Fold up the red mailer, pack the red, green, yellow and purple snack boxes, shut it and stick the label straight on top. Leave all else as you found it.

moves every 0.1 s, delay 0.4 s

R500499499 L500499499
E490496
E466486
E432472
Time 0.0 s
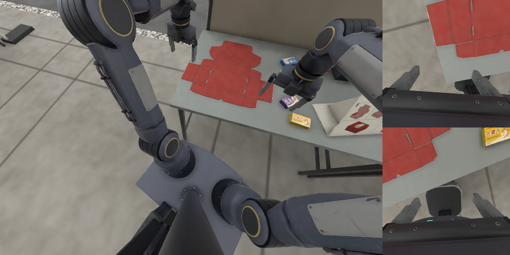C568 R583607321500600500582500442110e582535244 L492609388500600500582500442110e461537317 E535567

E400459
E380450
E376449
E392455
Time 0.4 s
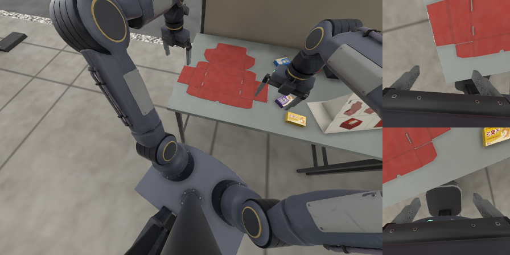C565 R573607330500600500588500452110e581536253 L475610385500600500588500452110e452538311 E529564

E423468
hold
hold
hold
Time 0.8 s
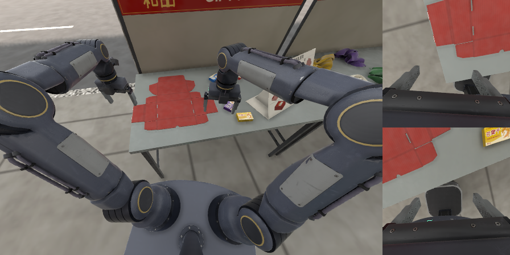C553 R518611349500600500600500500110e562539286 L406613351500600500600500500110e421541275 E500552

hold
hold
hold
hold
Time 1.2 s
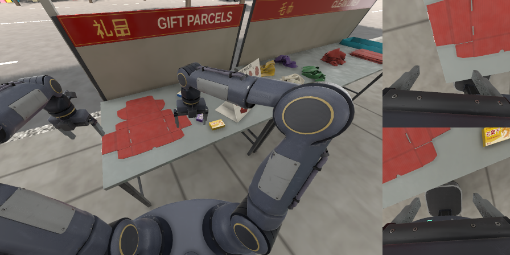C550 R501612350500600500599500515110e554540293 L389614335500600500599500515110e416542262 E492549

B504501505
R501500499 B514505518
B529511535
B541517551
B549520561
B550521563
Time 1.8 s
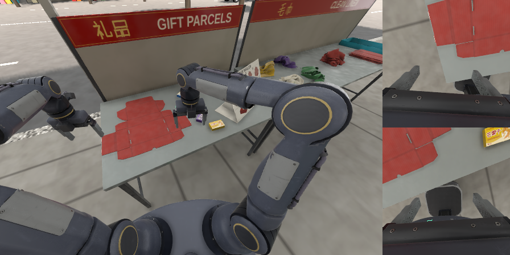C549 R501612350500600500599500515110e553540294 L389614335500600500599500515110e415542263 E491549

B546519558
B538515547
B524509530
hold
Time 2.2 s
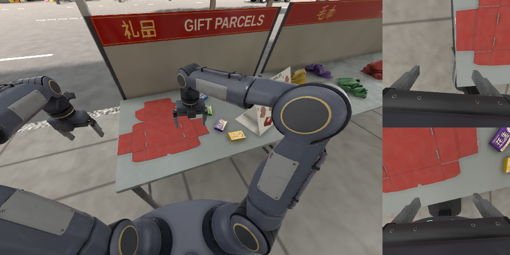C550 R501612350500600500599500515110e554540293 L389615335500600500599500515110e416542262 E491549

hold
hold
hold
hold
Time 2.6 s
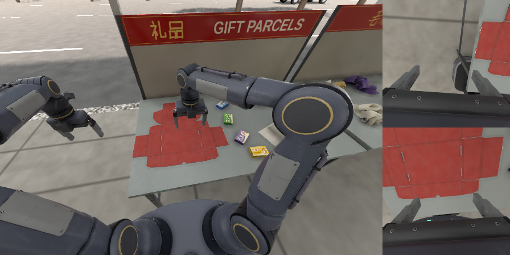C550 R501612349501600500599500515110e555540292 L390615334500600500599500515110e417542261 E492549

hold
hold
R496507508501490501490 L517504496500508500460
R491516518502479503500 L533510494500515500460
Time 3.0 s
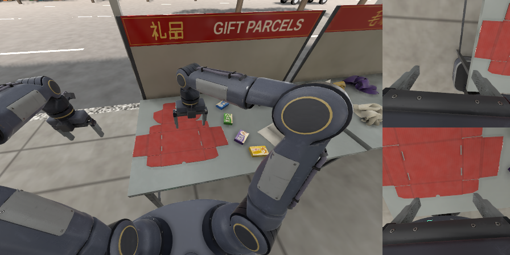C550 R501612350500600500599500515110e554540293 L389615335500600500599500515110e416542262 E491549

R488522524503471504500 L544513492500520500460
R487523526503468504500 L549514491500523500500
R486524526503468504500 L550514490500524500460
R485524527503468504500 L550515490500523500460
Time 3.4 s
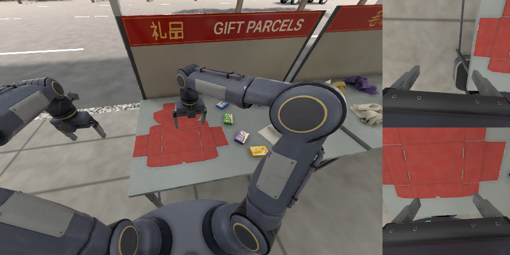C550 R499615353498600501596501529108e553541297 L396617334500600500600500504110e417541260 E491549

R485524527504467504500 L550515490500523500460
R485524527504467504500 L551515490500524499460
R486524526503468505500 L550515491500524499460
R486525525503467505500 L551515491500524500460
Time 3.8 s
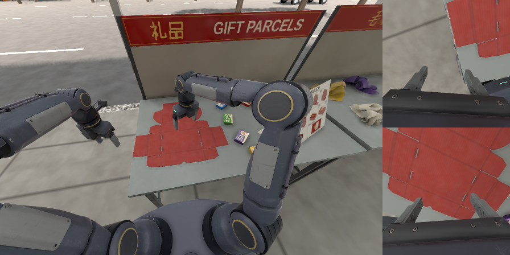C550 R494624363493600502576504565100e550546305 L414622331500600500597500475071e418540256 E491549

R486525526504467504500 L551515491500524500460
R485523525504467504500 L551515490500524500473
R487520522503471504500 L549515490500523499500
R490517518503477503500 L550515490500523499500
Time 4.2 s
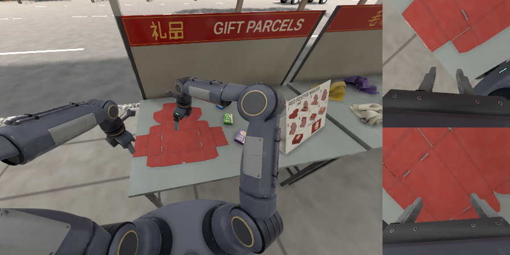C550 R486636376485599501531504595100e547558320 L437630326500600500580500440027e420539257 E491549

R494510510502486502500 L550515490500523500500
L548515491500522500500
R501499500 L545514491500521499500
L536511493500517499500
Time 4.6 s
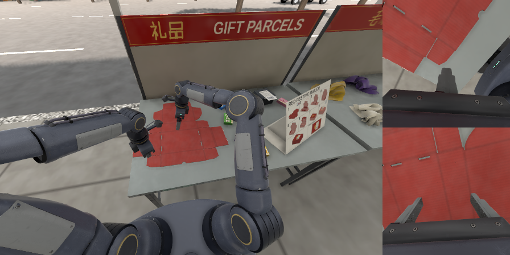C550 R481645385480598497493501600100e544568328 L456636323500600500558500418000e422539262 E491549

L520505496500510500500
L507501499
hold
hold
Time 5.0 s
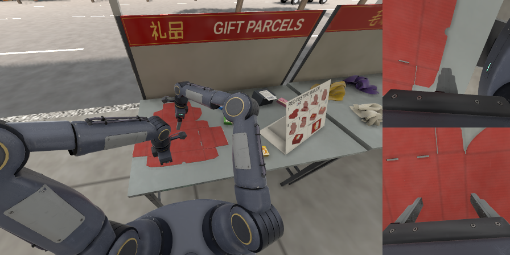C550 R480646387479598497485500599100e543572331 L476642319500600500529500404000e428541273 E491549

hold
hold
R500498498 L500499498
hold
hold
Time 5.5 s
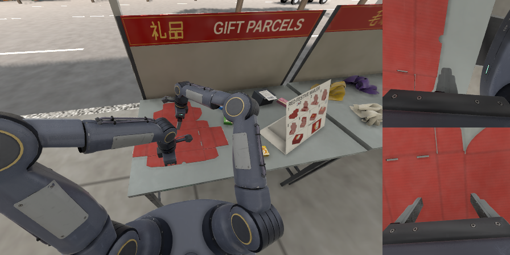C550 R480646387479598497485500599100e543572331 L479643319500600500524500403000e430541276 E491549

hold
R500516499 L500511499
R500531499 L500524499
R501535499 L500532500
R500527499 L500533500
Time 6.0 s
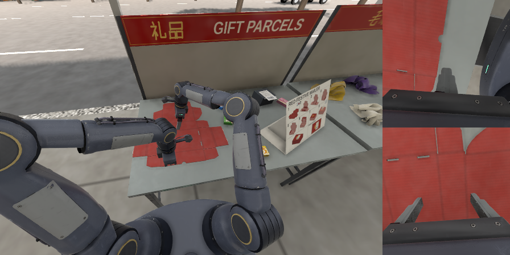C550 R480646387479598497485500599100e543571331 L479643319500600500524500403000e430541276 E491549

R500521498 L500528500
R500517499 L500523500
R501512499 L500514501
L499508503
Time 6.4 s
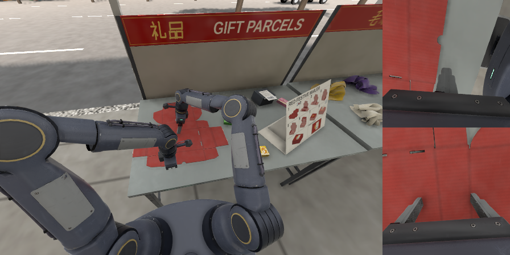C550 R480659387479598497485500599100e542576333 L479655319500600500524500403000e433544283 E491549

L499503505
L498503508
L498503510
L498502512
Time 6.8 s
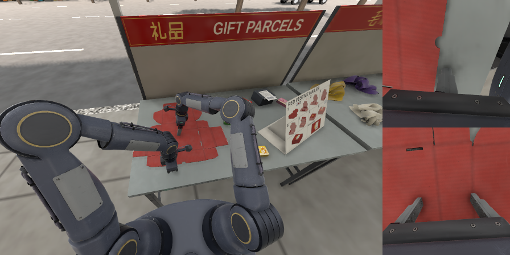C549 R480661387479598497485500599100e542577335 L479662320500600500524500403000e435547289 E491549

hold
L499501506
L499499503
L499497503501499499500
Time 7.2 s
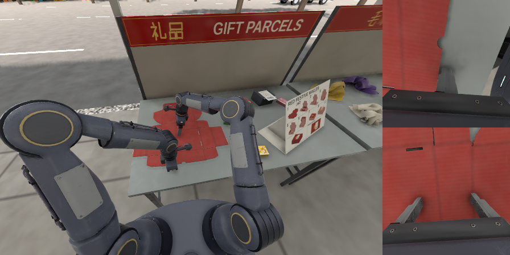C549 R480661388479598497485500599100e542577335 L478662322500600499523499403000e434547290 E491549

L499495504503499495500
L499493504505500491500
L499492504507500488500
L500492504508501486500
L500489505510503486500
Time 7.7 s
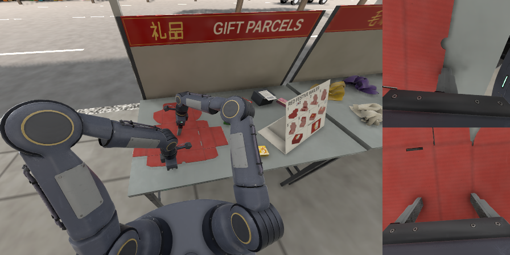C549 R480660387479598497485500599100e542577335 L478661323501600499524499403000e433547289 E491549

L499487506513504489500
L499485507514506495500
L500484509515507501500
L499484511515505505500
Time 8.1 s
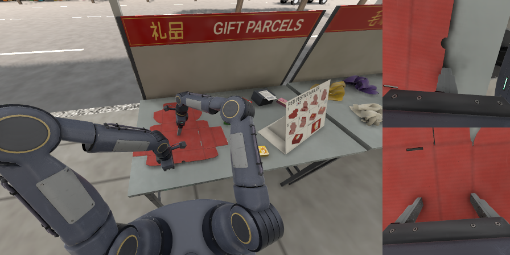C549 R480660388479598497485500599100e542577335 L478659323516598506523502403000e426546284 E491549

L499484513515501506500
L499484515513498505500
L499485516510497505500
L499489518506497506500
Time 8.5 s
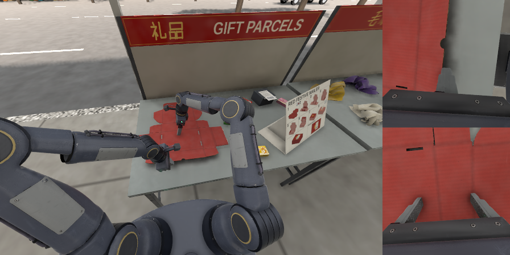C549 R480660388479598496486500599100e542577335 L478654325525594523514520403000e424542274 E491549

L499493520502497506500
L498497523499497505500
L496500525497498504500
L495504527497498504500
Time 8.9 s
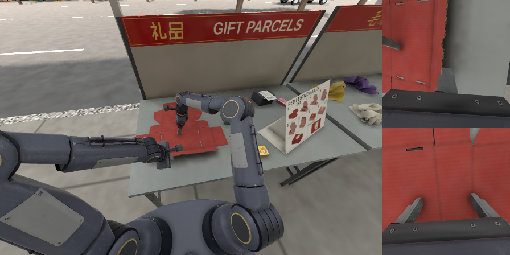C549 R480660388479598497486500599100e542577335 L477649330516591538514536408000e429539270 E491549

L495508529499498504500
L496512527500499504500
L496515522500499503500
L497518516
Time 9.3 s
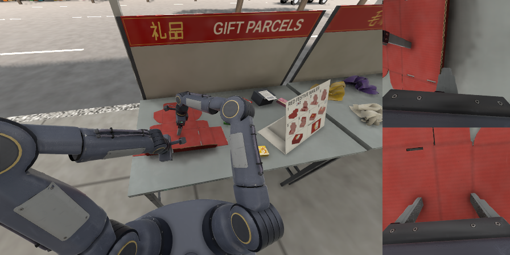C549 R480660388479598497486500599100e542577335 L476648339509593536514534407000e431542277 E491549

L498519510
L498518506
L498520504
L498519503
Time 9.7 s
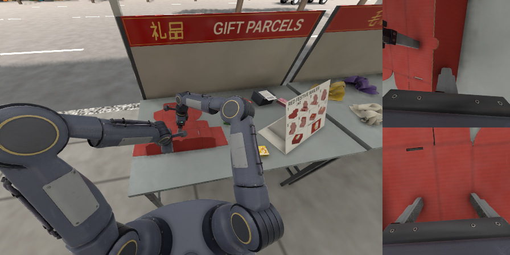C549 R480660388479598497486500599100e542577335 L474653349504594535514534407000e435545286 E491549

L499515500
L500502492497500500500
L500488480496500500540
L496484464493500499540
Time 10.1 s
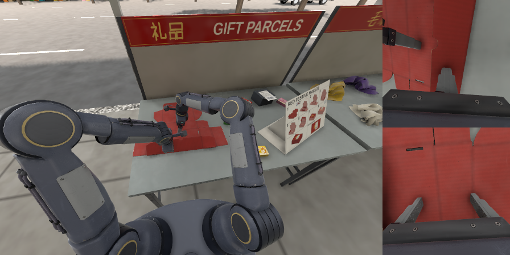C549 R480661388479598497486500599100e542578336 L474655352503593537514536408000e436546289 E491549

L488487453491500498540
L477495450490500497540
L468501453491500496540
L459504462492500493540
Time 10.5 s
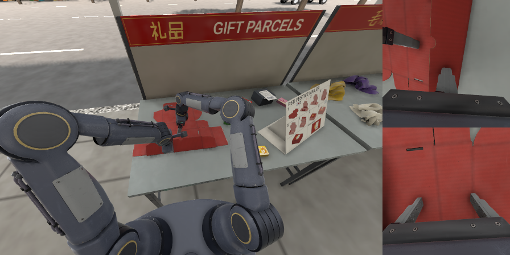C549 R480660387479598497486500599100e542577335 L474652346503594534514534407000e433543282 E491549

L455506473492501490540
L463511494495501489539
L474515512497501491500
L490513526498501494500
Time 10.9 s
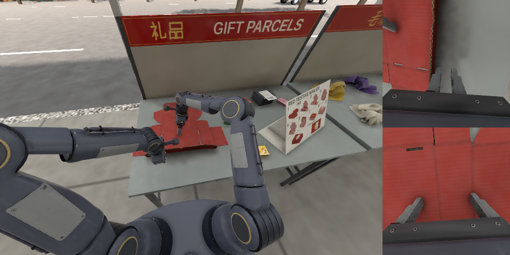C549 R480660388479598497486500599100e542577335 L463651327508597522516521403033e421541266 E491549

R501512498 L499514531495500497500
L511514531491499499500
L525505529492500499500
L537498522492502499500
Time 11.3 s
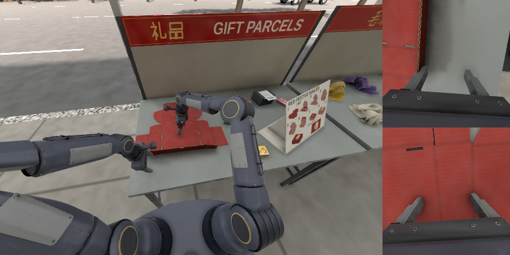C549 R480661388479598497486500599100e542577335 L450654327522596518516514402079e414544267 E491549

L541493516494503499460
L537487507496502500460
L533486504498501500460
L520490502
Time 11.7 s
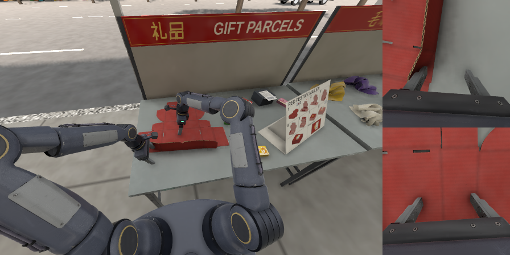C549 R481660388480598497485500599100e542577335 L455656338525596510517506402080e416549281 E491549

L507496500500500500460
L501499500500500499469
L500500499500500499460
hold
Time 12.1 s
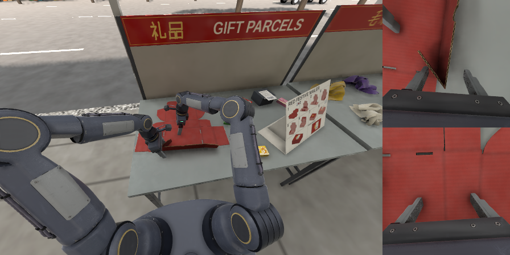C550 R481660388480598497485500599100e542577335 L469651342525597504515500401058e420549285 E491549

hold
L500504494498501501500
hold
hold
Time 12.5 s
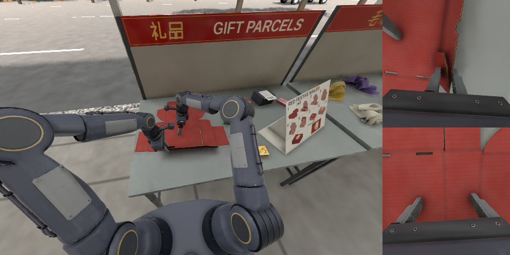C550 R481660388480598497485500599100e542577335 L470650343526596505516501401015e420549285 E491549

L500504492
hold
hold
R498495497500500500480
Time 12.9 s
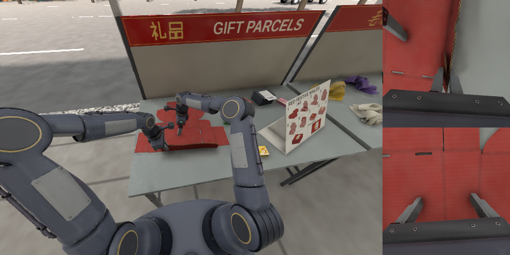C550 R480660387480598497485500599100e542577334 L470650344525596508516504401011e421548284 E491549

R499477497
R502457496
R509450491501500499500 L499503495
R520461480501500497500 L492502495
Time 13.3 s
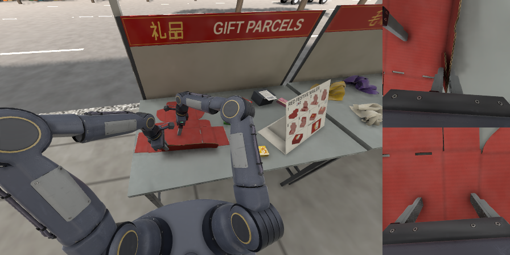C550 R480660387480598497485500599100e542577334 L470650344525596509516505401010e421548284 E491549

R532475470501500495500 L484501495
R539487465500500493500 L481500495
R541490462500500493500 L482500496
R542492462501500493500 L489499497
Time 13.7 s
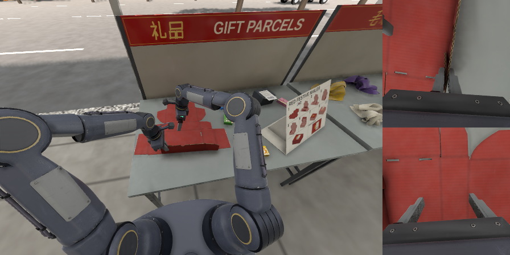C550 R483644384481598498485499599080e546566327 L469650342526597505515501401007e420548284 E491549

R541493462501500493500
R540494460501500495500
R537495459501500497500
R533498456502500500500
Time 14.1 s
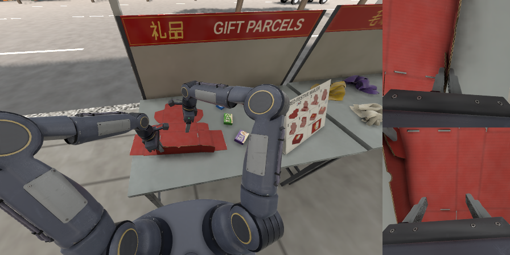C550 R497639371489599499485500599080e555556318 L463650340525597504515500401007e418548281 E491549

R528501454502500503500
R524503453503500506500
R522504453503500508500
R518504458503500508500
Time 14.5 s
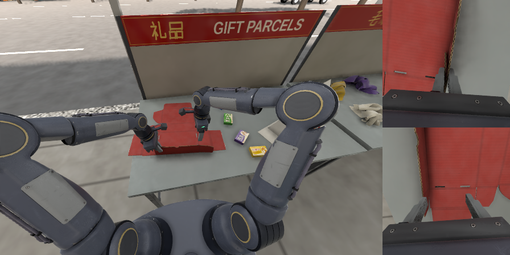C550 R515636353496600501485498599080e568544297 L462650340525597504515500401007e417548281 E491549

R515504465502500507500
R508503480501500504500
R503501492
hold
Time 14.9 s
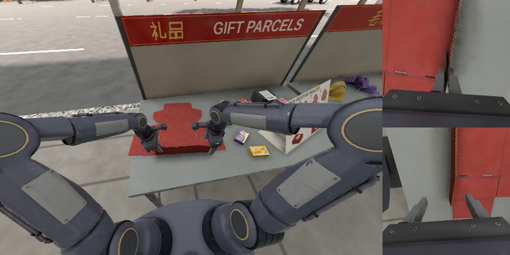C550 R525637334486599506486492599080e576539275 L462650340525597504515500401007e417548281 E491549

hold
R499515493500502501500
R499531489501504502500
R500537495501505504500
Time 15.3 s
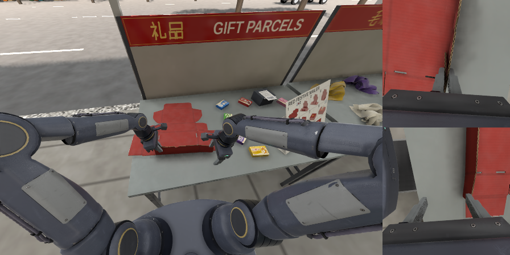C550 R528639327481598508486489598080e577539268 L462650341525597504515500401007e417548281 E491549

R500534507501504505500
R500525520500502504500
R498516529499501503500
R493508532498500502500
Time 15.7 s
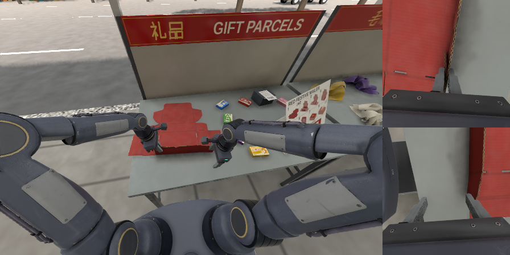C550 R528647324479597509490489599080e577539274 L462650341525597504515500401007e417548281 E491549

R486504531497499501500
R477499524495499500500
R469496517494499500500
R465491508495499500500
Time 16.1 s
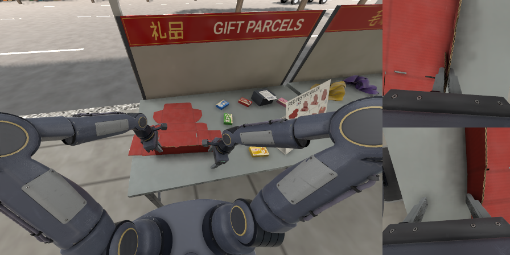C550 R527656332475596509493489599080e576542285 L462650340525597504515500401007e417548281 E491549

R465488501496499500460
R468486498498499500460
R472487497499500500460
R482491498
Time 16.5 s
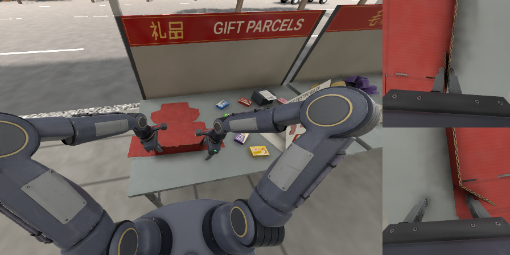C550 R517656343474597501493497600080e571547301 L462650340525597504516500401007e417548281 E491549

R494497499500500501460
R500500499500499501461
R502500498500500500460 L500500500
R501500498500500500470
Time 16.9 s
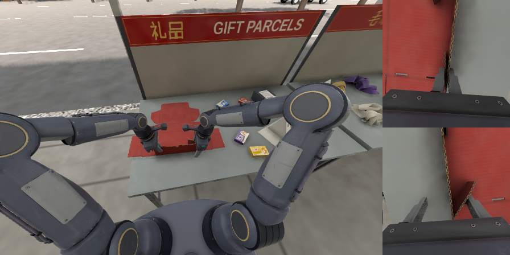C550 R504651343475597498492500600066e566547303 L462650340525597504515500401007e417548281 E491549

hold
hold
hold
hold
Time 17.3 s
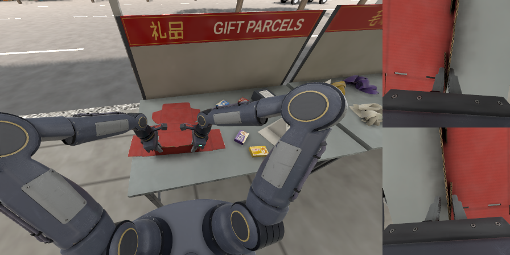C550 R504651343474597498492500600016e566547303 L462650340525597504515500401007e417548281 E491549

R500500498500498500540 L500499500501500500540
R500500498500498500540 L500499500501500500540
R500500498499498500540 L500499500501500500540
R500500498499498500540 L500499500501500500540
R500500499500499500540 L500499500500500500540
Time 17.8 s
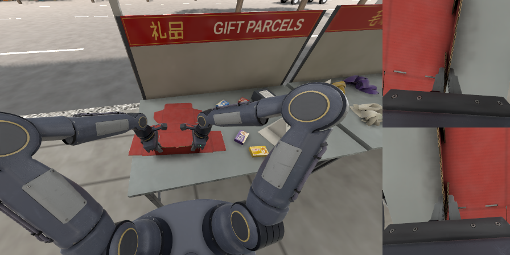C550 R504651343474597499494499600008e566547303 L462650340525597503515499401007e417548281 E491549

R500499500500499500540 L500500499500500500540
R500499499500499500540 L500500499500500500540
R500499499500500500540 L500500499500500500540
R501500499500500500540 L500499499500500500540
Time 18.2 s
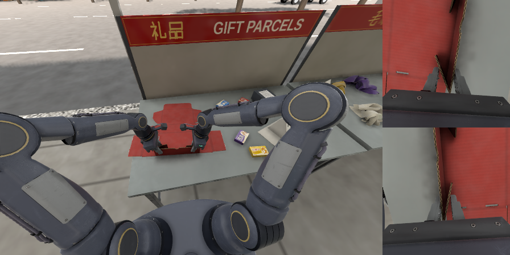C550 R504651342474597498493500600032e566547303 L462650340525597504515500401044e417548281 E491549

R501499500500500500540 L500499499500500500540
R500499499500500500535 L501499499500500500538
hold
R500500499
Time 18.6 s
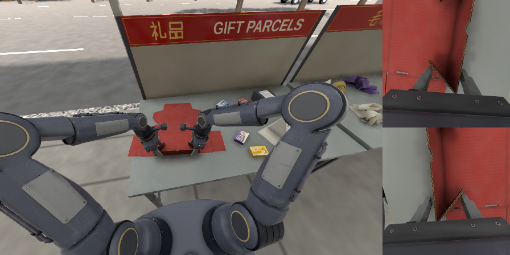C550 R504651342474597498492500600075e566547303 L462650340525597504515500401072e417548281 E491549

hold
R500492501 L501492501500501500500
R500477504500500498500 L503478502500503501500
R504467507500503497460 L499469504500500503460
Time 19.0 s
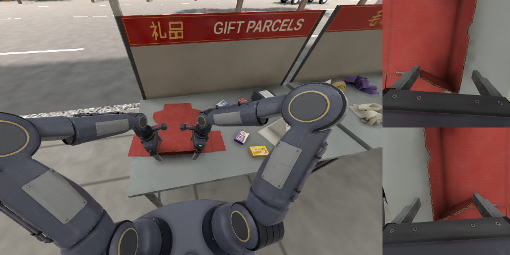C550 R504651342474597498492500600110e566547303 L462650340525597504515500401110e417548281 E491549

R510466509500510495460 L491469505498493506460
R519476511498518493460 L480478507497484507460
R527488512497526492460 L471489507496475508460
R533497512497530491460 L466497506496470508460
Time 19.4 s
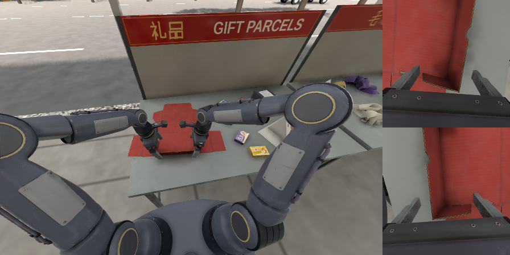C550 R504643344476597498494500600110e567545299 L462642341523597503513500401110e418546278 E491549

R535499511497531491460 L465499505496469508460
R535500511497531492460 L464500506496469508460
R536503512498532493460 L463503506496469507460
R539507514498533494460 L459508508497468505460
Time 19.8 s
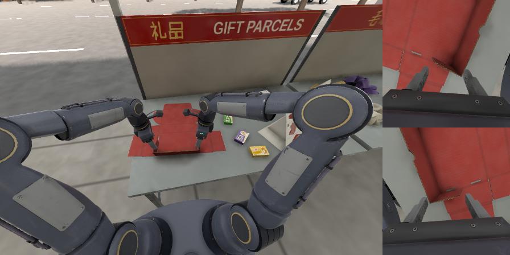C550 R515637349487599501528503596070e567543295 L451637344512599503545498411069e420545276 E491549

R542512516499533496461 L456513509499468503500
R544517518499532498500 L455517511500468501500
R545519518500532499500 L455519511500468501500
R543519518500531500500 L456518511500470501500
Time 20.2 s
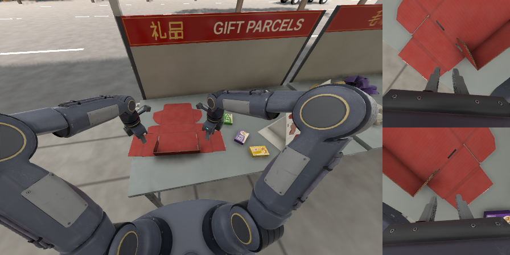C550 R530638355498600500569501573024e566543295 L435638348501600500580499440011e421545278 E491549

R538516515500527500500 L461515509500474500500
R527511511500519500500 L473510506500482500500
R512505504501509500500 L487505503500491500500
hold
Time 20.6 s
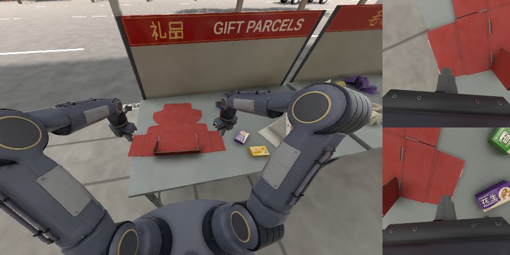C550 R549646363500600500594500533000e568545299 L416646352500600500598500482000e418549284 E491549

R500499499
hold
hold
hold
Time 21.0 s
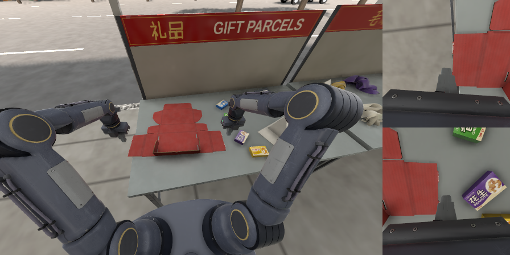C550 R556649366500600500599500516000e569547301 L409649354500600499600500499000e417552287 E491549

L501499499
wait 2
R500499499
hold
R500501499 L500501499
R499513497500501500500 L500513499
R499525496 L500525500
R498529497 L501529500500501500500
R497524498 L502524500
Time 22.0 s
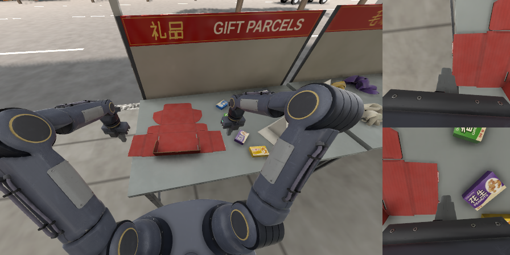C550 R556649366500600500599500517000e569547302 L409649354500600500600500499000e417551287 E491549

R497516498 L503517499
R498508498 L503508499
R497503499 L504502499
R494502498 L505500500
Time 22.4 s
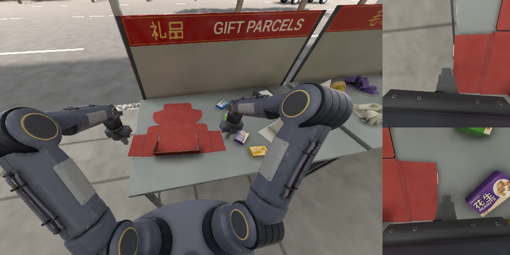C550 R555659365500600500599500516000e568550307 L409659354500600499600500498000e416555291 E491549

R492502498 L506499500
R491502498 L505499499
R492501498 L503498499
R493500499500500501500 L502497500
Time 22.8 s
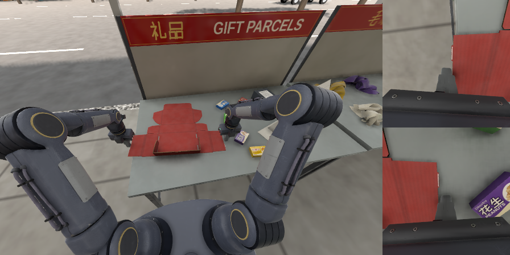C550 R554662365500600500599500516000e567550308 L411662355500600500600500498000e416556293 E491549

R494498499 L503496500
R496496499501500501500 L504495500502500499500
R496494499506500503500 L504494500506500499500
R496494499511499504500 L504494499511501498500
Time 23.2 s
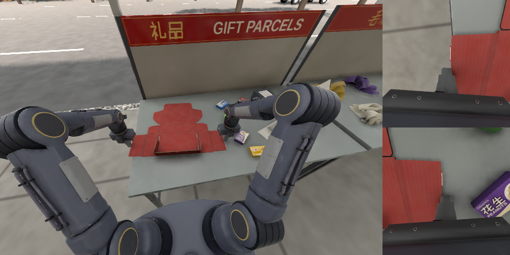C550 R553662365501600500599499516000e566550308 L412662355499600500600501498000e417555293 E491549

R495492498515499505500 L505492499516501497500
R494490499516500507500 L506491500517500495500
R493488499513502509500 L507489500514498493500
R493487499510504511500 L508487500511496490500
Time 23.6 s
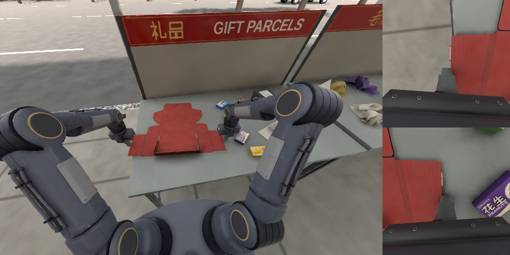C550 R553660365499600506599500515000e567548304 L411660355499600505600501499000e416553288 E491549

R491485499505506514500 L509485500506494487500
R490482499500507515500 L511483500503493485500
R488480499498505514500 L513480501501495486500
R486479499499501512500 L514479501500499488500
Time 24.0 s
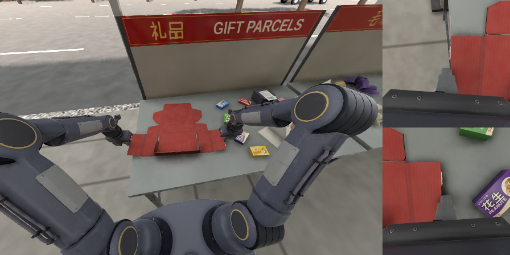C550 R552657365491596525599506513000e572544295 L412657355505596526600494501000e413549279 E491549

R482479498499499508500 L517480501500501492500
R477480498499497503500 L523481501499502497500
R467480497498497498500 L533481501497503502500
R458480496497498495500 L542481502496502505500
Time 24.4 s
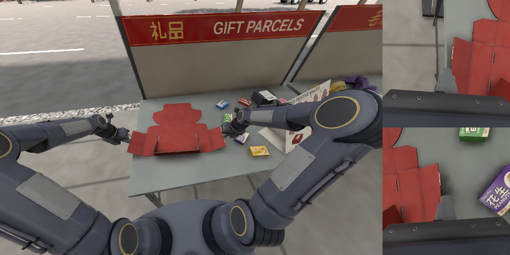C550 R548650364475593527597524505000e577544290 L416649355521593531597476509000e410549273 E491549

R454483496496499494500 L545483502495501506500
R462487497496499493500 L538488501495501506500
R492495499496499495500 L509495500495501504500
R525501501496499496500 L475502498495501503500
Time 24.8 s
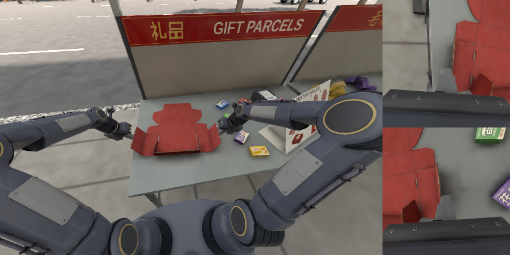C550 R538641364473593524596526507000e573542288 L427641356523593528596474507000e415546273 E491549

R543507502495499496500 L457506496495501504500
R545508502496499494500 L455508496495501506500
R544507502497500492500 L456507496496501508500
R537503504498500491500 L462503499497500508500
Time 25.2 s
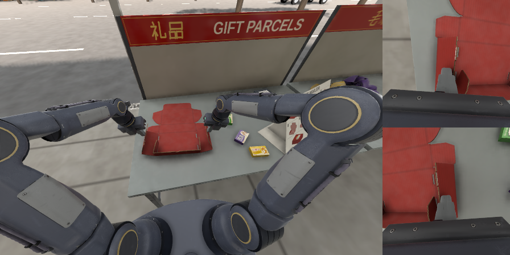C550 R529638363481597518598518507000e570542291 L435638356516597520598482507000e418545275 E491549

R518497517499500491500e498506515 L480497515498500508500
R500493533500500493500 L496493533499500508500
R487493545500500496500 L509493547
R479496549 L514495551
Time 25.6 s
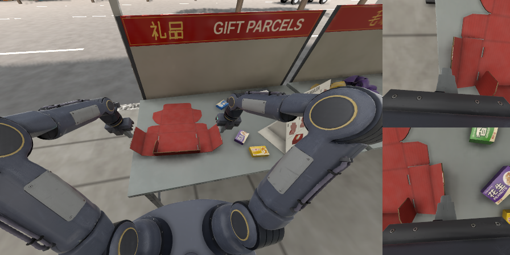C550 R547641364490599512599509507000e572543292 L417641355507599513599492507000e416547278 E491549

R474506544499498499500 L519506547499502500500
R472517536498496499500 L523517539498504500500
R474526522498494499500 L523527526497506501500
R478527511498494499500 L520528514497506501500
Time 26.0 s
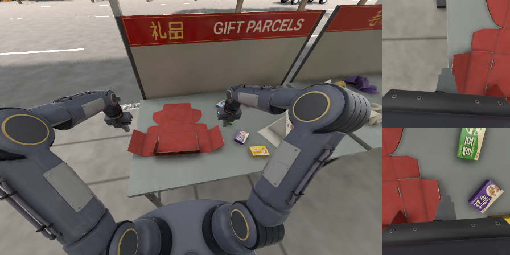C550 R547639379499599512600501507000e566549306 L415638370499599512600500507000e420554292 E491549

R487517503499496500500 L513517505
R495506500
L500499498
R500499499500500500500
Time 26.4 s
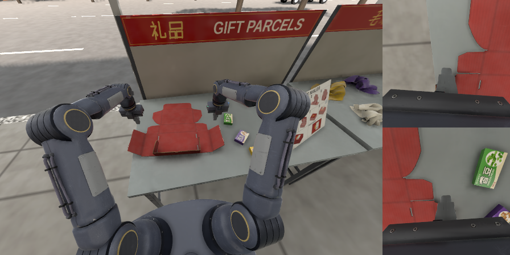C550 R536647392500600508599499513000e558559319 L425647384499600507600501500000e425565306 E491549

hold
hold
hold
hold
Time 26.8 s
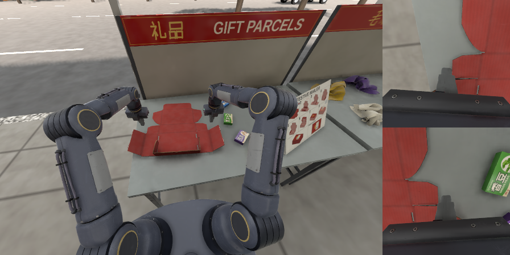C550 R533650393499600507599500516000e558560321 L427650386499600507600501499000e426565307 E491549

hold
L500499499500501500500
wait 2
R499511500 L499512498500499500500
R498523500500499500500 L499523498
R497528500 L500527498
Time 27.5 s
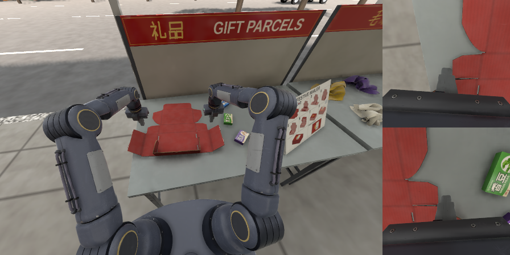C550 R533650393499600507599499516000e558560321 L427650385499600507600501498000e425565307 E491549

R497522499 L502522499
R498514499 L503514499
R498507499 L503507499
R497503499 L504503499
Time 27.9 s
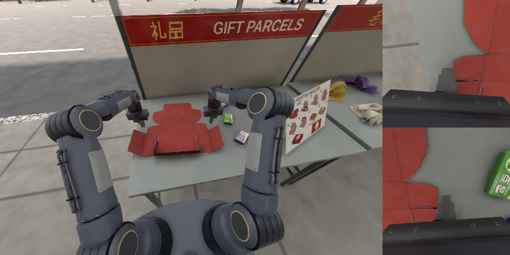C550 R533656393499600507599499517000e557563324 L426656385499600507600501499000e425568309 E491549

R494502498 L506502499
R491502498 L509502500
R490501498 L511502500
L509501500
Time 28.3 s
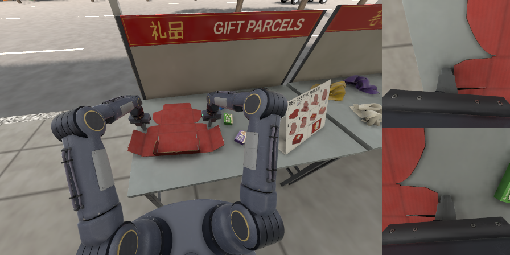C550 R532662394500600507599499517000e556564325 L427661385499600507600501499000e425569310 E491549

R494500499 L506500499
R494498499 L506498499
R494496499501500502500 L506497499501500498500
R494494499505500503500 L506494500505500498500
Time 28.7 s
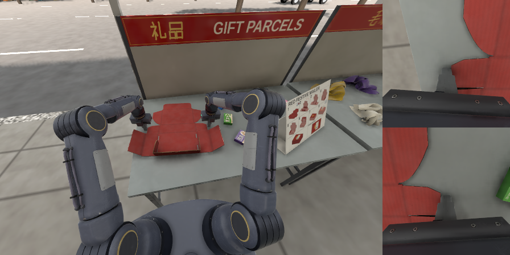C550 R530661393500600507599499516000e555564326 L428661386498600507600502499000e427569311 E491549

R495492498510500504500 L506493500510500497500
R494492498514499505500 L506492499514501496500
R494491499515500507500 L506492499516500495500
R492490499514502510500 L507490500516498493500
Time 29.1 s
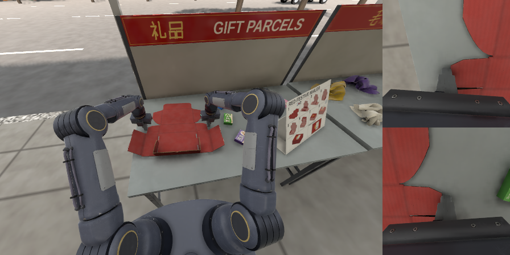C550 R530661393500600508599499516000e555563324 L429661385498600508600502500000e426567309 E491549

R492488498511504512500 L509488500513496490500
R491487498506506514500 L510486500508494487500
R489485498501507516500 L511486500503493484500
R488486498497504516500 L513486501499496484500
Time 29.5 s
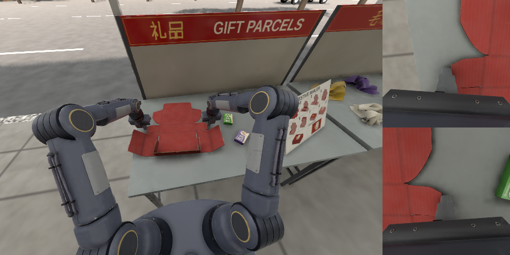C550 R530659393495597524599501515000e558558319 L429659385501597524600499500000e423562303 E491549

R486486499495500515500 L514486501497500485500
R484486498494498513500 L516487501497502486500
R484487498495497510500 L516488501497503489500
R483490497495497506500 L517489500496503494500
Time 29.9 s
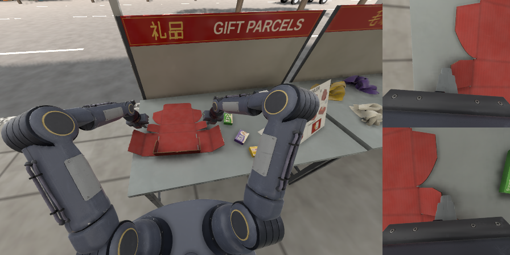C550 R527653393478591534598521506000e567555314 L431653386516592537597479509000e416559296 E491549

R483494498494497502500 L519493500494503498500
R479498498495497498500 L521498501494503501500
R475501498496498496500 L524502501495502503500
R472504496496498497500 L527505501496502502500
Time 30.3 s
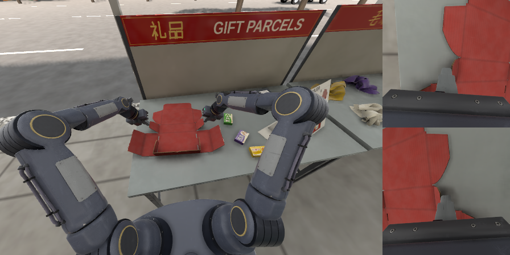C550 R521648393463589526593537507000e571557315 L438648386533589532593464507000e413562297 E491549

R473508497496499499500 L527508501496501500500
R477512497496499500500 L523512501497501500500
R479515497497499500500 L522514501497501500500
R485515498 L515516500
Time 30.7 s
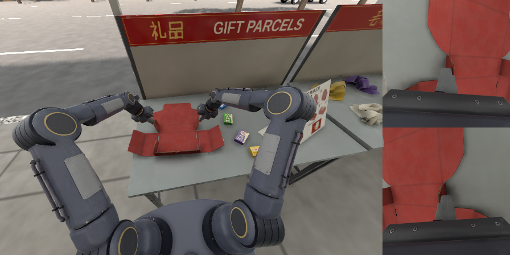C550 R512647392465592518594534508000e564559319 L447647387532592523594466507000e419563302 E491549

R490516499 L511516500
R494514499 L506514499
R496512499 L504512499
R498507498 L502507499
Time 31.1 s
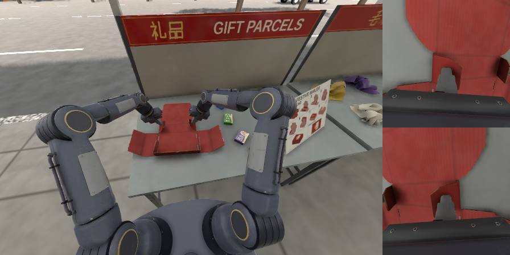C550 R502653391465593513594534507000e558563324 L457653387532593518594466507000e423566307 E491549

R500500498500500499540 L500500499
R504483497500498498540 L496487499500500501500
R506467494501495495540 L491472498500500504540
R503462484501488487540 L485461496500500512500e510480487
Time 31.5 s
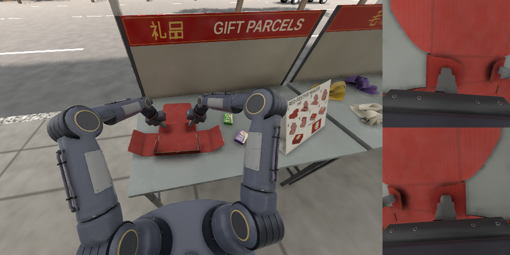C550 R500659391465593513594535507000e557565326 L459659388532593518594466507000e424568309 E491549

R497467475501481479540 L482458494500500520500e520477486
R494473472501476477540 L482462494500500522500
R493478472501473479539 L485468495500500520500
R492488475501471486500 L491481497500499512500
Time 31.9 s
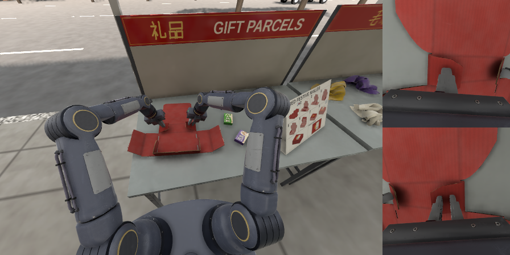C550 R501650389470595512595529512029e555559321 L457651387528594518595470507000e426563305 E491549

R490499478500469493500
R489505479499467496500 L499499499500500501500
R489507479498465498500
R489507480498466499500 L501499499
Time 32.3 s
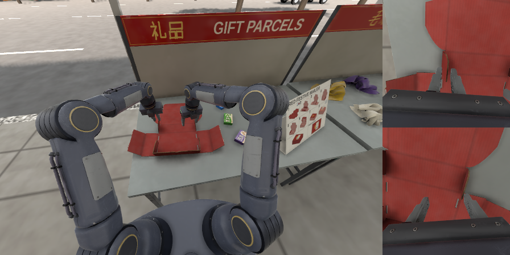C550 R499640379494599508591502542080e548554316 L450638385502598518600496507025e433557302 E491549

R489507480498466499500e504506507
R489507480498466498500
R491507480498467498500
R491506482498470498500
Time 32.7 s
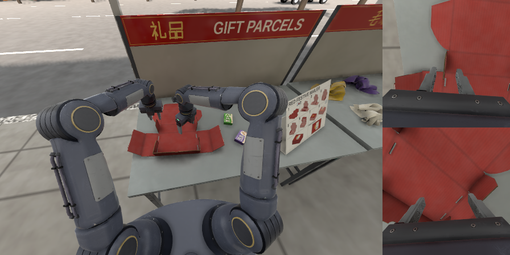C550 R494642369498600505556497583090e548554316 L449636385499598518600500508040e434556301 E491549

R493505486498476499500
R495503491499485500500
R499501496500495500500
hold
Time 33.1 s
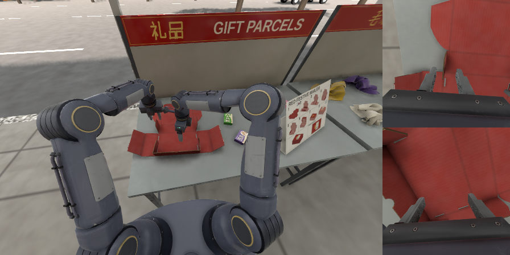C550 R490645361499600501510499600090e548556318 L450636385499598518600500508040e435556301 E491549

hold
R500516499 L500512501499500500500
R500532499 L500524503498500500497
R501535500 L499529504497500500500
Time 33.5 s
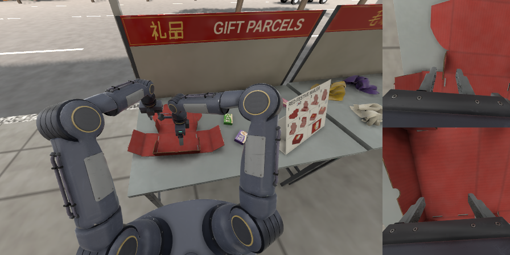C550 R488646358500600500492500600090e548556318 L450636385499598518600500508040e434556301 E491549

R501528500 L500525503
R500521499 L501514501499500500500
R500518498 L500504500500500500497
R500513499
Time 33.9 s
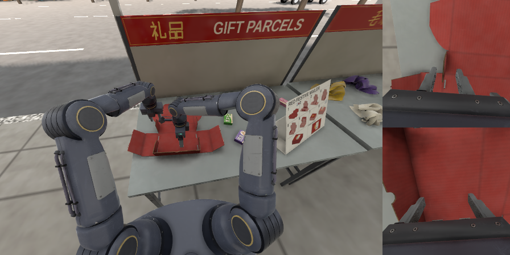C550 R488655358500600500492500600090e546560322 L450643386499599515600500508040e435560305 E491549

L500500500500500500497
hold
L500499500500500500497
hold
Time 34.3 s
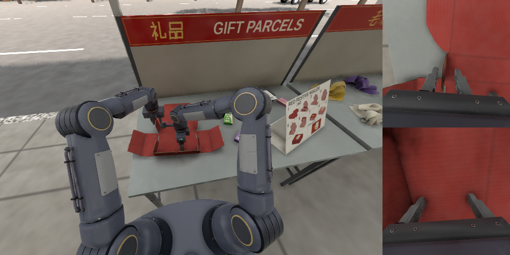C549 R488661359500600500492500600090e545562324 L449648387499599514600500508034e435562308 E491549

L500499499500500500497
hold
L500499500500500500497
hold
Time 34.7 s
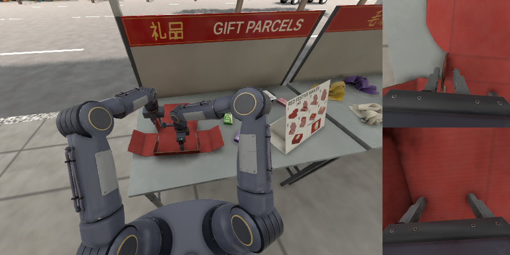C549 R488661359500600500492500600090e545562324 L449649388499599514600500508028e435562308 E491549

L500499500500500500497
hold
L499499499500500500497
hold
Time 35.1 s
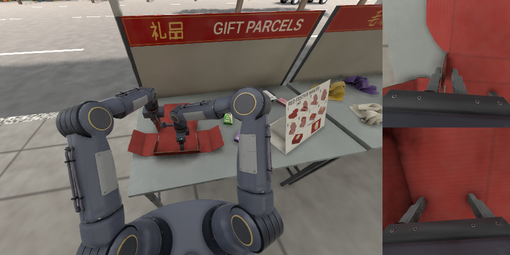C549 R488661359500600500492500600090e545562324 L449648388499599514600500508022e435562308 E491549

L500499500500500500497
hold
L500500499500500500497
L500500499
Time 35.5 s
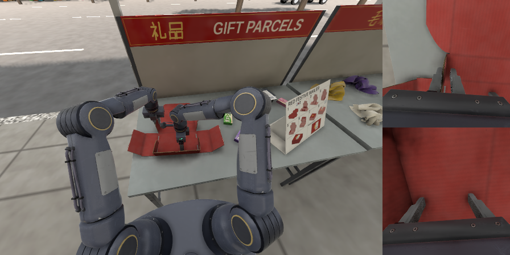C549 R488661359500600500492500600090e545562324 L449648388499599514600500508016e435562308 E491549

L500499500500500500497
L500499500
L500499499500500500497
hold
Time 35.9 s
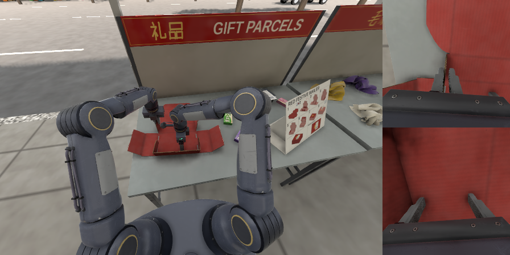C549 R488661359500600500492500600090e545562324 L449648388499599514600500508010e435562308 E491549

hold
L500499498
L501496492501500500500
L501494485502500500508
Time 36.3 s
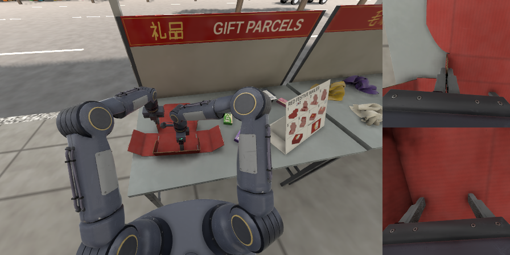C549 R488661359500600500492500600090e545562324 L449648388499599514600500508002e435562308 E491549

L502493478502500500500
L503493475501501499500
L504496475500501499500
L505499475499501499500
L505503476501501500508
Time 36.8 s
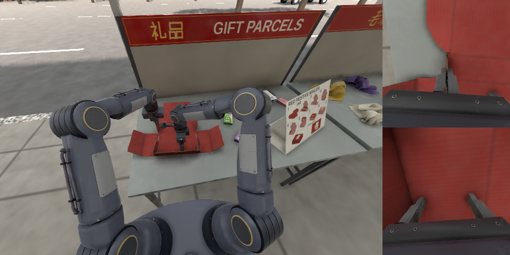C550 R488661359500600500491500600090e545561324 L449647385498598519600501508002e434557302 E491549

L505506477502502500500
L504508478502501499500
L504510479503501499500
L504512480504501500500
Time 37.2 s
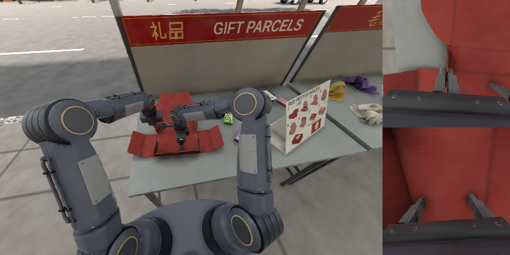C549 R488661359500600500490500600089e545562324 L450646378498597523600500509003e434552297 E491549

L504514482504501500500
L503516484503501500500
L503518485503501499500
L503518488503501500500
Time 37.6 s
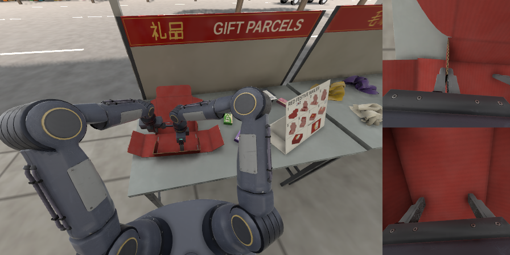C549 R488661359500600500490500600089e545562324 L450648369497595530600500509003e434547290 E491549

L503517491
L502512494500501500500
hold
hold
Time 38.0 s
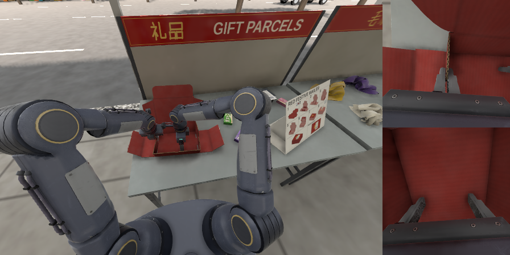C549 R488661359500600500490500600089e545562324 L451654364497593537600500509003e437546288 E491549

hold
R504497500500502500521 L501502499499501500490
R507479499500501500500
R509459498501500500500
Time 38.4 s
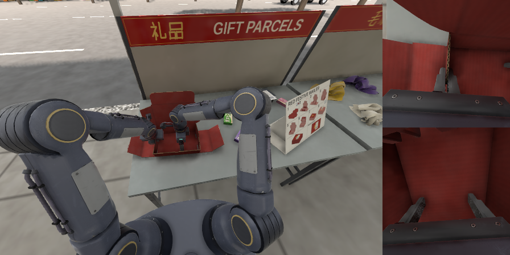C549 R488661359500600500490500600089e545562324 L451657362496592538600500509003e438546289 E491549

R511450497501499500500 L501501498
R519453498500498500500
R529462502
R539477506
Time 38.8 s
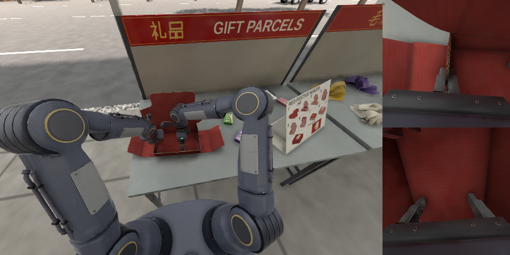C550 R490655358500600500491500600090e548558320 L451657361497593538600500508003e438546288 E491549

R544492508
R535507507500500500500
R519516504
R507521501
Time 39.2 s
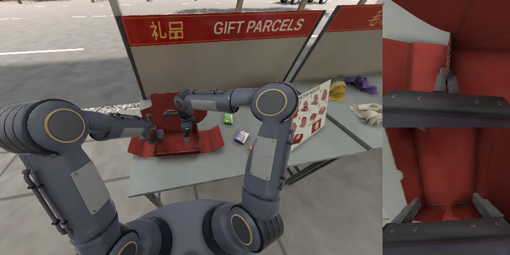C550 R499637359500600500489500599110e558551312 L451658361497593538600500508002e438546288 E491549

R502519499
R501514498
hold
R501513496501500500460 L500501499500500500540
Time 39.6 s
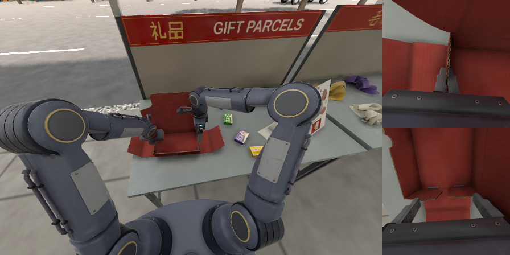C550 R512641362500600500488500599110e563552311 L451658361497593538600500508002e438546288 E491549

R501512496502500500460 L500501499500500500540
R501512496502500499460 L500501499499500500540
R501511497503500499460 L500501499499500500540
R500507498503500500463 L500499500500500500532
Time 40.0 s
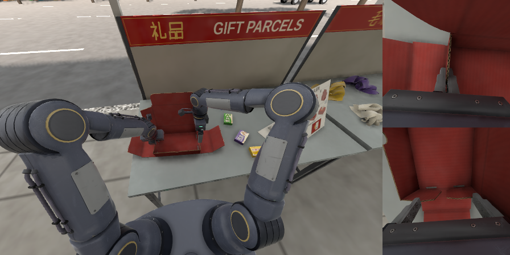C550 R512642362500600498488502599109e563553312 L451658361497593538600500508002e438546288 E491549

hold
hold
hold
L500497498
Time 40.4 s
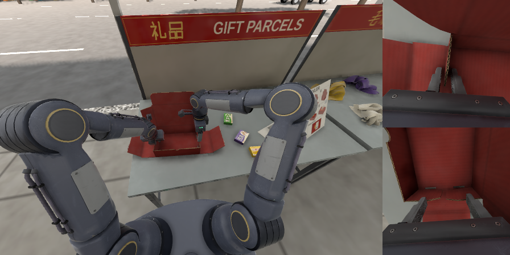C550 R512644362500600500488500599068e563552312 L451658361497593537600500508033e438546288 E491549

R501504497 L501484493
R501505497 L500469488500500499496
L491460485497501496500
L479461486494501493500
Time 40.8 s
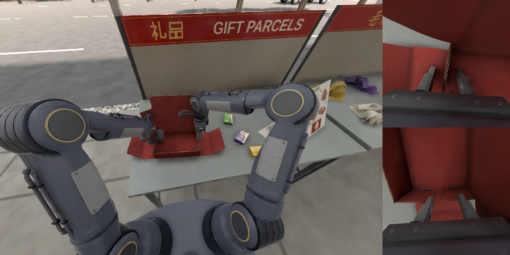C550 R512644362500600501488499599052e563552312 L451658361497593537600500508044e437546288 E491549

R500505497 L467468490491501489500
L459473494489501487500
L454480495489501487500
L451486495490501490500
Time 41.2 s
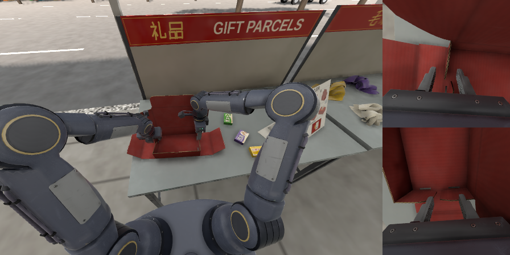C550 R512644362500600502488498599052e563552312 L449645356501594535600497507040e428542275 E491549

L449498494493501497500
L449509493496500503500
L455514493498499506500
L461513494499499506500
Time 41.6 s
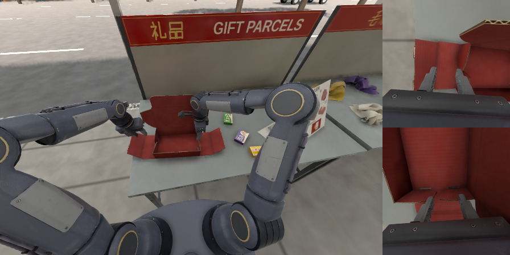C550 R512644362500600502488498599052e563552312 L432635354518596521598480508040e417544271 E491549

L478508497500499504500
hold
L500500500
hold
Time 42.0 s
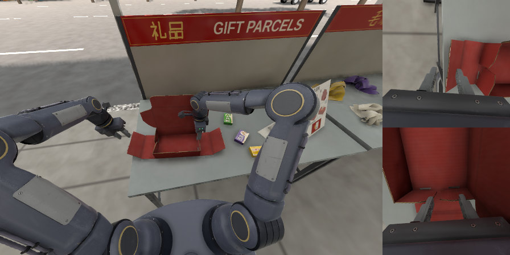C550 R512644362500600502488498599052e563552312 L411638351515598515598484509040e414546273 E491549

hold
L501499499
hold
L502499499
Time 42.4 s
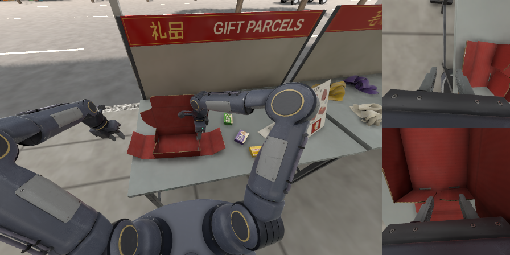C550 R512644362500600502488498599052e563552312 L407640351512598515599486510040e413547273 E491549

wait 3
L501516501500502498500
L503533502501504495500
L512538502501505491500
L524530502501504488526
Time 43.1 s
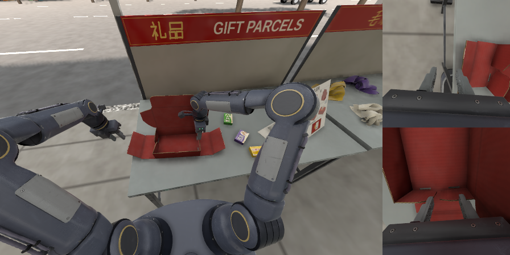C550 R512644362500600502488498599052e563552312 L408640351512598515599486510040e413546273 E491549

L534512503502504484500
L539494504502503481500
L539479503501502483500
L538473503501502489500
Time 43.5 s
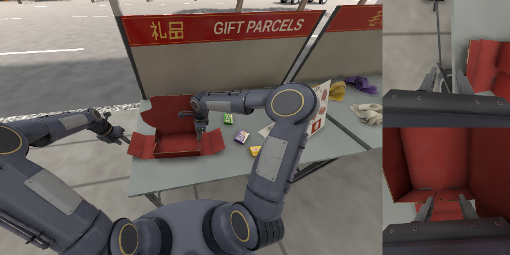C550 R512644362500600502488498599052e563552312 L413653352525596515597474504039e409552280 E491549

L539474502501501494500
L541479502
L542487502500500498500
L542494502500500500494
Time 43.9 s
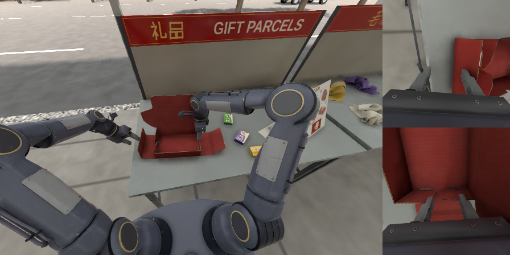C550 R512644362500600502489498599052e563552312 L426649354545588516589455500066e406554280 E491549

L539500503501500503500
L536504503503499507482
L526511504507497515500
L515516505511495523497
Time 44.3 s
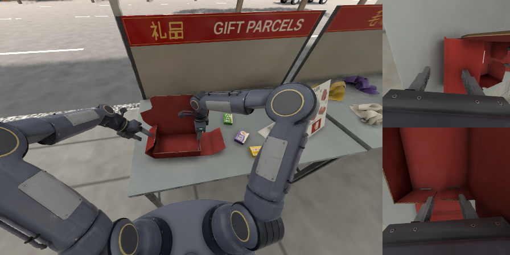C550 R512644362500600502489498599052e563552312 L445642355548586516587451499066e411550279 E491549

L504519505514493526500
L497525506515492526493e551489506
L493534505513493521500e554496514
R499501502500500500500 L499501503500500500500
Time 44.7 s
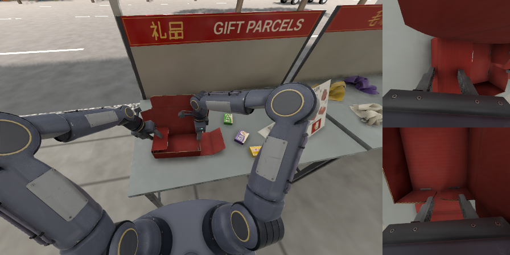C549 R512644362500600502489498599052e563552312 L456644357529592526595470499045e422546280 E491549

hold
R500501501
L499502499499499501500
hold
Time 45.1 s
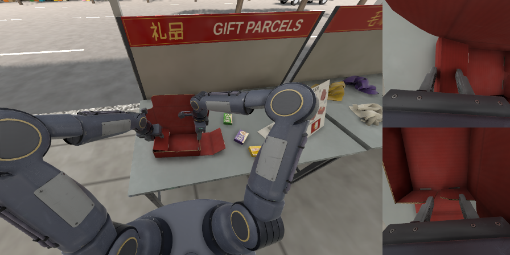C549 R512644363500600503489497599052e563552312 L457644358516592536598483501040e428542278 E491549

hold
hold
hold
hold
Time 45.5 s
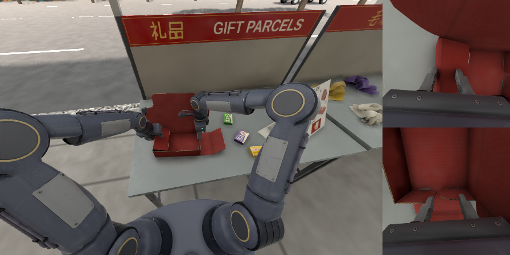C550 R512644363500600503489497599052e563552312 L457644358515592536599483501039e428542277 E491549

hold
hold
hold
hold
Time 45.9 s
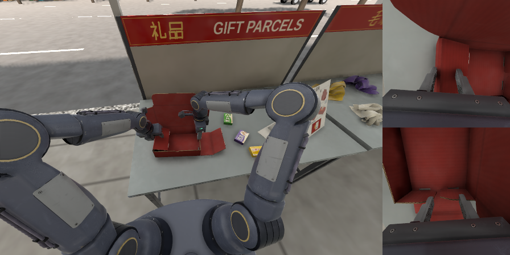C550 R512644363500600503489497599052e563552312 L457644358515592537599483501039e429542277 E491549

hold
hold
hold
hold
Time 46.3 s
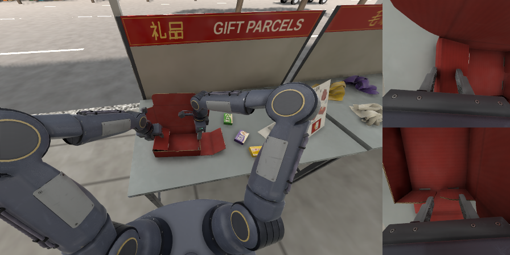C550 R512644363500600503489497599052e563552312 L457644358515592537599483501039e429542277 E491549

hold
hold
hold
hold
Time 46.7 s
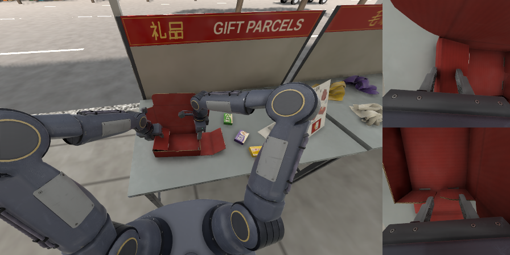C550 R512644363500600503489497599052e563552312 L457644358515592537599483501039e429542277 E491549

hold
hold
hold
hold
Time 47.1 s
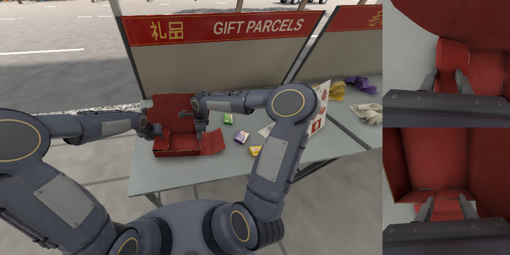C550 R512644363500600503489497599052e563552312 L457644358515592537599483502039e429542277 E491549

R500494499
R500488498499501500540
R500488495498504500540
R502493491497506500540 L499502499
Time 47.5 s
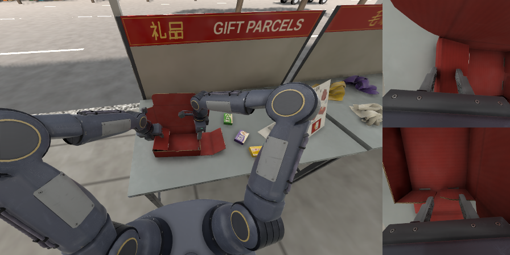C550 R512644363500600503489497599052e563552312 L457644358515592537599483502039e429542277 E491549

R502497490498505500540
R501499490499502500540
R500501492499500500534
R500503495 L499502499500501499509
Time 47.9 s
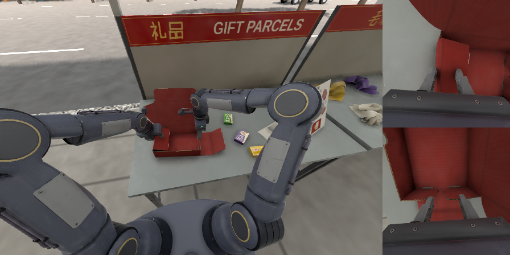C550 R512640361500600500494500600062e563551310 L457644358515592537599483502039e429542277 E491549

R500507498 L499501500498503496500
R500510499 L498499502496504492500
R500511499 L498498504495505489500
R501512499500500500500 L498497504496506489500
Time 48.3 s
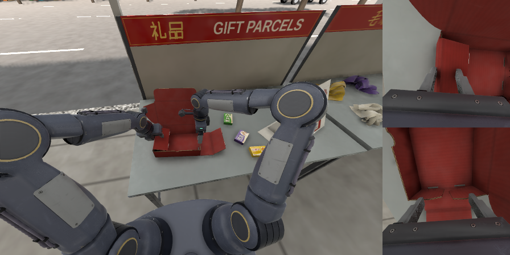C550 R512641358500600499495501600107e564550309 L457644358515592537599483501039e428542277 E491549

R501513498 L498498502498504493500
L499499501
hold
R501512497498500500460
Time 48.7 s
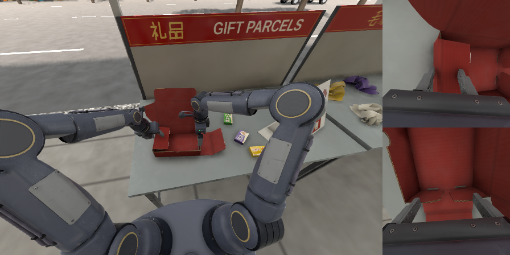C549 R512643358500600501495499600109e563550309 L456644359530591529595470496048e421546280 E491549

R501512498498500500460
R501512498498500500460
hold
R501511497498500500460
R501508498498500500465
hold
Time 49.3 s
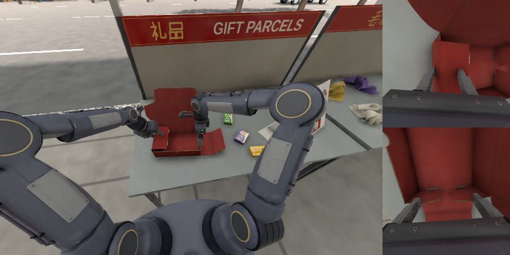C549 R512643359500600501496499600109e563550310 L456643360532590529595468495048e419547281 E491549

hold
hold
R501507500
R501508500
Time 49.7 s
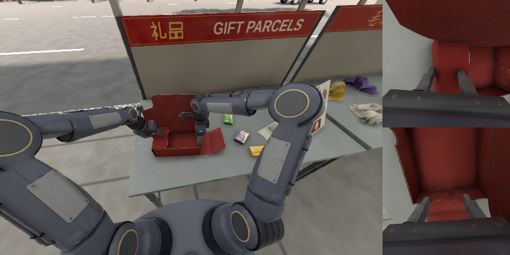C549 R512644358500600499495501600062e563551310 L456643360532590529595468495048e419547280 E491549

hold
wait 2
R501507500500500500500 L502499500500498500504
R501505500498500500500 L502499501500496500500
R501504499497500500500
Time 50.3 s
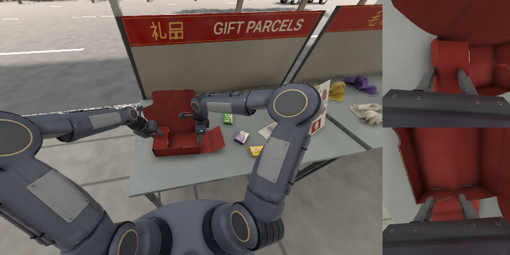C549 R512645358500600498495502600053e563551311 L456643360532590529595468495048e419547280 E491549

R501502499497500500500 L501500500500499500503
L501503499499499503500
L501507499499498507500
L502505499
L501502499
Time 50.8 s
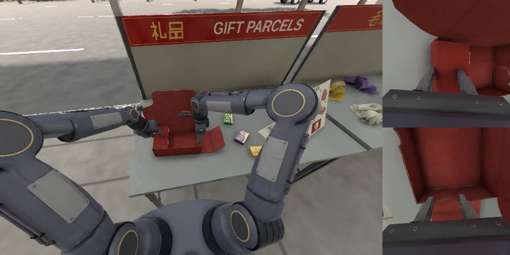C550 R512645357500600495495506600052e563552312 L456643360531590530595468498050e420546280 E491549

hold
hold
hold
hold
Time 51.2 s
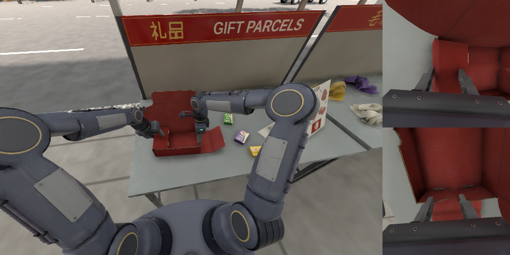C550 R513645357501600493495507600052e563552312 L457645360525592530596474500051e423546281 E491549

hold
hold
L500500499
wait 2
R500503500 L498512501506496512493
R500505500 L495522503511492521487e545491508
L495524503512493520500e554493511
L490522502510495514463e551498510
L491513500506497508500e533500506
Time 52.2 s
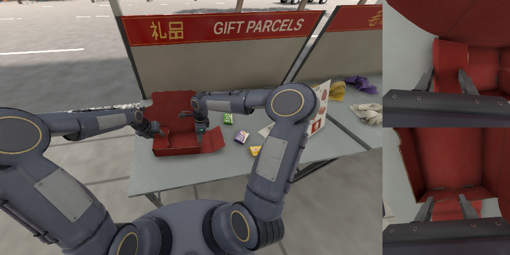C550 R513645357501600493495507600052e563552312 L456647360519593533598479502051e427545282 E491549

L495503499e512500501
L495498499e501499499
L497497499
L498496499500500501497
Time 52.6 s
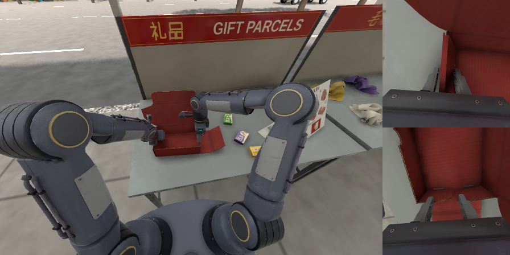C550 R512645358500600493495507600052e562552312 L453656361496589546600500508020e445543285 E491549

L498495499500500500485
hold
hold
L501498500
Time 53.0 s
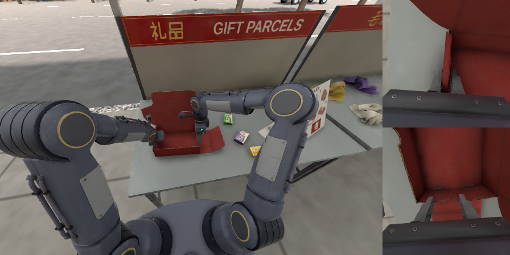C550 R512645358501600493496507600052e562552312 L452655361496589546600500509013e445543284 E491549

hold
hold
R503487504503501501488
R507472509506504503500
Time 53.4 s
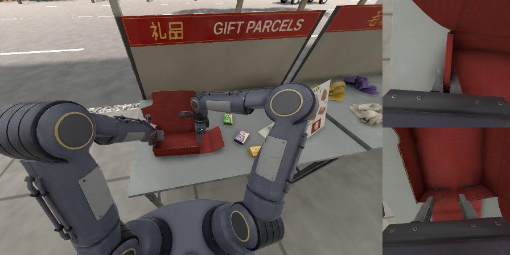C550 R512645358501600493496507600052e562552312 L452654361495589546600501509009e445543284 E491549

R516471509505515505500
R525482504501526507500
R531489503499532509500
R531490502499533510500
R532492502499534509500
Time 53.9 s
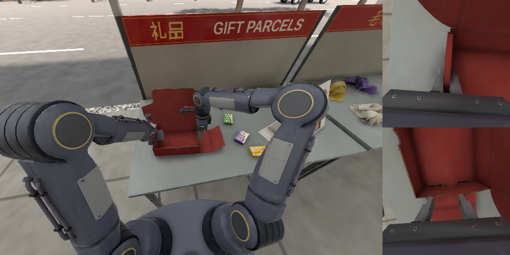C550 R516637360496600499505502600040e566549306 L452654361496589546600500509009e445543284 E491549

R532495502498534507500
R533502503498534505500
R534507504498534503500
R535511504497534501500
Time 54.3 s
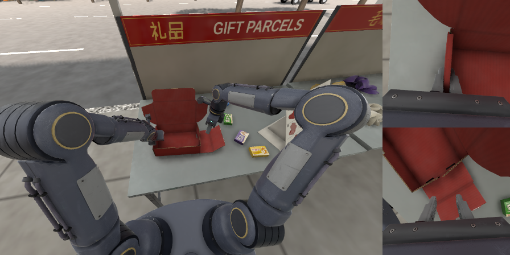C550 R527633362484599502545506589040e572546299 L452654361496589546600500509009e444543284 E491549

R535514505497533500500
R535519505497533500500
R531525503497530502500
R517537501497518505500
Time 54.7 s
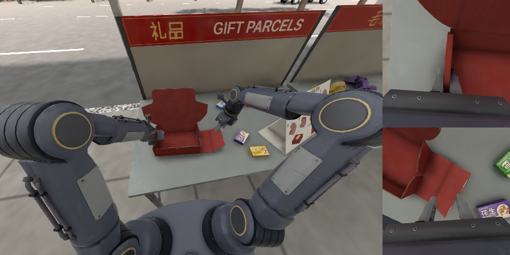C550 R543635364480598508585513550040e576544291 L452654361496589546600500509009e444543284 E491549

R500545499498507508526
R477533498499500513500
R462512496499498517500
R457489496499497518500
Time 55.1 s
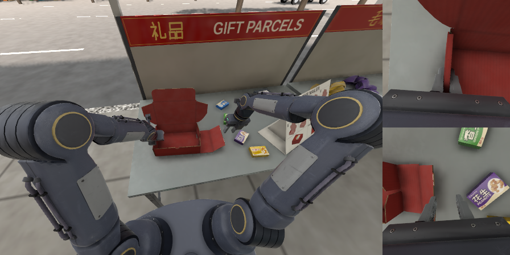C550 R556647366481598511598518512040e578546295 L452654361496589546600500509009e444543284 E491549

R458476496499497516500
R457471497500497511500
R459474496500498506500
R456481495500499503500
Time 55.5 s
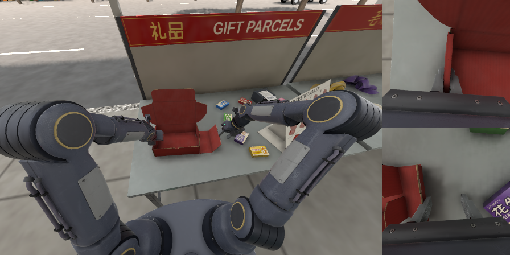C550 R544654365460591509591539511065e582551300 L451654361494589546600502509009e445543284 E491549

R456490496500500501494
R457497497502500498500
R460503497504501494482
R470510499508503487500
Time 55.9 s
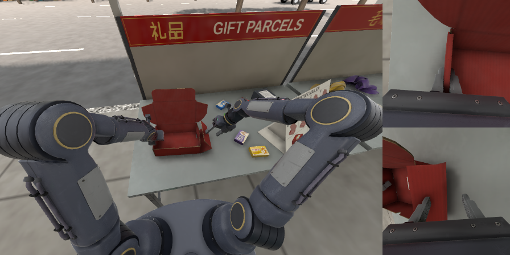C550 R526643364450586507586549513066e579549299 L452654361495589546600501509009e445543284 E491549

R481515502513505481482
R491518504517507478500e456489498
R499519505518508478494e452492497
R505521505517507481500e447494497
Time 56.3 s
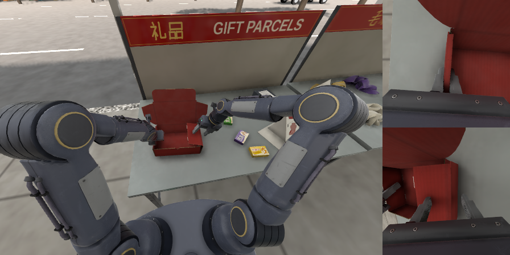C550 R511644363455589511589543514055e573548301 L452654361495589546600501509009e445543284 E491549

R509524504515505486490e442498496
R510518503509504492475
R507508500
R506502500
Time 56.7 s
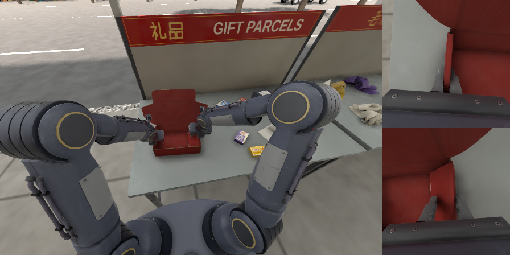C550 R508651365485592535599511512039e556543300 L452654361494589546600501509009e446543284 E491549

R505501500500501498500
R505500500
R504498500500500498491
R504498500500500498492
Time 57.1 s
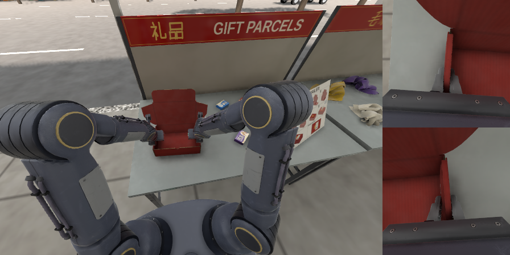C550 R510656366494589546600502509018e541542298 L452655361495589546600501509009e445543284 E491549

R501498500500501499495
R501499500500501499495
R500500500500500499495
hold
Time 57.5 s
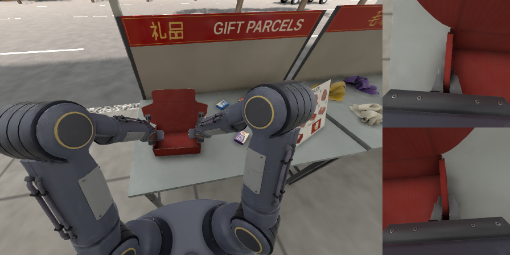C550 R512655366495589546600501509009e542542297 L452654361495589546600501509009e445543284 E491549

R501500499
hold
hold
hold
hold
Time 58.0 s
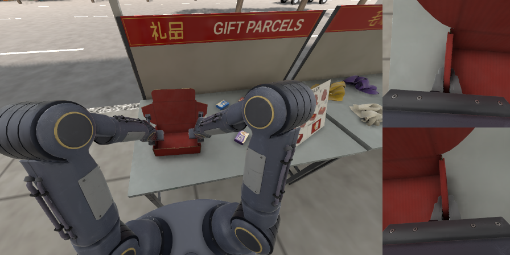C550 R512655366496589546600500509009e542542297 L452654361495589546600501509009e445543284 E491549

R500502499500501500508 L500502499501501500508
R500505499 L500505499
R500507500 L500508498
R500510500 L501509499
R500514500 L501512499500500500500
R500514499500500500508 L501514499
R500513499 L500513499499500500508
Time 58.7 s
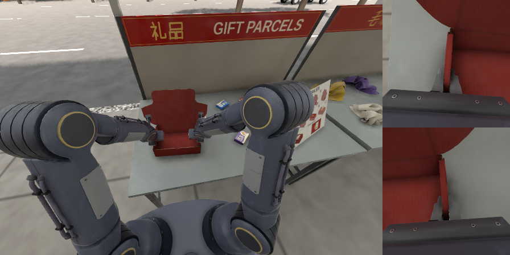C550 R512656366496589546600500509009e541542298 L452656361496589546600500509009e446543285 E491549

R500510500 L500512499
R500511500 L500512499
R500512500 L500512499
hold
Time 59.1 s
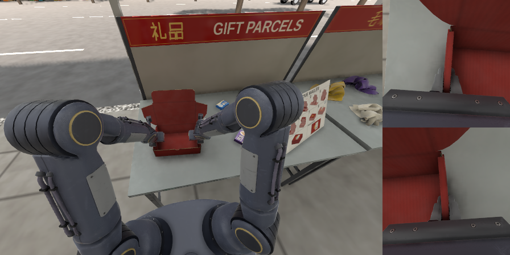C549 R512659366496589546600500509010e538543300 L452658361495588546600501509009e447544287 E491549

R500510501502501500514 L500511500502500500514
L500510500
hold
L499510500502500501500
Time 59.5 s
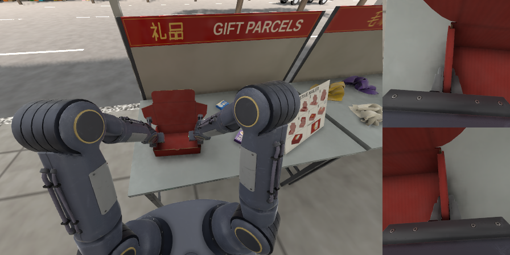C549 R512660366496590544600500509010e539544302 L452660361495589545600501509010e447545289 E491549

hold
R501510502
R501508502503501500516 L499508500502500501516
R501497502502501500500 L499496499501500501500
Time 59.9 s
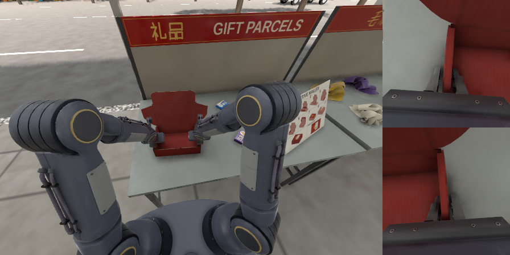C549 R512660366496590543600500509024e539544302 L452660361497589545600499509024e446545289 E491549

R501482501501501499522 L499482499499500501536
R500466500499500499500 L500467498498500501500
R501458496496500499526 L499459495495499500540
R505456492490500499500 L498457491490499500526
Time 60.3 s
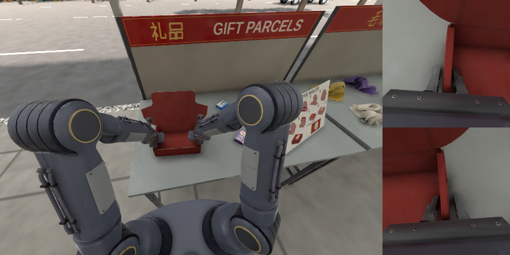C549 R511660365495591542600501509040e542544302 L452660361497590544600499508024e444545288 E491549

R508458487485500499500 L494458485485500499500
R519465479483500499500 L485465476483500498500
R529475474484500499500 L475475470484500498500
R531481475487500499500 L473482471487500499500
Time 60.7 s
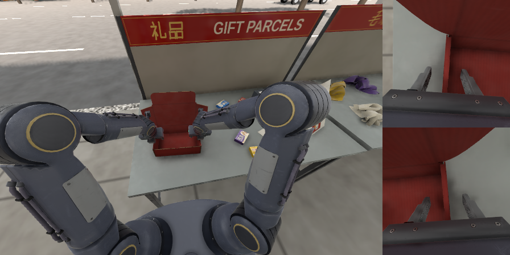C550 R512647364497593537600500508080e553541295 L452646359496593537600500509075e436541279 E491549

R527487480490500499500 L477487476490500499500
R516494488494500500500 L487493486494500500500
R507498495497500500500 L495498494
hold
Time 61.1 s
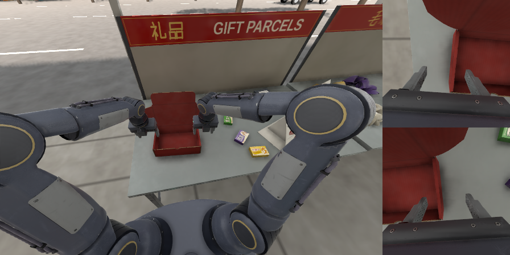C550 R521633356499599515600500508080e563540289 L444633349498599515600500509079e429540271 E491549

hold
hold
hold
hold
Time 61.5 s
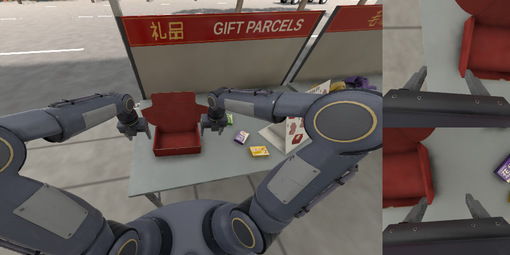C550 R527631352499600508600500508080e565539287 L440630344499600508600501509079e427540269 E491549

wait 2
R516503497500510500500 L497501484
R533505495499521501500 L494502468
R544505493499528501500 L493501462
R549506493499531501500 L494502466
R550507493499531501500 L497502479
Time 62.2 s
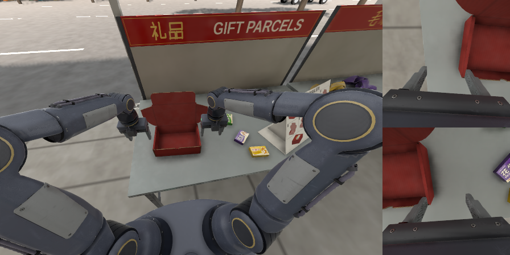C550 R529631351500600507600500503080e566539286 L439631342499600508600501509079e427539267 E491549

R550507493498532501500
R550507493498532501500
R551506493498532501500
R551506493499532500500
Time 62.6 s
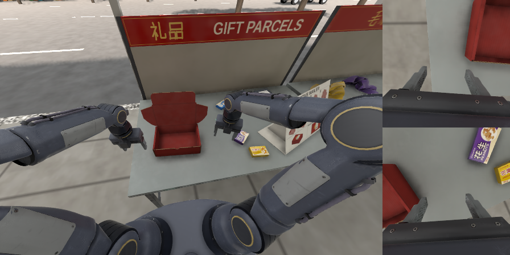C549 R549634349501600506592502460080e571539280 L437632329499600509600501509079e424538256 E491549

R550506493499531500500
R549507493498531501500
R549507493498532501500
R543505494499528500500
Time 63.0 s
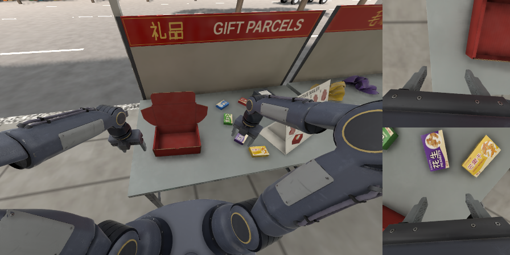C550 R570637346501600503563501422080e574539277 L437632329499600508600501509079e424538256 E491549

R536504494499523500500
R520502496500513500500
R507501498
hold
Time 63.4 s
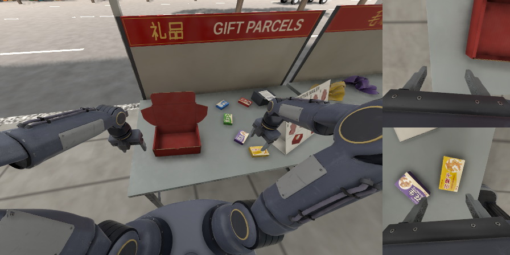C550 R591640344500600500523500403080e575540279 L437632329499600508600501509079e424538256 E491549

hold
hold
hold
R499499500 L499499499
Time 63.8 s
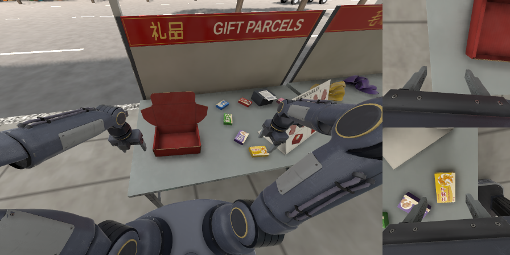C550 R596641343500600500512500401080e576540280 L437632329499600508600501509079e424538256 E491549

R499498500
L499499499
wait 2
R500513499500501500500
R500527500500503500500
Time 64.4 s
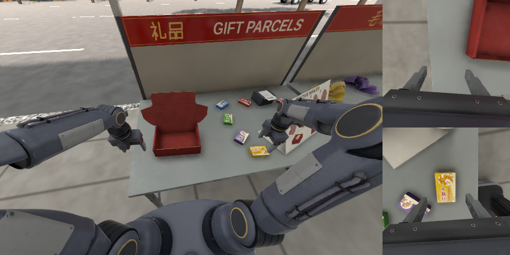C550 R596640343500600500512500401080e576540280 L437631329499600508600501509079e424538256 E491549

R500534500500503500500
R500535499500503500474
R500530498
R500524499
R499514499
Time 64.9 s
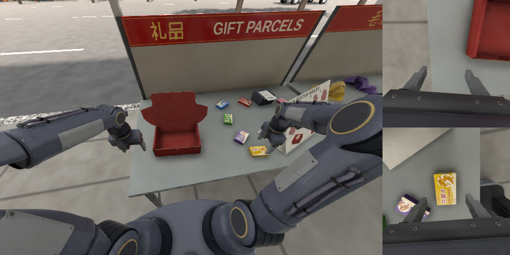C550 R596648344500600499509499400080e575542286 L437631329499600508600501509079e424538256 E491549

hold
hold
R500482500
R499464500500499500500
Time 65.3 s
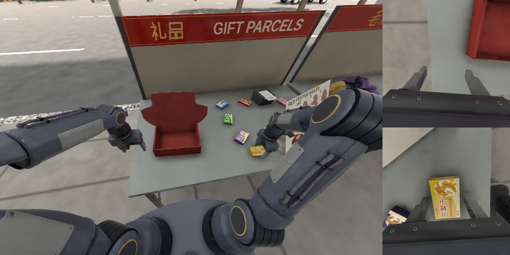C550 R596660343500600499507499400059e576545294 L437631329499600508600501509079e424538255 E491549

R492452501500496500500
R481454502500492500500
R466465504500486500500
R454480505500480500500
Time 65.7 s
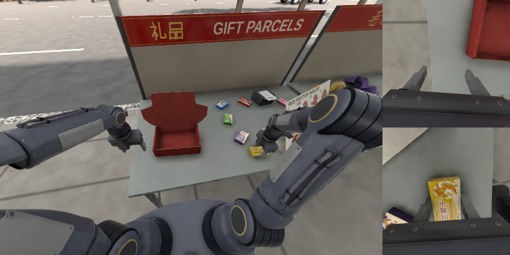C550 R596656343500600499508499400055e575543288 L437632329499600508600501509079e423538255 E491549

R447489506500477500500
R446492507500476500500
R446492506500476501500
R446493506500476501500
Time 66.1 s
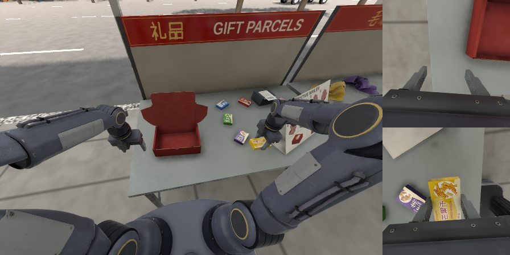C550 R586640345500600499523499403055e574540279 L437631329499600508600501509079e424538256 E491549

R446493506500476500500
R446492507500477500500
R447492507500477501500
R446493507500476501500
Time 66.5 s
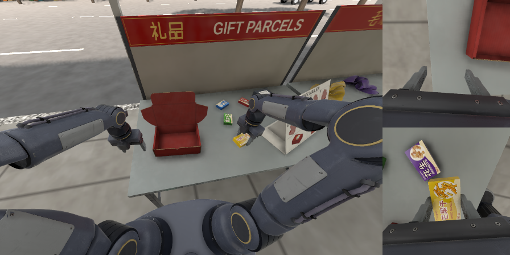C550 R566637348500600499551499414055e572539280 L437631329499600508600501509079e424538256 E491549

R446494506500476501500
R446495507500476501500
R447500508500477500500
R447505509500477500500
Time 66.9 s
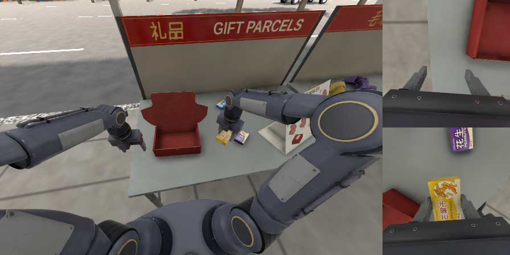C550 R540633351500600499580499441055e566540288 L437631329499600508600501509079e424538255 E491549

R449509509500477501500
R449512509500477501500
R455512508501480501500
R463510507501483501500
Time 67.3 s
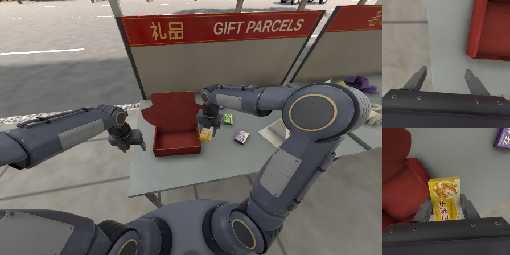C550 R519632354500600499595499468055e558541295 L437631329499600508600501509079e424538255 E491549

R479505504500490500500
R493501501500497500500
hold
hold
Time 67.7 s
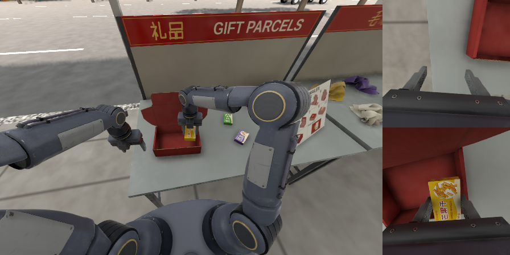C550 R496638358500600499600500503055e545548307 L437632329499600508600501509079e424538255 E491549

hold
hold
R502499499
hold
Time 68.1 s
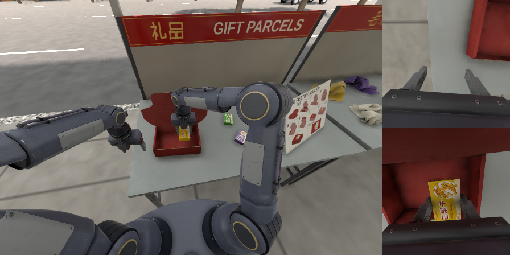C550 R493639359500600499600500509055e543548308 L437631329499600508600501509079e424538255 E491549

R502499499
hold
hold
hold
R500514499
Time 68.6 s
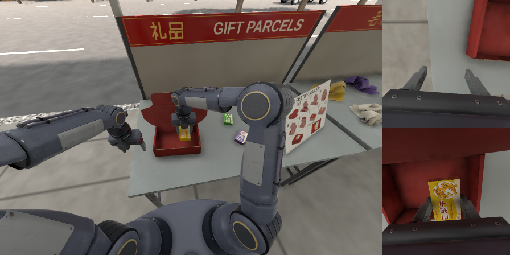C550 R493639359500600499600500509055e543548308 L437632329499600508600501509079e424538255 E491549

R500528499
R501538499
R501539499
R501534499
R500524499500500500513
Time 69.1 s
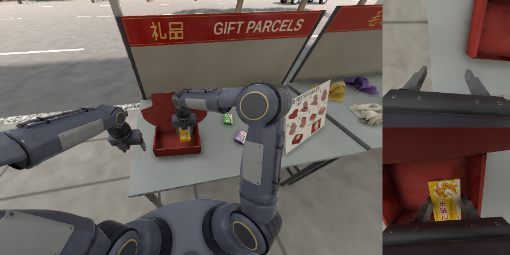C550 R493645359500600499600500509055e542550310 L437632329499600508600501509079e424538255 E491549

R500512499
hold
R501500499
hold
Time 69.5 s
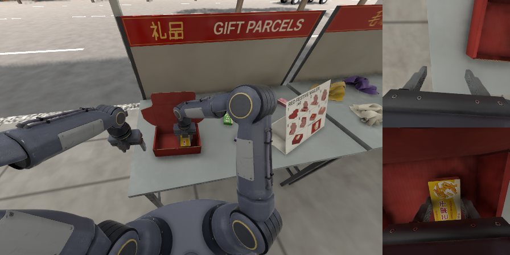C550 R493659359500600499600500509055e539554315 L437632329499600508600501509079e424538255 E491549

hold
hold
hold
R500482499
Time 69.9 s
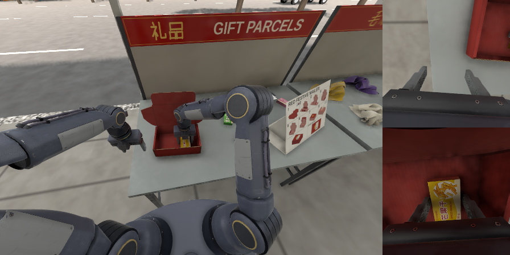C550 R493660359500600499600500509068e538555316 L437632329499600508600501509079e424538255 E491549

R501464500501500500512
R504452500
R511450501500501500500
R525458503
R540469505500503500500
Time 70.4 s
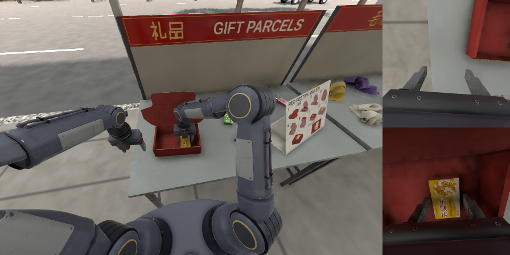C550 R493653359500600499600500509068e540552313 L437632329499600508600501509079e424538255 E491549

R549476506500504500500
R550479505500503500500
R550481505499503500500 L500499499
R550481506500504500500
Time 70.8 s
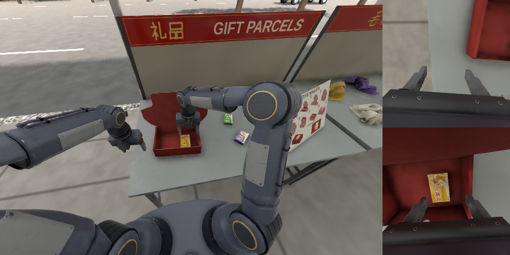C550 R503635361500600500600500507080e549546305 L437632329499600508600501509079e424538255 E491549

R550482508500504500500
R549484511500503499500
R546492520500504499500
R541503529500504500500
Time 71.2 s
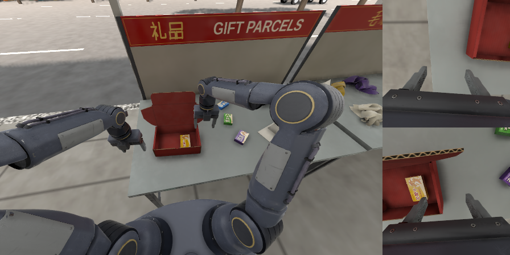C550 R522628363500600499600500502080e558544300 L437631329499600508600501509079e424538255 E491549

R533513536500504500500
R527518539500504500500
R525520542500505499500
R525521543501504499500
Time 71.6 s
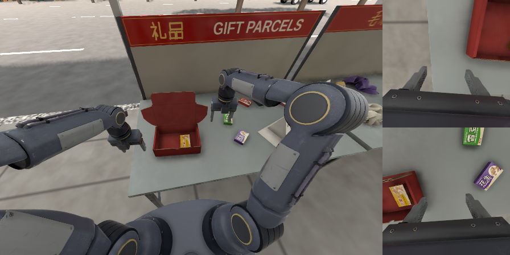C550 R544624372500600499600500496080e565545300 L437631329499600508600501509079e424538255 E491549

R524521542501504500500
R524520541501504500500
R521518537501504500500
R517515530501503500500
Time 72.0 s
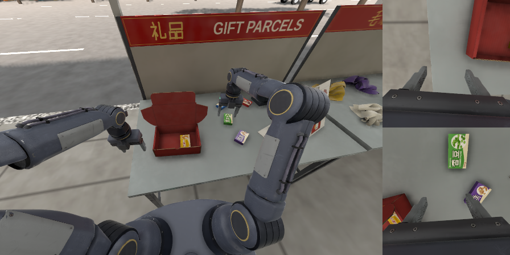C550 R555632390500600499599500490080e564555315 L437631329499600508600501509079e424538255 E491549

R510508517
hold
hold
hold
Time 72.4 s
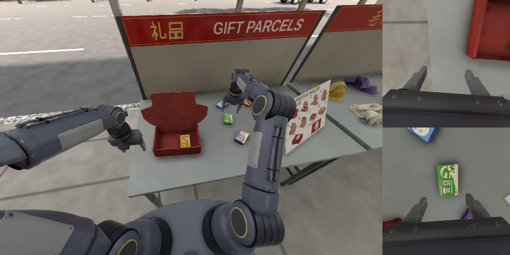C550 R564640405499600499599500484080e564570328 L437631329499600508600501509079e424538255 E491549

hold
hold
R499499499
R498499500
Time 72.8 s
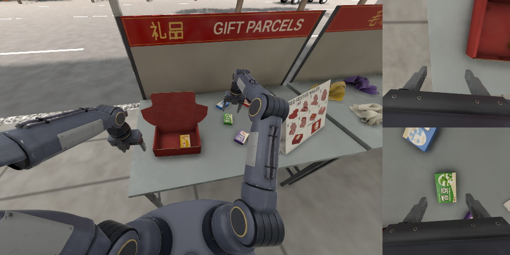C550 R565641407500600499599500484080e564571329 L437631329499600508600501509079e424538255 E491549

hold
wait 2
R500512498500501500500
R500526498
R501535499500502500500
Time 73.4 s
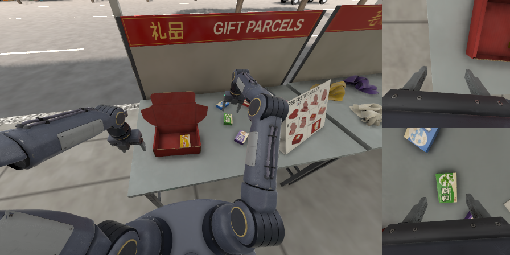C550 R564641407500600500599500484080e563572330 L437631329499600508600501509079e424538255 E491549

R501535499500502500474
R500532499
R500524499
R500514499
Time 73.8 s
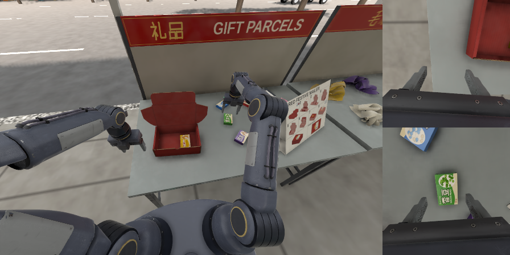C550 R565648407500600499599500483080e564574331 L437631329499600508600501509079e424538255 E491549

R500503499
hold
hold
hold
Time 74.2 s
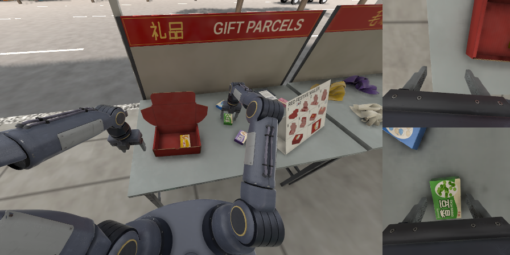C550 R565661407500600499598500482071e564577333 L437631329499600508600501509079e424538255 E491549

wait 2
R500482499500500500497
R499464498500500500496
R497453494501499500508
R494452487500498500500
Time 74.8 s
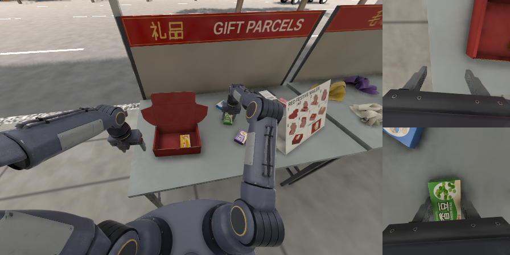C550 R565661407500600499598500482055e564577333 L437631329499600508600501509079e424538255 E491549

R488460475500497500500
R482469464500496500500
R479477457499495500500
R478480454499495500500e505468464
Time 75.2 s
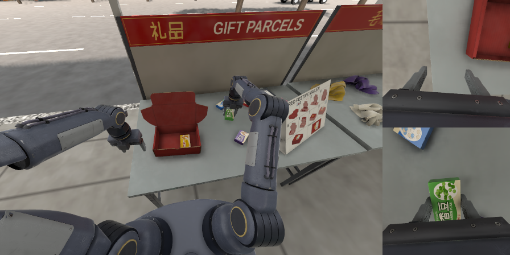C550 R563644405500600500599500483055e564569328 L437631329499600508600501509079e424538255 E491549

R478482454500495500500
R477482454500495500500
R474484457499495500500
R469487459499495500500
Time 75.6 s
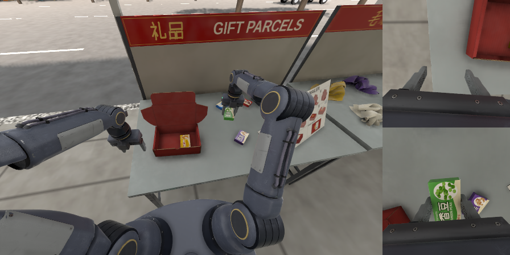C550 R556633388500600499599500490055e565554313 L437631329499600508600501509079e424538255 E491549

R462495468499495500500
R455503478500496500500
R450509486500497500500
R448512490500497501500
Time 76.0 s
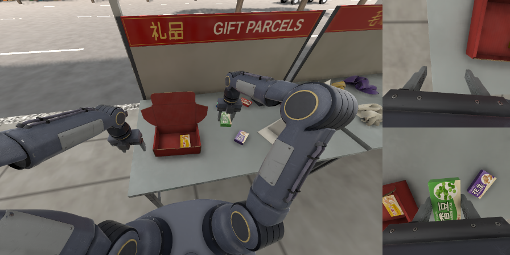C550 R544627370500600500600500497055e566544299 L437631329499600508600501509079e424538255 E491549

R449512493500496501500
R449513493
R449512493500497500500
R450512493500497500500
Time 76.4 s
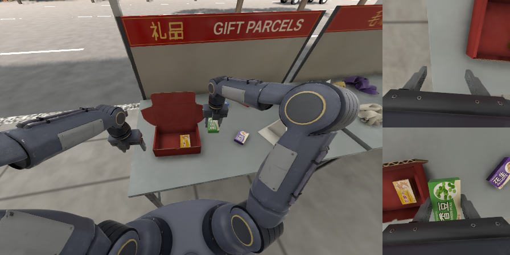C550 R525630363500600499600500502055e560544299 L437632329499600508600501509079e424538255 E491549

R455511493500497501500
R464509494500498501500
R480504496
R493501499
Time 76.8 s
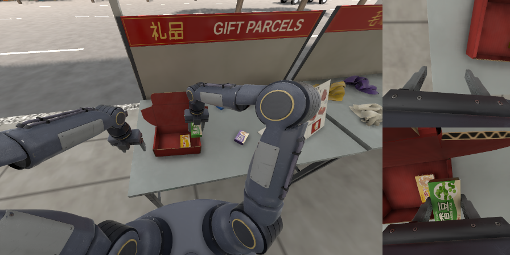C550 R505635361501600499600499506055e552546304 L437632329499600508600501509079e424538255 E491549

hold
hold
hold
hold
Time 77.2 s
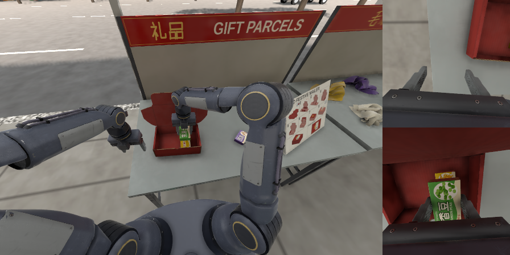C550 R493639359500600499600500509055e543548308 L437632329499600508600501509079e424538255 E491549

R502499498
hold
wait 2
R501517499
R501535499
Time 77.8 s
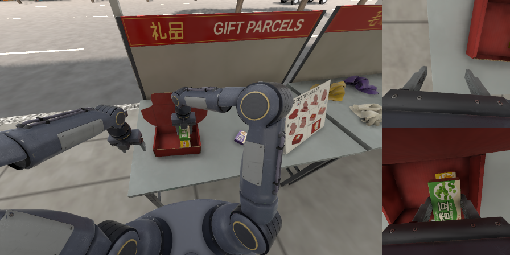C550 R493639359500600499600500509055e543548308 L437632329499600508600501509079e424538255 E491549

R501539499
R501531499501499500513
R501517499
hold
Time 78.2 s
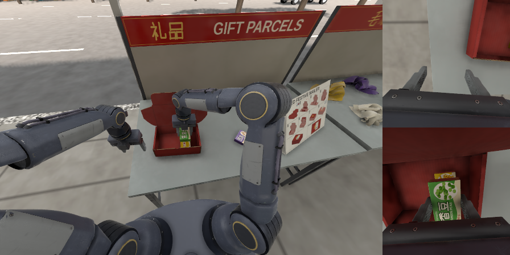C550 R493644359500600499600500509055e543549309 L437631329499600508600501509079e424538255 E491549

hold
hold
hold
hold
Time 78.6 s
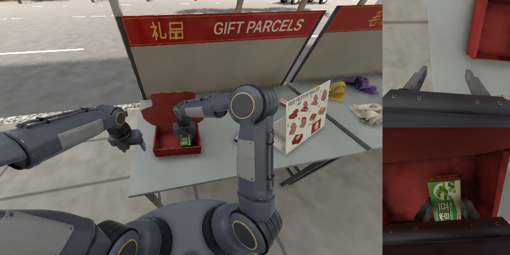C550 R493654359500600499600500509068e540552313 L437632329499600508600501509079e424538255 E491549

hold
R500482500
R503464500500502500512
R515456499500507500500
R529460499500512500500
R543471499500517500500
R551483499499520500500
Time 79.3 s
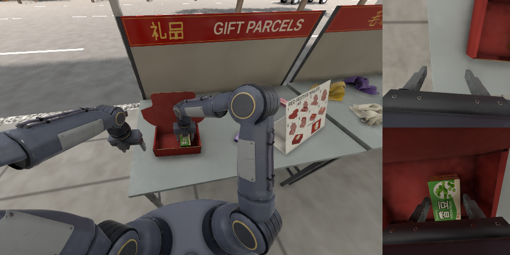C550 R493650359500600500600500509068e542550310 L437632329499600508600501509079e424538255 E491549

R555493500499518500500
R556499501500515500500
R556503502500513499500
R555504502500511499500
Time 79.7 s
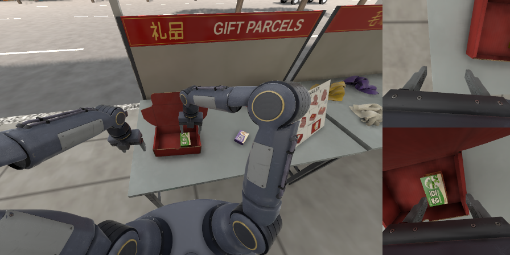C550 R507635359500600500599500489080e552544302 L437632329499600508600501509079e424538255 E491549

R555505503500510500500
R556506504500511500500
R556506507500511499500
R554505509500510499500
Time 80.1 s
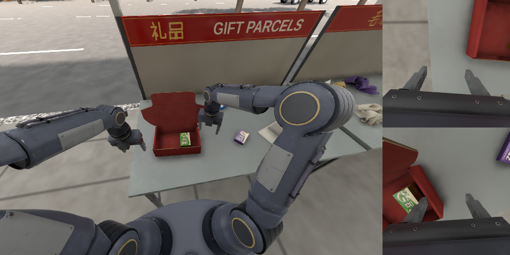C550 R530635360500600499595500468080e562542296 L437631329499600508600501509079e424538255 E491549

R554505511500510500500
R553506512500510500500
R547506511501509499500
R539504508501507499500
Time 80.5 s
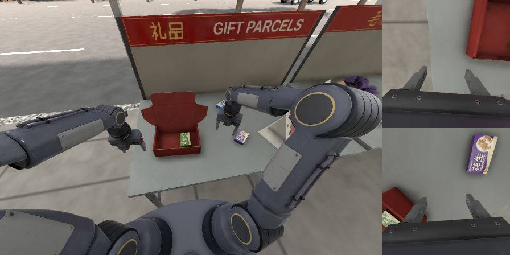C550 R554638363500600499589500454080e568543295 L437631329499600508600501509079e424538255 E491549

R522501504500504500500
R507500501
hold
hold
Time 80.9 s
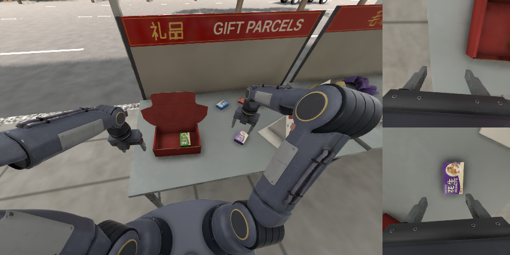C550 R575641368500600499581500442080e572546299 L437631329499600508600501509079e424538255 E491549

hold
hold
R499499499
hold
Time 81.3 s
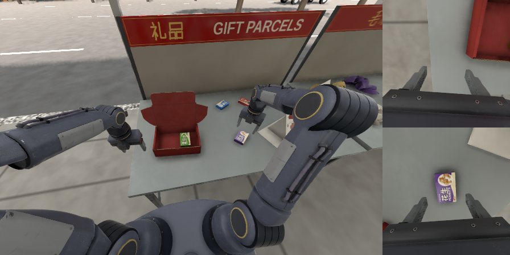C550 R579641369500600499580500440080e572547299 L437631329499600508600501509079e424538255 E491549

R499499499
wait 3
R500513499
R500526499
R500535499
R500535499500500500474
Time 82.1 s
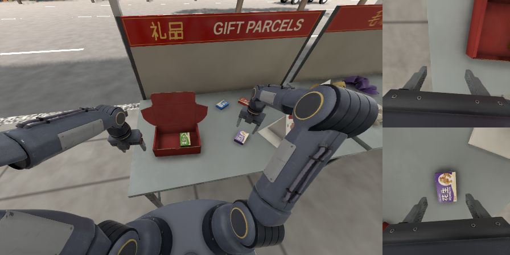C550 R578641368500600499580500440080e572546299 L437631329499600508600501509079e424538255 E491549

R500531499
R500524498
R500513499
hold
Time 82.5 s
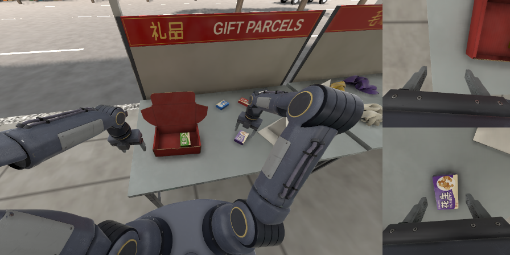C550 R578652369500600499580499440080e572549303 L437631329499600508600501509079e424538255 E491549

hold
hold
hold
hold
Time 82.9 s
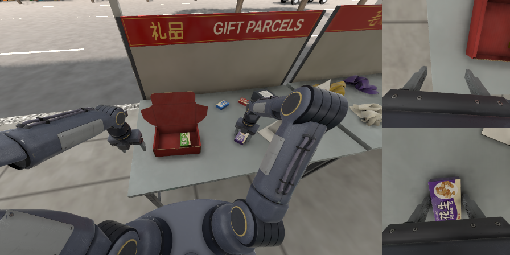C550 R578661368500600499580499440056e572552309 L437631329499600508600501509079e424538255 E491549

R499481499
R498462499
R491451498501498500500
R481453495500496500500
R465465492500492500500
R453479490500489500500
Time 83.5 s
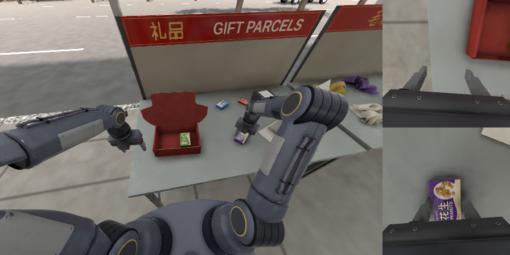C550 R578659368500600499580499440055e572551307 L437632329499600508600501509079e423538255 E491549

R447487488500488500500
R445489488500487500500
R445490488500487500500
R446491488500487500500
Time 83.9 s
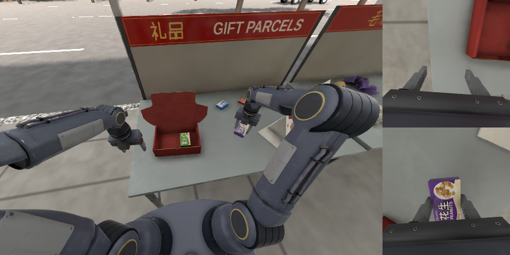C550 R570640367500600500584500445055e570545298 L437631329499600508600501509079e424538255 E491549

R445493489500488500500
R444496491500488501500
R443499494500489501500
R444502496500490500500
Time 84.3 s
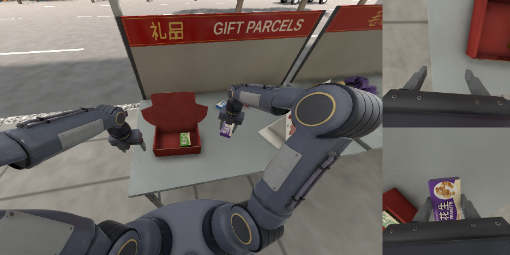C550 R545635362500600500593500464055e564542294 L437631329499600508600501509079e424538255 E491549

R444504497500490500500e476508519
R444504498500491501500
R445504498500491501500
R443505498500490500500
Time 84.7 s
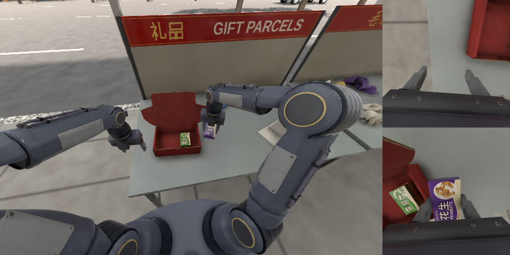C550 R521634358500600500598500480055e556543299 L437631329499600508600501509079e424538255 E491549

R446505498500491500500
R446505498500491501500
R451504498500492501500
R459503498500493501500
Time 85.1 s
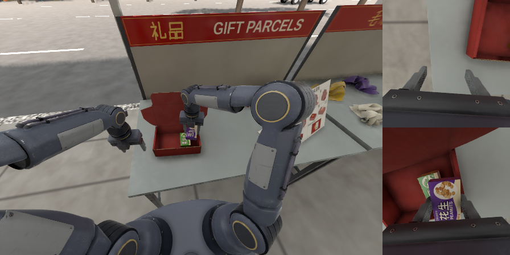C550 R497636358500600499600500494055e544547306 L437631329499600508600501509079e424538255 E491549

R476502499
R493500499
R501499499501499500500
hold
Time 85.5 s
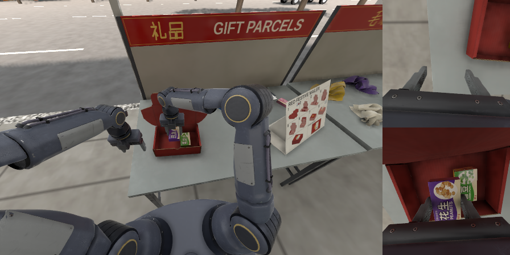C550 R475638357500600499600500507055e530553311 L437631329499600508600501509079e424538255 E491549

hold
hold
hold
hold
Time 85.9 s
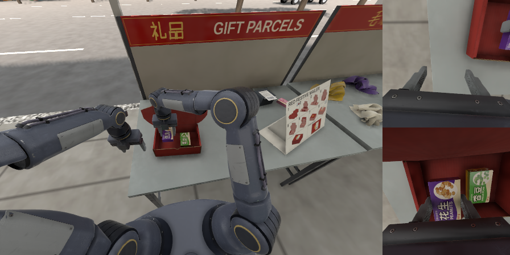C550 R471639357500600499600500510055e529553311 L437631329499600508600501509079e424538255 E491549

R502499500
hold
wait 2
R501513499
R501528498
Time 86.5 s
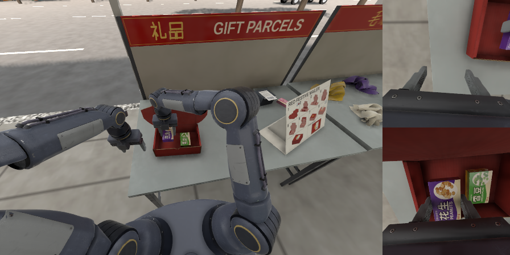C550 R471639357500600499600500509055e529553311 L437631329499600508600501509079e424538255 E491549

R501539498
R500539499
R501533499
R501524499500500501513
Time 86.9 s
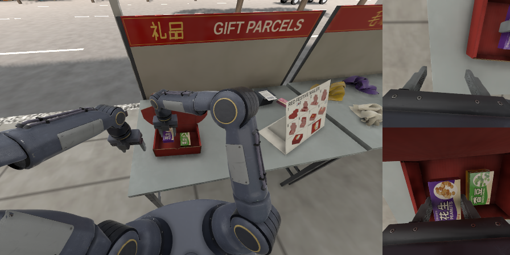C550 R472645357500600499600500510055e528555313 L437631329499600508600501509079e424538255 E491549

R501512499
R501503499500500500500
hold
hold
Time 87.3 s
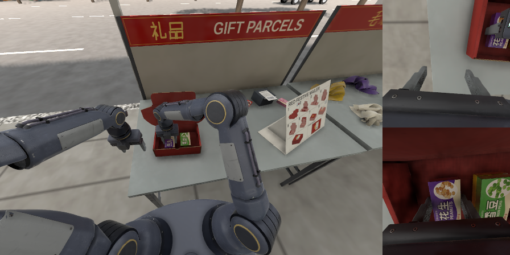C550 R471659357500600499600500509055e525559316 L437631329499600508600501509079e424538255 E491549

hold
R501487500
R501474500
R500464499
R500462499
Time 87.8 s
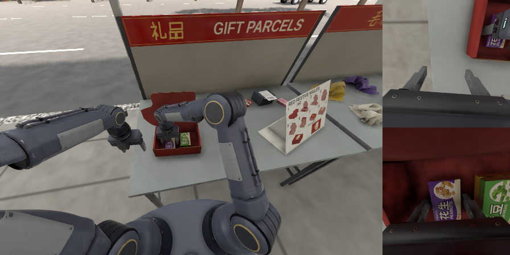C550 R472660357500600499600500509068e524560317 L437631329499600508600501509079e424538255 E491549

R501464500
R501472499
R501483499
hold
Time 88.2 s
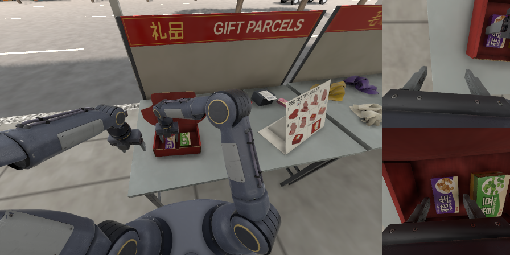C550 R471649357500600499600500510068e527555313 L437631329499600508600501509079e424538255 E491549

hold
hold
hold
hold
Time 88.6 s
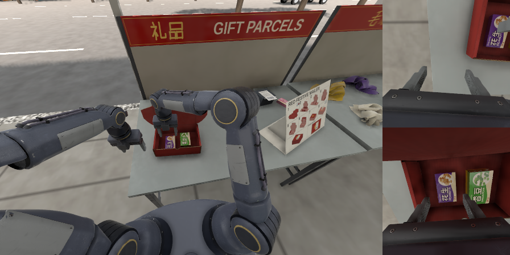C550 R471639357500600499600500509068e529553311 L437631329499600508600501509079e424538255 E491549

R501496499e501498502 L501496499e500497501
R501491499e501493502 L501491499e500492501
R500485500e500486502 L501485499e500485501
R500479499e500481501 L500479499e500480501
R500474499e500478500 L500475499e500478500
R501473499e501478499 L501473499e500479499
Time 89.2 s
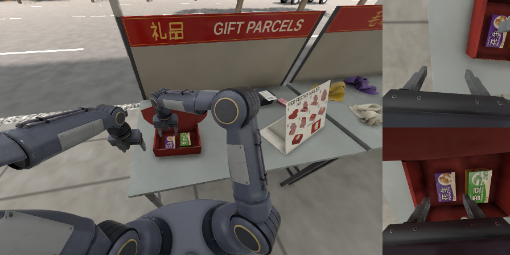C550 R472639357500600499600500509068e529553311 L437631329499600508600501509079e424538255 E491549

R501475499e500479499 L501475499e500479500
R501477499e500479500 L501477500e500479501
R501478499e499479501 L501478500e500479501
R501481499e499480501 L501480499e501479502
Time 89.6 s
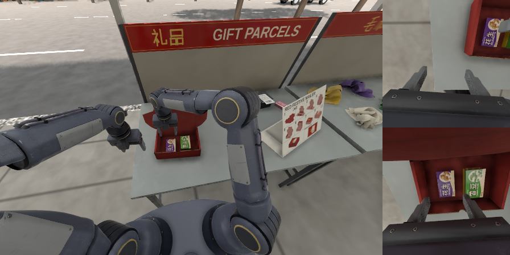C550 R472638357500600499600500509068e529553311 L437630329499600508600501509079e424538254 E491549

R501479499e499479501 L501479499e501478501
R500479499e500480501 L501478499e500479501
R500478500e500480501 L500478499e500480501
R501478499e500479501 L500478499e500479501
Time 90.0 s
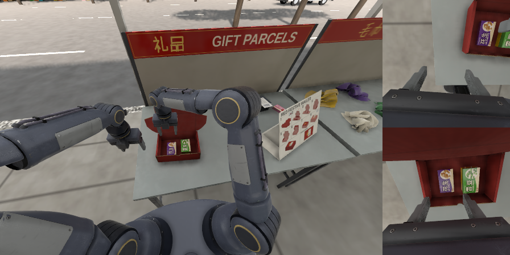C550 R472637357500600499600500509068e530553311 L437630329499600508600501509079e424538254 E491549

R501479499e500479500 L501479499e500479502
R501478499e500479500 L501478499e500478502
R501478499e499479500 L501478499e501479501
R501478499e500479500 L501478499e501479501
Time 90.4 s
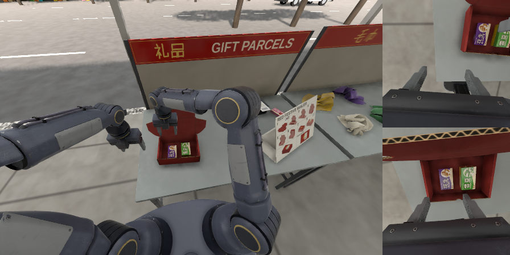C550 R472637357500600499600500509068e530553311 L437630329499600508600501509079e424538254 E491549

R501480499e500481501 L501480499e500480502
R501482499e499481502 L501482499e500480503
R501486499e498482502 L501486499e501480504
R500492499e499489502 L501491499e501487503
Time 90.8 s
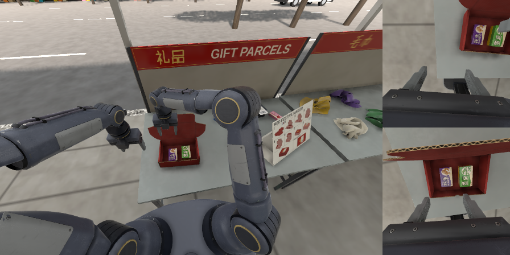C550 R472637357500600499600500509068e529553311 L437630329499600508600501509079e424538254 E491549

R500497499
hold
hold
hold
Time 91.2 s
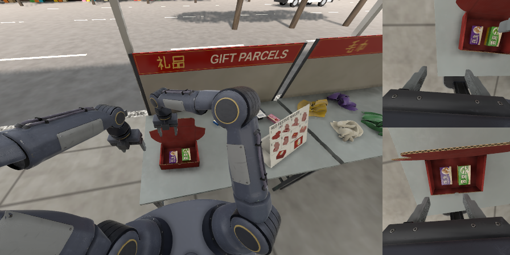C550 R471639357500600499600500509068e529553312 L437632329499600508600501509079e424538255 E491549

L501499499
B500498504
B501493513
B502485527
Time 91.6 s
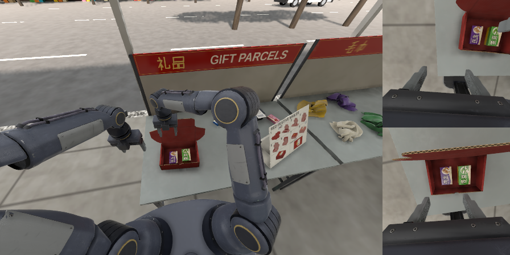C550 R471639357500600499600500509068e529553312 L437632329499600508600501509079e424538255 E491549

B504477541
B506470554
B507464564
B507460571
B508459574
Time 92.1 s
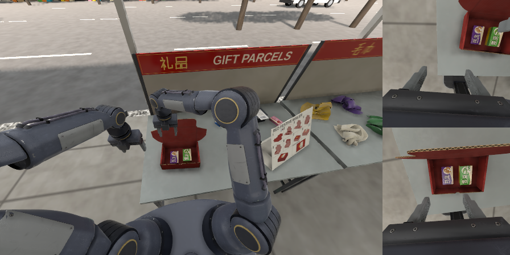C550 R472639357500600499600500509068e530553313 L437632329499600508600500509079e426538254 E492549

R501499499 B509459575
B508460573
B507463566
B506467558
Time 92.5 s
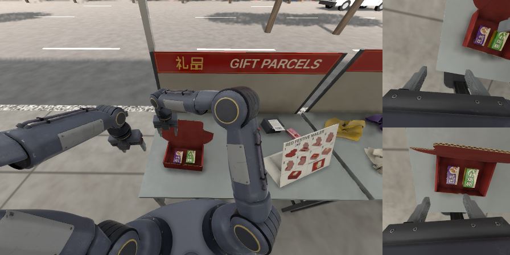C550 R472639357500600499600500509068e529553313 L437632329499600508600501509079e426538254 E491549

B505473548
B503480536
B502488523
hold
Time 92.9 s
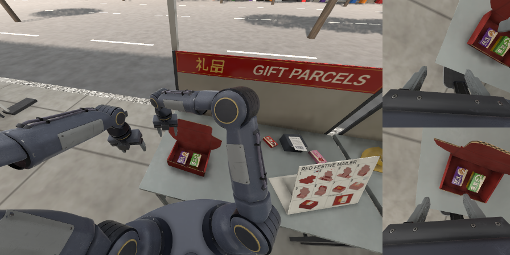C550 R471639357500600499600500509068e529554313 L437632329499600508600501509079e425538254 E491549

hold
hold
hold
hold
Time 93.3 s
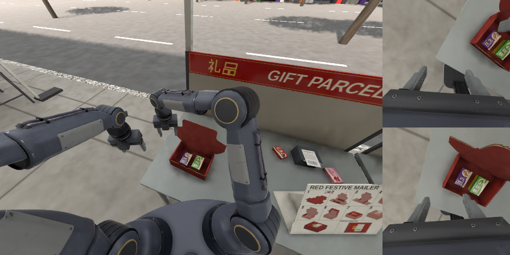C550 R471639357500600499600500509068e529553312 L437631329499600508600501509079e423538255 E491549

R519502494501499500512
R536505489
R549506486502499501500
R553507485503498501500
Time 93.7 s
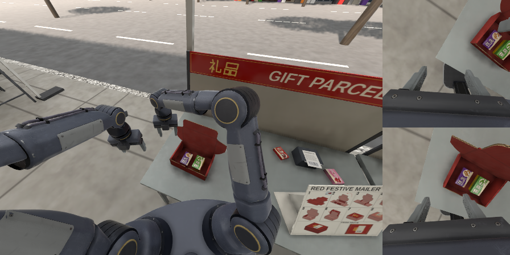C550 R472639357500600499600500509068e529553312 L437632329499600508600501509079e424538255 E491549

R555508485503498500500
R554508485502498500500
R555508485502498500500
R554507484502498500500
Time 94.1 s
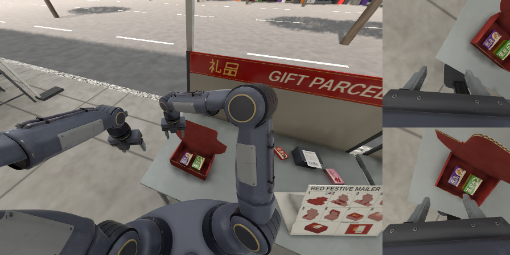C550 R484641354500600501599500511074e538549308 L437632329499600508600501509079e424538255 E491549

R554507484502498500500
R553507485502498500500
R553508486502499500500
R554509487502499500500
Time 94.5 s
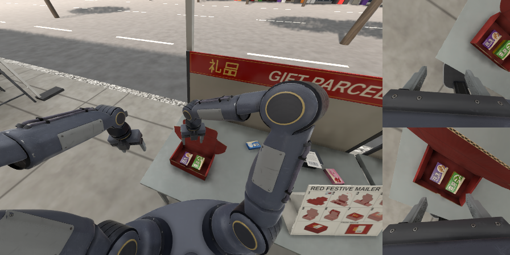C550 R510645347499600505599501514080e557542296 L437632329499600508600501509079e424538255 E491549

R554510492502498500500
R555511497502498500500
R554513503
R553515508501499500500
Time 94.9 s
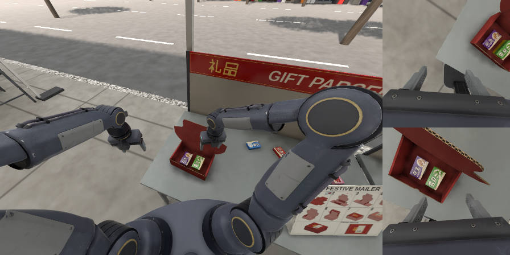C550 R532649341498600508599501517080e569540286 L437632329499600508600501509079e424538255 E491549

R553516510502499500500
R553515509502499500500
R554514509502499499500
R553515510
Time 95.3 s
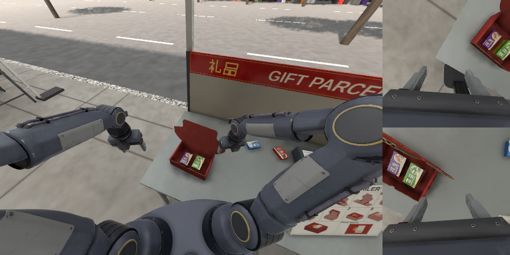C549 R555654341497599510598501519080e574541283 L437631329499600508600501509079e424538256 E491549

R552515510502499500500
R552515510502498500500
R552515509
R552515510501499500500
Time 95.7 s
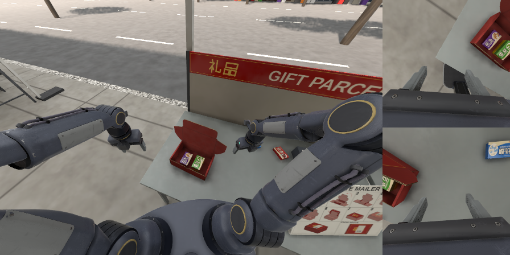C550 R578661346497599513598501520080e579544288 L437631329499600508600501509079e424538255 E491549

R553515510502499500500
R553515510502499500500
R552515509502499500500
R552515510502499500500
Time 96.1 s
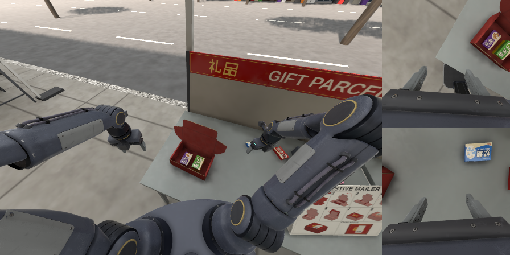C550 R600668350496599514598501522080e588551294 L437631329499600508600501509079e423538255 E491549

R552514510502499499500
R553515510502499499500
R552515510502499500500
R552515509502499500500
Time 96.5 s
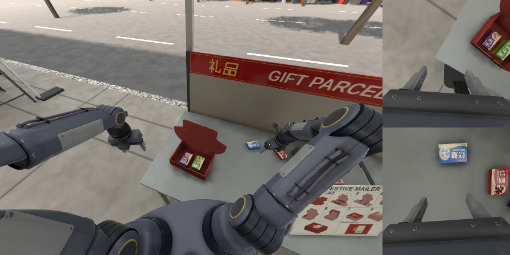C550 R623675355495599516597501524080e599562299 L437631329499600508600501509079e423538255 E491549

R545512508502499500500
R539510507
R522505504
hold
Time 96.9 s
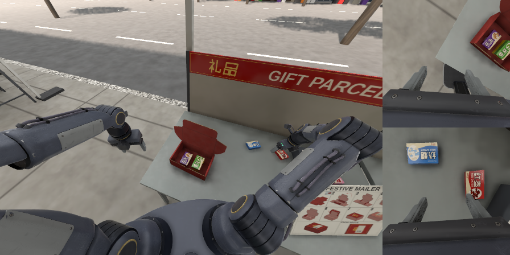C550 R645682359494598518597501525080e609577302 L437631329499600508600501509079e423538255 E491549

hold
R499498499
R500501500
R503512503
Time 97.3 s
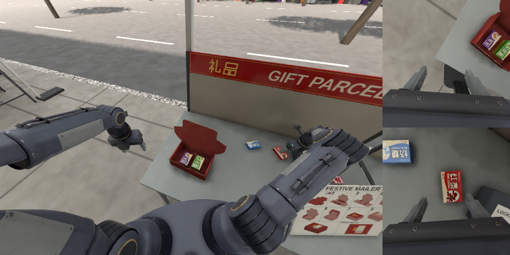C550 R658686362494598520597501526080e614587304 L436631329499600508600501509079e423538255 E491549

R505524507
R506532509
R505533509501501499474
R502529506
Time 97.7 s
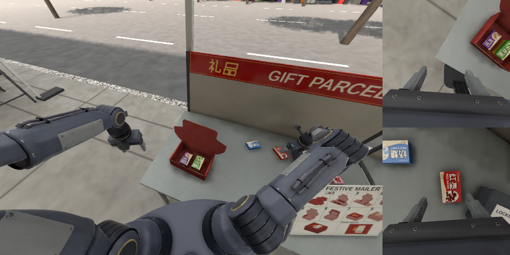C550 R659686362494598520597500526080e614589305 L437631329499600508600501509079e423538255 E491549

R499523504
R499513502500500500500
hold
hold
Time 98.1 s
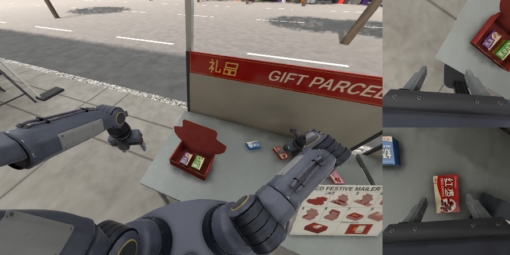C550 R661700366494598520597500525080e616602308 L437631329499600508600501509079e423538255 E491549

hold
hold
hold
R498498499
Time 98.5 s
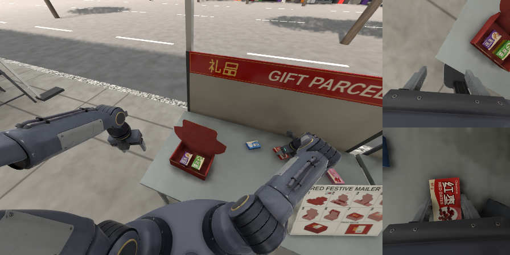C550 R661705367494598520597500525055e616606309 L437631329499600508600501509079e423538255 E491549

hold
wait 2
R500481496500500500497
R499463492500500500508
R493452487500501500500
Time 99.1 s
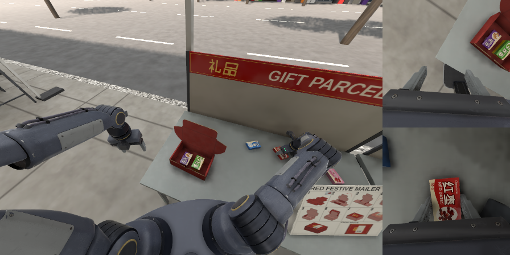C550 R661705367495598520597500525055e616605309 L437631329499600508600501509079e423538255 E491549

R482455483500502500500
R467468482500504500500
R455484482500505500500
R448493481500506500500
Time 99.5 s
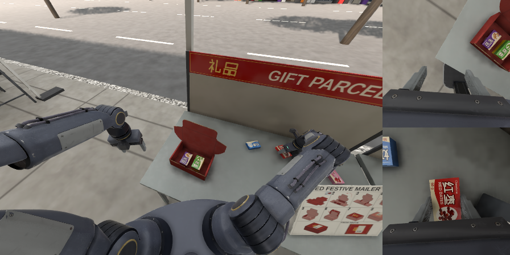C550 R660693364495598520597500525055e615594306 L437631329498600508600501509079e423538255 E491549

R446496480500506501500
R446497481499506501500
R446497481499506501500
R447496481500506500500
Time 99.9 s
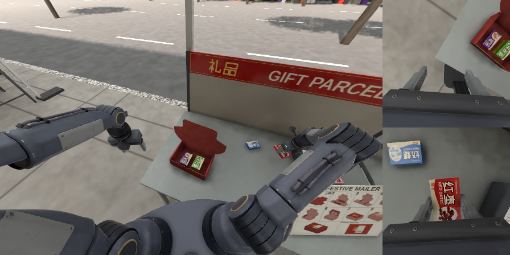C550 R643684357497598521598499518055e608573301 L437631329498600508600501509079e423538255 E491549

R446496480500506500500
R447496481500506501500
R447497482500506501500
R447497482500506500500
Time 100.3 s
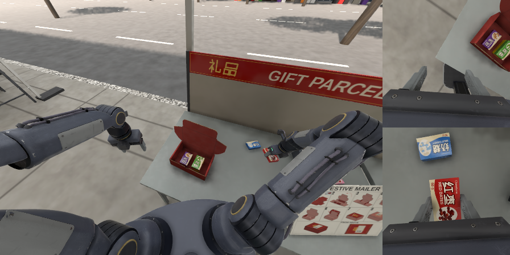C550 R621683349499598521600500509055e598561298 L437631329498600508600501509079e423538255 E491549

R447496482500506500500
R447496483499506500500
R446497485499506500500
R446497487500505500500
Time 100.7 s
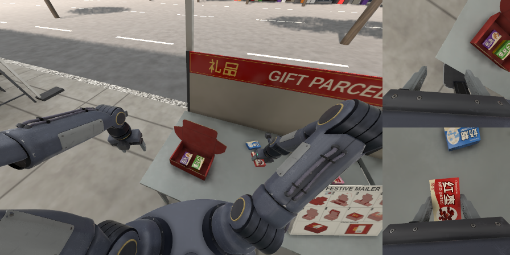C550 R598682342500598521600500499055e588553299 L437631329498600508600501509079e423538255 E491549

R445496488500505501500
R444496488500505501500
R444496490500505500500
R444497495500505500500
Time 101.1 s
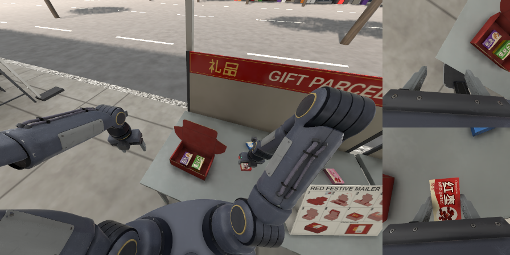C550 R576681335502598521600500490055e571548303 L437632329498600508600501509079e424538255 E491549

R444497502500505500500
R445498509500505501500
R447498514500505501500
R448499518500505501500
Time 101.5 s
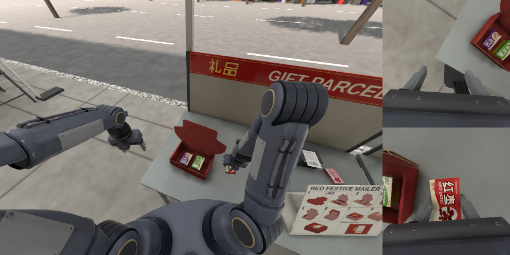C550 R553680332504598520598500482055e548546305 L437632329499600508600501509079e424538255 E491549

R448501520501506500500
R448502523501507500500
R450503524500507501500
R452504524500507501500
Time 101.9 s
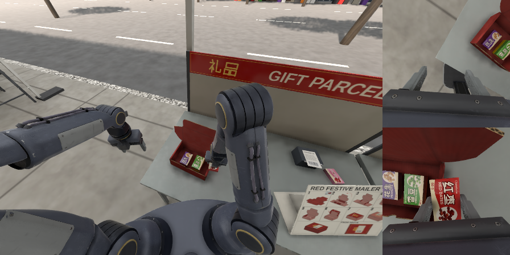C550 R530679337505598520597500474055e523548300 L437632329499600508600501509079e424538255 E491549

R454505524500508500500
R458504522500507500500
R465503519500506501500e472524494
R480501511501504501500e484515497
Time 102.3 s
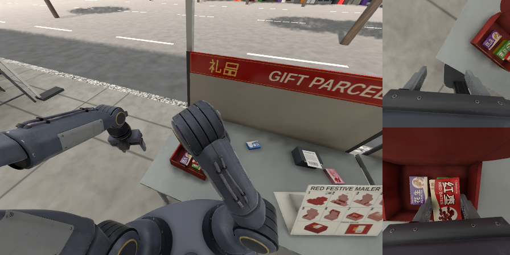C550 R509681347508598519593500464055e501557295 L437632329499600508600501509079e424538255 E491549

hold
hold
hold
hold
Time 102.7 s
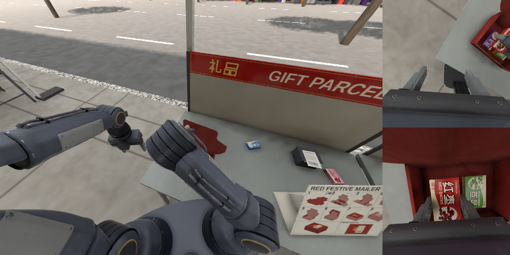C550 R494683355509598518590500456055e490567292 L437632329499600508600501509079e424538255 E491549

hold
R502500499
R503500500
hold
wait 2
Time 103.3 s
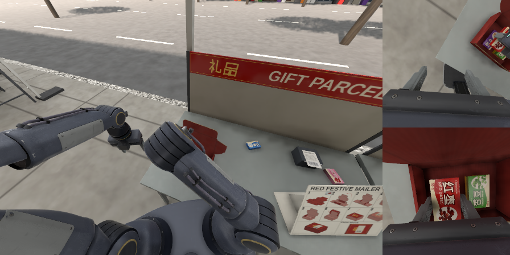C550 R494683355509598519590500456055e490567292 L437632329499600508600501509079e424538255 E491549

R501517499
R501535499
R501539499
R500531499500500500513
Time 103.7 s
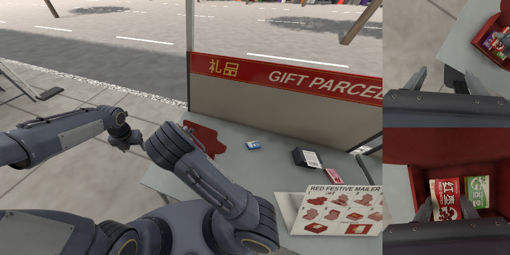C550 R495683355509598519590500456055e490567293 L437632329499600508600501509079e424538255 E491549

R500516499
R501505499
hold
hold
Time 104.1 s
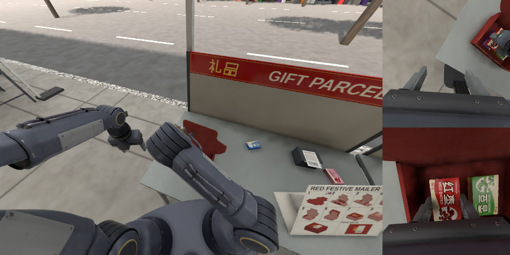C550 R495696355509598519590500455055e487576300 L437632329499600508600501509079e424538255 E491549

hold
R501499499
hold
hold
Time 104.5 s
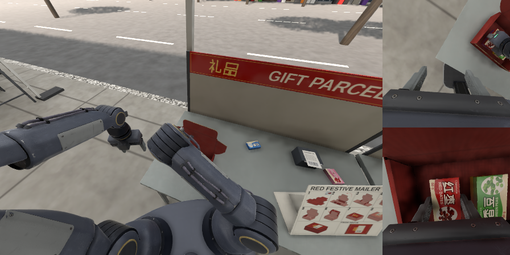C550 R494699355510598519590500455068e487577301 L437632329499600508600501509079e424538255 E491549

R501484499
R501469499
R500463500
R502465499
R508466497
R515464494
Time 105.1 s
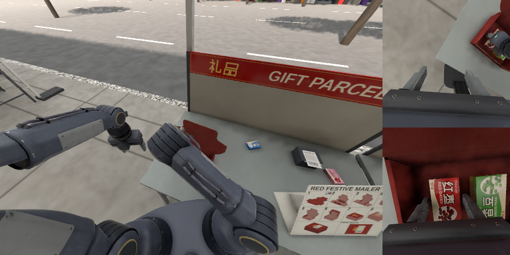C550 R495695355509598519590500456068e488572297 L437632329499600508600501509079e424538255 E491549

R519460492
R521455491
R523452490e521473473
R523452490
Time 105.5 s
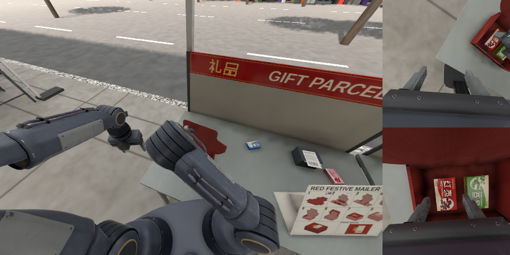C550 R496680355509598519590500456068e493562290 L437632329499600508600501509079e424538255 E491549

R523453490
R522454491
R523453491
R522454491
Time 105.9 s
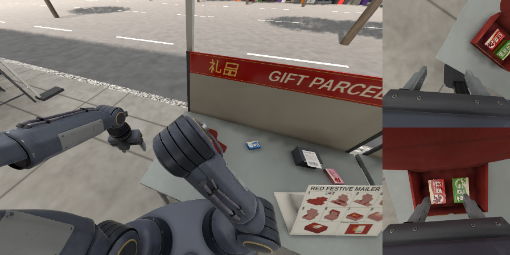C550 R505660351509598519590500456068e503550280 L437632329499600508600501509079e424538255 E491549

R519459491
R516466493e517492481
R510480496e508496489
Re501499497
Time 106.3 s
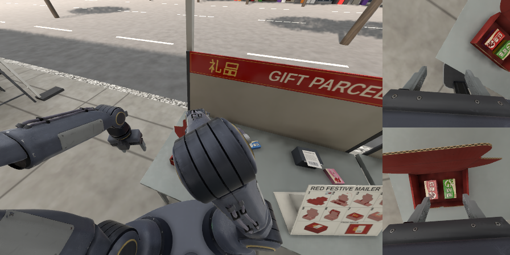C550 R513643348509598519590500456068e512543271 L437632329499600508600501509079e424538255 E491549

hold
hold
hold
R501499499
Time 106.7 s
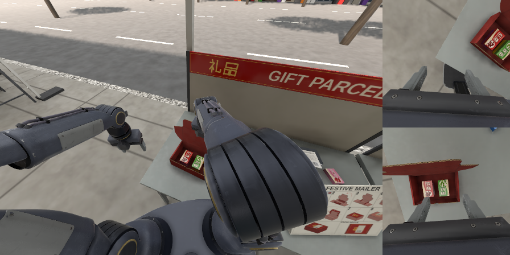C549 R520629345509598519590500456068e519539263 L437631329499600508600501509079e424538256 E491549

B499502497
B497508488
B495517474
B493526460
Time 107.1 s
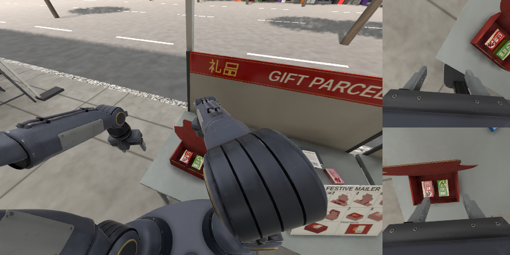C550 R520629345509598519590500456068e519539263 L437632329499600508600501509079e424538256 E491549

B490534449
B488540439
B488544433
B488548427
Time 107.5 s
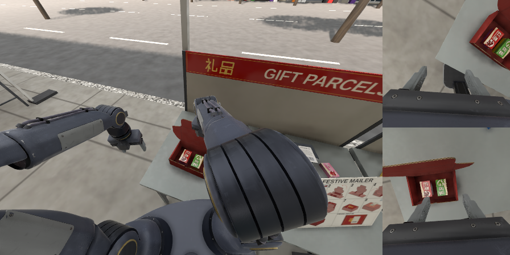C550 R520629345509598518590500456068e519539263 L437631329498600508600501509079e423538255 E491549

R500500500 B487551423
B487550424
B487548427
B488545431
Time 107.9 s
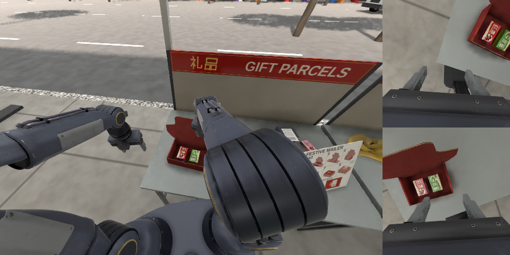C550 R520629345509598519590500456068e519539264 L437631329498600508600501509079e423538256 E491549

B489538441
B491533449
B493524462
B495516475
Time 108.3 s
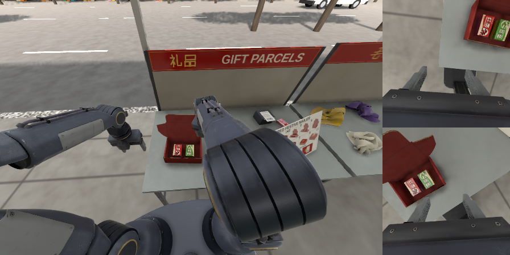C549 R520629345510598519590500456068e520539264 L437632329499600508600501509079e424538256 E492549

B497507489
hold
hold
hold
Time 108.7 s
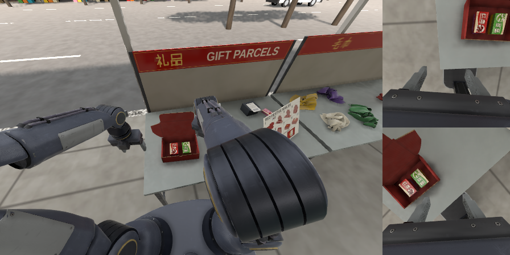C549 R520629345510598519590500456068e520539264 L437632329499600508600501509079e425538256 E492549

hold
hold
hold
hold
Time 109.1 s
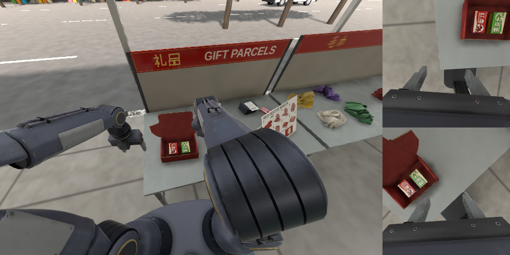C550 R520629345509598518590500455068e519539263 L437632329499600508600501509079e424538255 E491549

R501501499 L501501499
R501505499e500506500 L501505499e500505500
R501511499e500513500 L500511499e500513500
R501517499e500519500 L501517499e500519500
R500523499e499521501 L501522499e500521501
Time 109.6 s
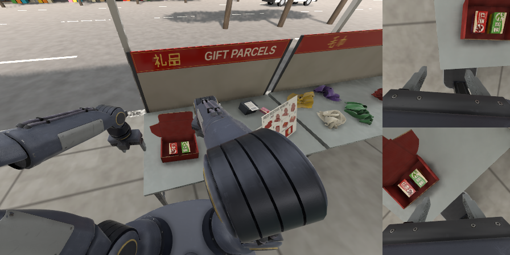C550 R520629345509598519590500456068e519539263 L437632329499600508600501509079e424538255 E491549

R500526499e498522503 L501526499e500521503
R501524499e499521502 L500524499e500521502
R501520499e500520501 L500520499e500520501
R501518499e501520500 L501518499e500520500
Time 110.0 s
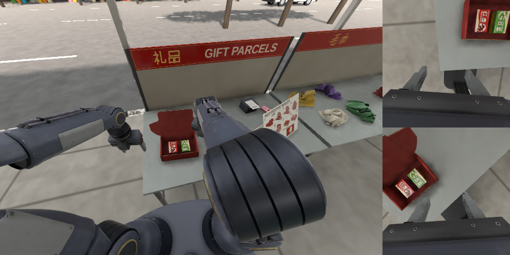C550 R520630345509598519590500456068e519539264 L437632329499600508600501509079e424538256 E491549

R501518499e500520500 L501518499e500520500
R501520499e500521500 L501519499e500521500
R500521499e500521500 L500520499e500521500
R500520499e500521500 L500520499e500521500
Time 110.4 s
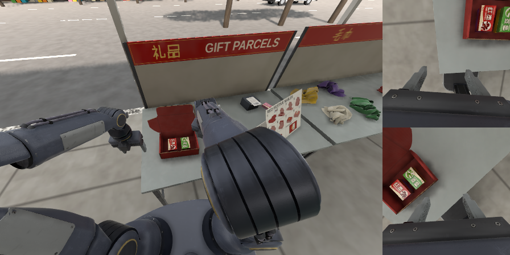C550 R520631345510598519590500456068e519539264 L437633329499600508600501509079e424538256 E491549

R501519499e500520500 L501520500e501520501
R501520499e500521500 L501520499e501521501
R501520499e500522500 L501520499e500522500
R500519500e500521500 L501518499e499521499
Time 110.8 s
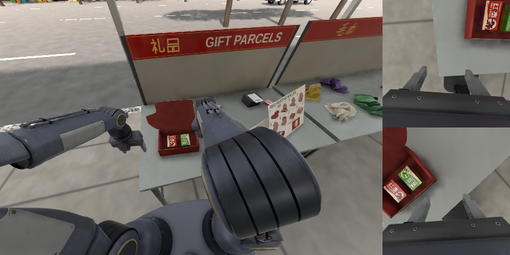C550 R520631345510598519590500455068e519539264 L437633329499600508600501509079e424538256 E491549

R500516499e501520499 L501516499e500521498
R501511499e502517498 L500511499e500518498
R501505499
hold
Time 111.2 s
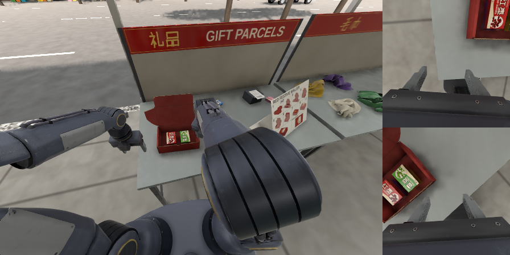C550 R520631345509598519590500456068e519539264 L437633329499600508600501509079e424538256 E491549

L501500499
hold
hold
R503498510503491502476 L499497514504510497464
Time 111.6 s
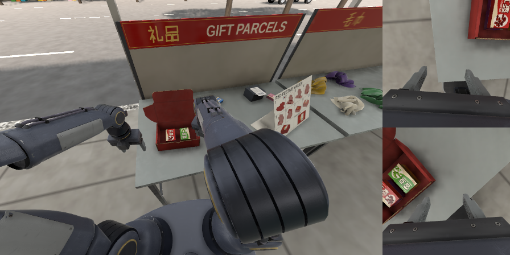C550 R520629345509598519590500456068e519539263 L437631329499600508600501509079e424538255 E491549

R504496522506481504500 L497495529509520493500
R506495530507474506500 L496493539512526491500
R506494532508471506500 L495491542513528490500
R506493534509470506500 L495490543514530489500
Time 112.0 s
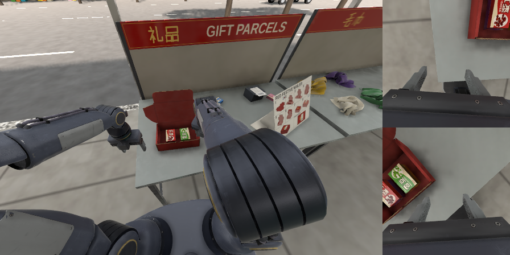C549 R520629347508598521592501460068e521538265 L437631331501599510600499503079e424538256 E491549

R505493533509470506500 L495490541514530489500
R506493532509470507500 L494490541514531490500
R506493531510470507500 L495490541514531490500
R505493529510470507500 L495490541514531489500
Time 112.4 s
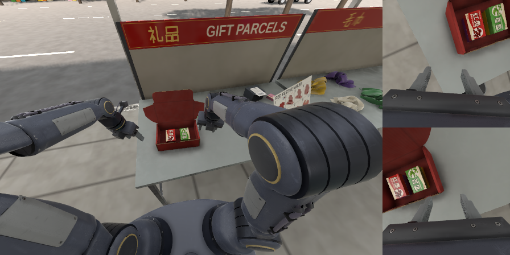C550 R522627360489595530599512500044e538535274 L434628348522595523592487463048e421540263 E491549

R504494526509470506500e515510529 L495490539514530489500
R503494525509469506500e510512532 L495490539514530489500
R502495525509469506500e508515535 L495490539513529490500
R503495524509469507500e508518537 L495491535512527491500
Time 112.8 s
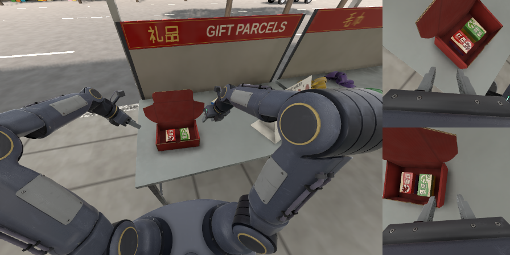C550 R523625372469589533590518539044e551536282 L432624364544586525569486429043e416546274 E491549

R504495522509469507500 L496492527511522492500
R504495521509470506500 L498495514506512495500
R504495521509471506500 L500498504502504499500
R504495521509471507500
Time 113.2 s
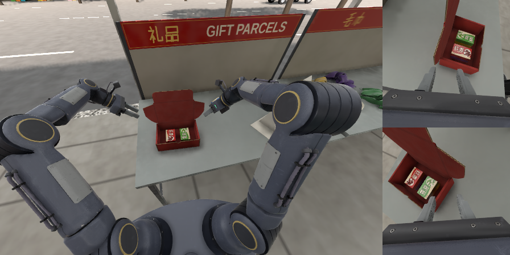C550 R524622383448582524563518576044e556541295 L430620381566573516530494405043e408561292 E491549

R504495521509471507500
R503496518508474506500
R503496514507478504500
R502497508504487502500
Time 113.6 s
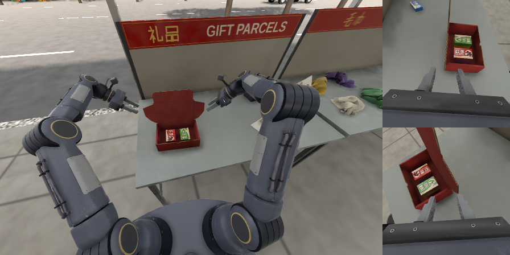C550 R526620394432573505517509598044e560555316 L429619386572568511515500401043e407574304 E491549

hold
R500499499 L500499498
hold
hold
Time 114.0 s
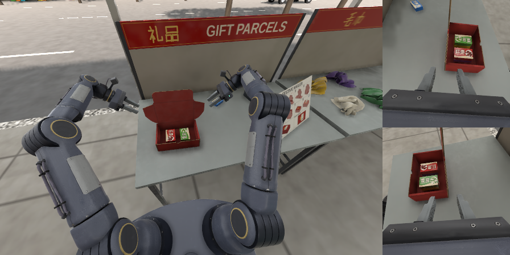C550 R527619400428569489485500599044e562570329 L429619386572568511515500401043e406574303 E491549

hold
hold
R499500498 L501499499
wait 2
L501500499
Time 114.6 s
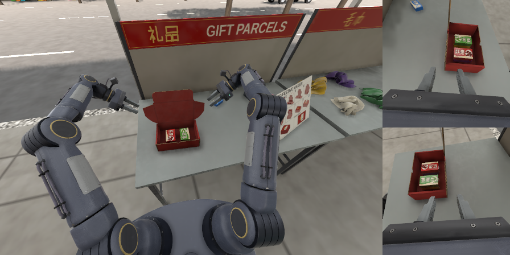C550 R527619400428568489485500599044e562570329 L429619386572568511515500401043e406574304 E491549

hold
R494505498500500501492 L507506500501500498492
R482517496500500502500 L518517501501500495500
R474524495500500502480 L525524502501500494480
R474523495 L526523503501500496500
R482516496500500500460 L519515501500500498477
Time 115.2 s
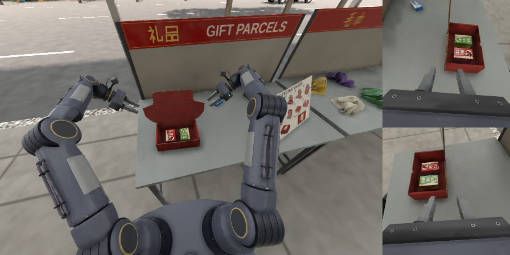C550 R527619400428569489485500599044e561570329 L429619386572568511515500401043e407574304 E491549

R492507498500500500470 L510506500
R499500499 L502500499500500500500
hold
R500498497501507500500e498488491 L501499496500493500500
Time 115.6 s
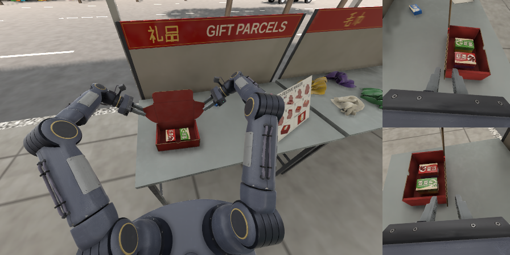C550 R517628399426567489485500599022e558570329 L439629387577563511515500401017e406576305 E491549

R500498493501520500500 L503499493500481500500
R499498487501530500500 L504499488500471500500
R498498485500534500500 L506499487500466501500
R496499486500535500500 L508499488500465501500
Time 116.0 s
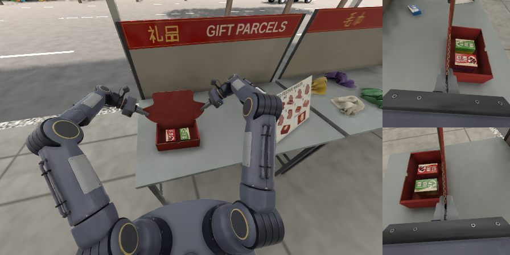C550 R516630398426567489486500599002e558568328 L440630388577563512515500401002e406574303 E491549

R494499487500535500500 L509499489499465500500
R493499488499535500500e493476464 L511500490499465500500
R491499489500535500500e489481468 L512500491499465500500
R491499490500532500500 L511500493499468500500
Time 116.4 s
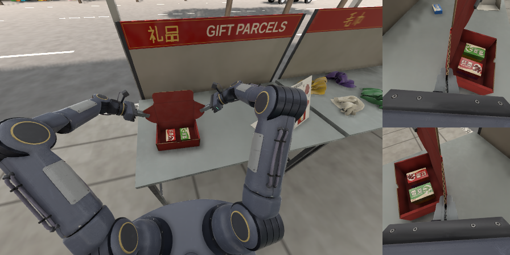C550 R516629395428567517523500597002e560554315 L442629384568562539550500413002e405561289 E491549

R492499492500527500500 L510500495499474500500
R492499495500522500500 L509500497499478500500
R492499496500521500500 L509500498500479500500
R491500495502524501500 L511501498502476500500e553488505
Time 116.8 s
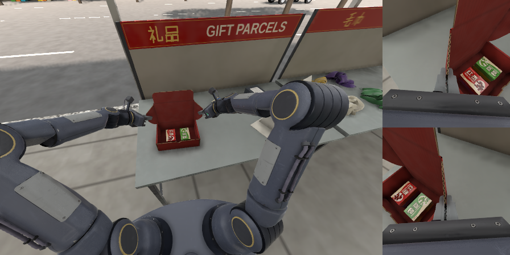C550 R513629390449567554573500569002e557542296 L446629380535562570590500456002e415547275 E491549

R491502493504526501500e450498486 L511502497504474500500e548494507
R493503492507521502500 L509503494507479500500
R496504492509513502500 L506504493509487500500
R498504492510508502500 L505505494510492500500
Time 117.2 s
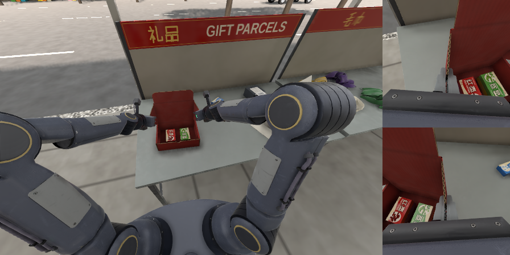C550 R510629388471567569592500539002e545539291 L449629379509562578599500489002e434541276 E491549

R501508490515506502500 L503508491515494502500
R502512486522503503500e495514531 L502513487522497503500
R502515485526501504500e482523541 L502516485526499504500
R502516486526501504500 L502517486526499504500
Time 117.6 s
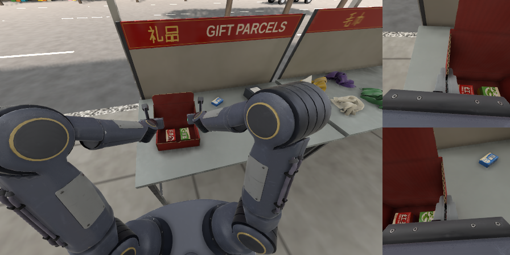C550 R507631385489557581599500513002e541540292 L452631377486553584599500516002e441541280 E491549

R501512489519500503500 L502513490519500503500
R500505494509500501500 L502506495509500501500
L501501498
hold
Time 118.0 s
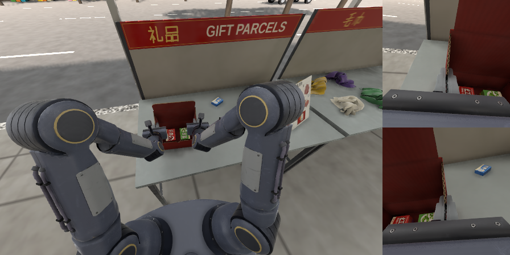C550 R508636379490528596600503510002e534549307 L453636371482523596598498519002e446552298 E491549

L501500499500500501528
hold
hold
hold
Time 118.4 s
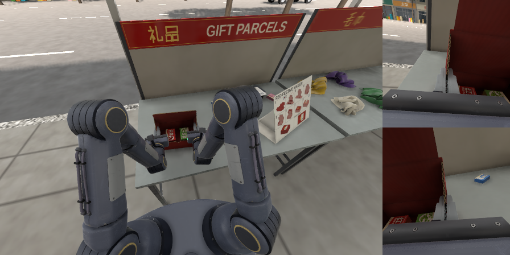C550 R508638377490515598599503510002e529553311 L454638369481511598598497519002e449556303 E491549

hold
hold
hold
L501497489500501500500
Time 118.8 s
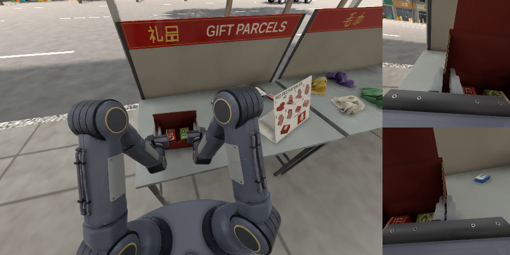C550 R508638377490516598599503510002e530553311 L454639369481511598598497519026e450556303 E491549

L504495473500501500522
L506489470496506505500
L505481480489513513500
L501477491485519518500
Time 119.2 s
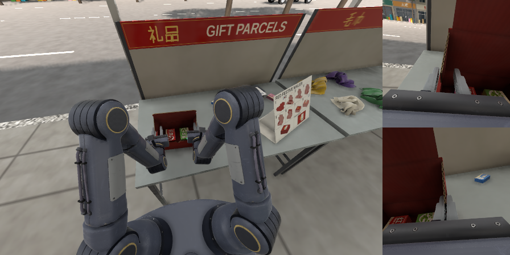C550 R508638377490516598599503510002e530553311 L454638368482511598598498519030e449556303 E491549

L500476496484521519500
L499477498483521519500
L499477499483521520500
L498477499483521520500
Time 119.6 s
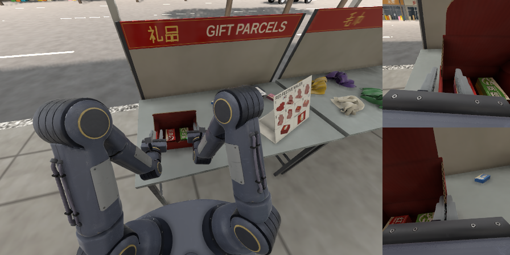C550 R508638377490516598599503510002e529553311 L456632360495522598599514501051e442544286 E491549

L497477498482521520500
L498477497482521519500
L500477497483521518500e501498483
L498478497483521519500e501499495
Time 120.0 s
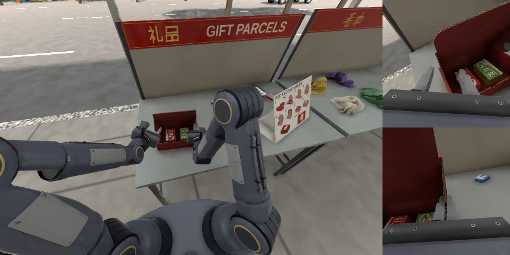C550 R508638377490516598599503510002e530553311 L455622360514546588586538467052e429537259 E491549

L493479496483520520500e504499504
L495477496483521520500
L496477496483521519500
L503480503481518516500
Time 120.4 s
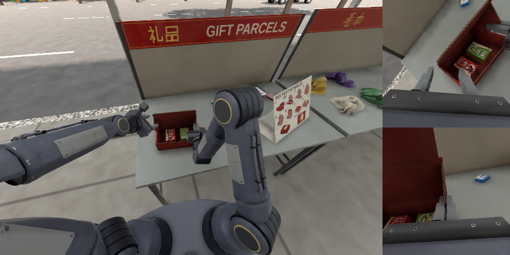C550 R508638377490516598599503510002e530553311 L454612359522570568559546433052e428536250 E491549

L515487515479514511500
L527495526478509506500
L534502531480504501500
L536505532482501498500
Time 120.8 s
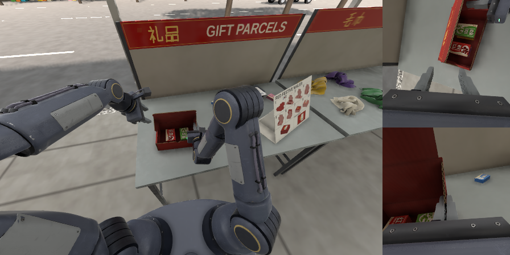C550 R508638377490516598599503510002e530553311 L452603359516590541524537410052e434536258 E491549

L531505529485500497500
L523511518490500497500
L511520502
L504524488
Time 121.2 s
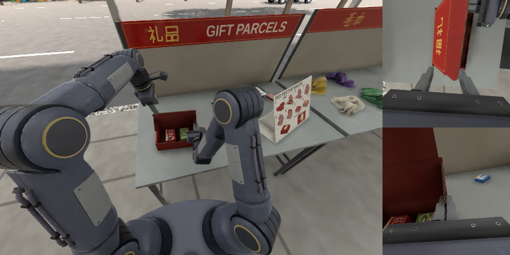C550 R508638377490516598599503510002e529553311 L463602369515598515514512402052e447540279 E491549

L502524480
L502527482
L502532488e503497495
L501533498
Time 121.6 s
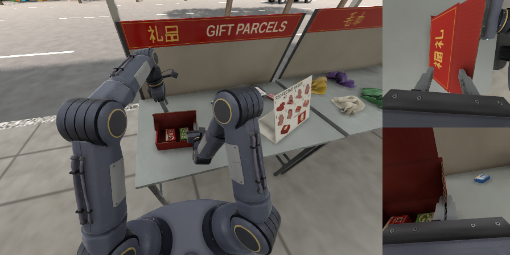C550 R508638377490516598599503510002e529553311 L471610374517598502514500401052e453549294 E491549

L499531507
R500499500498500500528 L498524509
L498513506
hold
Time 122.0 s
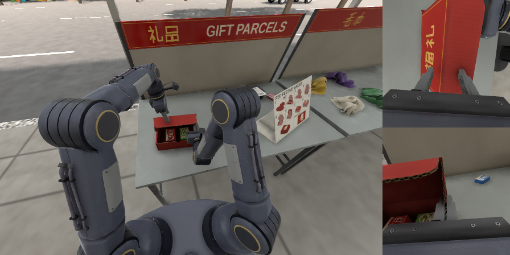C550 R508638377490514598599503510002e528554312 L472621370518598502514500401052e453547292 E491549

hold
hold
hold
R502498489
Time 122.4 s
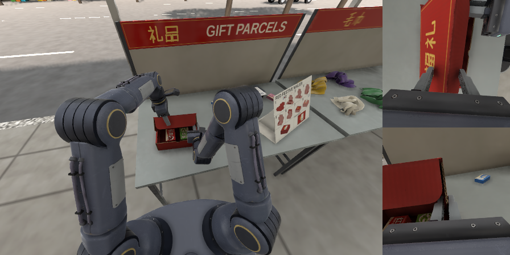C550 R508638377490515598599503510023e529553311 L471627372518598502514499401052e454550295 E491549

R504495472
R514491468
R532489480
R542490494495499496511 L500505496507500502500
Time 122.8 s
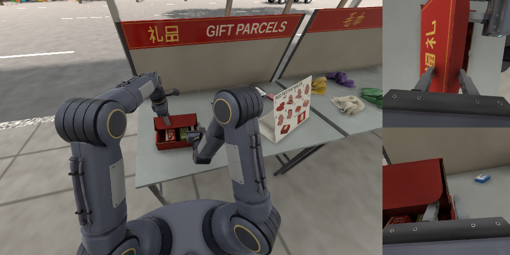C550 R508638376490516598599503510030e529552311 L471627372518598502514499401052e454550295 E491549

R541495500485499488500 L501515489517500503500
R531500500477495483500 L502522482525500504500
R518505498474489482500 L502526481529500504500
R509508497475483484500 L502529484529500504500
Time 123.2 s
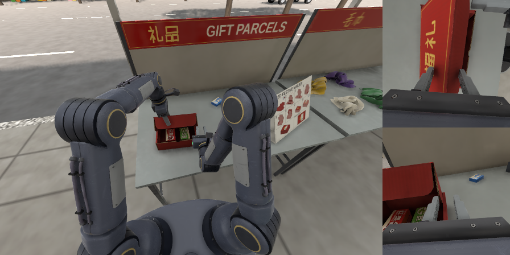C550 R519635367489519598599501511030e539547305 L471628371517598505514503401052e454548293 E491549

R504509496476480485500 L502530487528500504500
R505506496478477485500 L501526489515500502500
R507503496481475485500 L501517490492500499500
R512501496482474484500 L500511492474499496500e487509523
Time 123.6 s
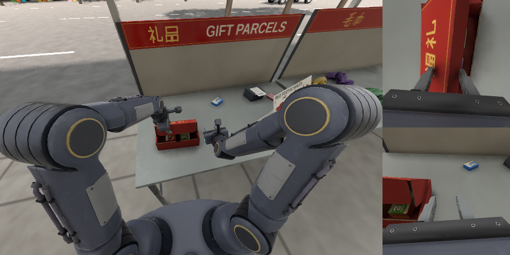C549 R528636368487549586596484523041e555539289 L472637366512592538513536408053e453541281 E491549

R517500496483475483500 L500509493467500495500e489514532
R525498495483475482500 L500509494465500494500
R530497494483475483500 L500510496466500495500
R536494494482476483500 L500508497473500496500
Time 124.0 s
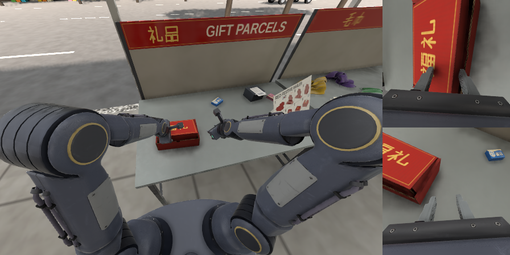C549 R532638367475578558573476564041e563537280 L473646362511591540514539409053e454541281 E491549

R540491493481477482500 L500504498486500497500
R540489492481480483500 L499494498497500499500
R538489493482483485500 L497482498504500501500
R527491495487488489500 L494472506507502503460
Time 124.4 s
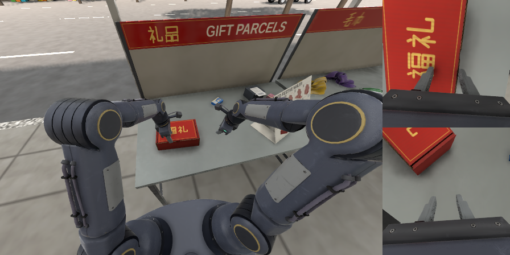C550 R544636365481594528539481590041e563538283 L473650360518598496515494401052e452550296 E491549

R512495496 L491471518506506505460
R502499498 L487477530504509507460
L485486537502511509500
L486492537501511509460e513523527
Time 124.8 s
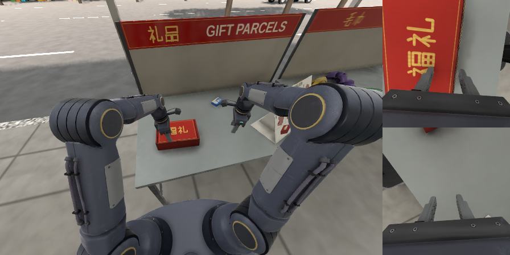C550 R560632363498600501512499599041e560540291 L472643361517599499514496401052e451548293 E491549

L489494533500510508472
L492495523500507505500
hold
L498499501501501501500
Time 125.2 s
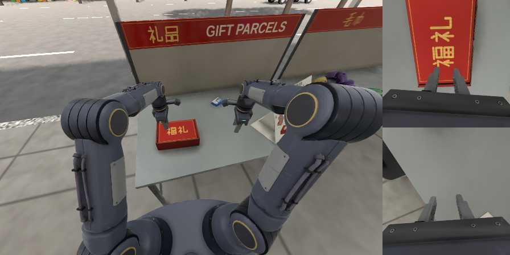C550 R561632362500600500512500599041e559540291 L466637375505600500499500400013e455554300 E491549

hold
hold
L500500499
hold
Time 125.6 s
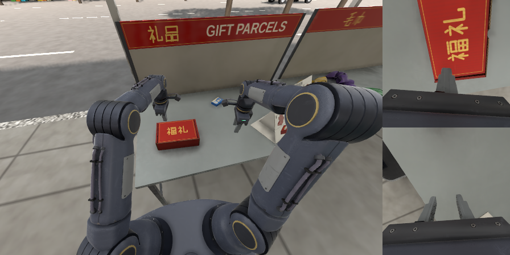C550 R561632362500600500512500599041e559540291 L464635381500600500493500400000e456558305 E491549

hold
L500499499
R500496499e497497502 L500496499e500498502
R500490499e497491502 L499490499e500492502
R499483499e498484502 L499483499e500485502
R499477499e500480502 L499477499e500481501
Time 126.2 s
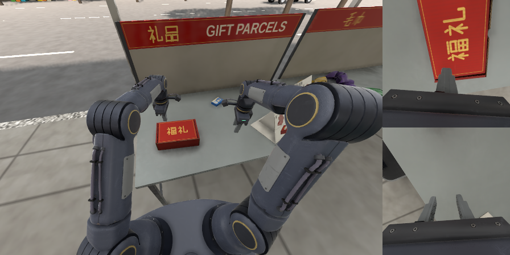C550 R561632362500600500512500599041e559540291 L464635381500600500493500400000e456558305 E491549

R500473499e500479500 L500473499e500479501
R500474499e500479500 L500474499e500480501
R499477499e500480501 L500478498e500481501
R499478499e500480502 L499479499e500481501
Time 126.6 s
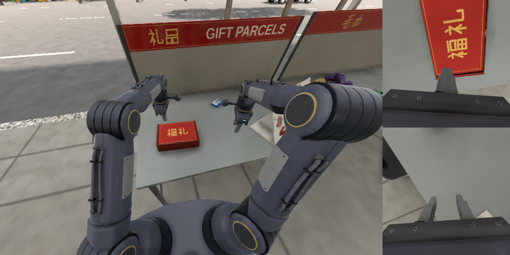C550 R560631362499600500512500599041e559540291 L464635381500600500493500400000e456558305 E491549

R500480499e499480503 L499480499e500481502
R500480499e499479503 L500479499e500481502
R499480498e499480502 L500480498e500481502
R499478498e499480502 L499479499e500481502
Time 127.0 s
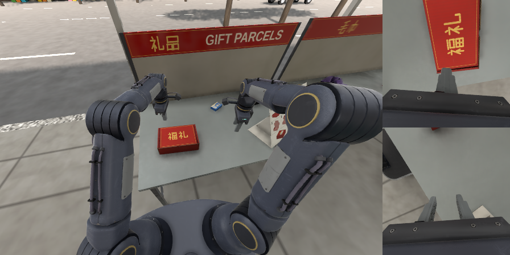C550 R561630362500600500512500599041e559539290 L464634381500600500493500400000e456558305 E491549

R500478499e499480502 L499478499e500481501
R500479499e499480503 L500479499e500481502
R499480499e499480503 L500480498e500481502
R499478499e499480502 L499479498e500481502
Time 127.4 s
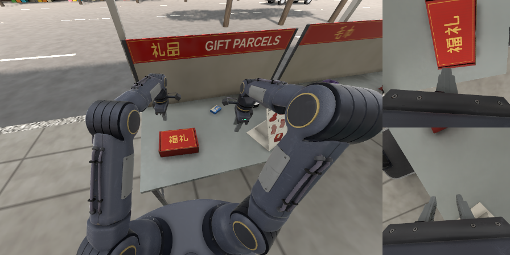C550 R561630362500600500512500599041e559539290 L464634381500600500493500400000e456558305 E491549

R500480499e499481503 L499480499e501482502
R500485498e498481504 L500485499e501482503
R499493498e498489504 L500493499e501490503
Re499497503
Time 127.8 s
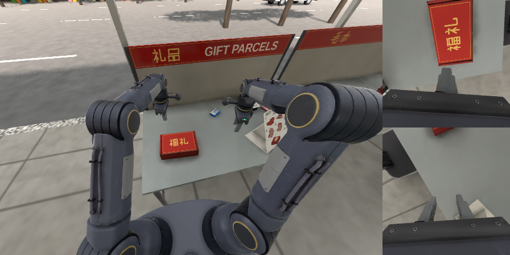C550 R561630362500600500512500599041e559540290 L464634381500600500493500400000e456558305 E491549

hold
hold
hold
hold
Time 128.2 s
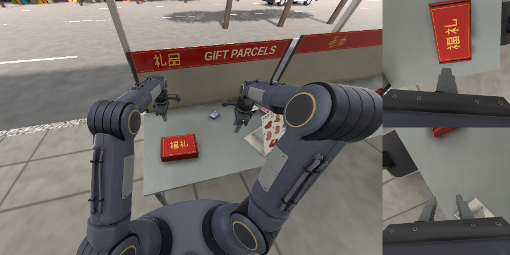C550 R560632362500600500512500599041e559540291 L464636381500600500493500400000e456558305 E491549

B503497502
B508491506
B516482510
B523474515
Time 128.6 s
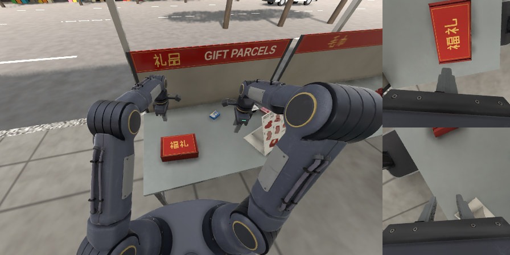C550 R560632362500600500512500599041e559540291 L464636381500600500493500400000e457558305 E491549

B531467520
B537461524
B541457527
B544453529
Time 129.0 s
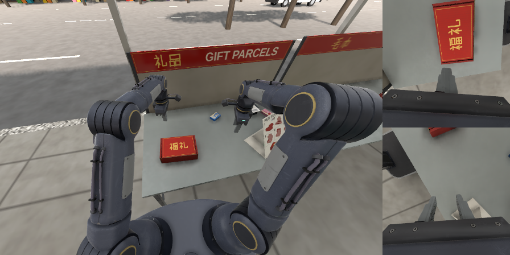C549 R561631363500600500512500599041e559540292 L464635382500600500493500400000e457559306 E492549

B546451530
B546451530
B546451530
B544454529
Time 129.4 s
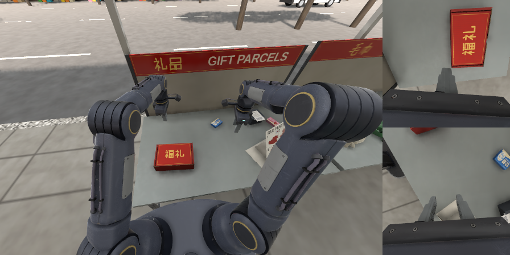C550 R560632363500600500512500599041e559540291 L464636381500600500493500400000e457559305 E491549

R500499499 B538459525
B533464522
B528470519
B520478514
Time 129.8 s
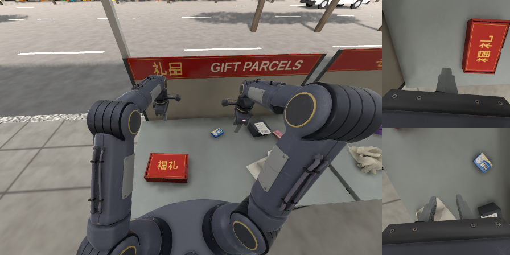C550 R560632362499600500512500599041e558540290 L464636381500600500493500400000e456558304 E491549

B513486509
hold
hold
hold
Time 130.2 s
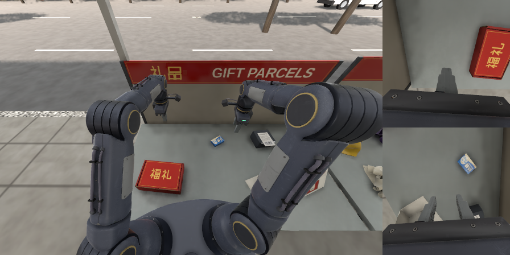C550 R560632362499600500512500599041e558540289 L464636381500600500493500400000e456558304 E491549

R515507500502499500500 B500499500
R533516501504497500500
R544522500506496500500
R545522500507496500500
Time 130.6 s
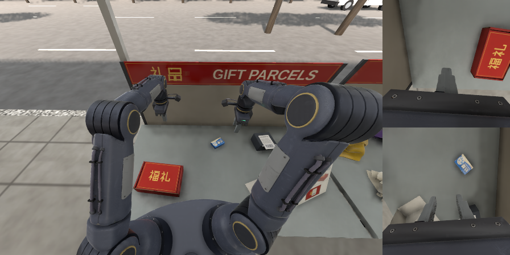C550 R561631362500600501512500599041e559540290 L464635381500600500493500400000e457558305 E491549

R547522499508496500500
R547522500508496499500
R547522500507496499500
R546522500507496499500
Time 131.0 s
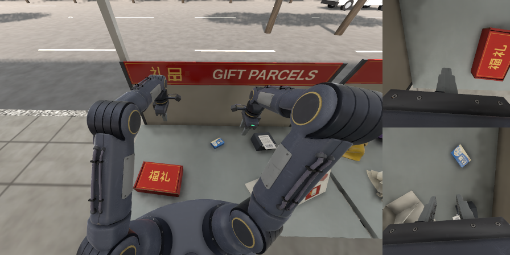C550 R577640363499600508507492599041e564541292 L464635381500600500493500400000e456558305 E491549

R546522499507496500500
R548523499507496500500
R547522500507496499500e524517513
R547522500507496499500e526519512
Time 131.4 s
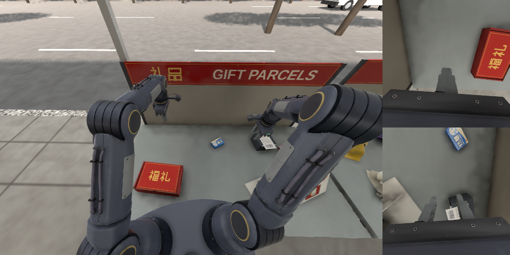C550 R597650363499598518501482598041e572545295 L464636381500600500493500400000e456558305 E491549

R547522499507496499500e530522509
R547522499508496500500e533524506
R540519499507496500500e531523503
R534515499505497499500e529521498
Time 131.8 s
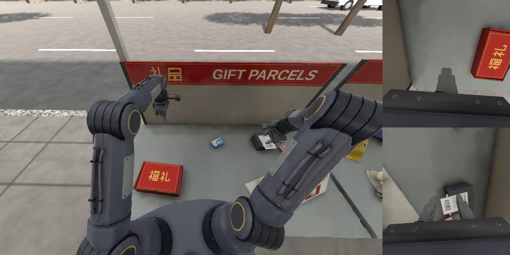C550 R615659363498596526496474596041e580550299 L464635381500600500493500400000e456558305 E491549

R519508499503498499500
hold
hold
hold
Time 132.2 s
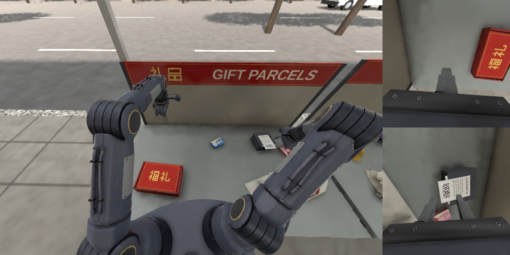C550 R635669364496593536490464593041e596561301 L464636381500600500493500400000e456558305 E491549

hold
hold
hold
R498498500
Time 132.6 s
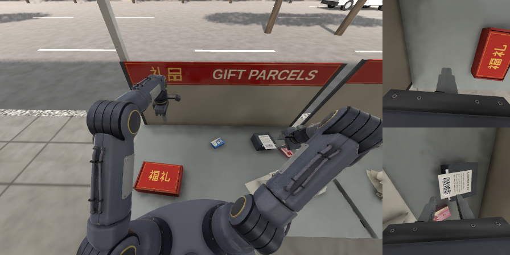C550 R637669364496593537489463592041e597562301 L464635381500600500493500400000e456558305 E491549

hold
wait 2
R497517504e511512503
R496533509e520524505
R497538511e522528506
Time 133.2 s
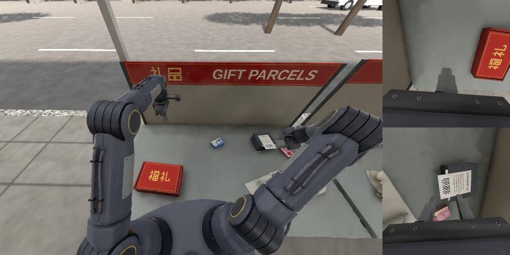C550 R636669364496593537489463592041e597562301 L464635381500600500493500400000e456558305 E491549

R498529510e516524507
R497522508e510519508
R498516507501500500484e505515509
R498507506e501509507
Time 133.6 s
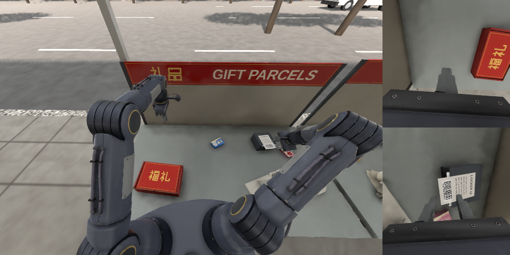C550 R636678367496593537489463592041e601567302 L464635381500600500493500400000e456558305 E491549

R498499506
R499492504
R498487506
R498487506
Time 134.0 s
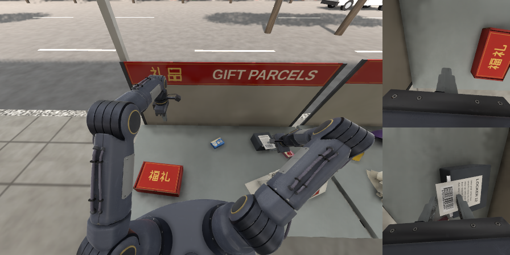C550 R635688371495593537489462592041e606576305 L464636381500600500493500400000e456558305 E491549

R499489502
R500492500
hold
R499499499
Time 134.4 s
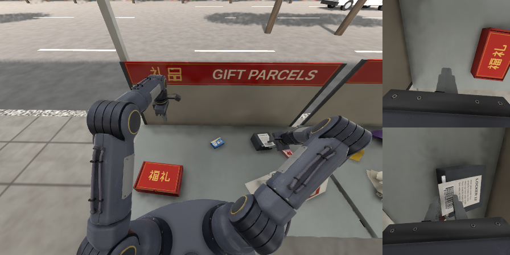C550 R635685373496593537489462592025e605574305 L464636381500600500493500400000e456558305 E491549

R499499499500500500475
hold
hold
hold
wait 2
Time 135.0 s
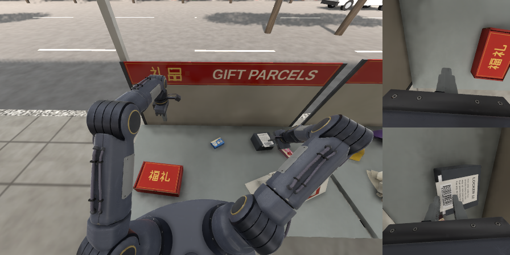C550 R635683373496593537489462592025e604573305 L464635381500600500493500400000e456558305 E491549

hold
hold
R498497513490499499540
R496495526481499498540
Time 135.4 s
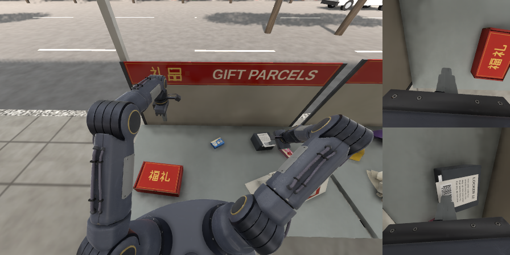C550 R635683373496593537489462592000e604573305 L464635381500600500493500400000e456558305 E491549

R494495533478499497540
R496497528479499496540
R497499522483499497540
R497508512490500498527
R499516503
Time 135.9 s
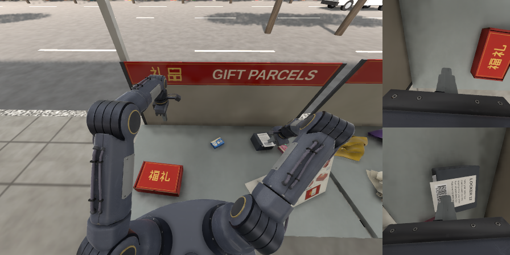C550 R634682380497598521488479597002e596581319 L464636381500600500493500400000e456558305 E491549

R499517499
R500511499
R499506499
R499503499500503500500
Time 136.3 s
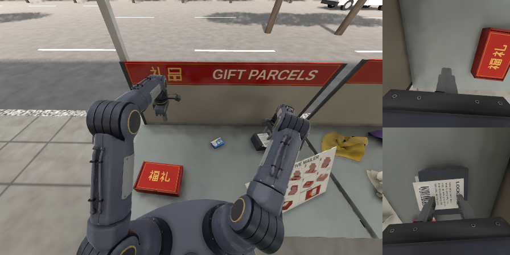C550 R633684388500600500487500599050e592595328 L464635381500600500493500400000e456558304 E491549

R499503499500510500500
R499503499500517500500
R499503498500521500500
R499503497500522500500
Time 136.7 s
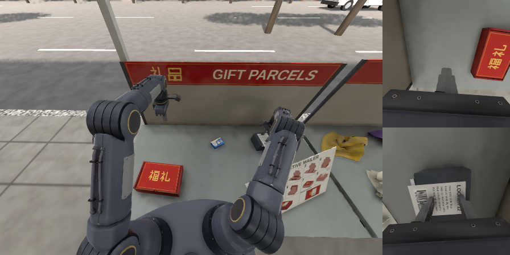C550 R633688388500600500487500599050e593597329 L464635381500600500493500400000e456558305 E491549

R498503497500522500500
R497503497500522500500
R496503497500521500500
R496503497500521500500
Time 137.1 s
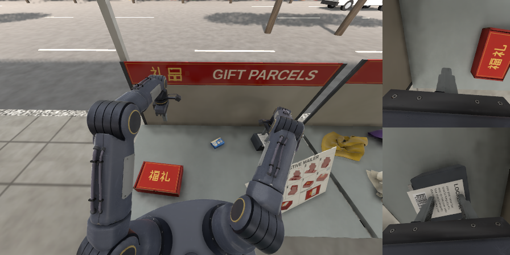C550 R634688388500600500511500599050e592597329 L464636381500600500493500400000e456558305 E491549

R497503497500522500500
R498503496501522500500
R498503495501522500500
R496503496500522500500
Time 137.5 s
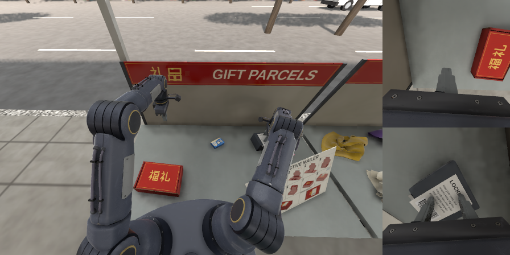C550 R633688388500600500541500591050e591596330 L464635381500600500493500400000e456558305 E491549

R494503496500522501500e493501505
R493503497501522501500
R493503498501522500500
R495503497500522500500
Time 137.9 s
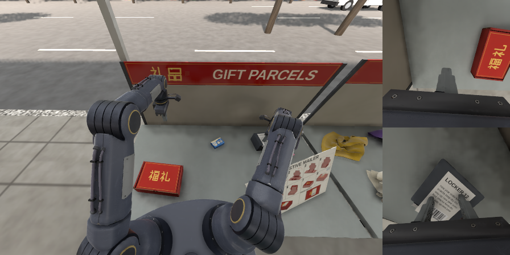C550 R633688386501600500567500574050e590594330 L464635381500600500493500400000e456558305 E491549

R493503497501522500500
R493503497501522500500
R493503497501521501500
R494503497501519500500
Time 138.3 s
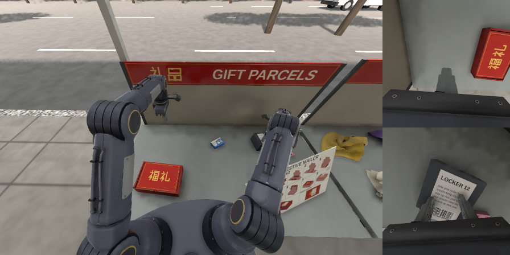C550 R633688385501600500585500553050e588593331 L464635381500600500493500400000e456558305 E491549

R496503498500511500500
R496501499
R497493499
R497483500
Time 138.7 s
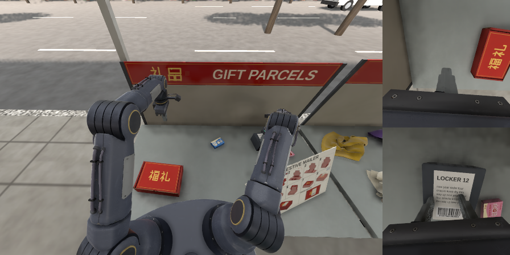C550 R631688384500600500598500522050e586591331 L464636381500600500493500400000e456558305 E491549

R499471499
R499467498
R499466498
R499474499
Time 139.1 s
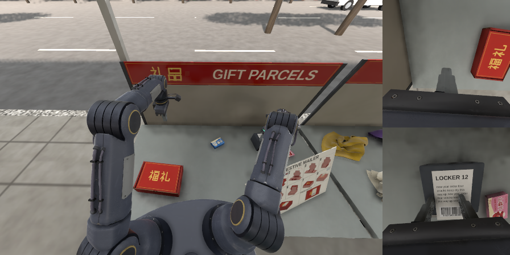C550 R630686383500600499599500516050e585589331 L464636381500600500493500400000e456558304 E491549

R500485499
hold
hold
hold
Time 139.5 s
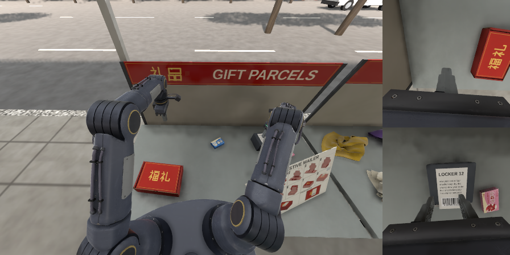C550 R630673383500600500599500516050e584582328 L464635381500600500493500400000e456558305 E491549

R503505489501501500540
R507511478501502500540
R509514472500502500540
R508516472500502500540
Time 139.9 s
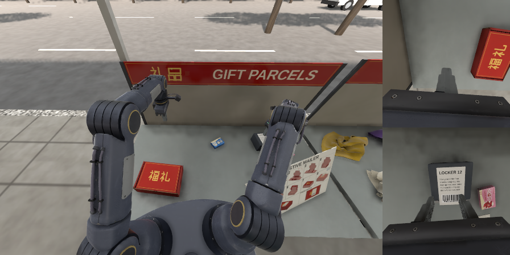C550 R631671383500600499599500516050e584582328 L464635381500600500493500400000e456558305 E491549

R507517477500501500535
R506519482500501500500
R503519490
R500517497
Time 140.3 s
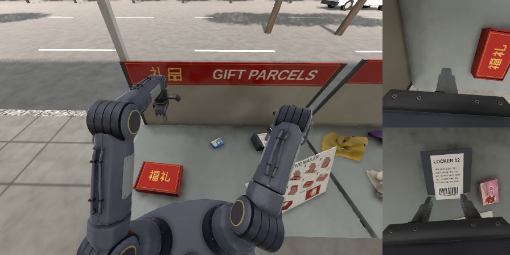C550 R634677373500600500599500513072e586579325 L464635381500600500493500400000e456558305 E491549

R499514500
R499511500e498510506
R499506500
hold
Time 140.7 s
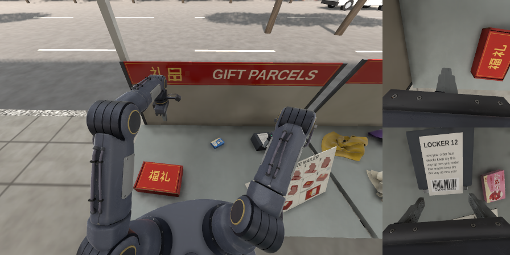C550 R636686369500600500599500512092e589582325 L464635381500600500493500400000e456558305 E491549

hold
R499499499500500500497
hold
hold
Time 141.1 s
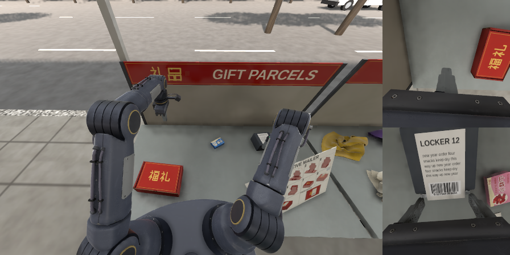C550 R636689369500600500599500512092e588584327 L464635381500600500493500400000e456558305 E491549

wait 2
R499498499500500500497
hold
R499498499500500499497
hold
R499499499501500500497
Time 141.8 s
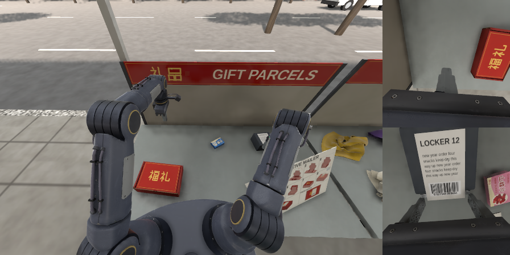C550 R636689369500600500599500512086e588584327 L464635381500600500493500400000e456558305 E491549

hold
R500499499500500500497
hold
R499499499500500500497
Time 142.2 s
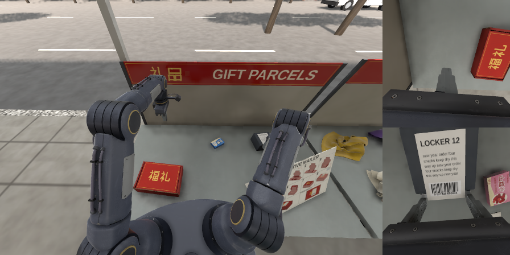C550 R636689369501600500599499512080e588584327 L464635381500600500493500400000e456558305 E491549

R499499499
hold
hold
R499497499
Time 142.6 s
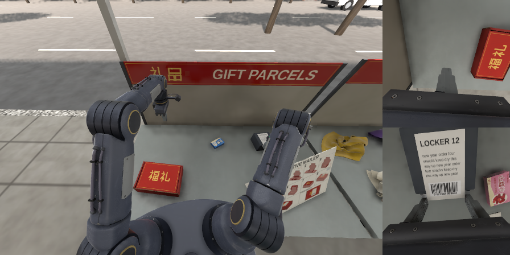C550 R636689369500600500599500511076e588584327 L464635381500600500493500400000e456558305 E491549

R499495499
R499492499
R499490500
R499488501500500500497
R499486502
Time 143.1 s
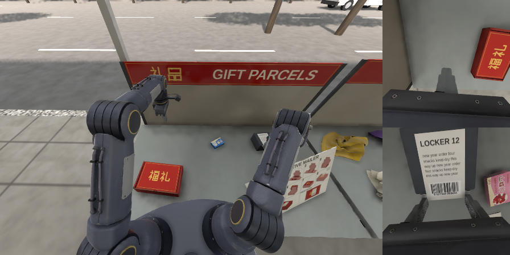C550 R636689369500600500599500511076e588584326 L464635381500600500493500400000e456558305 E491549

R499484503
R499482503
R499480502
R499484500
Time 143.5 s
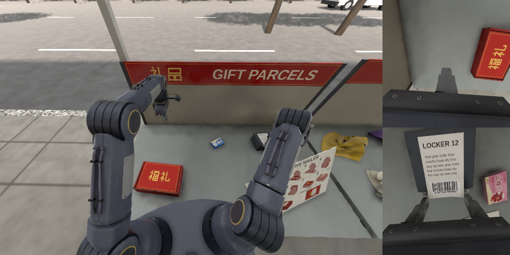C550 R636685370500600500599500511074e588582326 L464635381500600500493500400000e456558305 E491549

hold
hold
R500499499500500500503
hold
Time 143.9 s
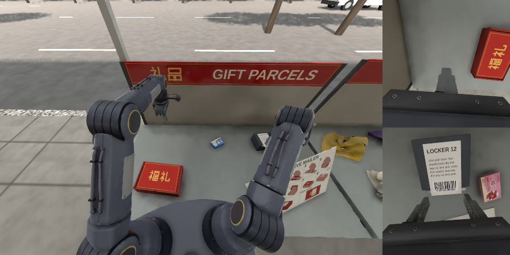C550 R636677371500600500599500512071e586578324 L464635381500600500493500400000e456558305 E491549

R499499499
R499499499500500500515
hold
hold
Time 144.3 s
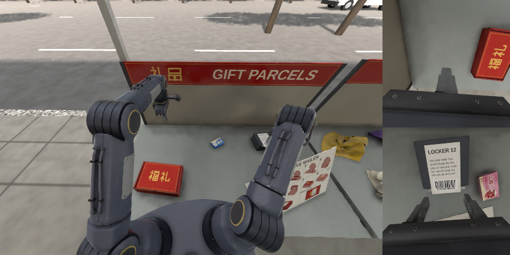C550 R636677371500600500599500512071e586578324 L464635381500600500493500400000e456558305 E491549

hold
R499501498
R500513494
R501525491
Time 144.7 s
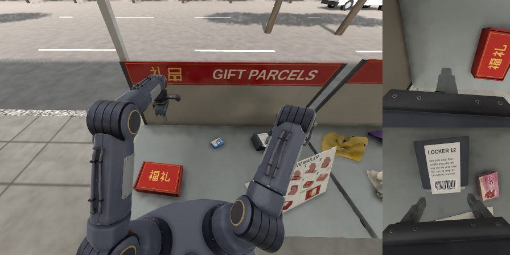C550 R636677371500600500599500512086e586578324 L464635381500600500493500400000e456558305 E491549

R501529493
R500525496
R499515499
R499504502
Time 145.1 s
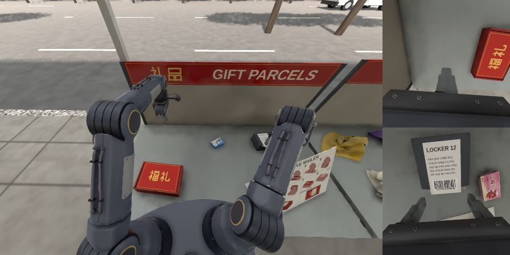C550 R636682369500600500599500512086e588581325 L464635381500600500493500400000e456558305 E491549

hold
hold
R499499500501499500495
hold
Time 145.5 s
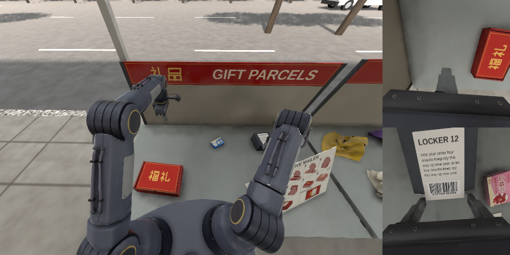C550 R636690369500600500599500512086e589585326 L464635381500600500493500400000e456558305 E491549

hold
hold
R498499500500500500495
hold
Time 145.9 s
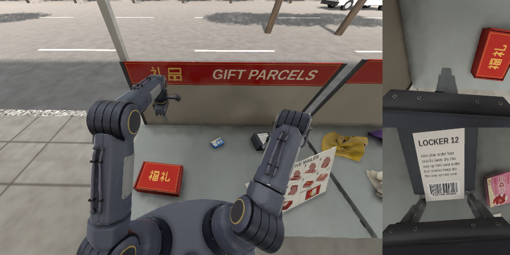C550 R636690369500600500599500512086e589585326 L464635381500600500493500400000e456558305 E491549

R500498500500500499495
hold
R500499500501499500495
hold
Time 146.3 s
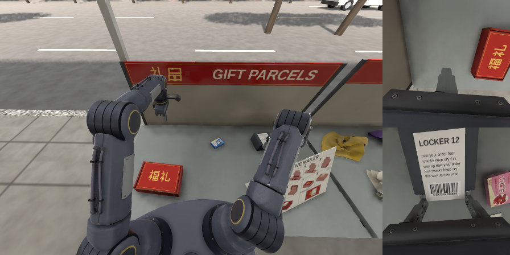C550 R636690369500600500599500512078e589585327 L464635381500600500493500400000e456558305 E491549

hold
R501498499
R501498497
R501498494
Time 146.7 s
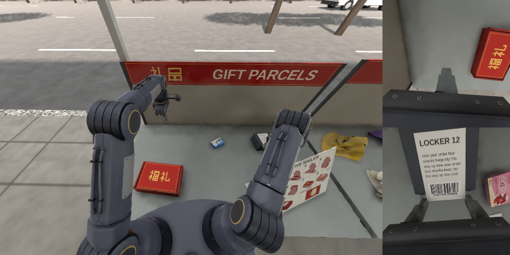C550 R636690369500600500599500512076e589585326 L464635381500600500493500400000e456558305 E491549

R501498491
R502498488
R502498484
R502499481
R502501480497501500505
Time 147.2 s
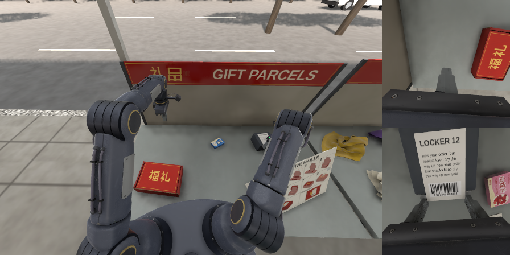C550 R636690369500600501599500512076e589583325 L464636381500600500493500400000e456558304 E491549

R501502488
R500499497500500500497
hold
hold
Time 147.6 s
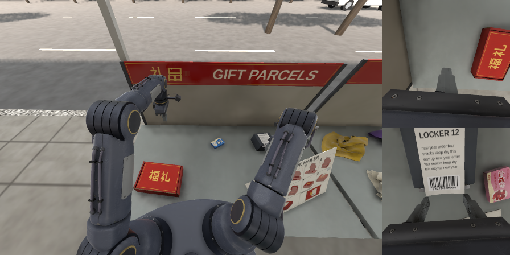C550 R637689364500600500599500512071e590581324 L464635381500600500493500400000e456558305 E491549

R499497500500499500460
R499485504501496499460
R499475508503492498470
R499480508505483496500
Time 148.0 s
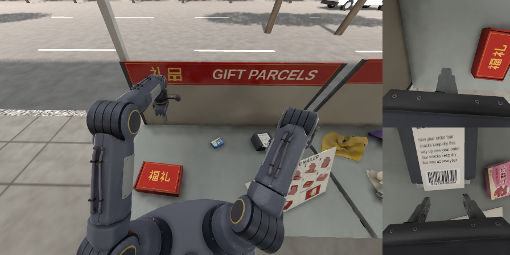C550 R637689363500600500599500512068e590581324 L464635381500600500493500400000e456558305 E491549

R499492505507475494500
R500498503508471494500
R500499503508470493500
R500499503508471493500
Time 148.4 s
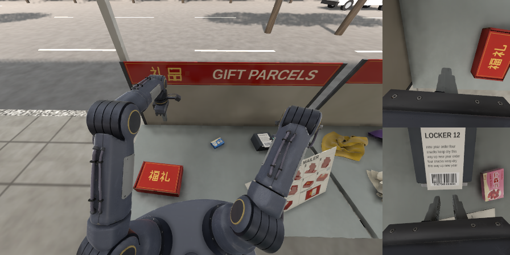C550 R637683366503600504597496525024e589576321 L464635381500600500493500400000e456558305 E491549

R498499503509471494500
R498499503509470494500
R499498503508470493500
R499498503508470493500
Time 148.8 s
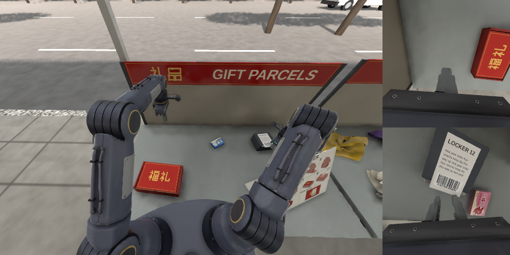C550 R637683368507598518577483562024e593572315 L464635381500600500493500400000e456558305 E491549

R498498502509470493500
R497499502509470493500
R497498502508471494500
R498498502507474495500
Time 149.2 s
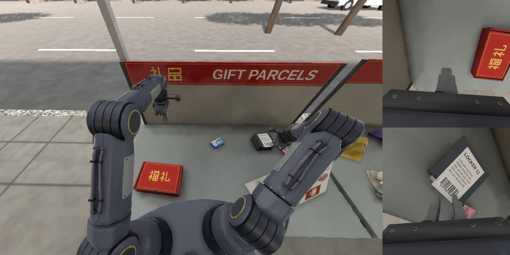C550 R637683370505594533541468585024e601571306 L464635381500600500493500400000e456558305 E491549

R498498501506479495500
R498499500504488497500
hold
hold
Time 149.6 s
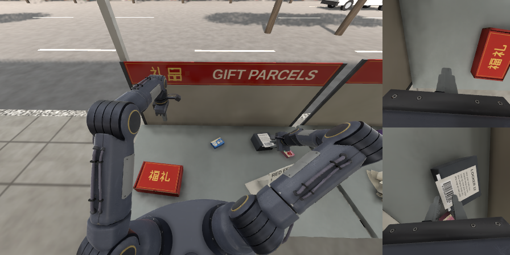C550 R636682371497590544500456590024e611574296 L464635381500600500493500400000e456558305 E491549

hold
hold
hold
Re498500504
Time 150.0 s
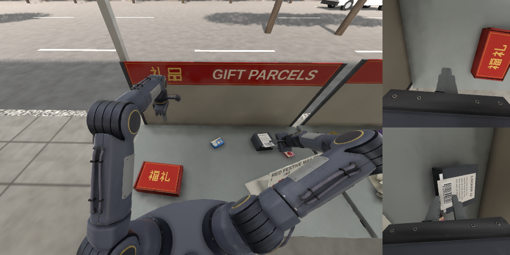C550 R635682371494588547490453588024e613575294 L464635381500600500493500400000e456558305 E491549

R500499498
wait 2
R500505498
R499511498
R499513499e507512501
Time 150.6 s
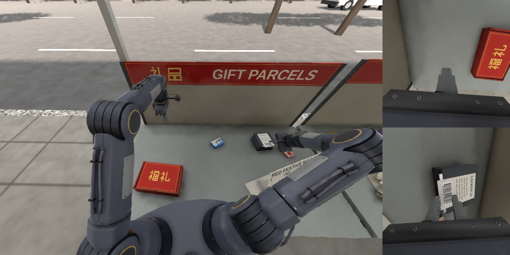C550 R636682371494588547490453588024e613575294 L464635381500600500493500400000e456558305 E491549

R499511501e507512501
R499506504
R499501506
R498497505
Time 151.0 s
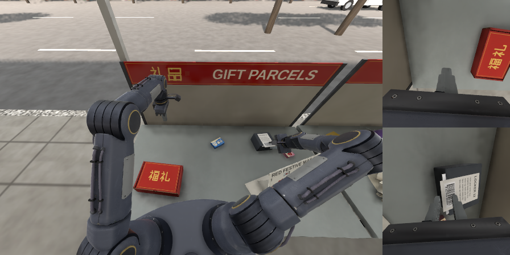C550 R636686371495588547490453588024e614578294 L464635381500600500493500400000e456558305 E491549

R499496501
R499494500
R499493500
R499492501
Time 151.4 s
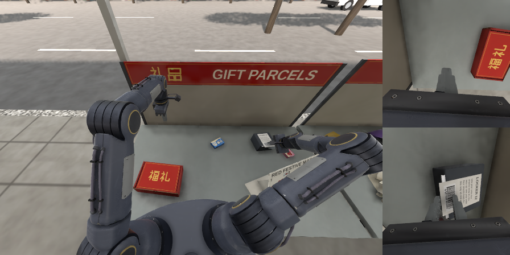C550 R635688373494588547490453588024e615580296 L464636381500600500493500400000e456558305 E491549

R499492501
R499491502
R499491502
R499492503
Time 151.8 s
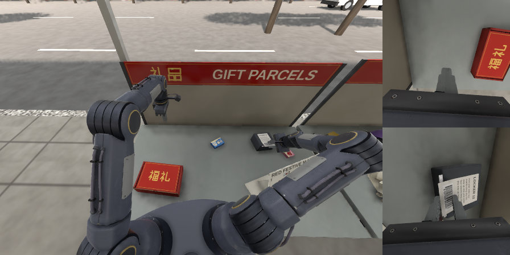C550 R635686374495588547490453588024e614579296 L464636381500600500493500400000e456558305 E491549

R499494503
R498498503
R498502503
hold
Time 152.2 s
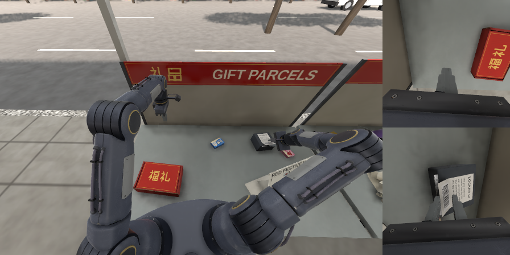C550 R635683375495588547490453588024e613577296 L464636381500600500493500400000e456558305 E491549

hold
hold
R499499499500500500476
hold
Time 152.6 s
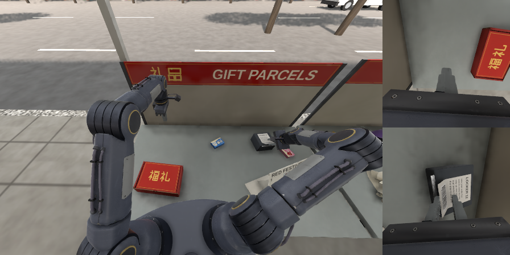C550 R635683376494588547490453588024e613578297 L464636381500600500493500400000e456558305 E491549

hold
hold
hold
hold
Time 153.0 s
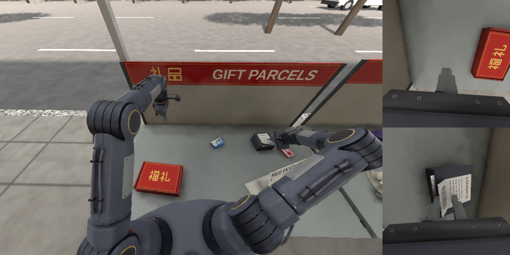C550 R635683376494588547490453588024e613578297 L464636381500600500493500400000e456558305 E491549

hold
hold
hold
hold
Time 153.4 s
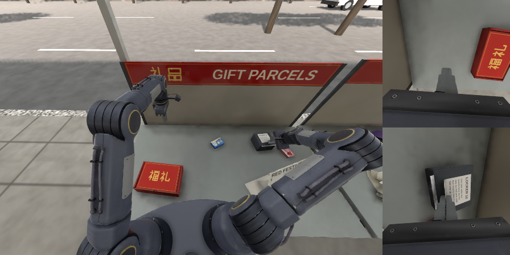C550 R635683376494588547490453588000e613578297 L464636381500600500493500400000e456558305 E491549

R499493499
R499488500
R499483503
R499485505
R499486508
R498488509
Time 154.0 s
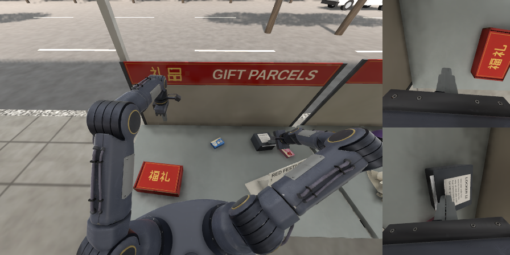C550 R635681377494588547490453588000e612577297 L464636381500600500493500400000e456558305 E491549

R498492506
hold
hold
hold
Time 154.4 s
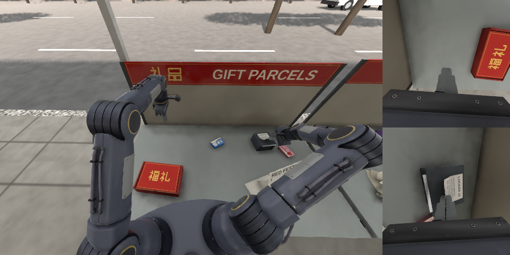C550 R635676380494588547490453588000e610575298 L464636381500600500493500400000e456558305 E491549

R499487502
R499475504
R499465502
R499461499
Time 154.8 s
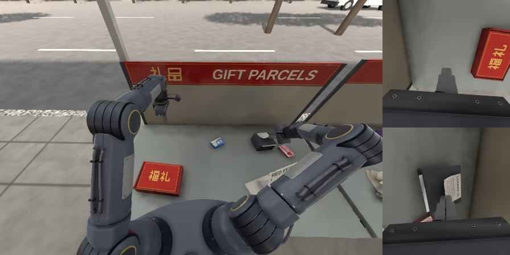C550 R635675381494588547490453588000e610574298 L464636381500600500493500400000e456558305 E491549

R499462497
R499468496
R500481497
hold
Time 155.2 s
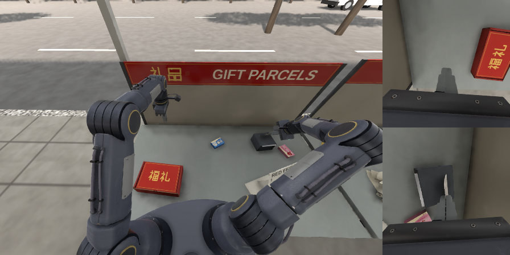C550 R634663382495588547490453588000e606568296 L464636381500600500493500400000e456558305 E491549

R499499499
hold
R496498498
R482500495
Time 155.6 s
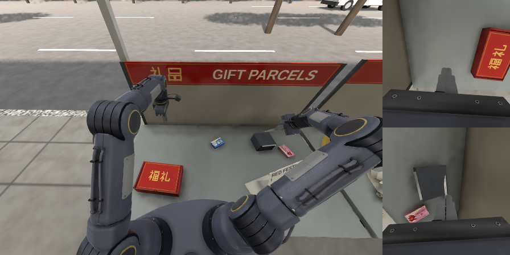C550 R635654381495588547490453588000e604564294 L464636381500600500493500400000e456558305 E491549

R466502492
R453504490
R448504490
R446505489
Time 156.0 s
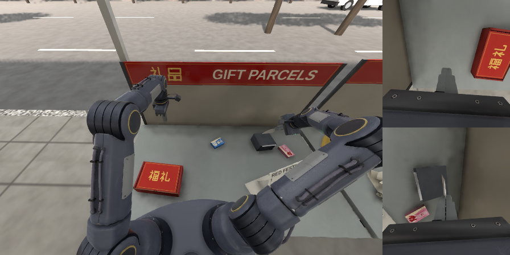C550 R631654380494588547490453588000e603562293 L464636381500600500493500400000e456558305 E491549

R446505489
R445505488
R446505488
R446505489
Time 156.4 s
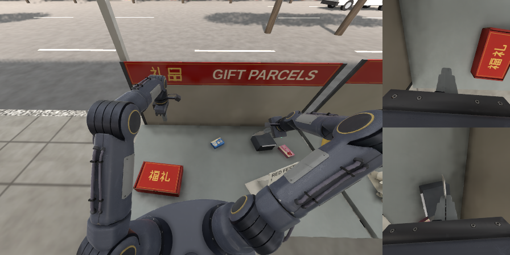C550 R611657377495588547490453588000e596555291 L464636381500600500493500400000e456558305 E491549

R445504489
R446504489
R446505489
R445505489
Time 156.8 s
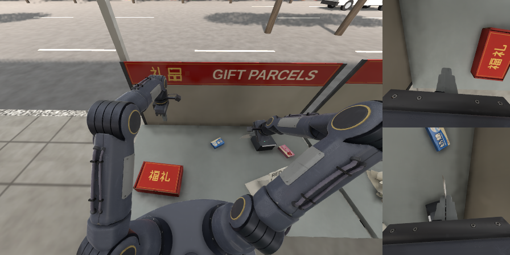C550 R588659372495588547490453588000e587550291 L464636381500600500493500400000e456558305 E491549

R446505489
R450504490
R459503492
R476501495
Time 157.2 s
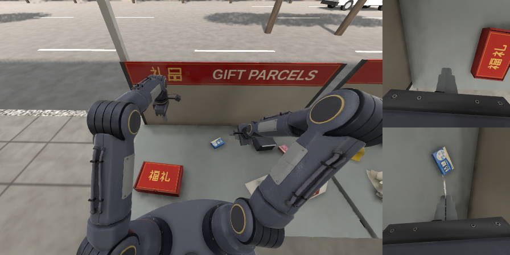C550 R566662368495588547490453588000e573545296 L464636381500600500493500400000e456558305 E491549

hold
R499499499
hold
hold
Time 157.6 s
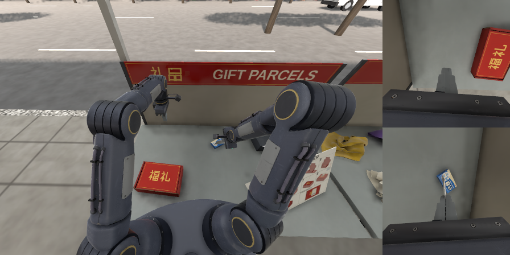C550 R550663365495588547490453588000e557543299 L464636381500600500493500400000e457558305 E491549

hold
B497502499
B489507499
B477514498
B466521496
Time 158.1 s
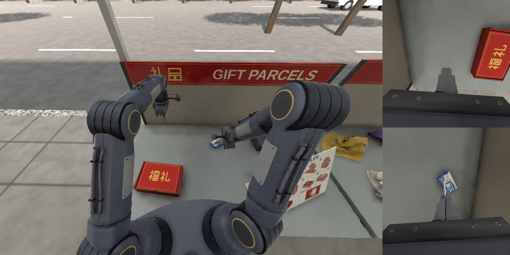C550 R549663365495588547490453588000e557543299 L464636381500600500493500400000e457558305 E491549

B457527495
B450531495
B447533495
B448533494
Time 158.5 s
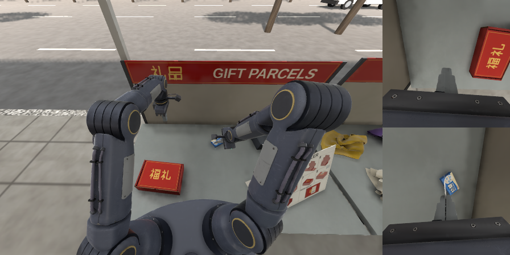C550 R549664364494588546490453588000e556543295 L464636380500600500493500400000e455558301 E491549

B451531494
B455528495
B463523496
B473517497
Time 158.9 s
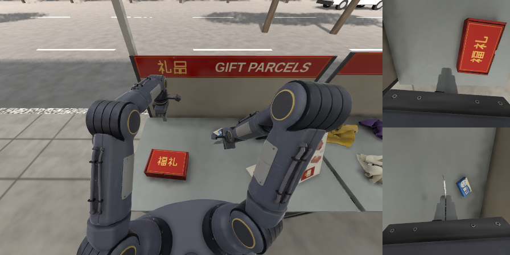C550 R549663365495588547490453588000e556543296 L464635381500600500493500400000e455558302 E491549

B485509498
hold
hold
hold
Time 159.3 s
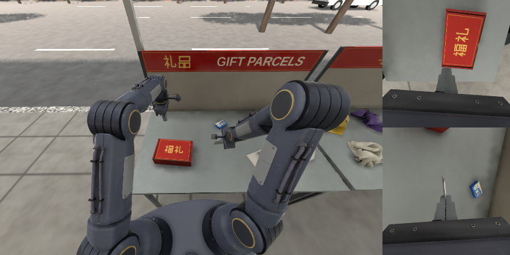C549 R549663365495588547490453588000e557543299 L464635382500600500493500400000e456559305 E492549

hold
hold
hold
hold
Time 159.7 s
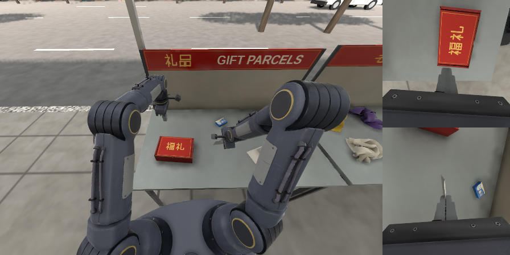C550 R549664365495588546490453588000e557543299 L464636381500600500493500400000e456559305 E491549

hold
R481501501506505505500 L498519499
R463502502513512510500e470504511 L497538500
R457501504519517507500e442507512 L494551500
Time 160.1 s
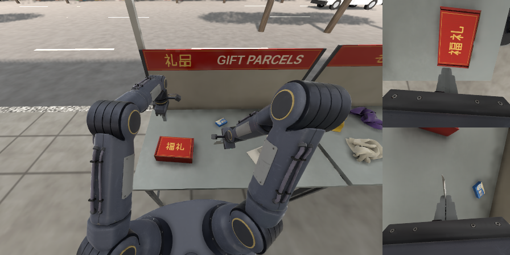C550 R549663365495588547490453588000e557543299 L464635381500600500493500400000e457558305 E491549

R462497506523520501500 L494554500
R460493507525517494500 L495551499
R457490507524512490500 L496540500
R451492505519507490500 L498522500
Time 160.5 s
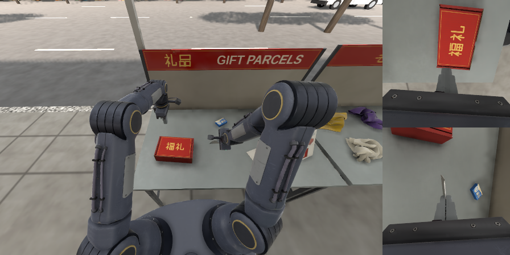C550 R540664366493582557504443582000e544545302 L464646382500600500493500400000e456562308 E491549

R447497501514502493500e427537460 L500508499
R445503498510498496500e449532465 L501499499
R446507495507496498500e463529470
R445511492505495499500e471525473
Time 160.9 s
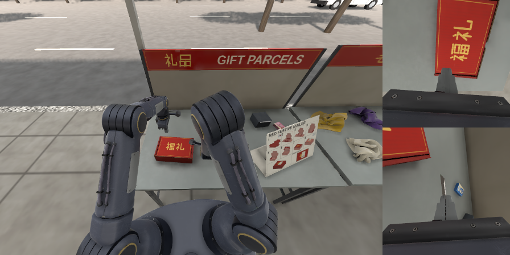C550 R522662369514557581512418556000e500557292 L462666382500600500493500400000e457569314 E491549

R447512490503495500500
R453512489502495501500
R461511489501495501500
R479506493
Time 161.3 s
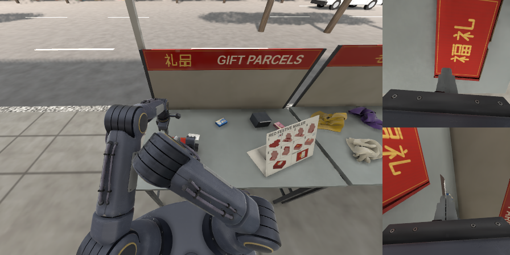C550 R499663368514544588506410544000e482569279 L462667382500600500493500400000e457569314 E491549

R493502497500498500500
R500499500
hold
hold
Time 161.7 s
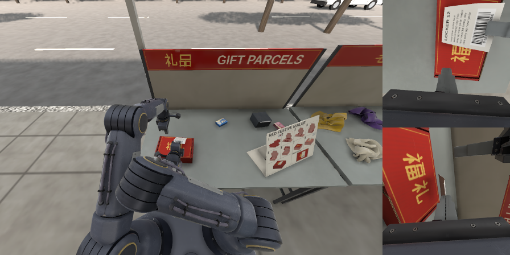C550 R480668364508542590503409542000e477575273 L462666382500600500493500400000e457569314 E491549

R501499499
R502499500
hold
hold
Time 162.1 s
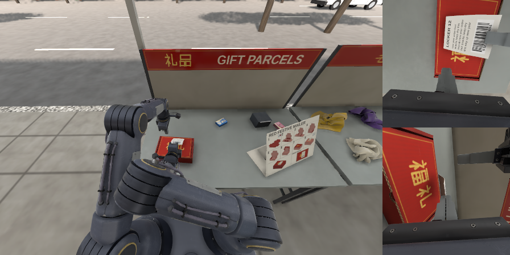C550 R479668364507542590503409542000e477575273 L462666382500600500493500400000e457569314 E491549

hold
hold
Le487501503
Le477502504
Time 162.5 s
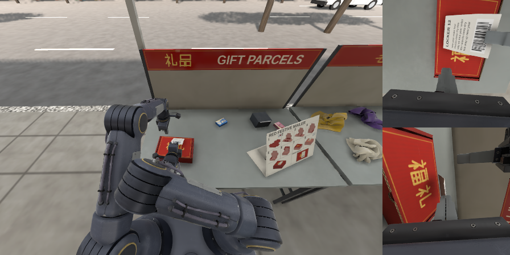C550 R480668364507542590503409542000e477575273 L462666382500600500493500400000e457569314 E491549

Le474503504
Le476505503
Le476507503
Le476508504
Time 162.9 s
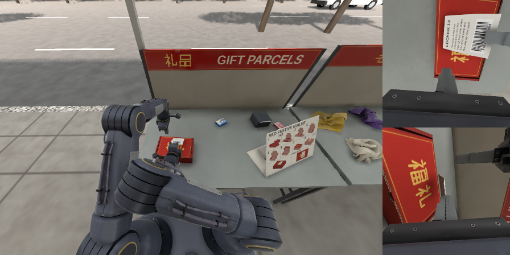C550 R480669364507542590503409542000e477575273 L462667382500600500493500400000e452569314 E491549

Le477509504
Le477511504
Le478513504
R501506499 L509503498e487512505
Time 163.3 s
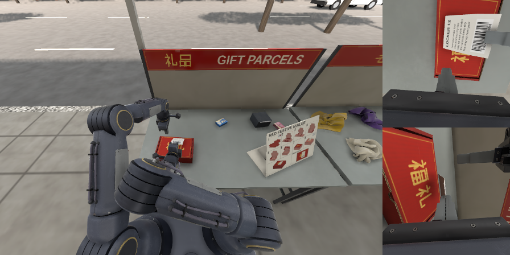C550 R480668364507542590503409542000e477575273 L462666382500600500493500400000e445570315 E491549

R501518498 L523510495
R501525495 L536517493
R501524491 L541521493
R501521490 L535526494
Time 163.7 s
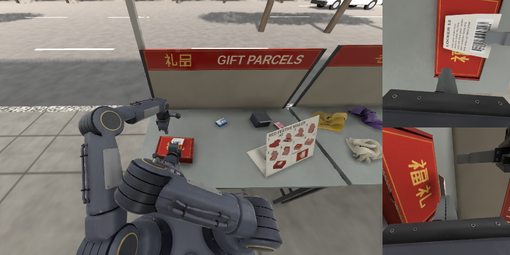C550 R480670364507542590503409542000e477576273 L463667382500600500493500400000e434575317 E491549

R500520493 L523530495
R500515495 L511529497
R501507498 L503524498
L501519498
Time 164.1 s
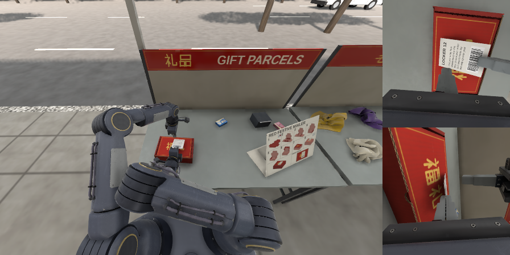C550 R480680361507542591503409542000e472585274 L478676380500600500493500400000e442580321 E491549

R501499499 L500513499
R501499499500500500514 L500507499
hold
hold
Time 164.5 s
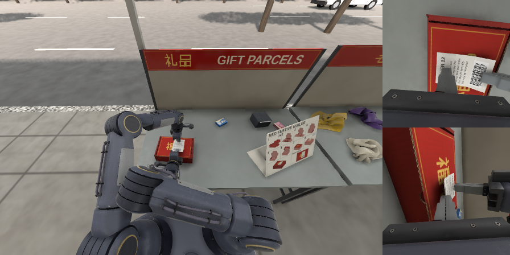C550 R480684360507542590503409542000e471588275 L481686379500600500493500400000e445585323 E491549

hold
hold
hold
R500495492500501500508
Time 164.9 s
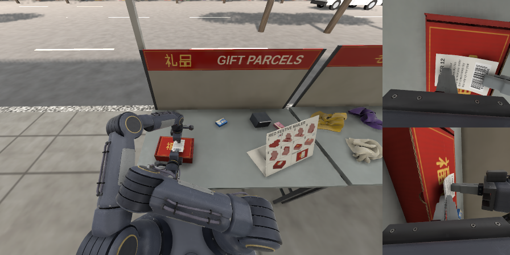C550 R480684361507542590503409542014e471588275 L481688379500600500493500400000e445586324 E491549

R500488477
R511481470500505500528
R530477473500512500500
R547476480500519500500 L500500499
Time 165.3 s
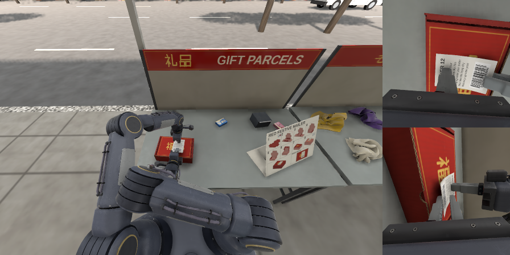C550 R480683360508542590503409542022e471588274 L481688379500600500493500400000e445586324 E491549

R554476484500522500500 L500491499
R552478486500521500500 L500487489
R546480487500519500500e514480507 L499490472
R533486490501514500500 L498501469
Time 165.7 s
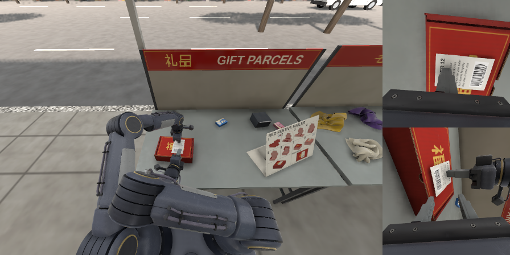C550 R490675349521542588510409541050e475577268 L481688379500600500493500400000e445586324 E491549

R516493495 L499512482
R505499499500502500500 L500516495
hold
L500499499
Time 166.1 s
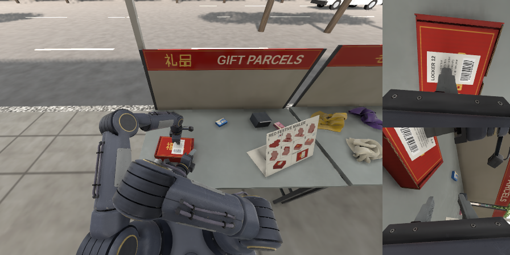C550 R508667344543542580520409537050e481569270 L480685371500600501493501400000e443579320 E491549

L500491499
L499486489
L499489473
L498501469
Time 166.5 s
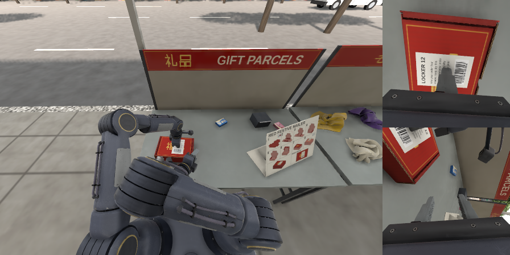C550 R510667344544542579521409537050e481568271 L480688370500600501493501400000e443580321 E491549

L499514482
L501516495
L501509499
L500495500
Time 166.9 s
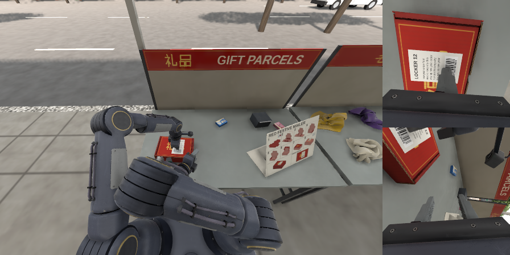C550 R510667344544542579521409537050e481568271 L479685361500600501493501400000e442574317 E491549

L499479500
L491466503500500500540
L477463508500500500540
L464468512500500500540
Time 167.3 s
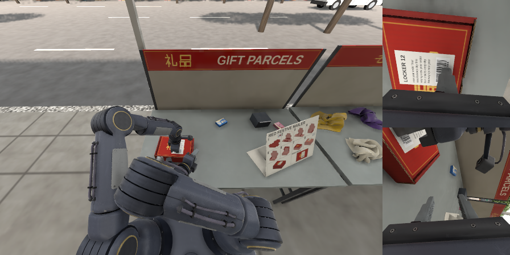C550 R510667344544542579521409537050e481568271 L479688360500600500493500400000e442575318 E491549

L458472515500500500540
L460476514500500500540
L465480512500500500540
R501499499 L475485508
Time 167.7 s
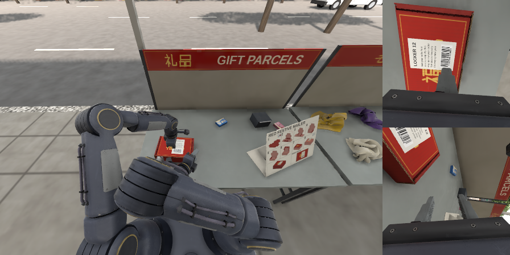C550 R510667344544542579521409537050e481568271 L470674363500600500493500400006e434568312 E491549

L490493503
hold
hold
hold
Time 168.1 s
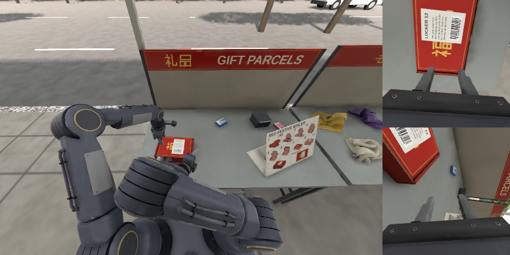C550 R510667344544542579521409537050e481568271 L455666369500600500493500400060e426566308 E491549

hold
hold
L501499500
L502499500
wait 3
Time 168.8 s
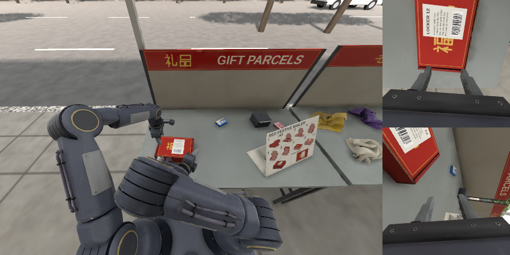C550 R510667344544542579521409537050e481568271 L455666369500600500493500400060e426566308 E491549

hold
hold
hold
hold
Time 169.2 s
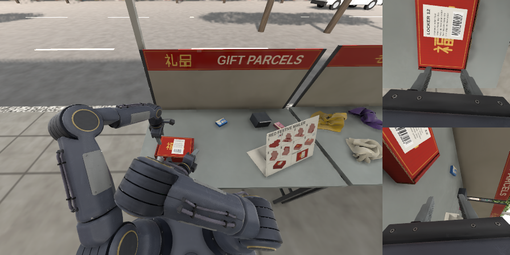C550 R510667344544542579521409537050e481568271 L455665369500600500493500400060e426566308 E491549

hold
hold
hold
hold
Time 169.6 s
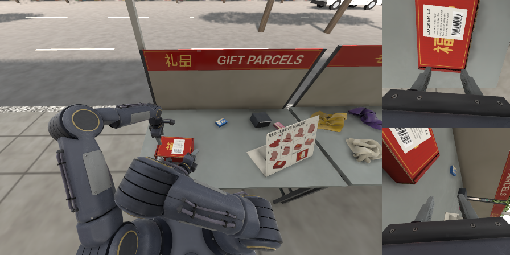C550 R510667344544542579521409537050e481568271 L455666369500600500493500400060e426566308 E491549

hold
hold
hold
hold
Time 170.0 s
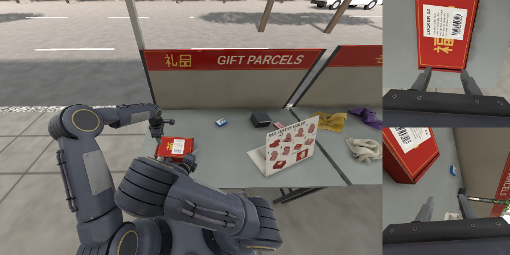C550 R510667344544542579521409537050e481568271 L455666369500600500493500400060e426566308 E491549

done
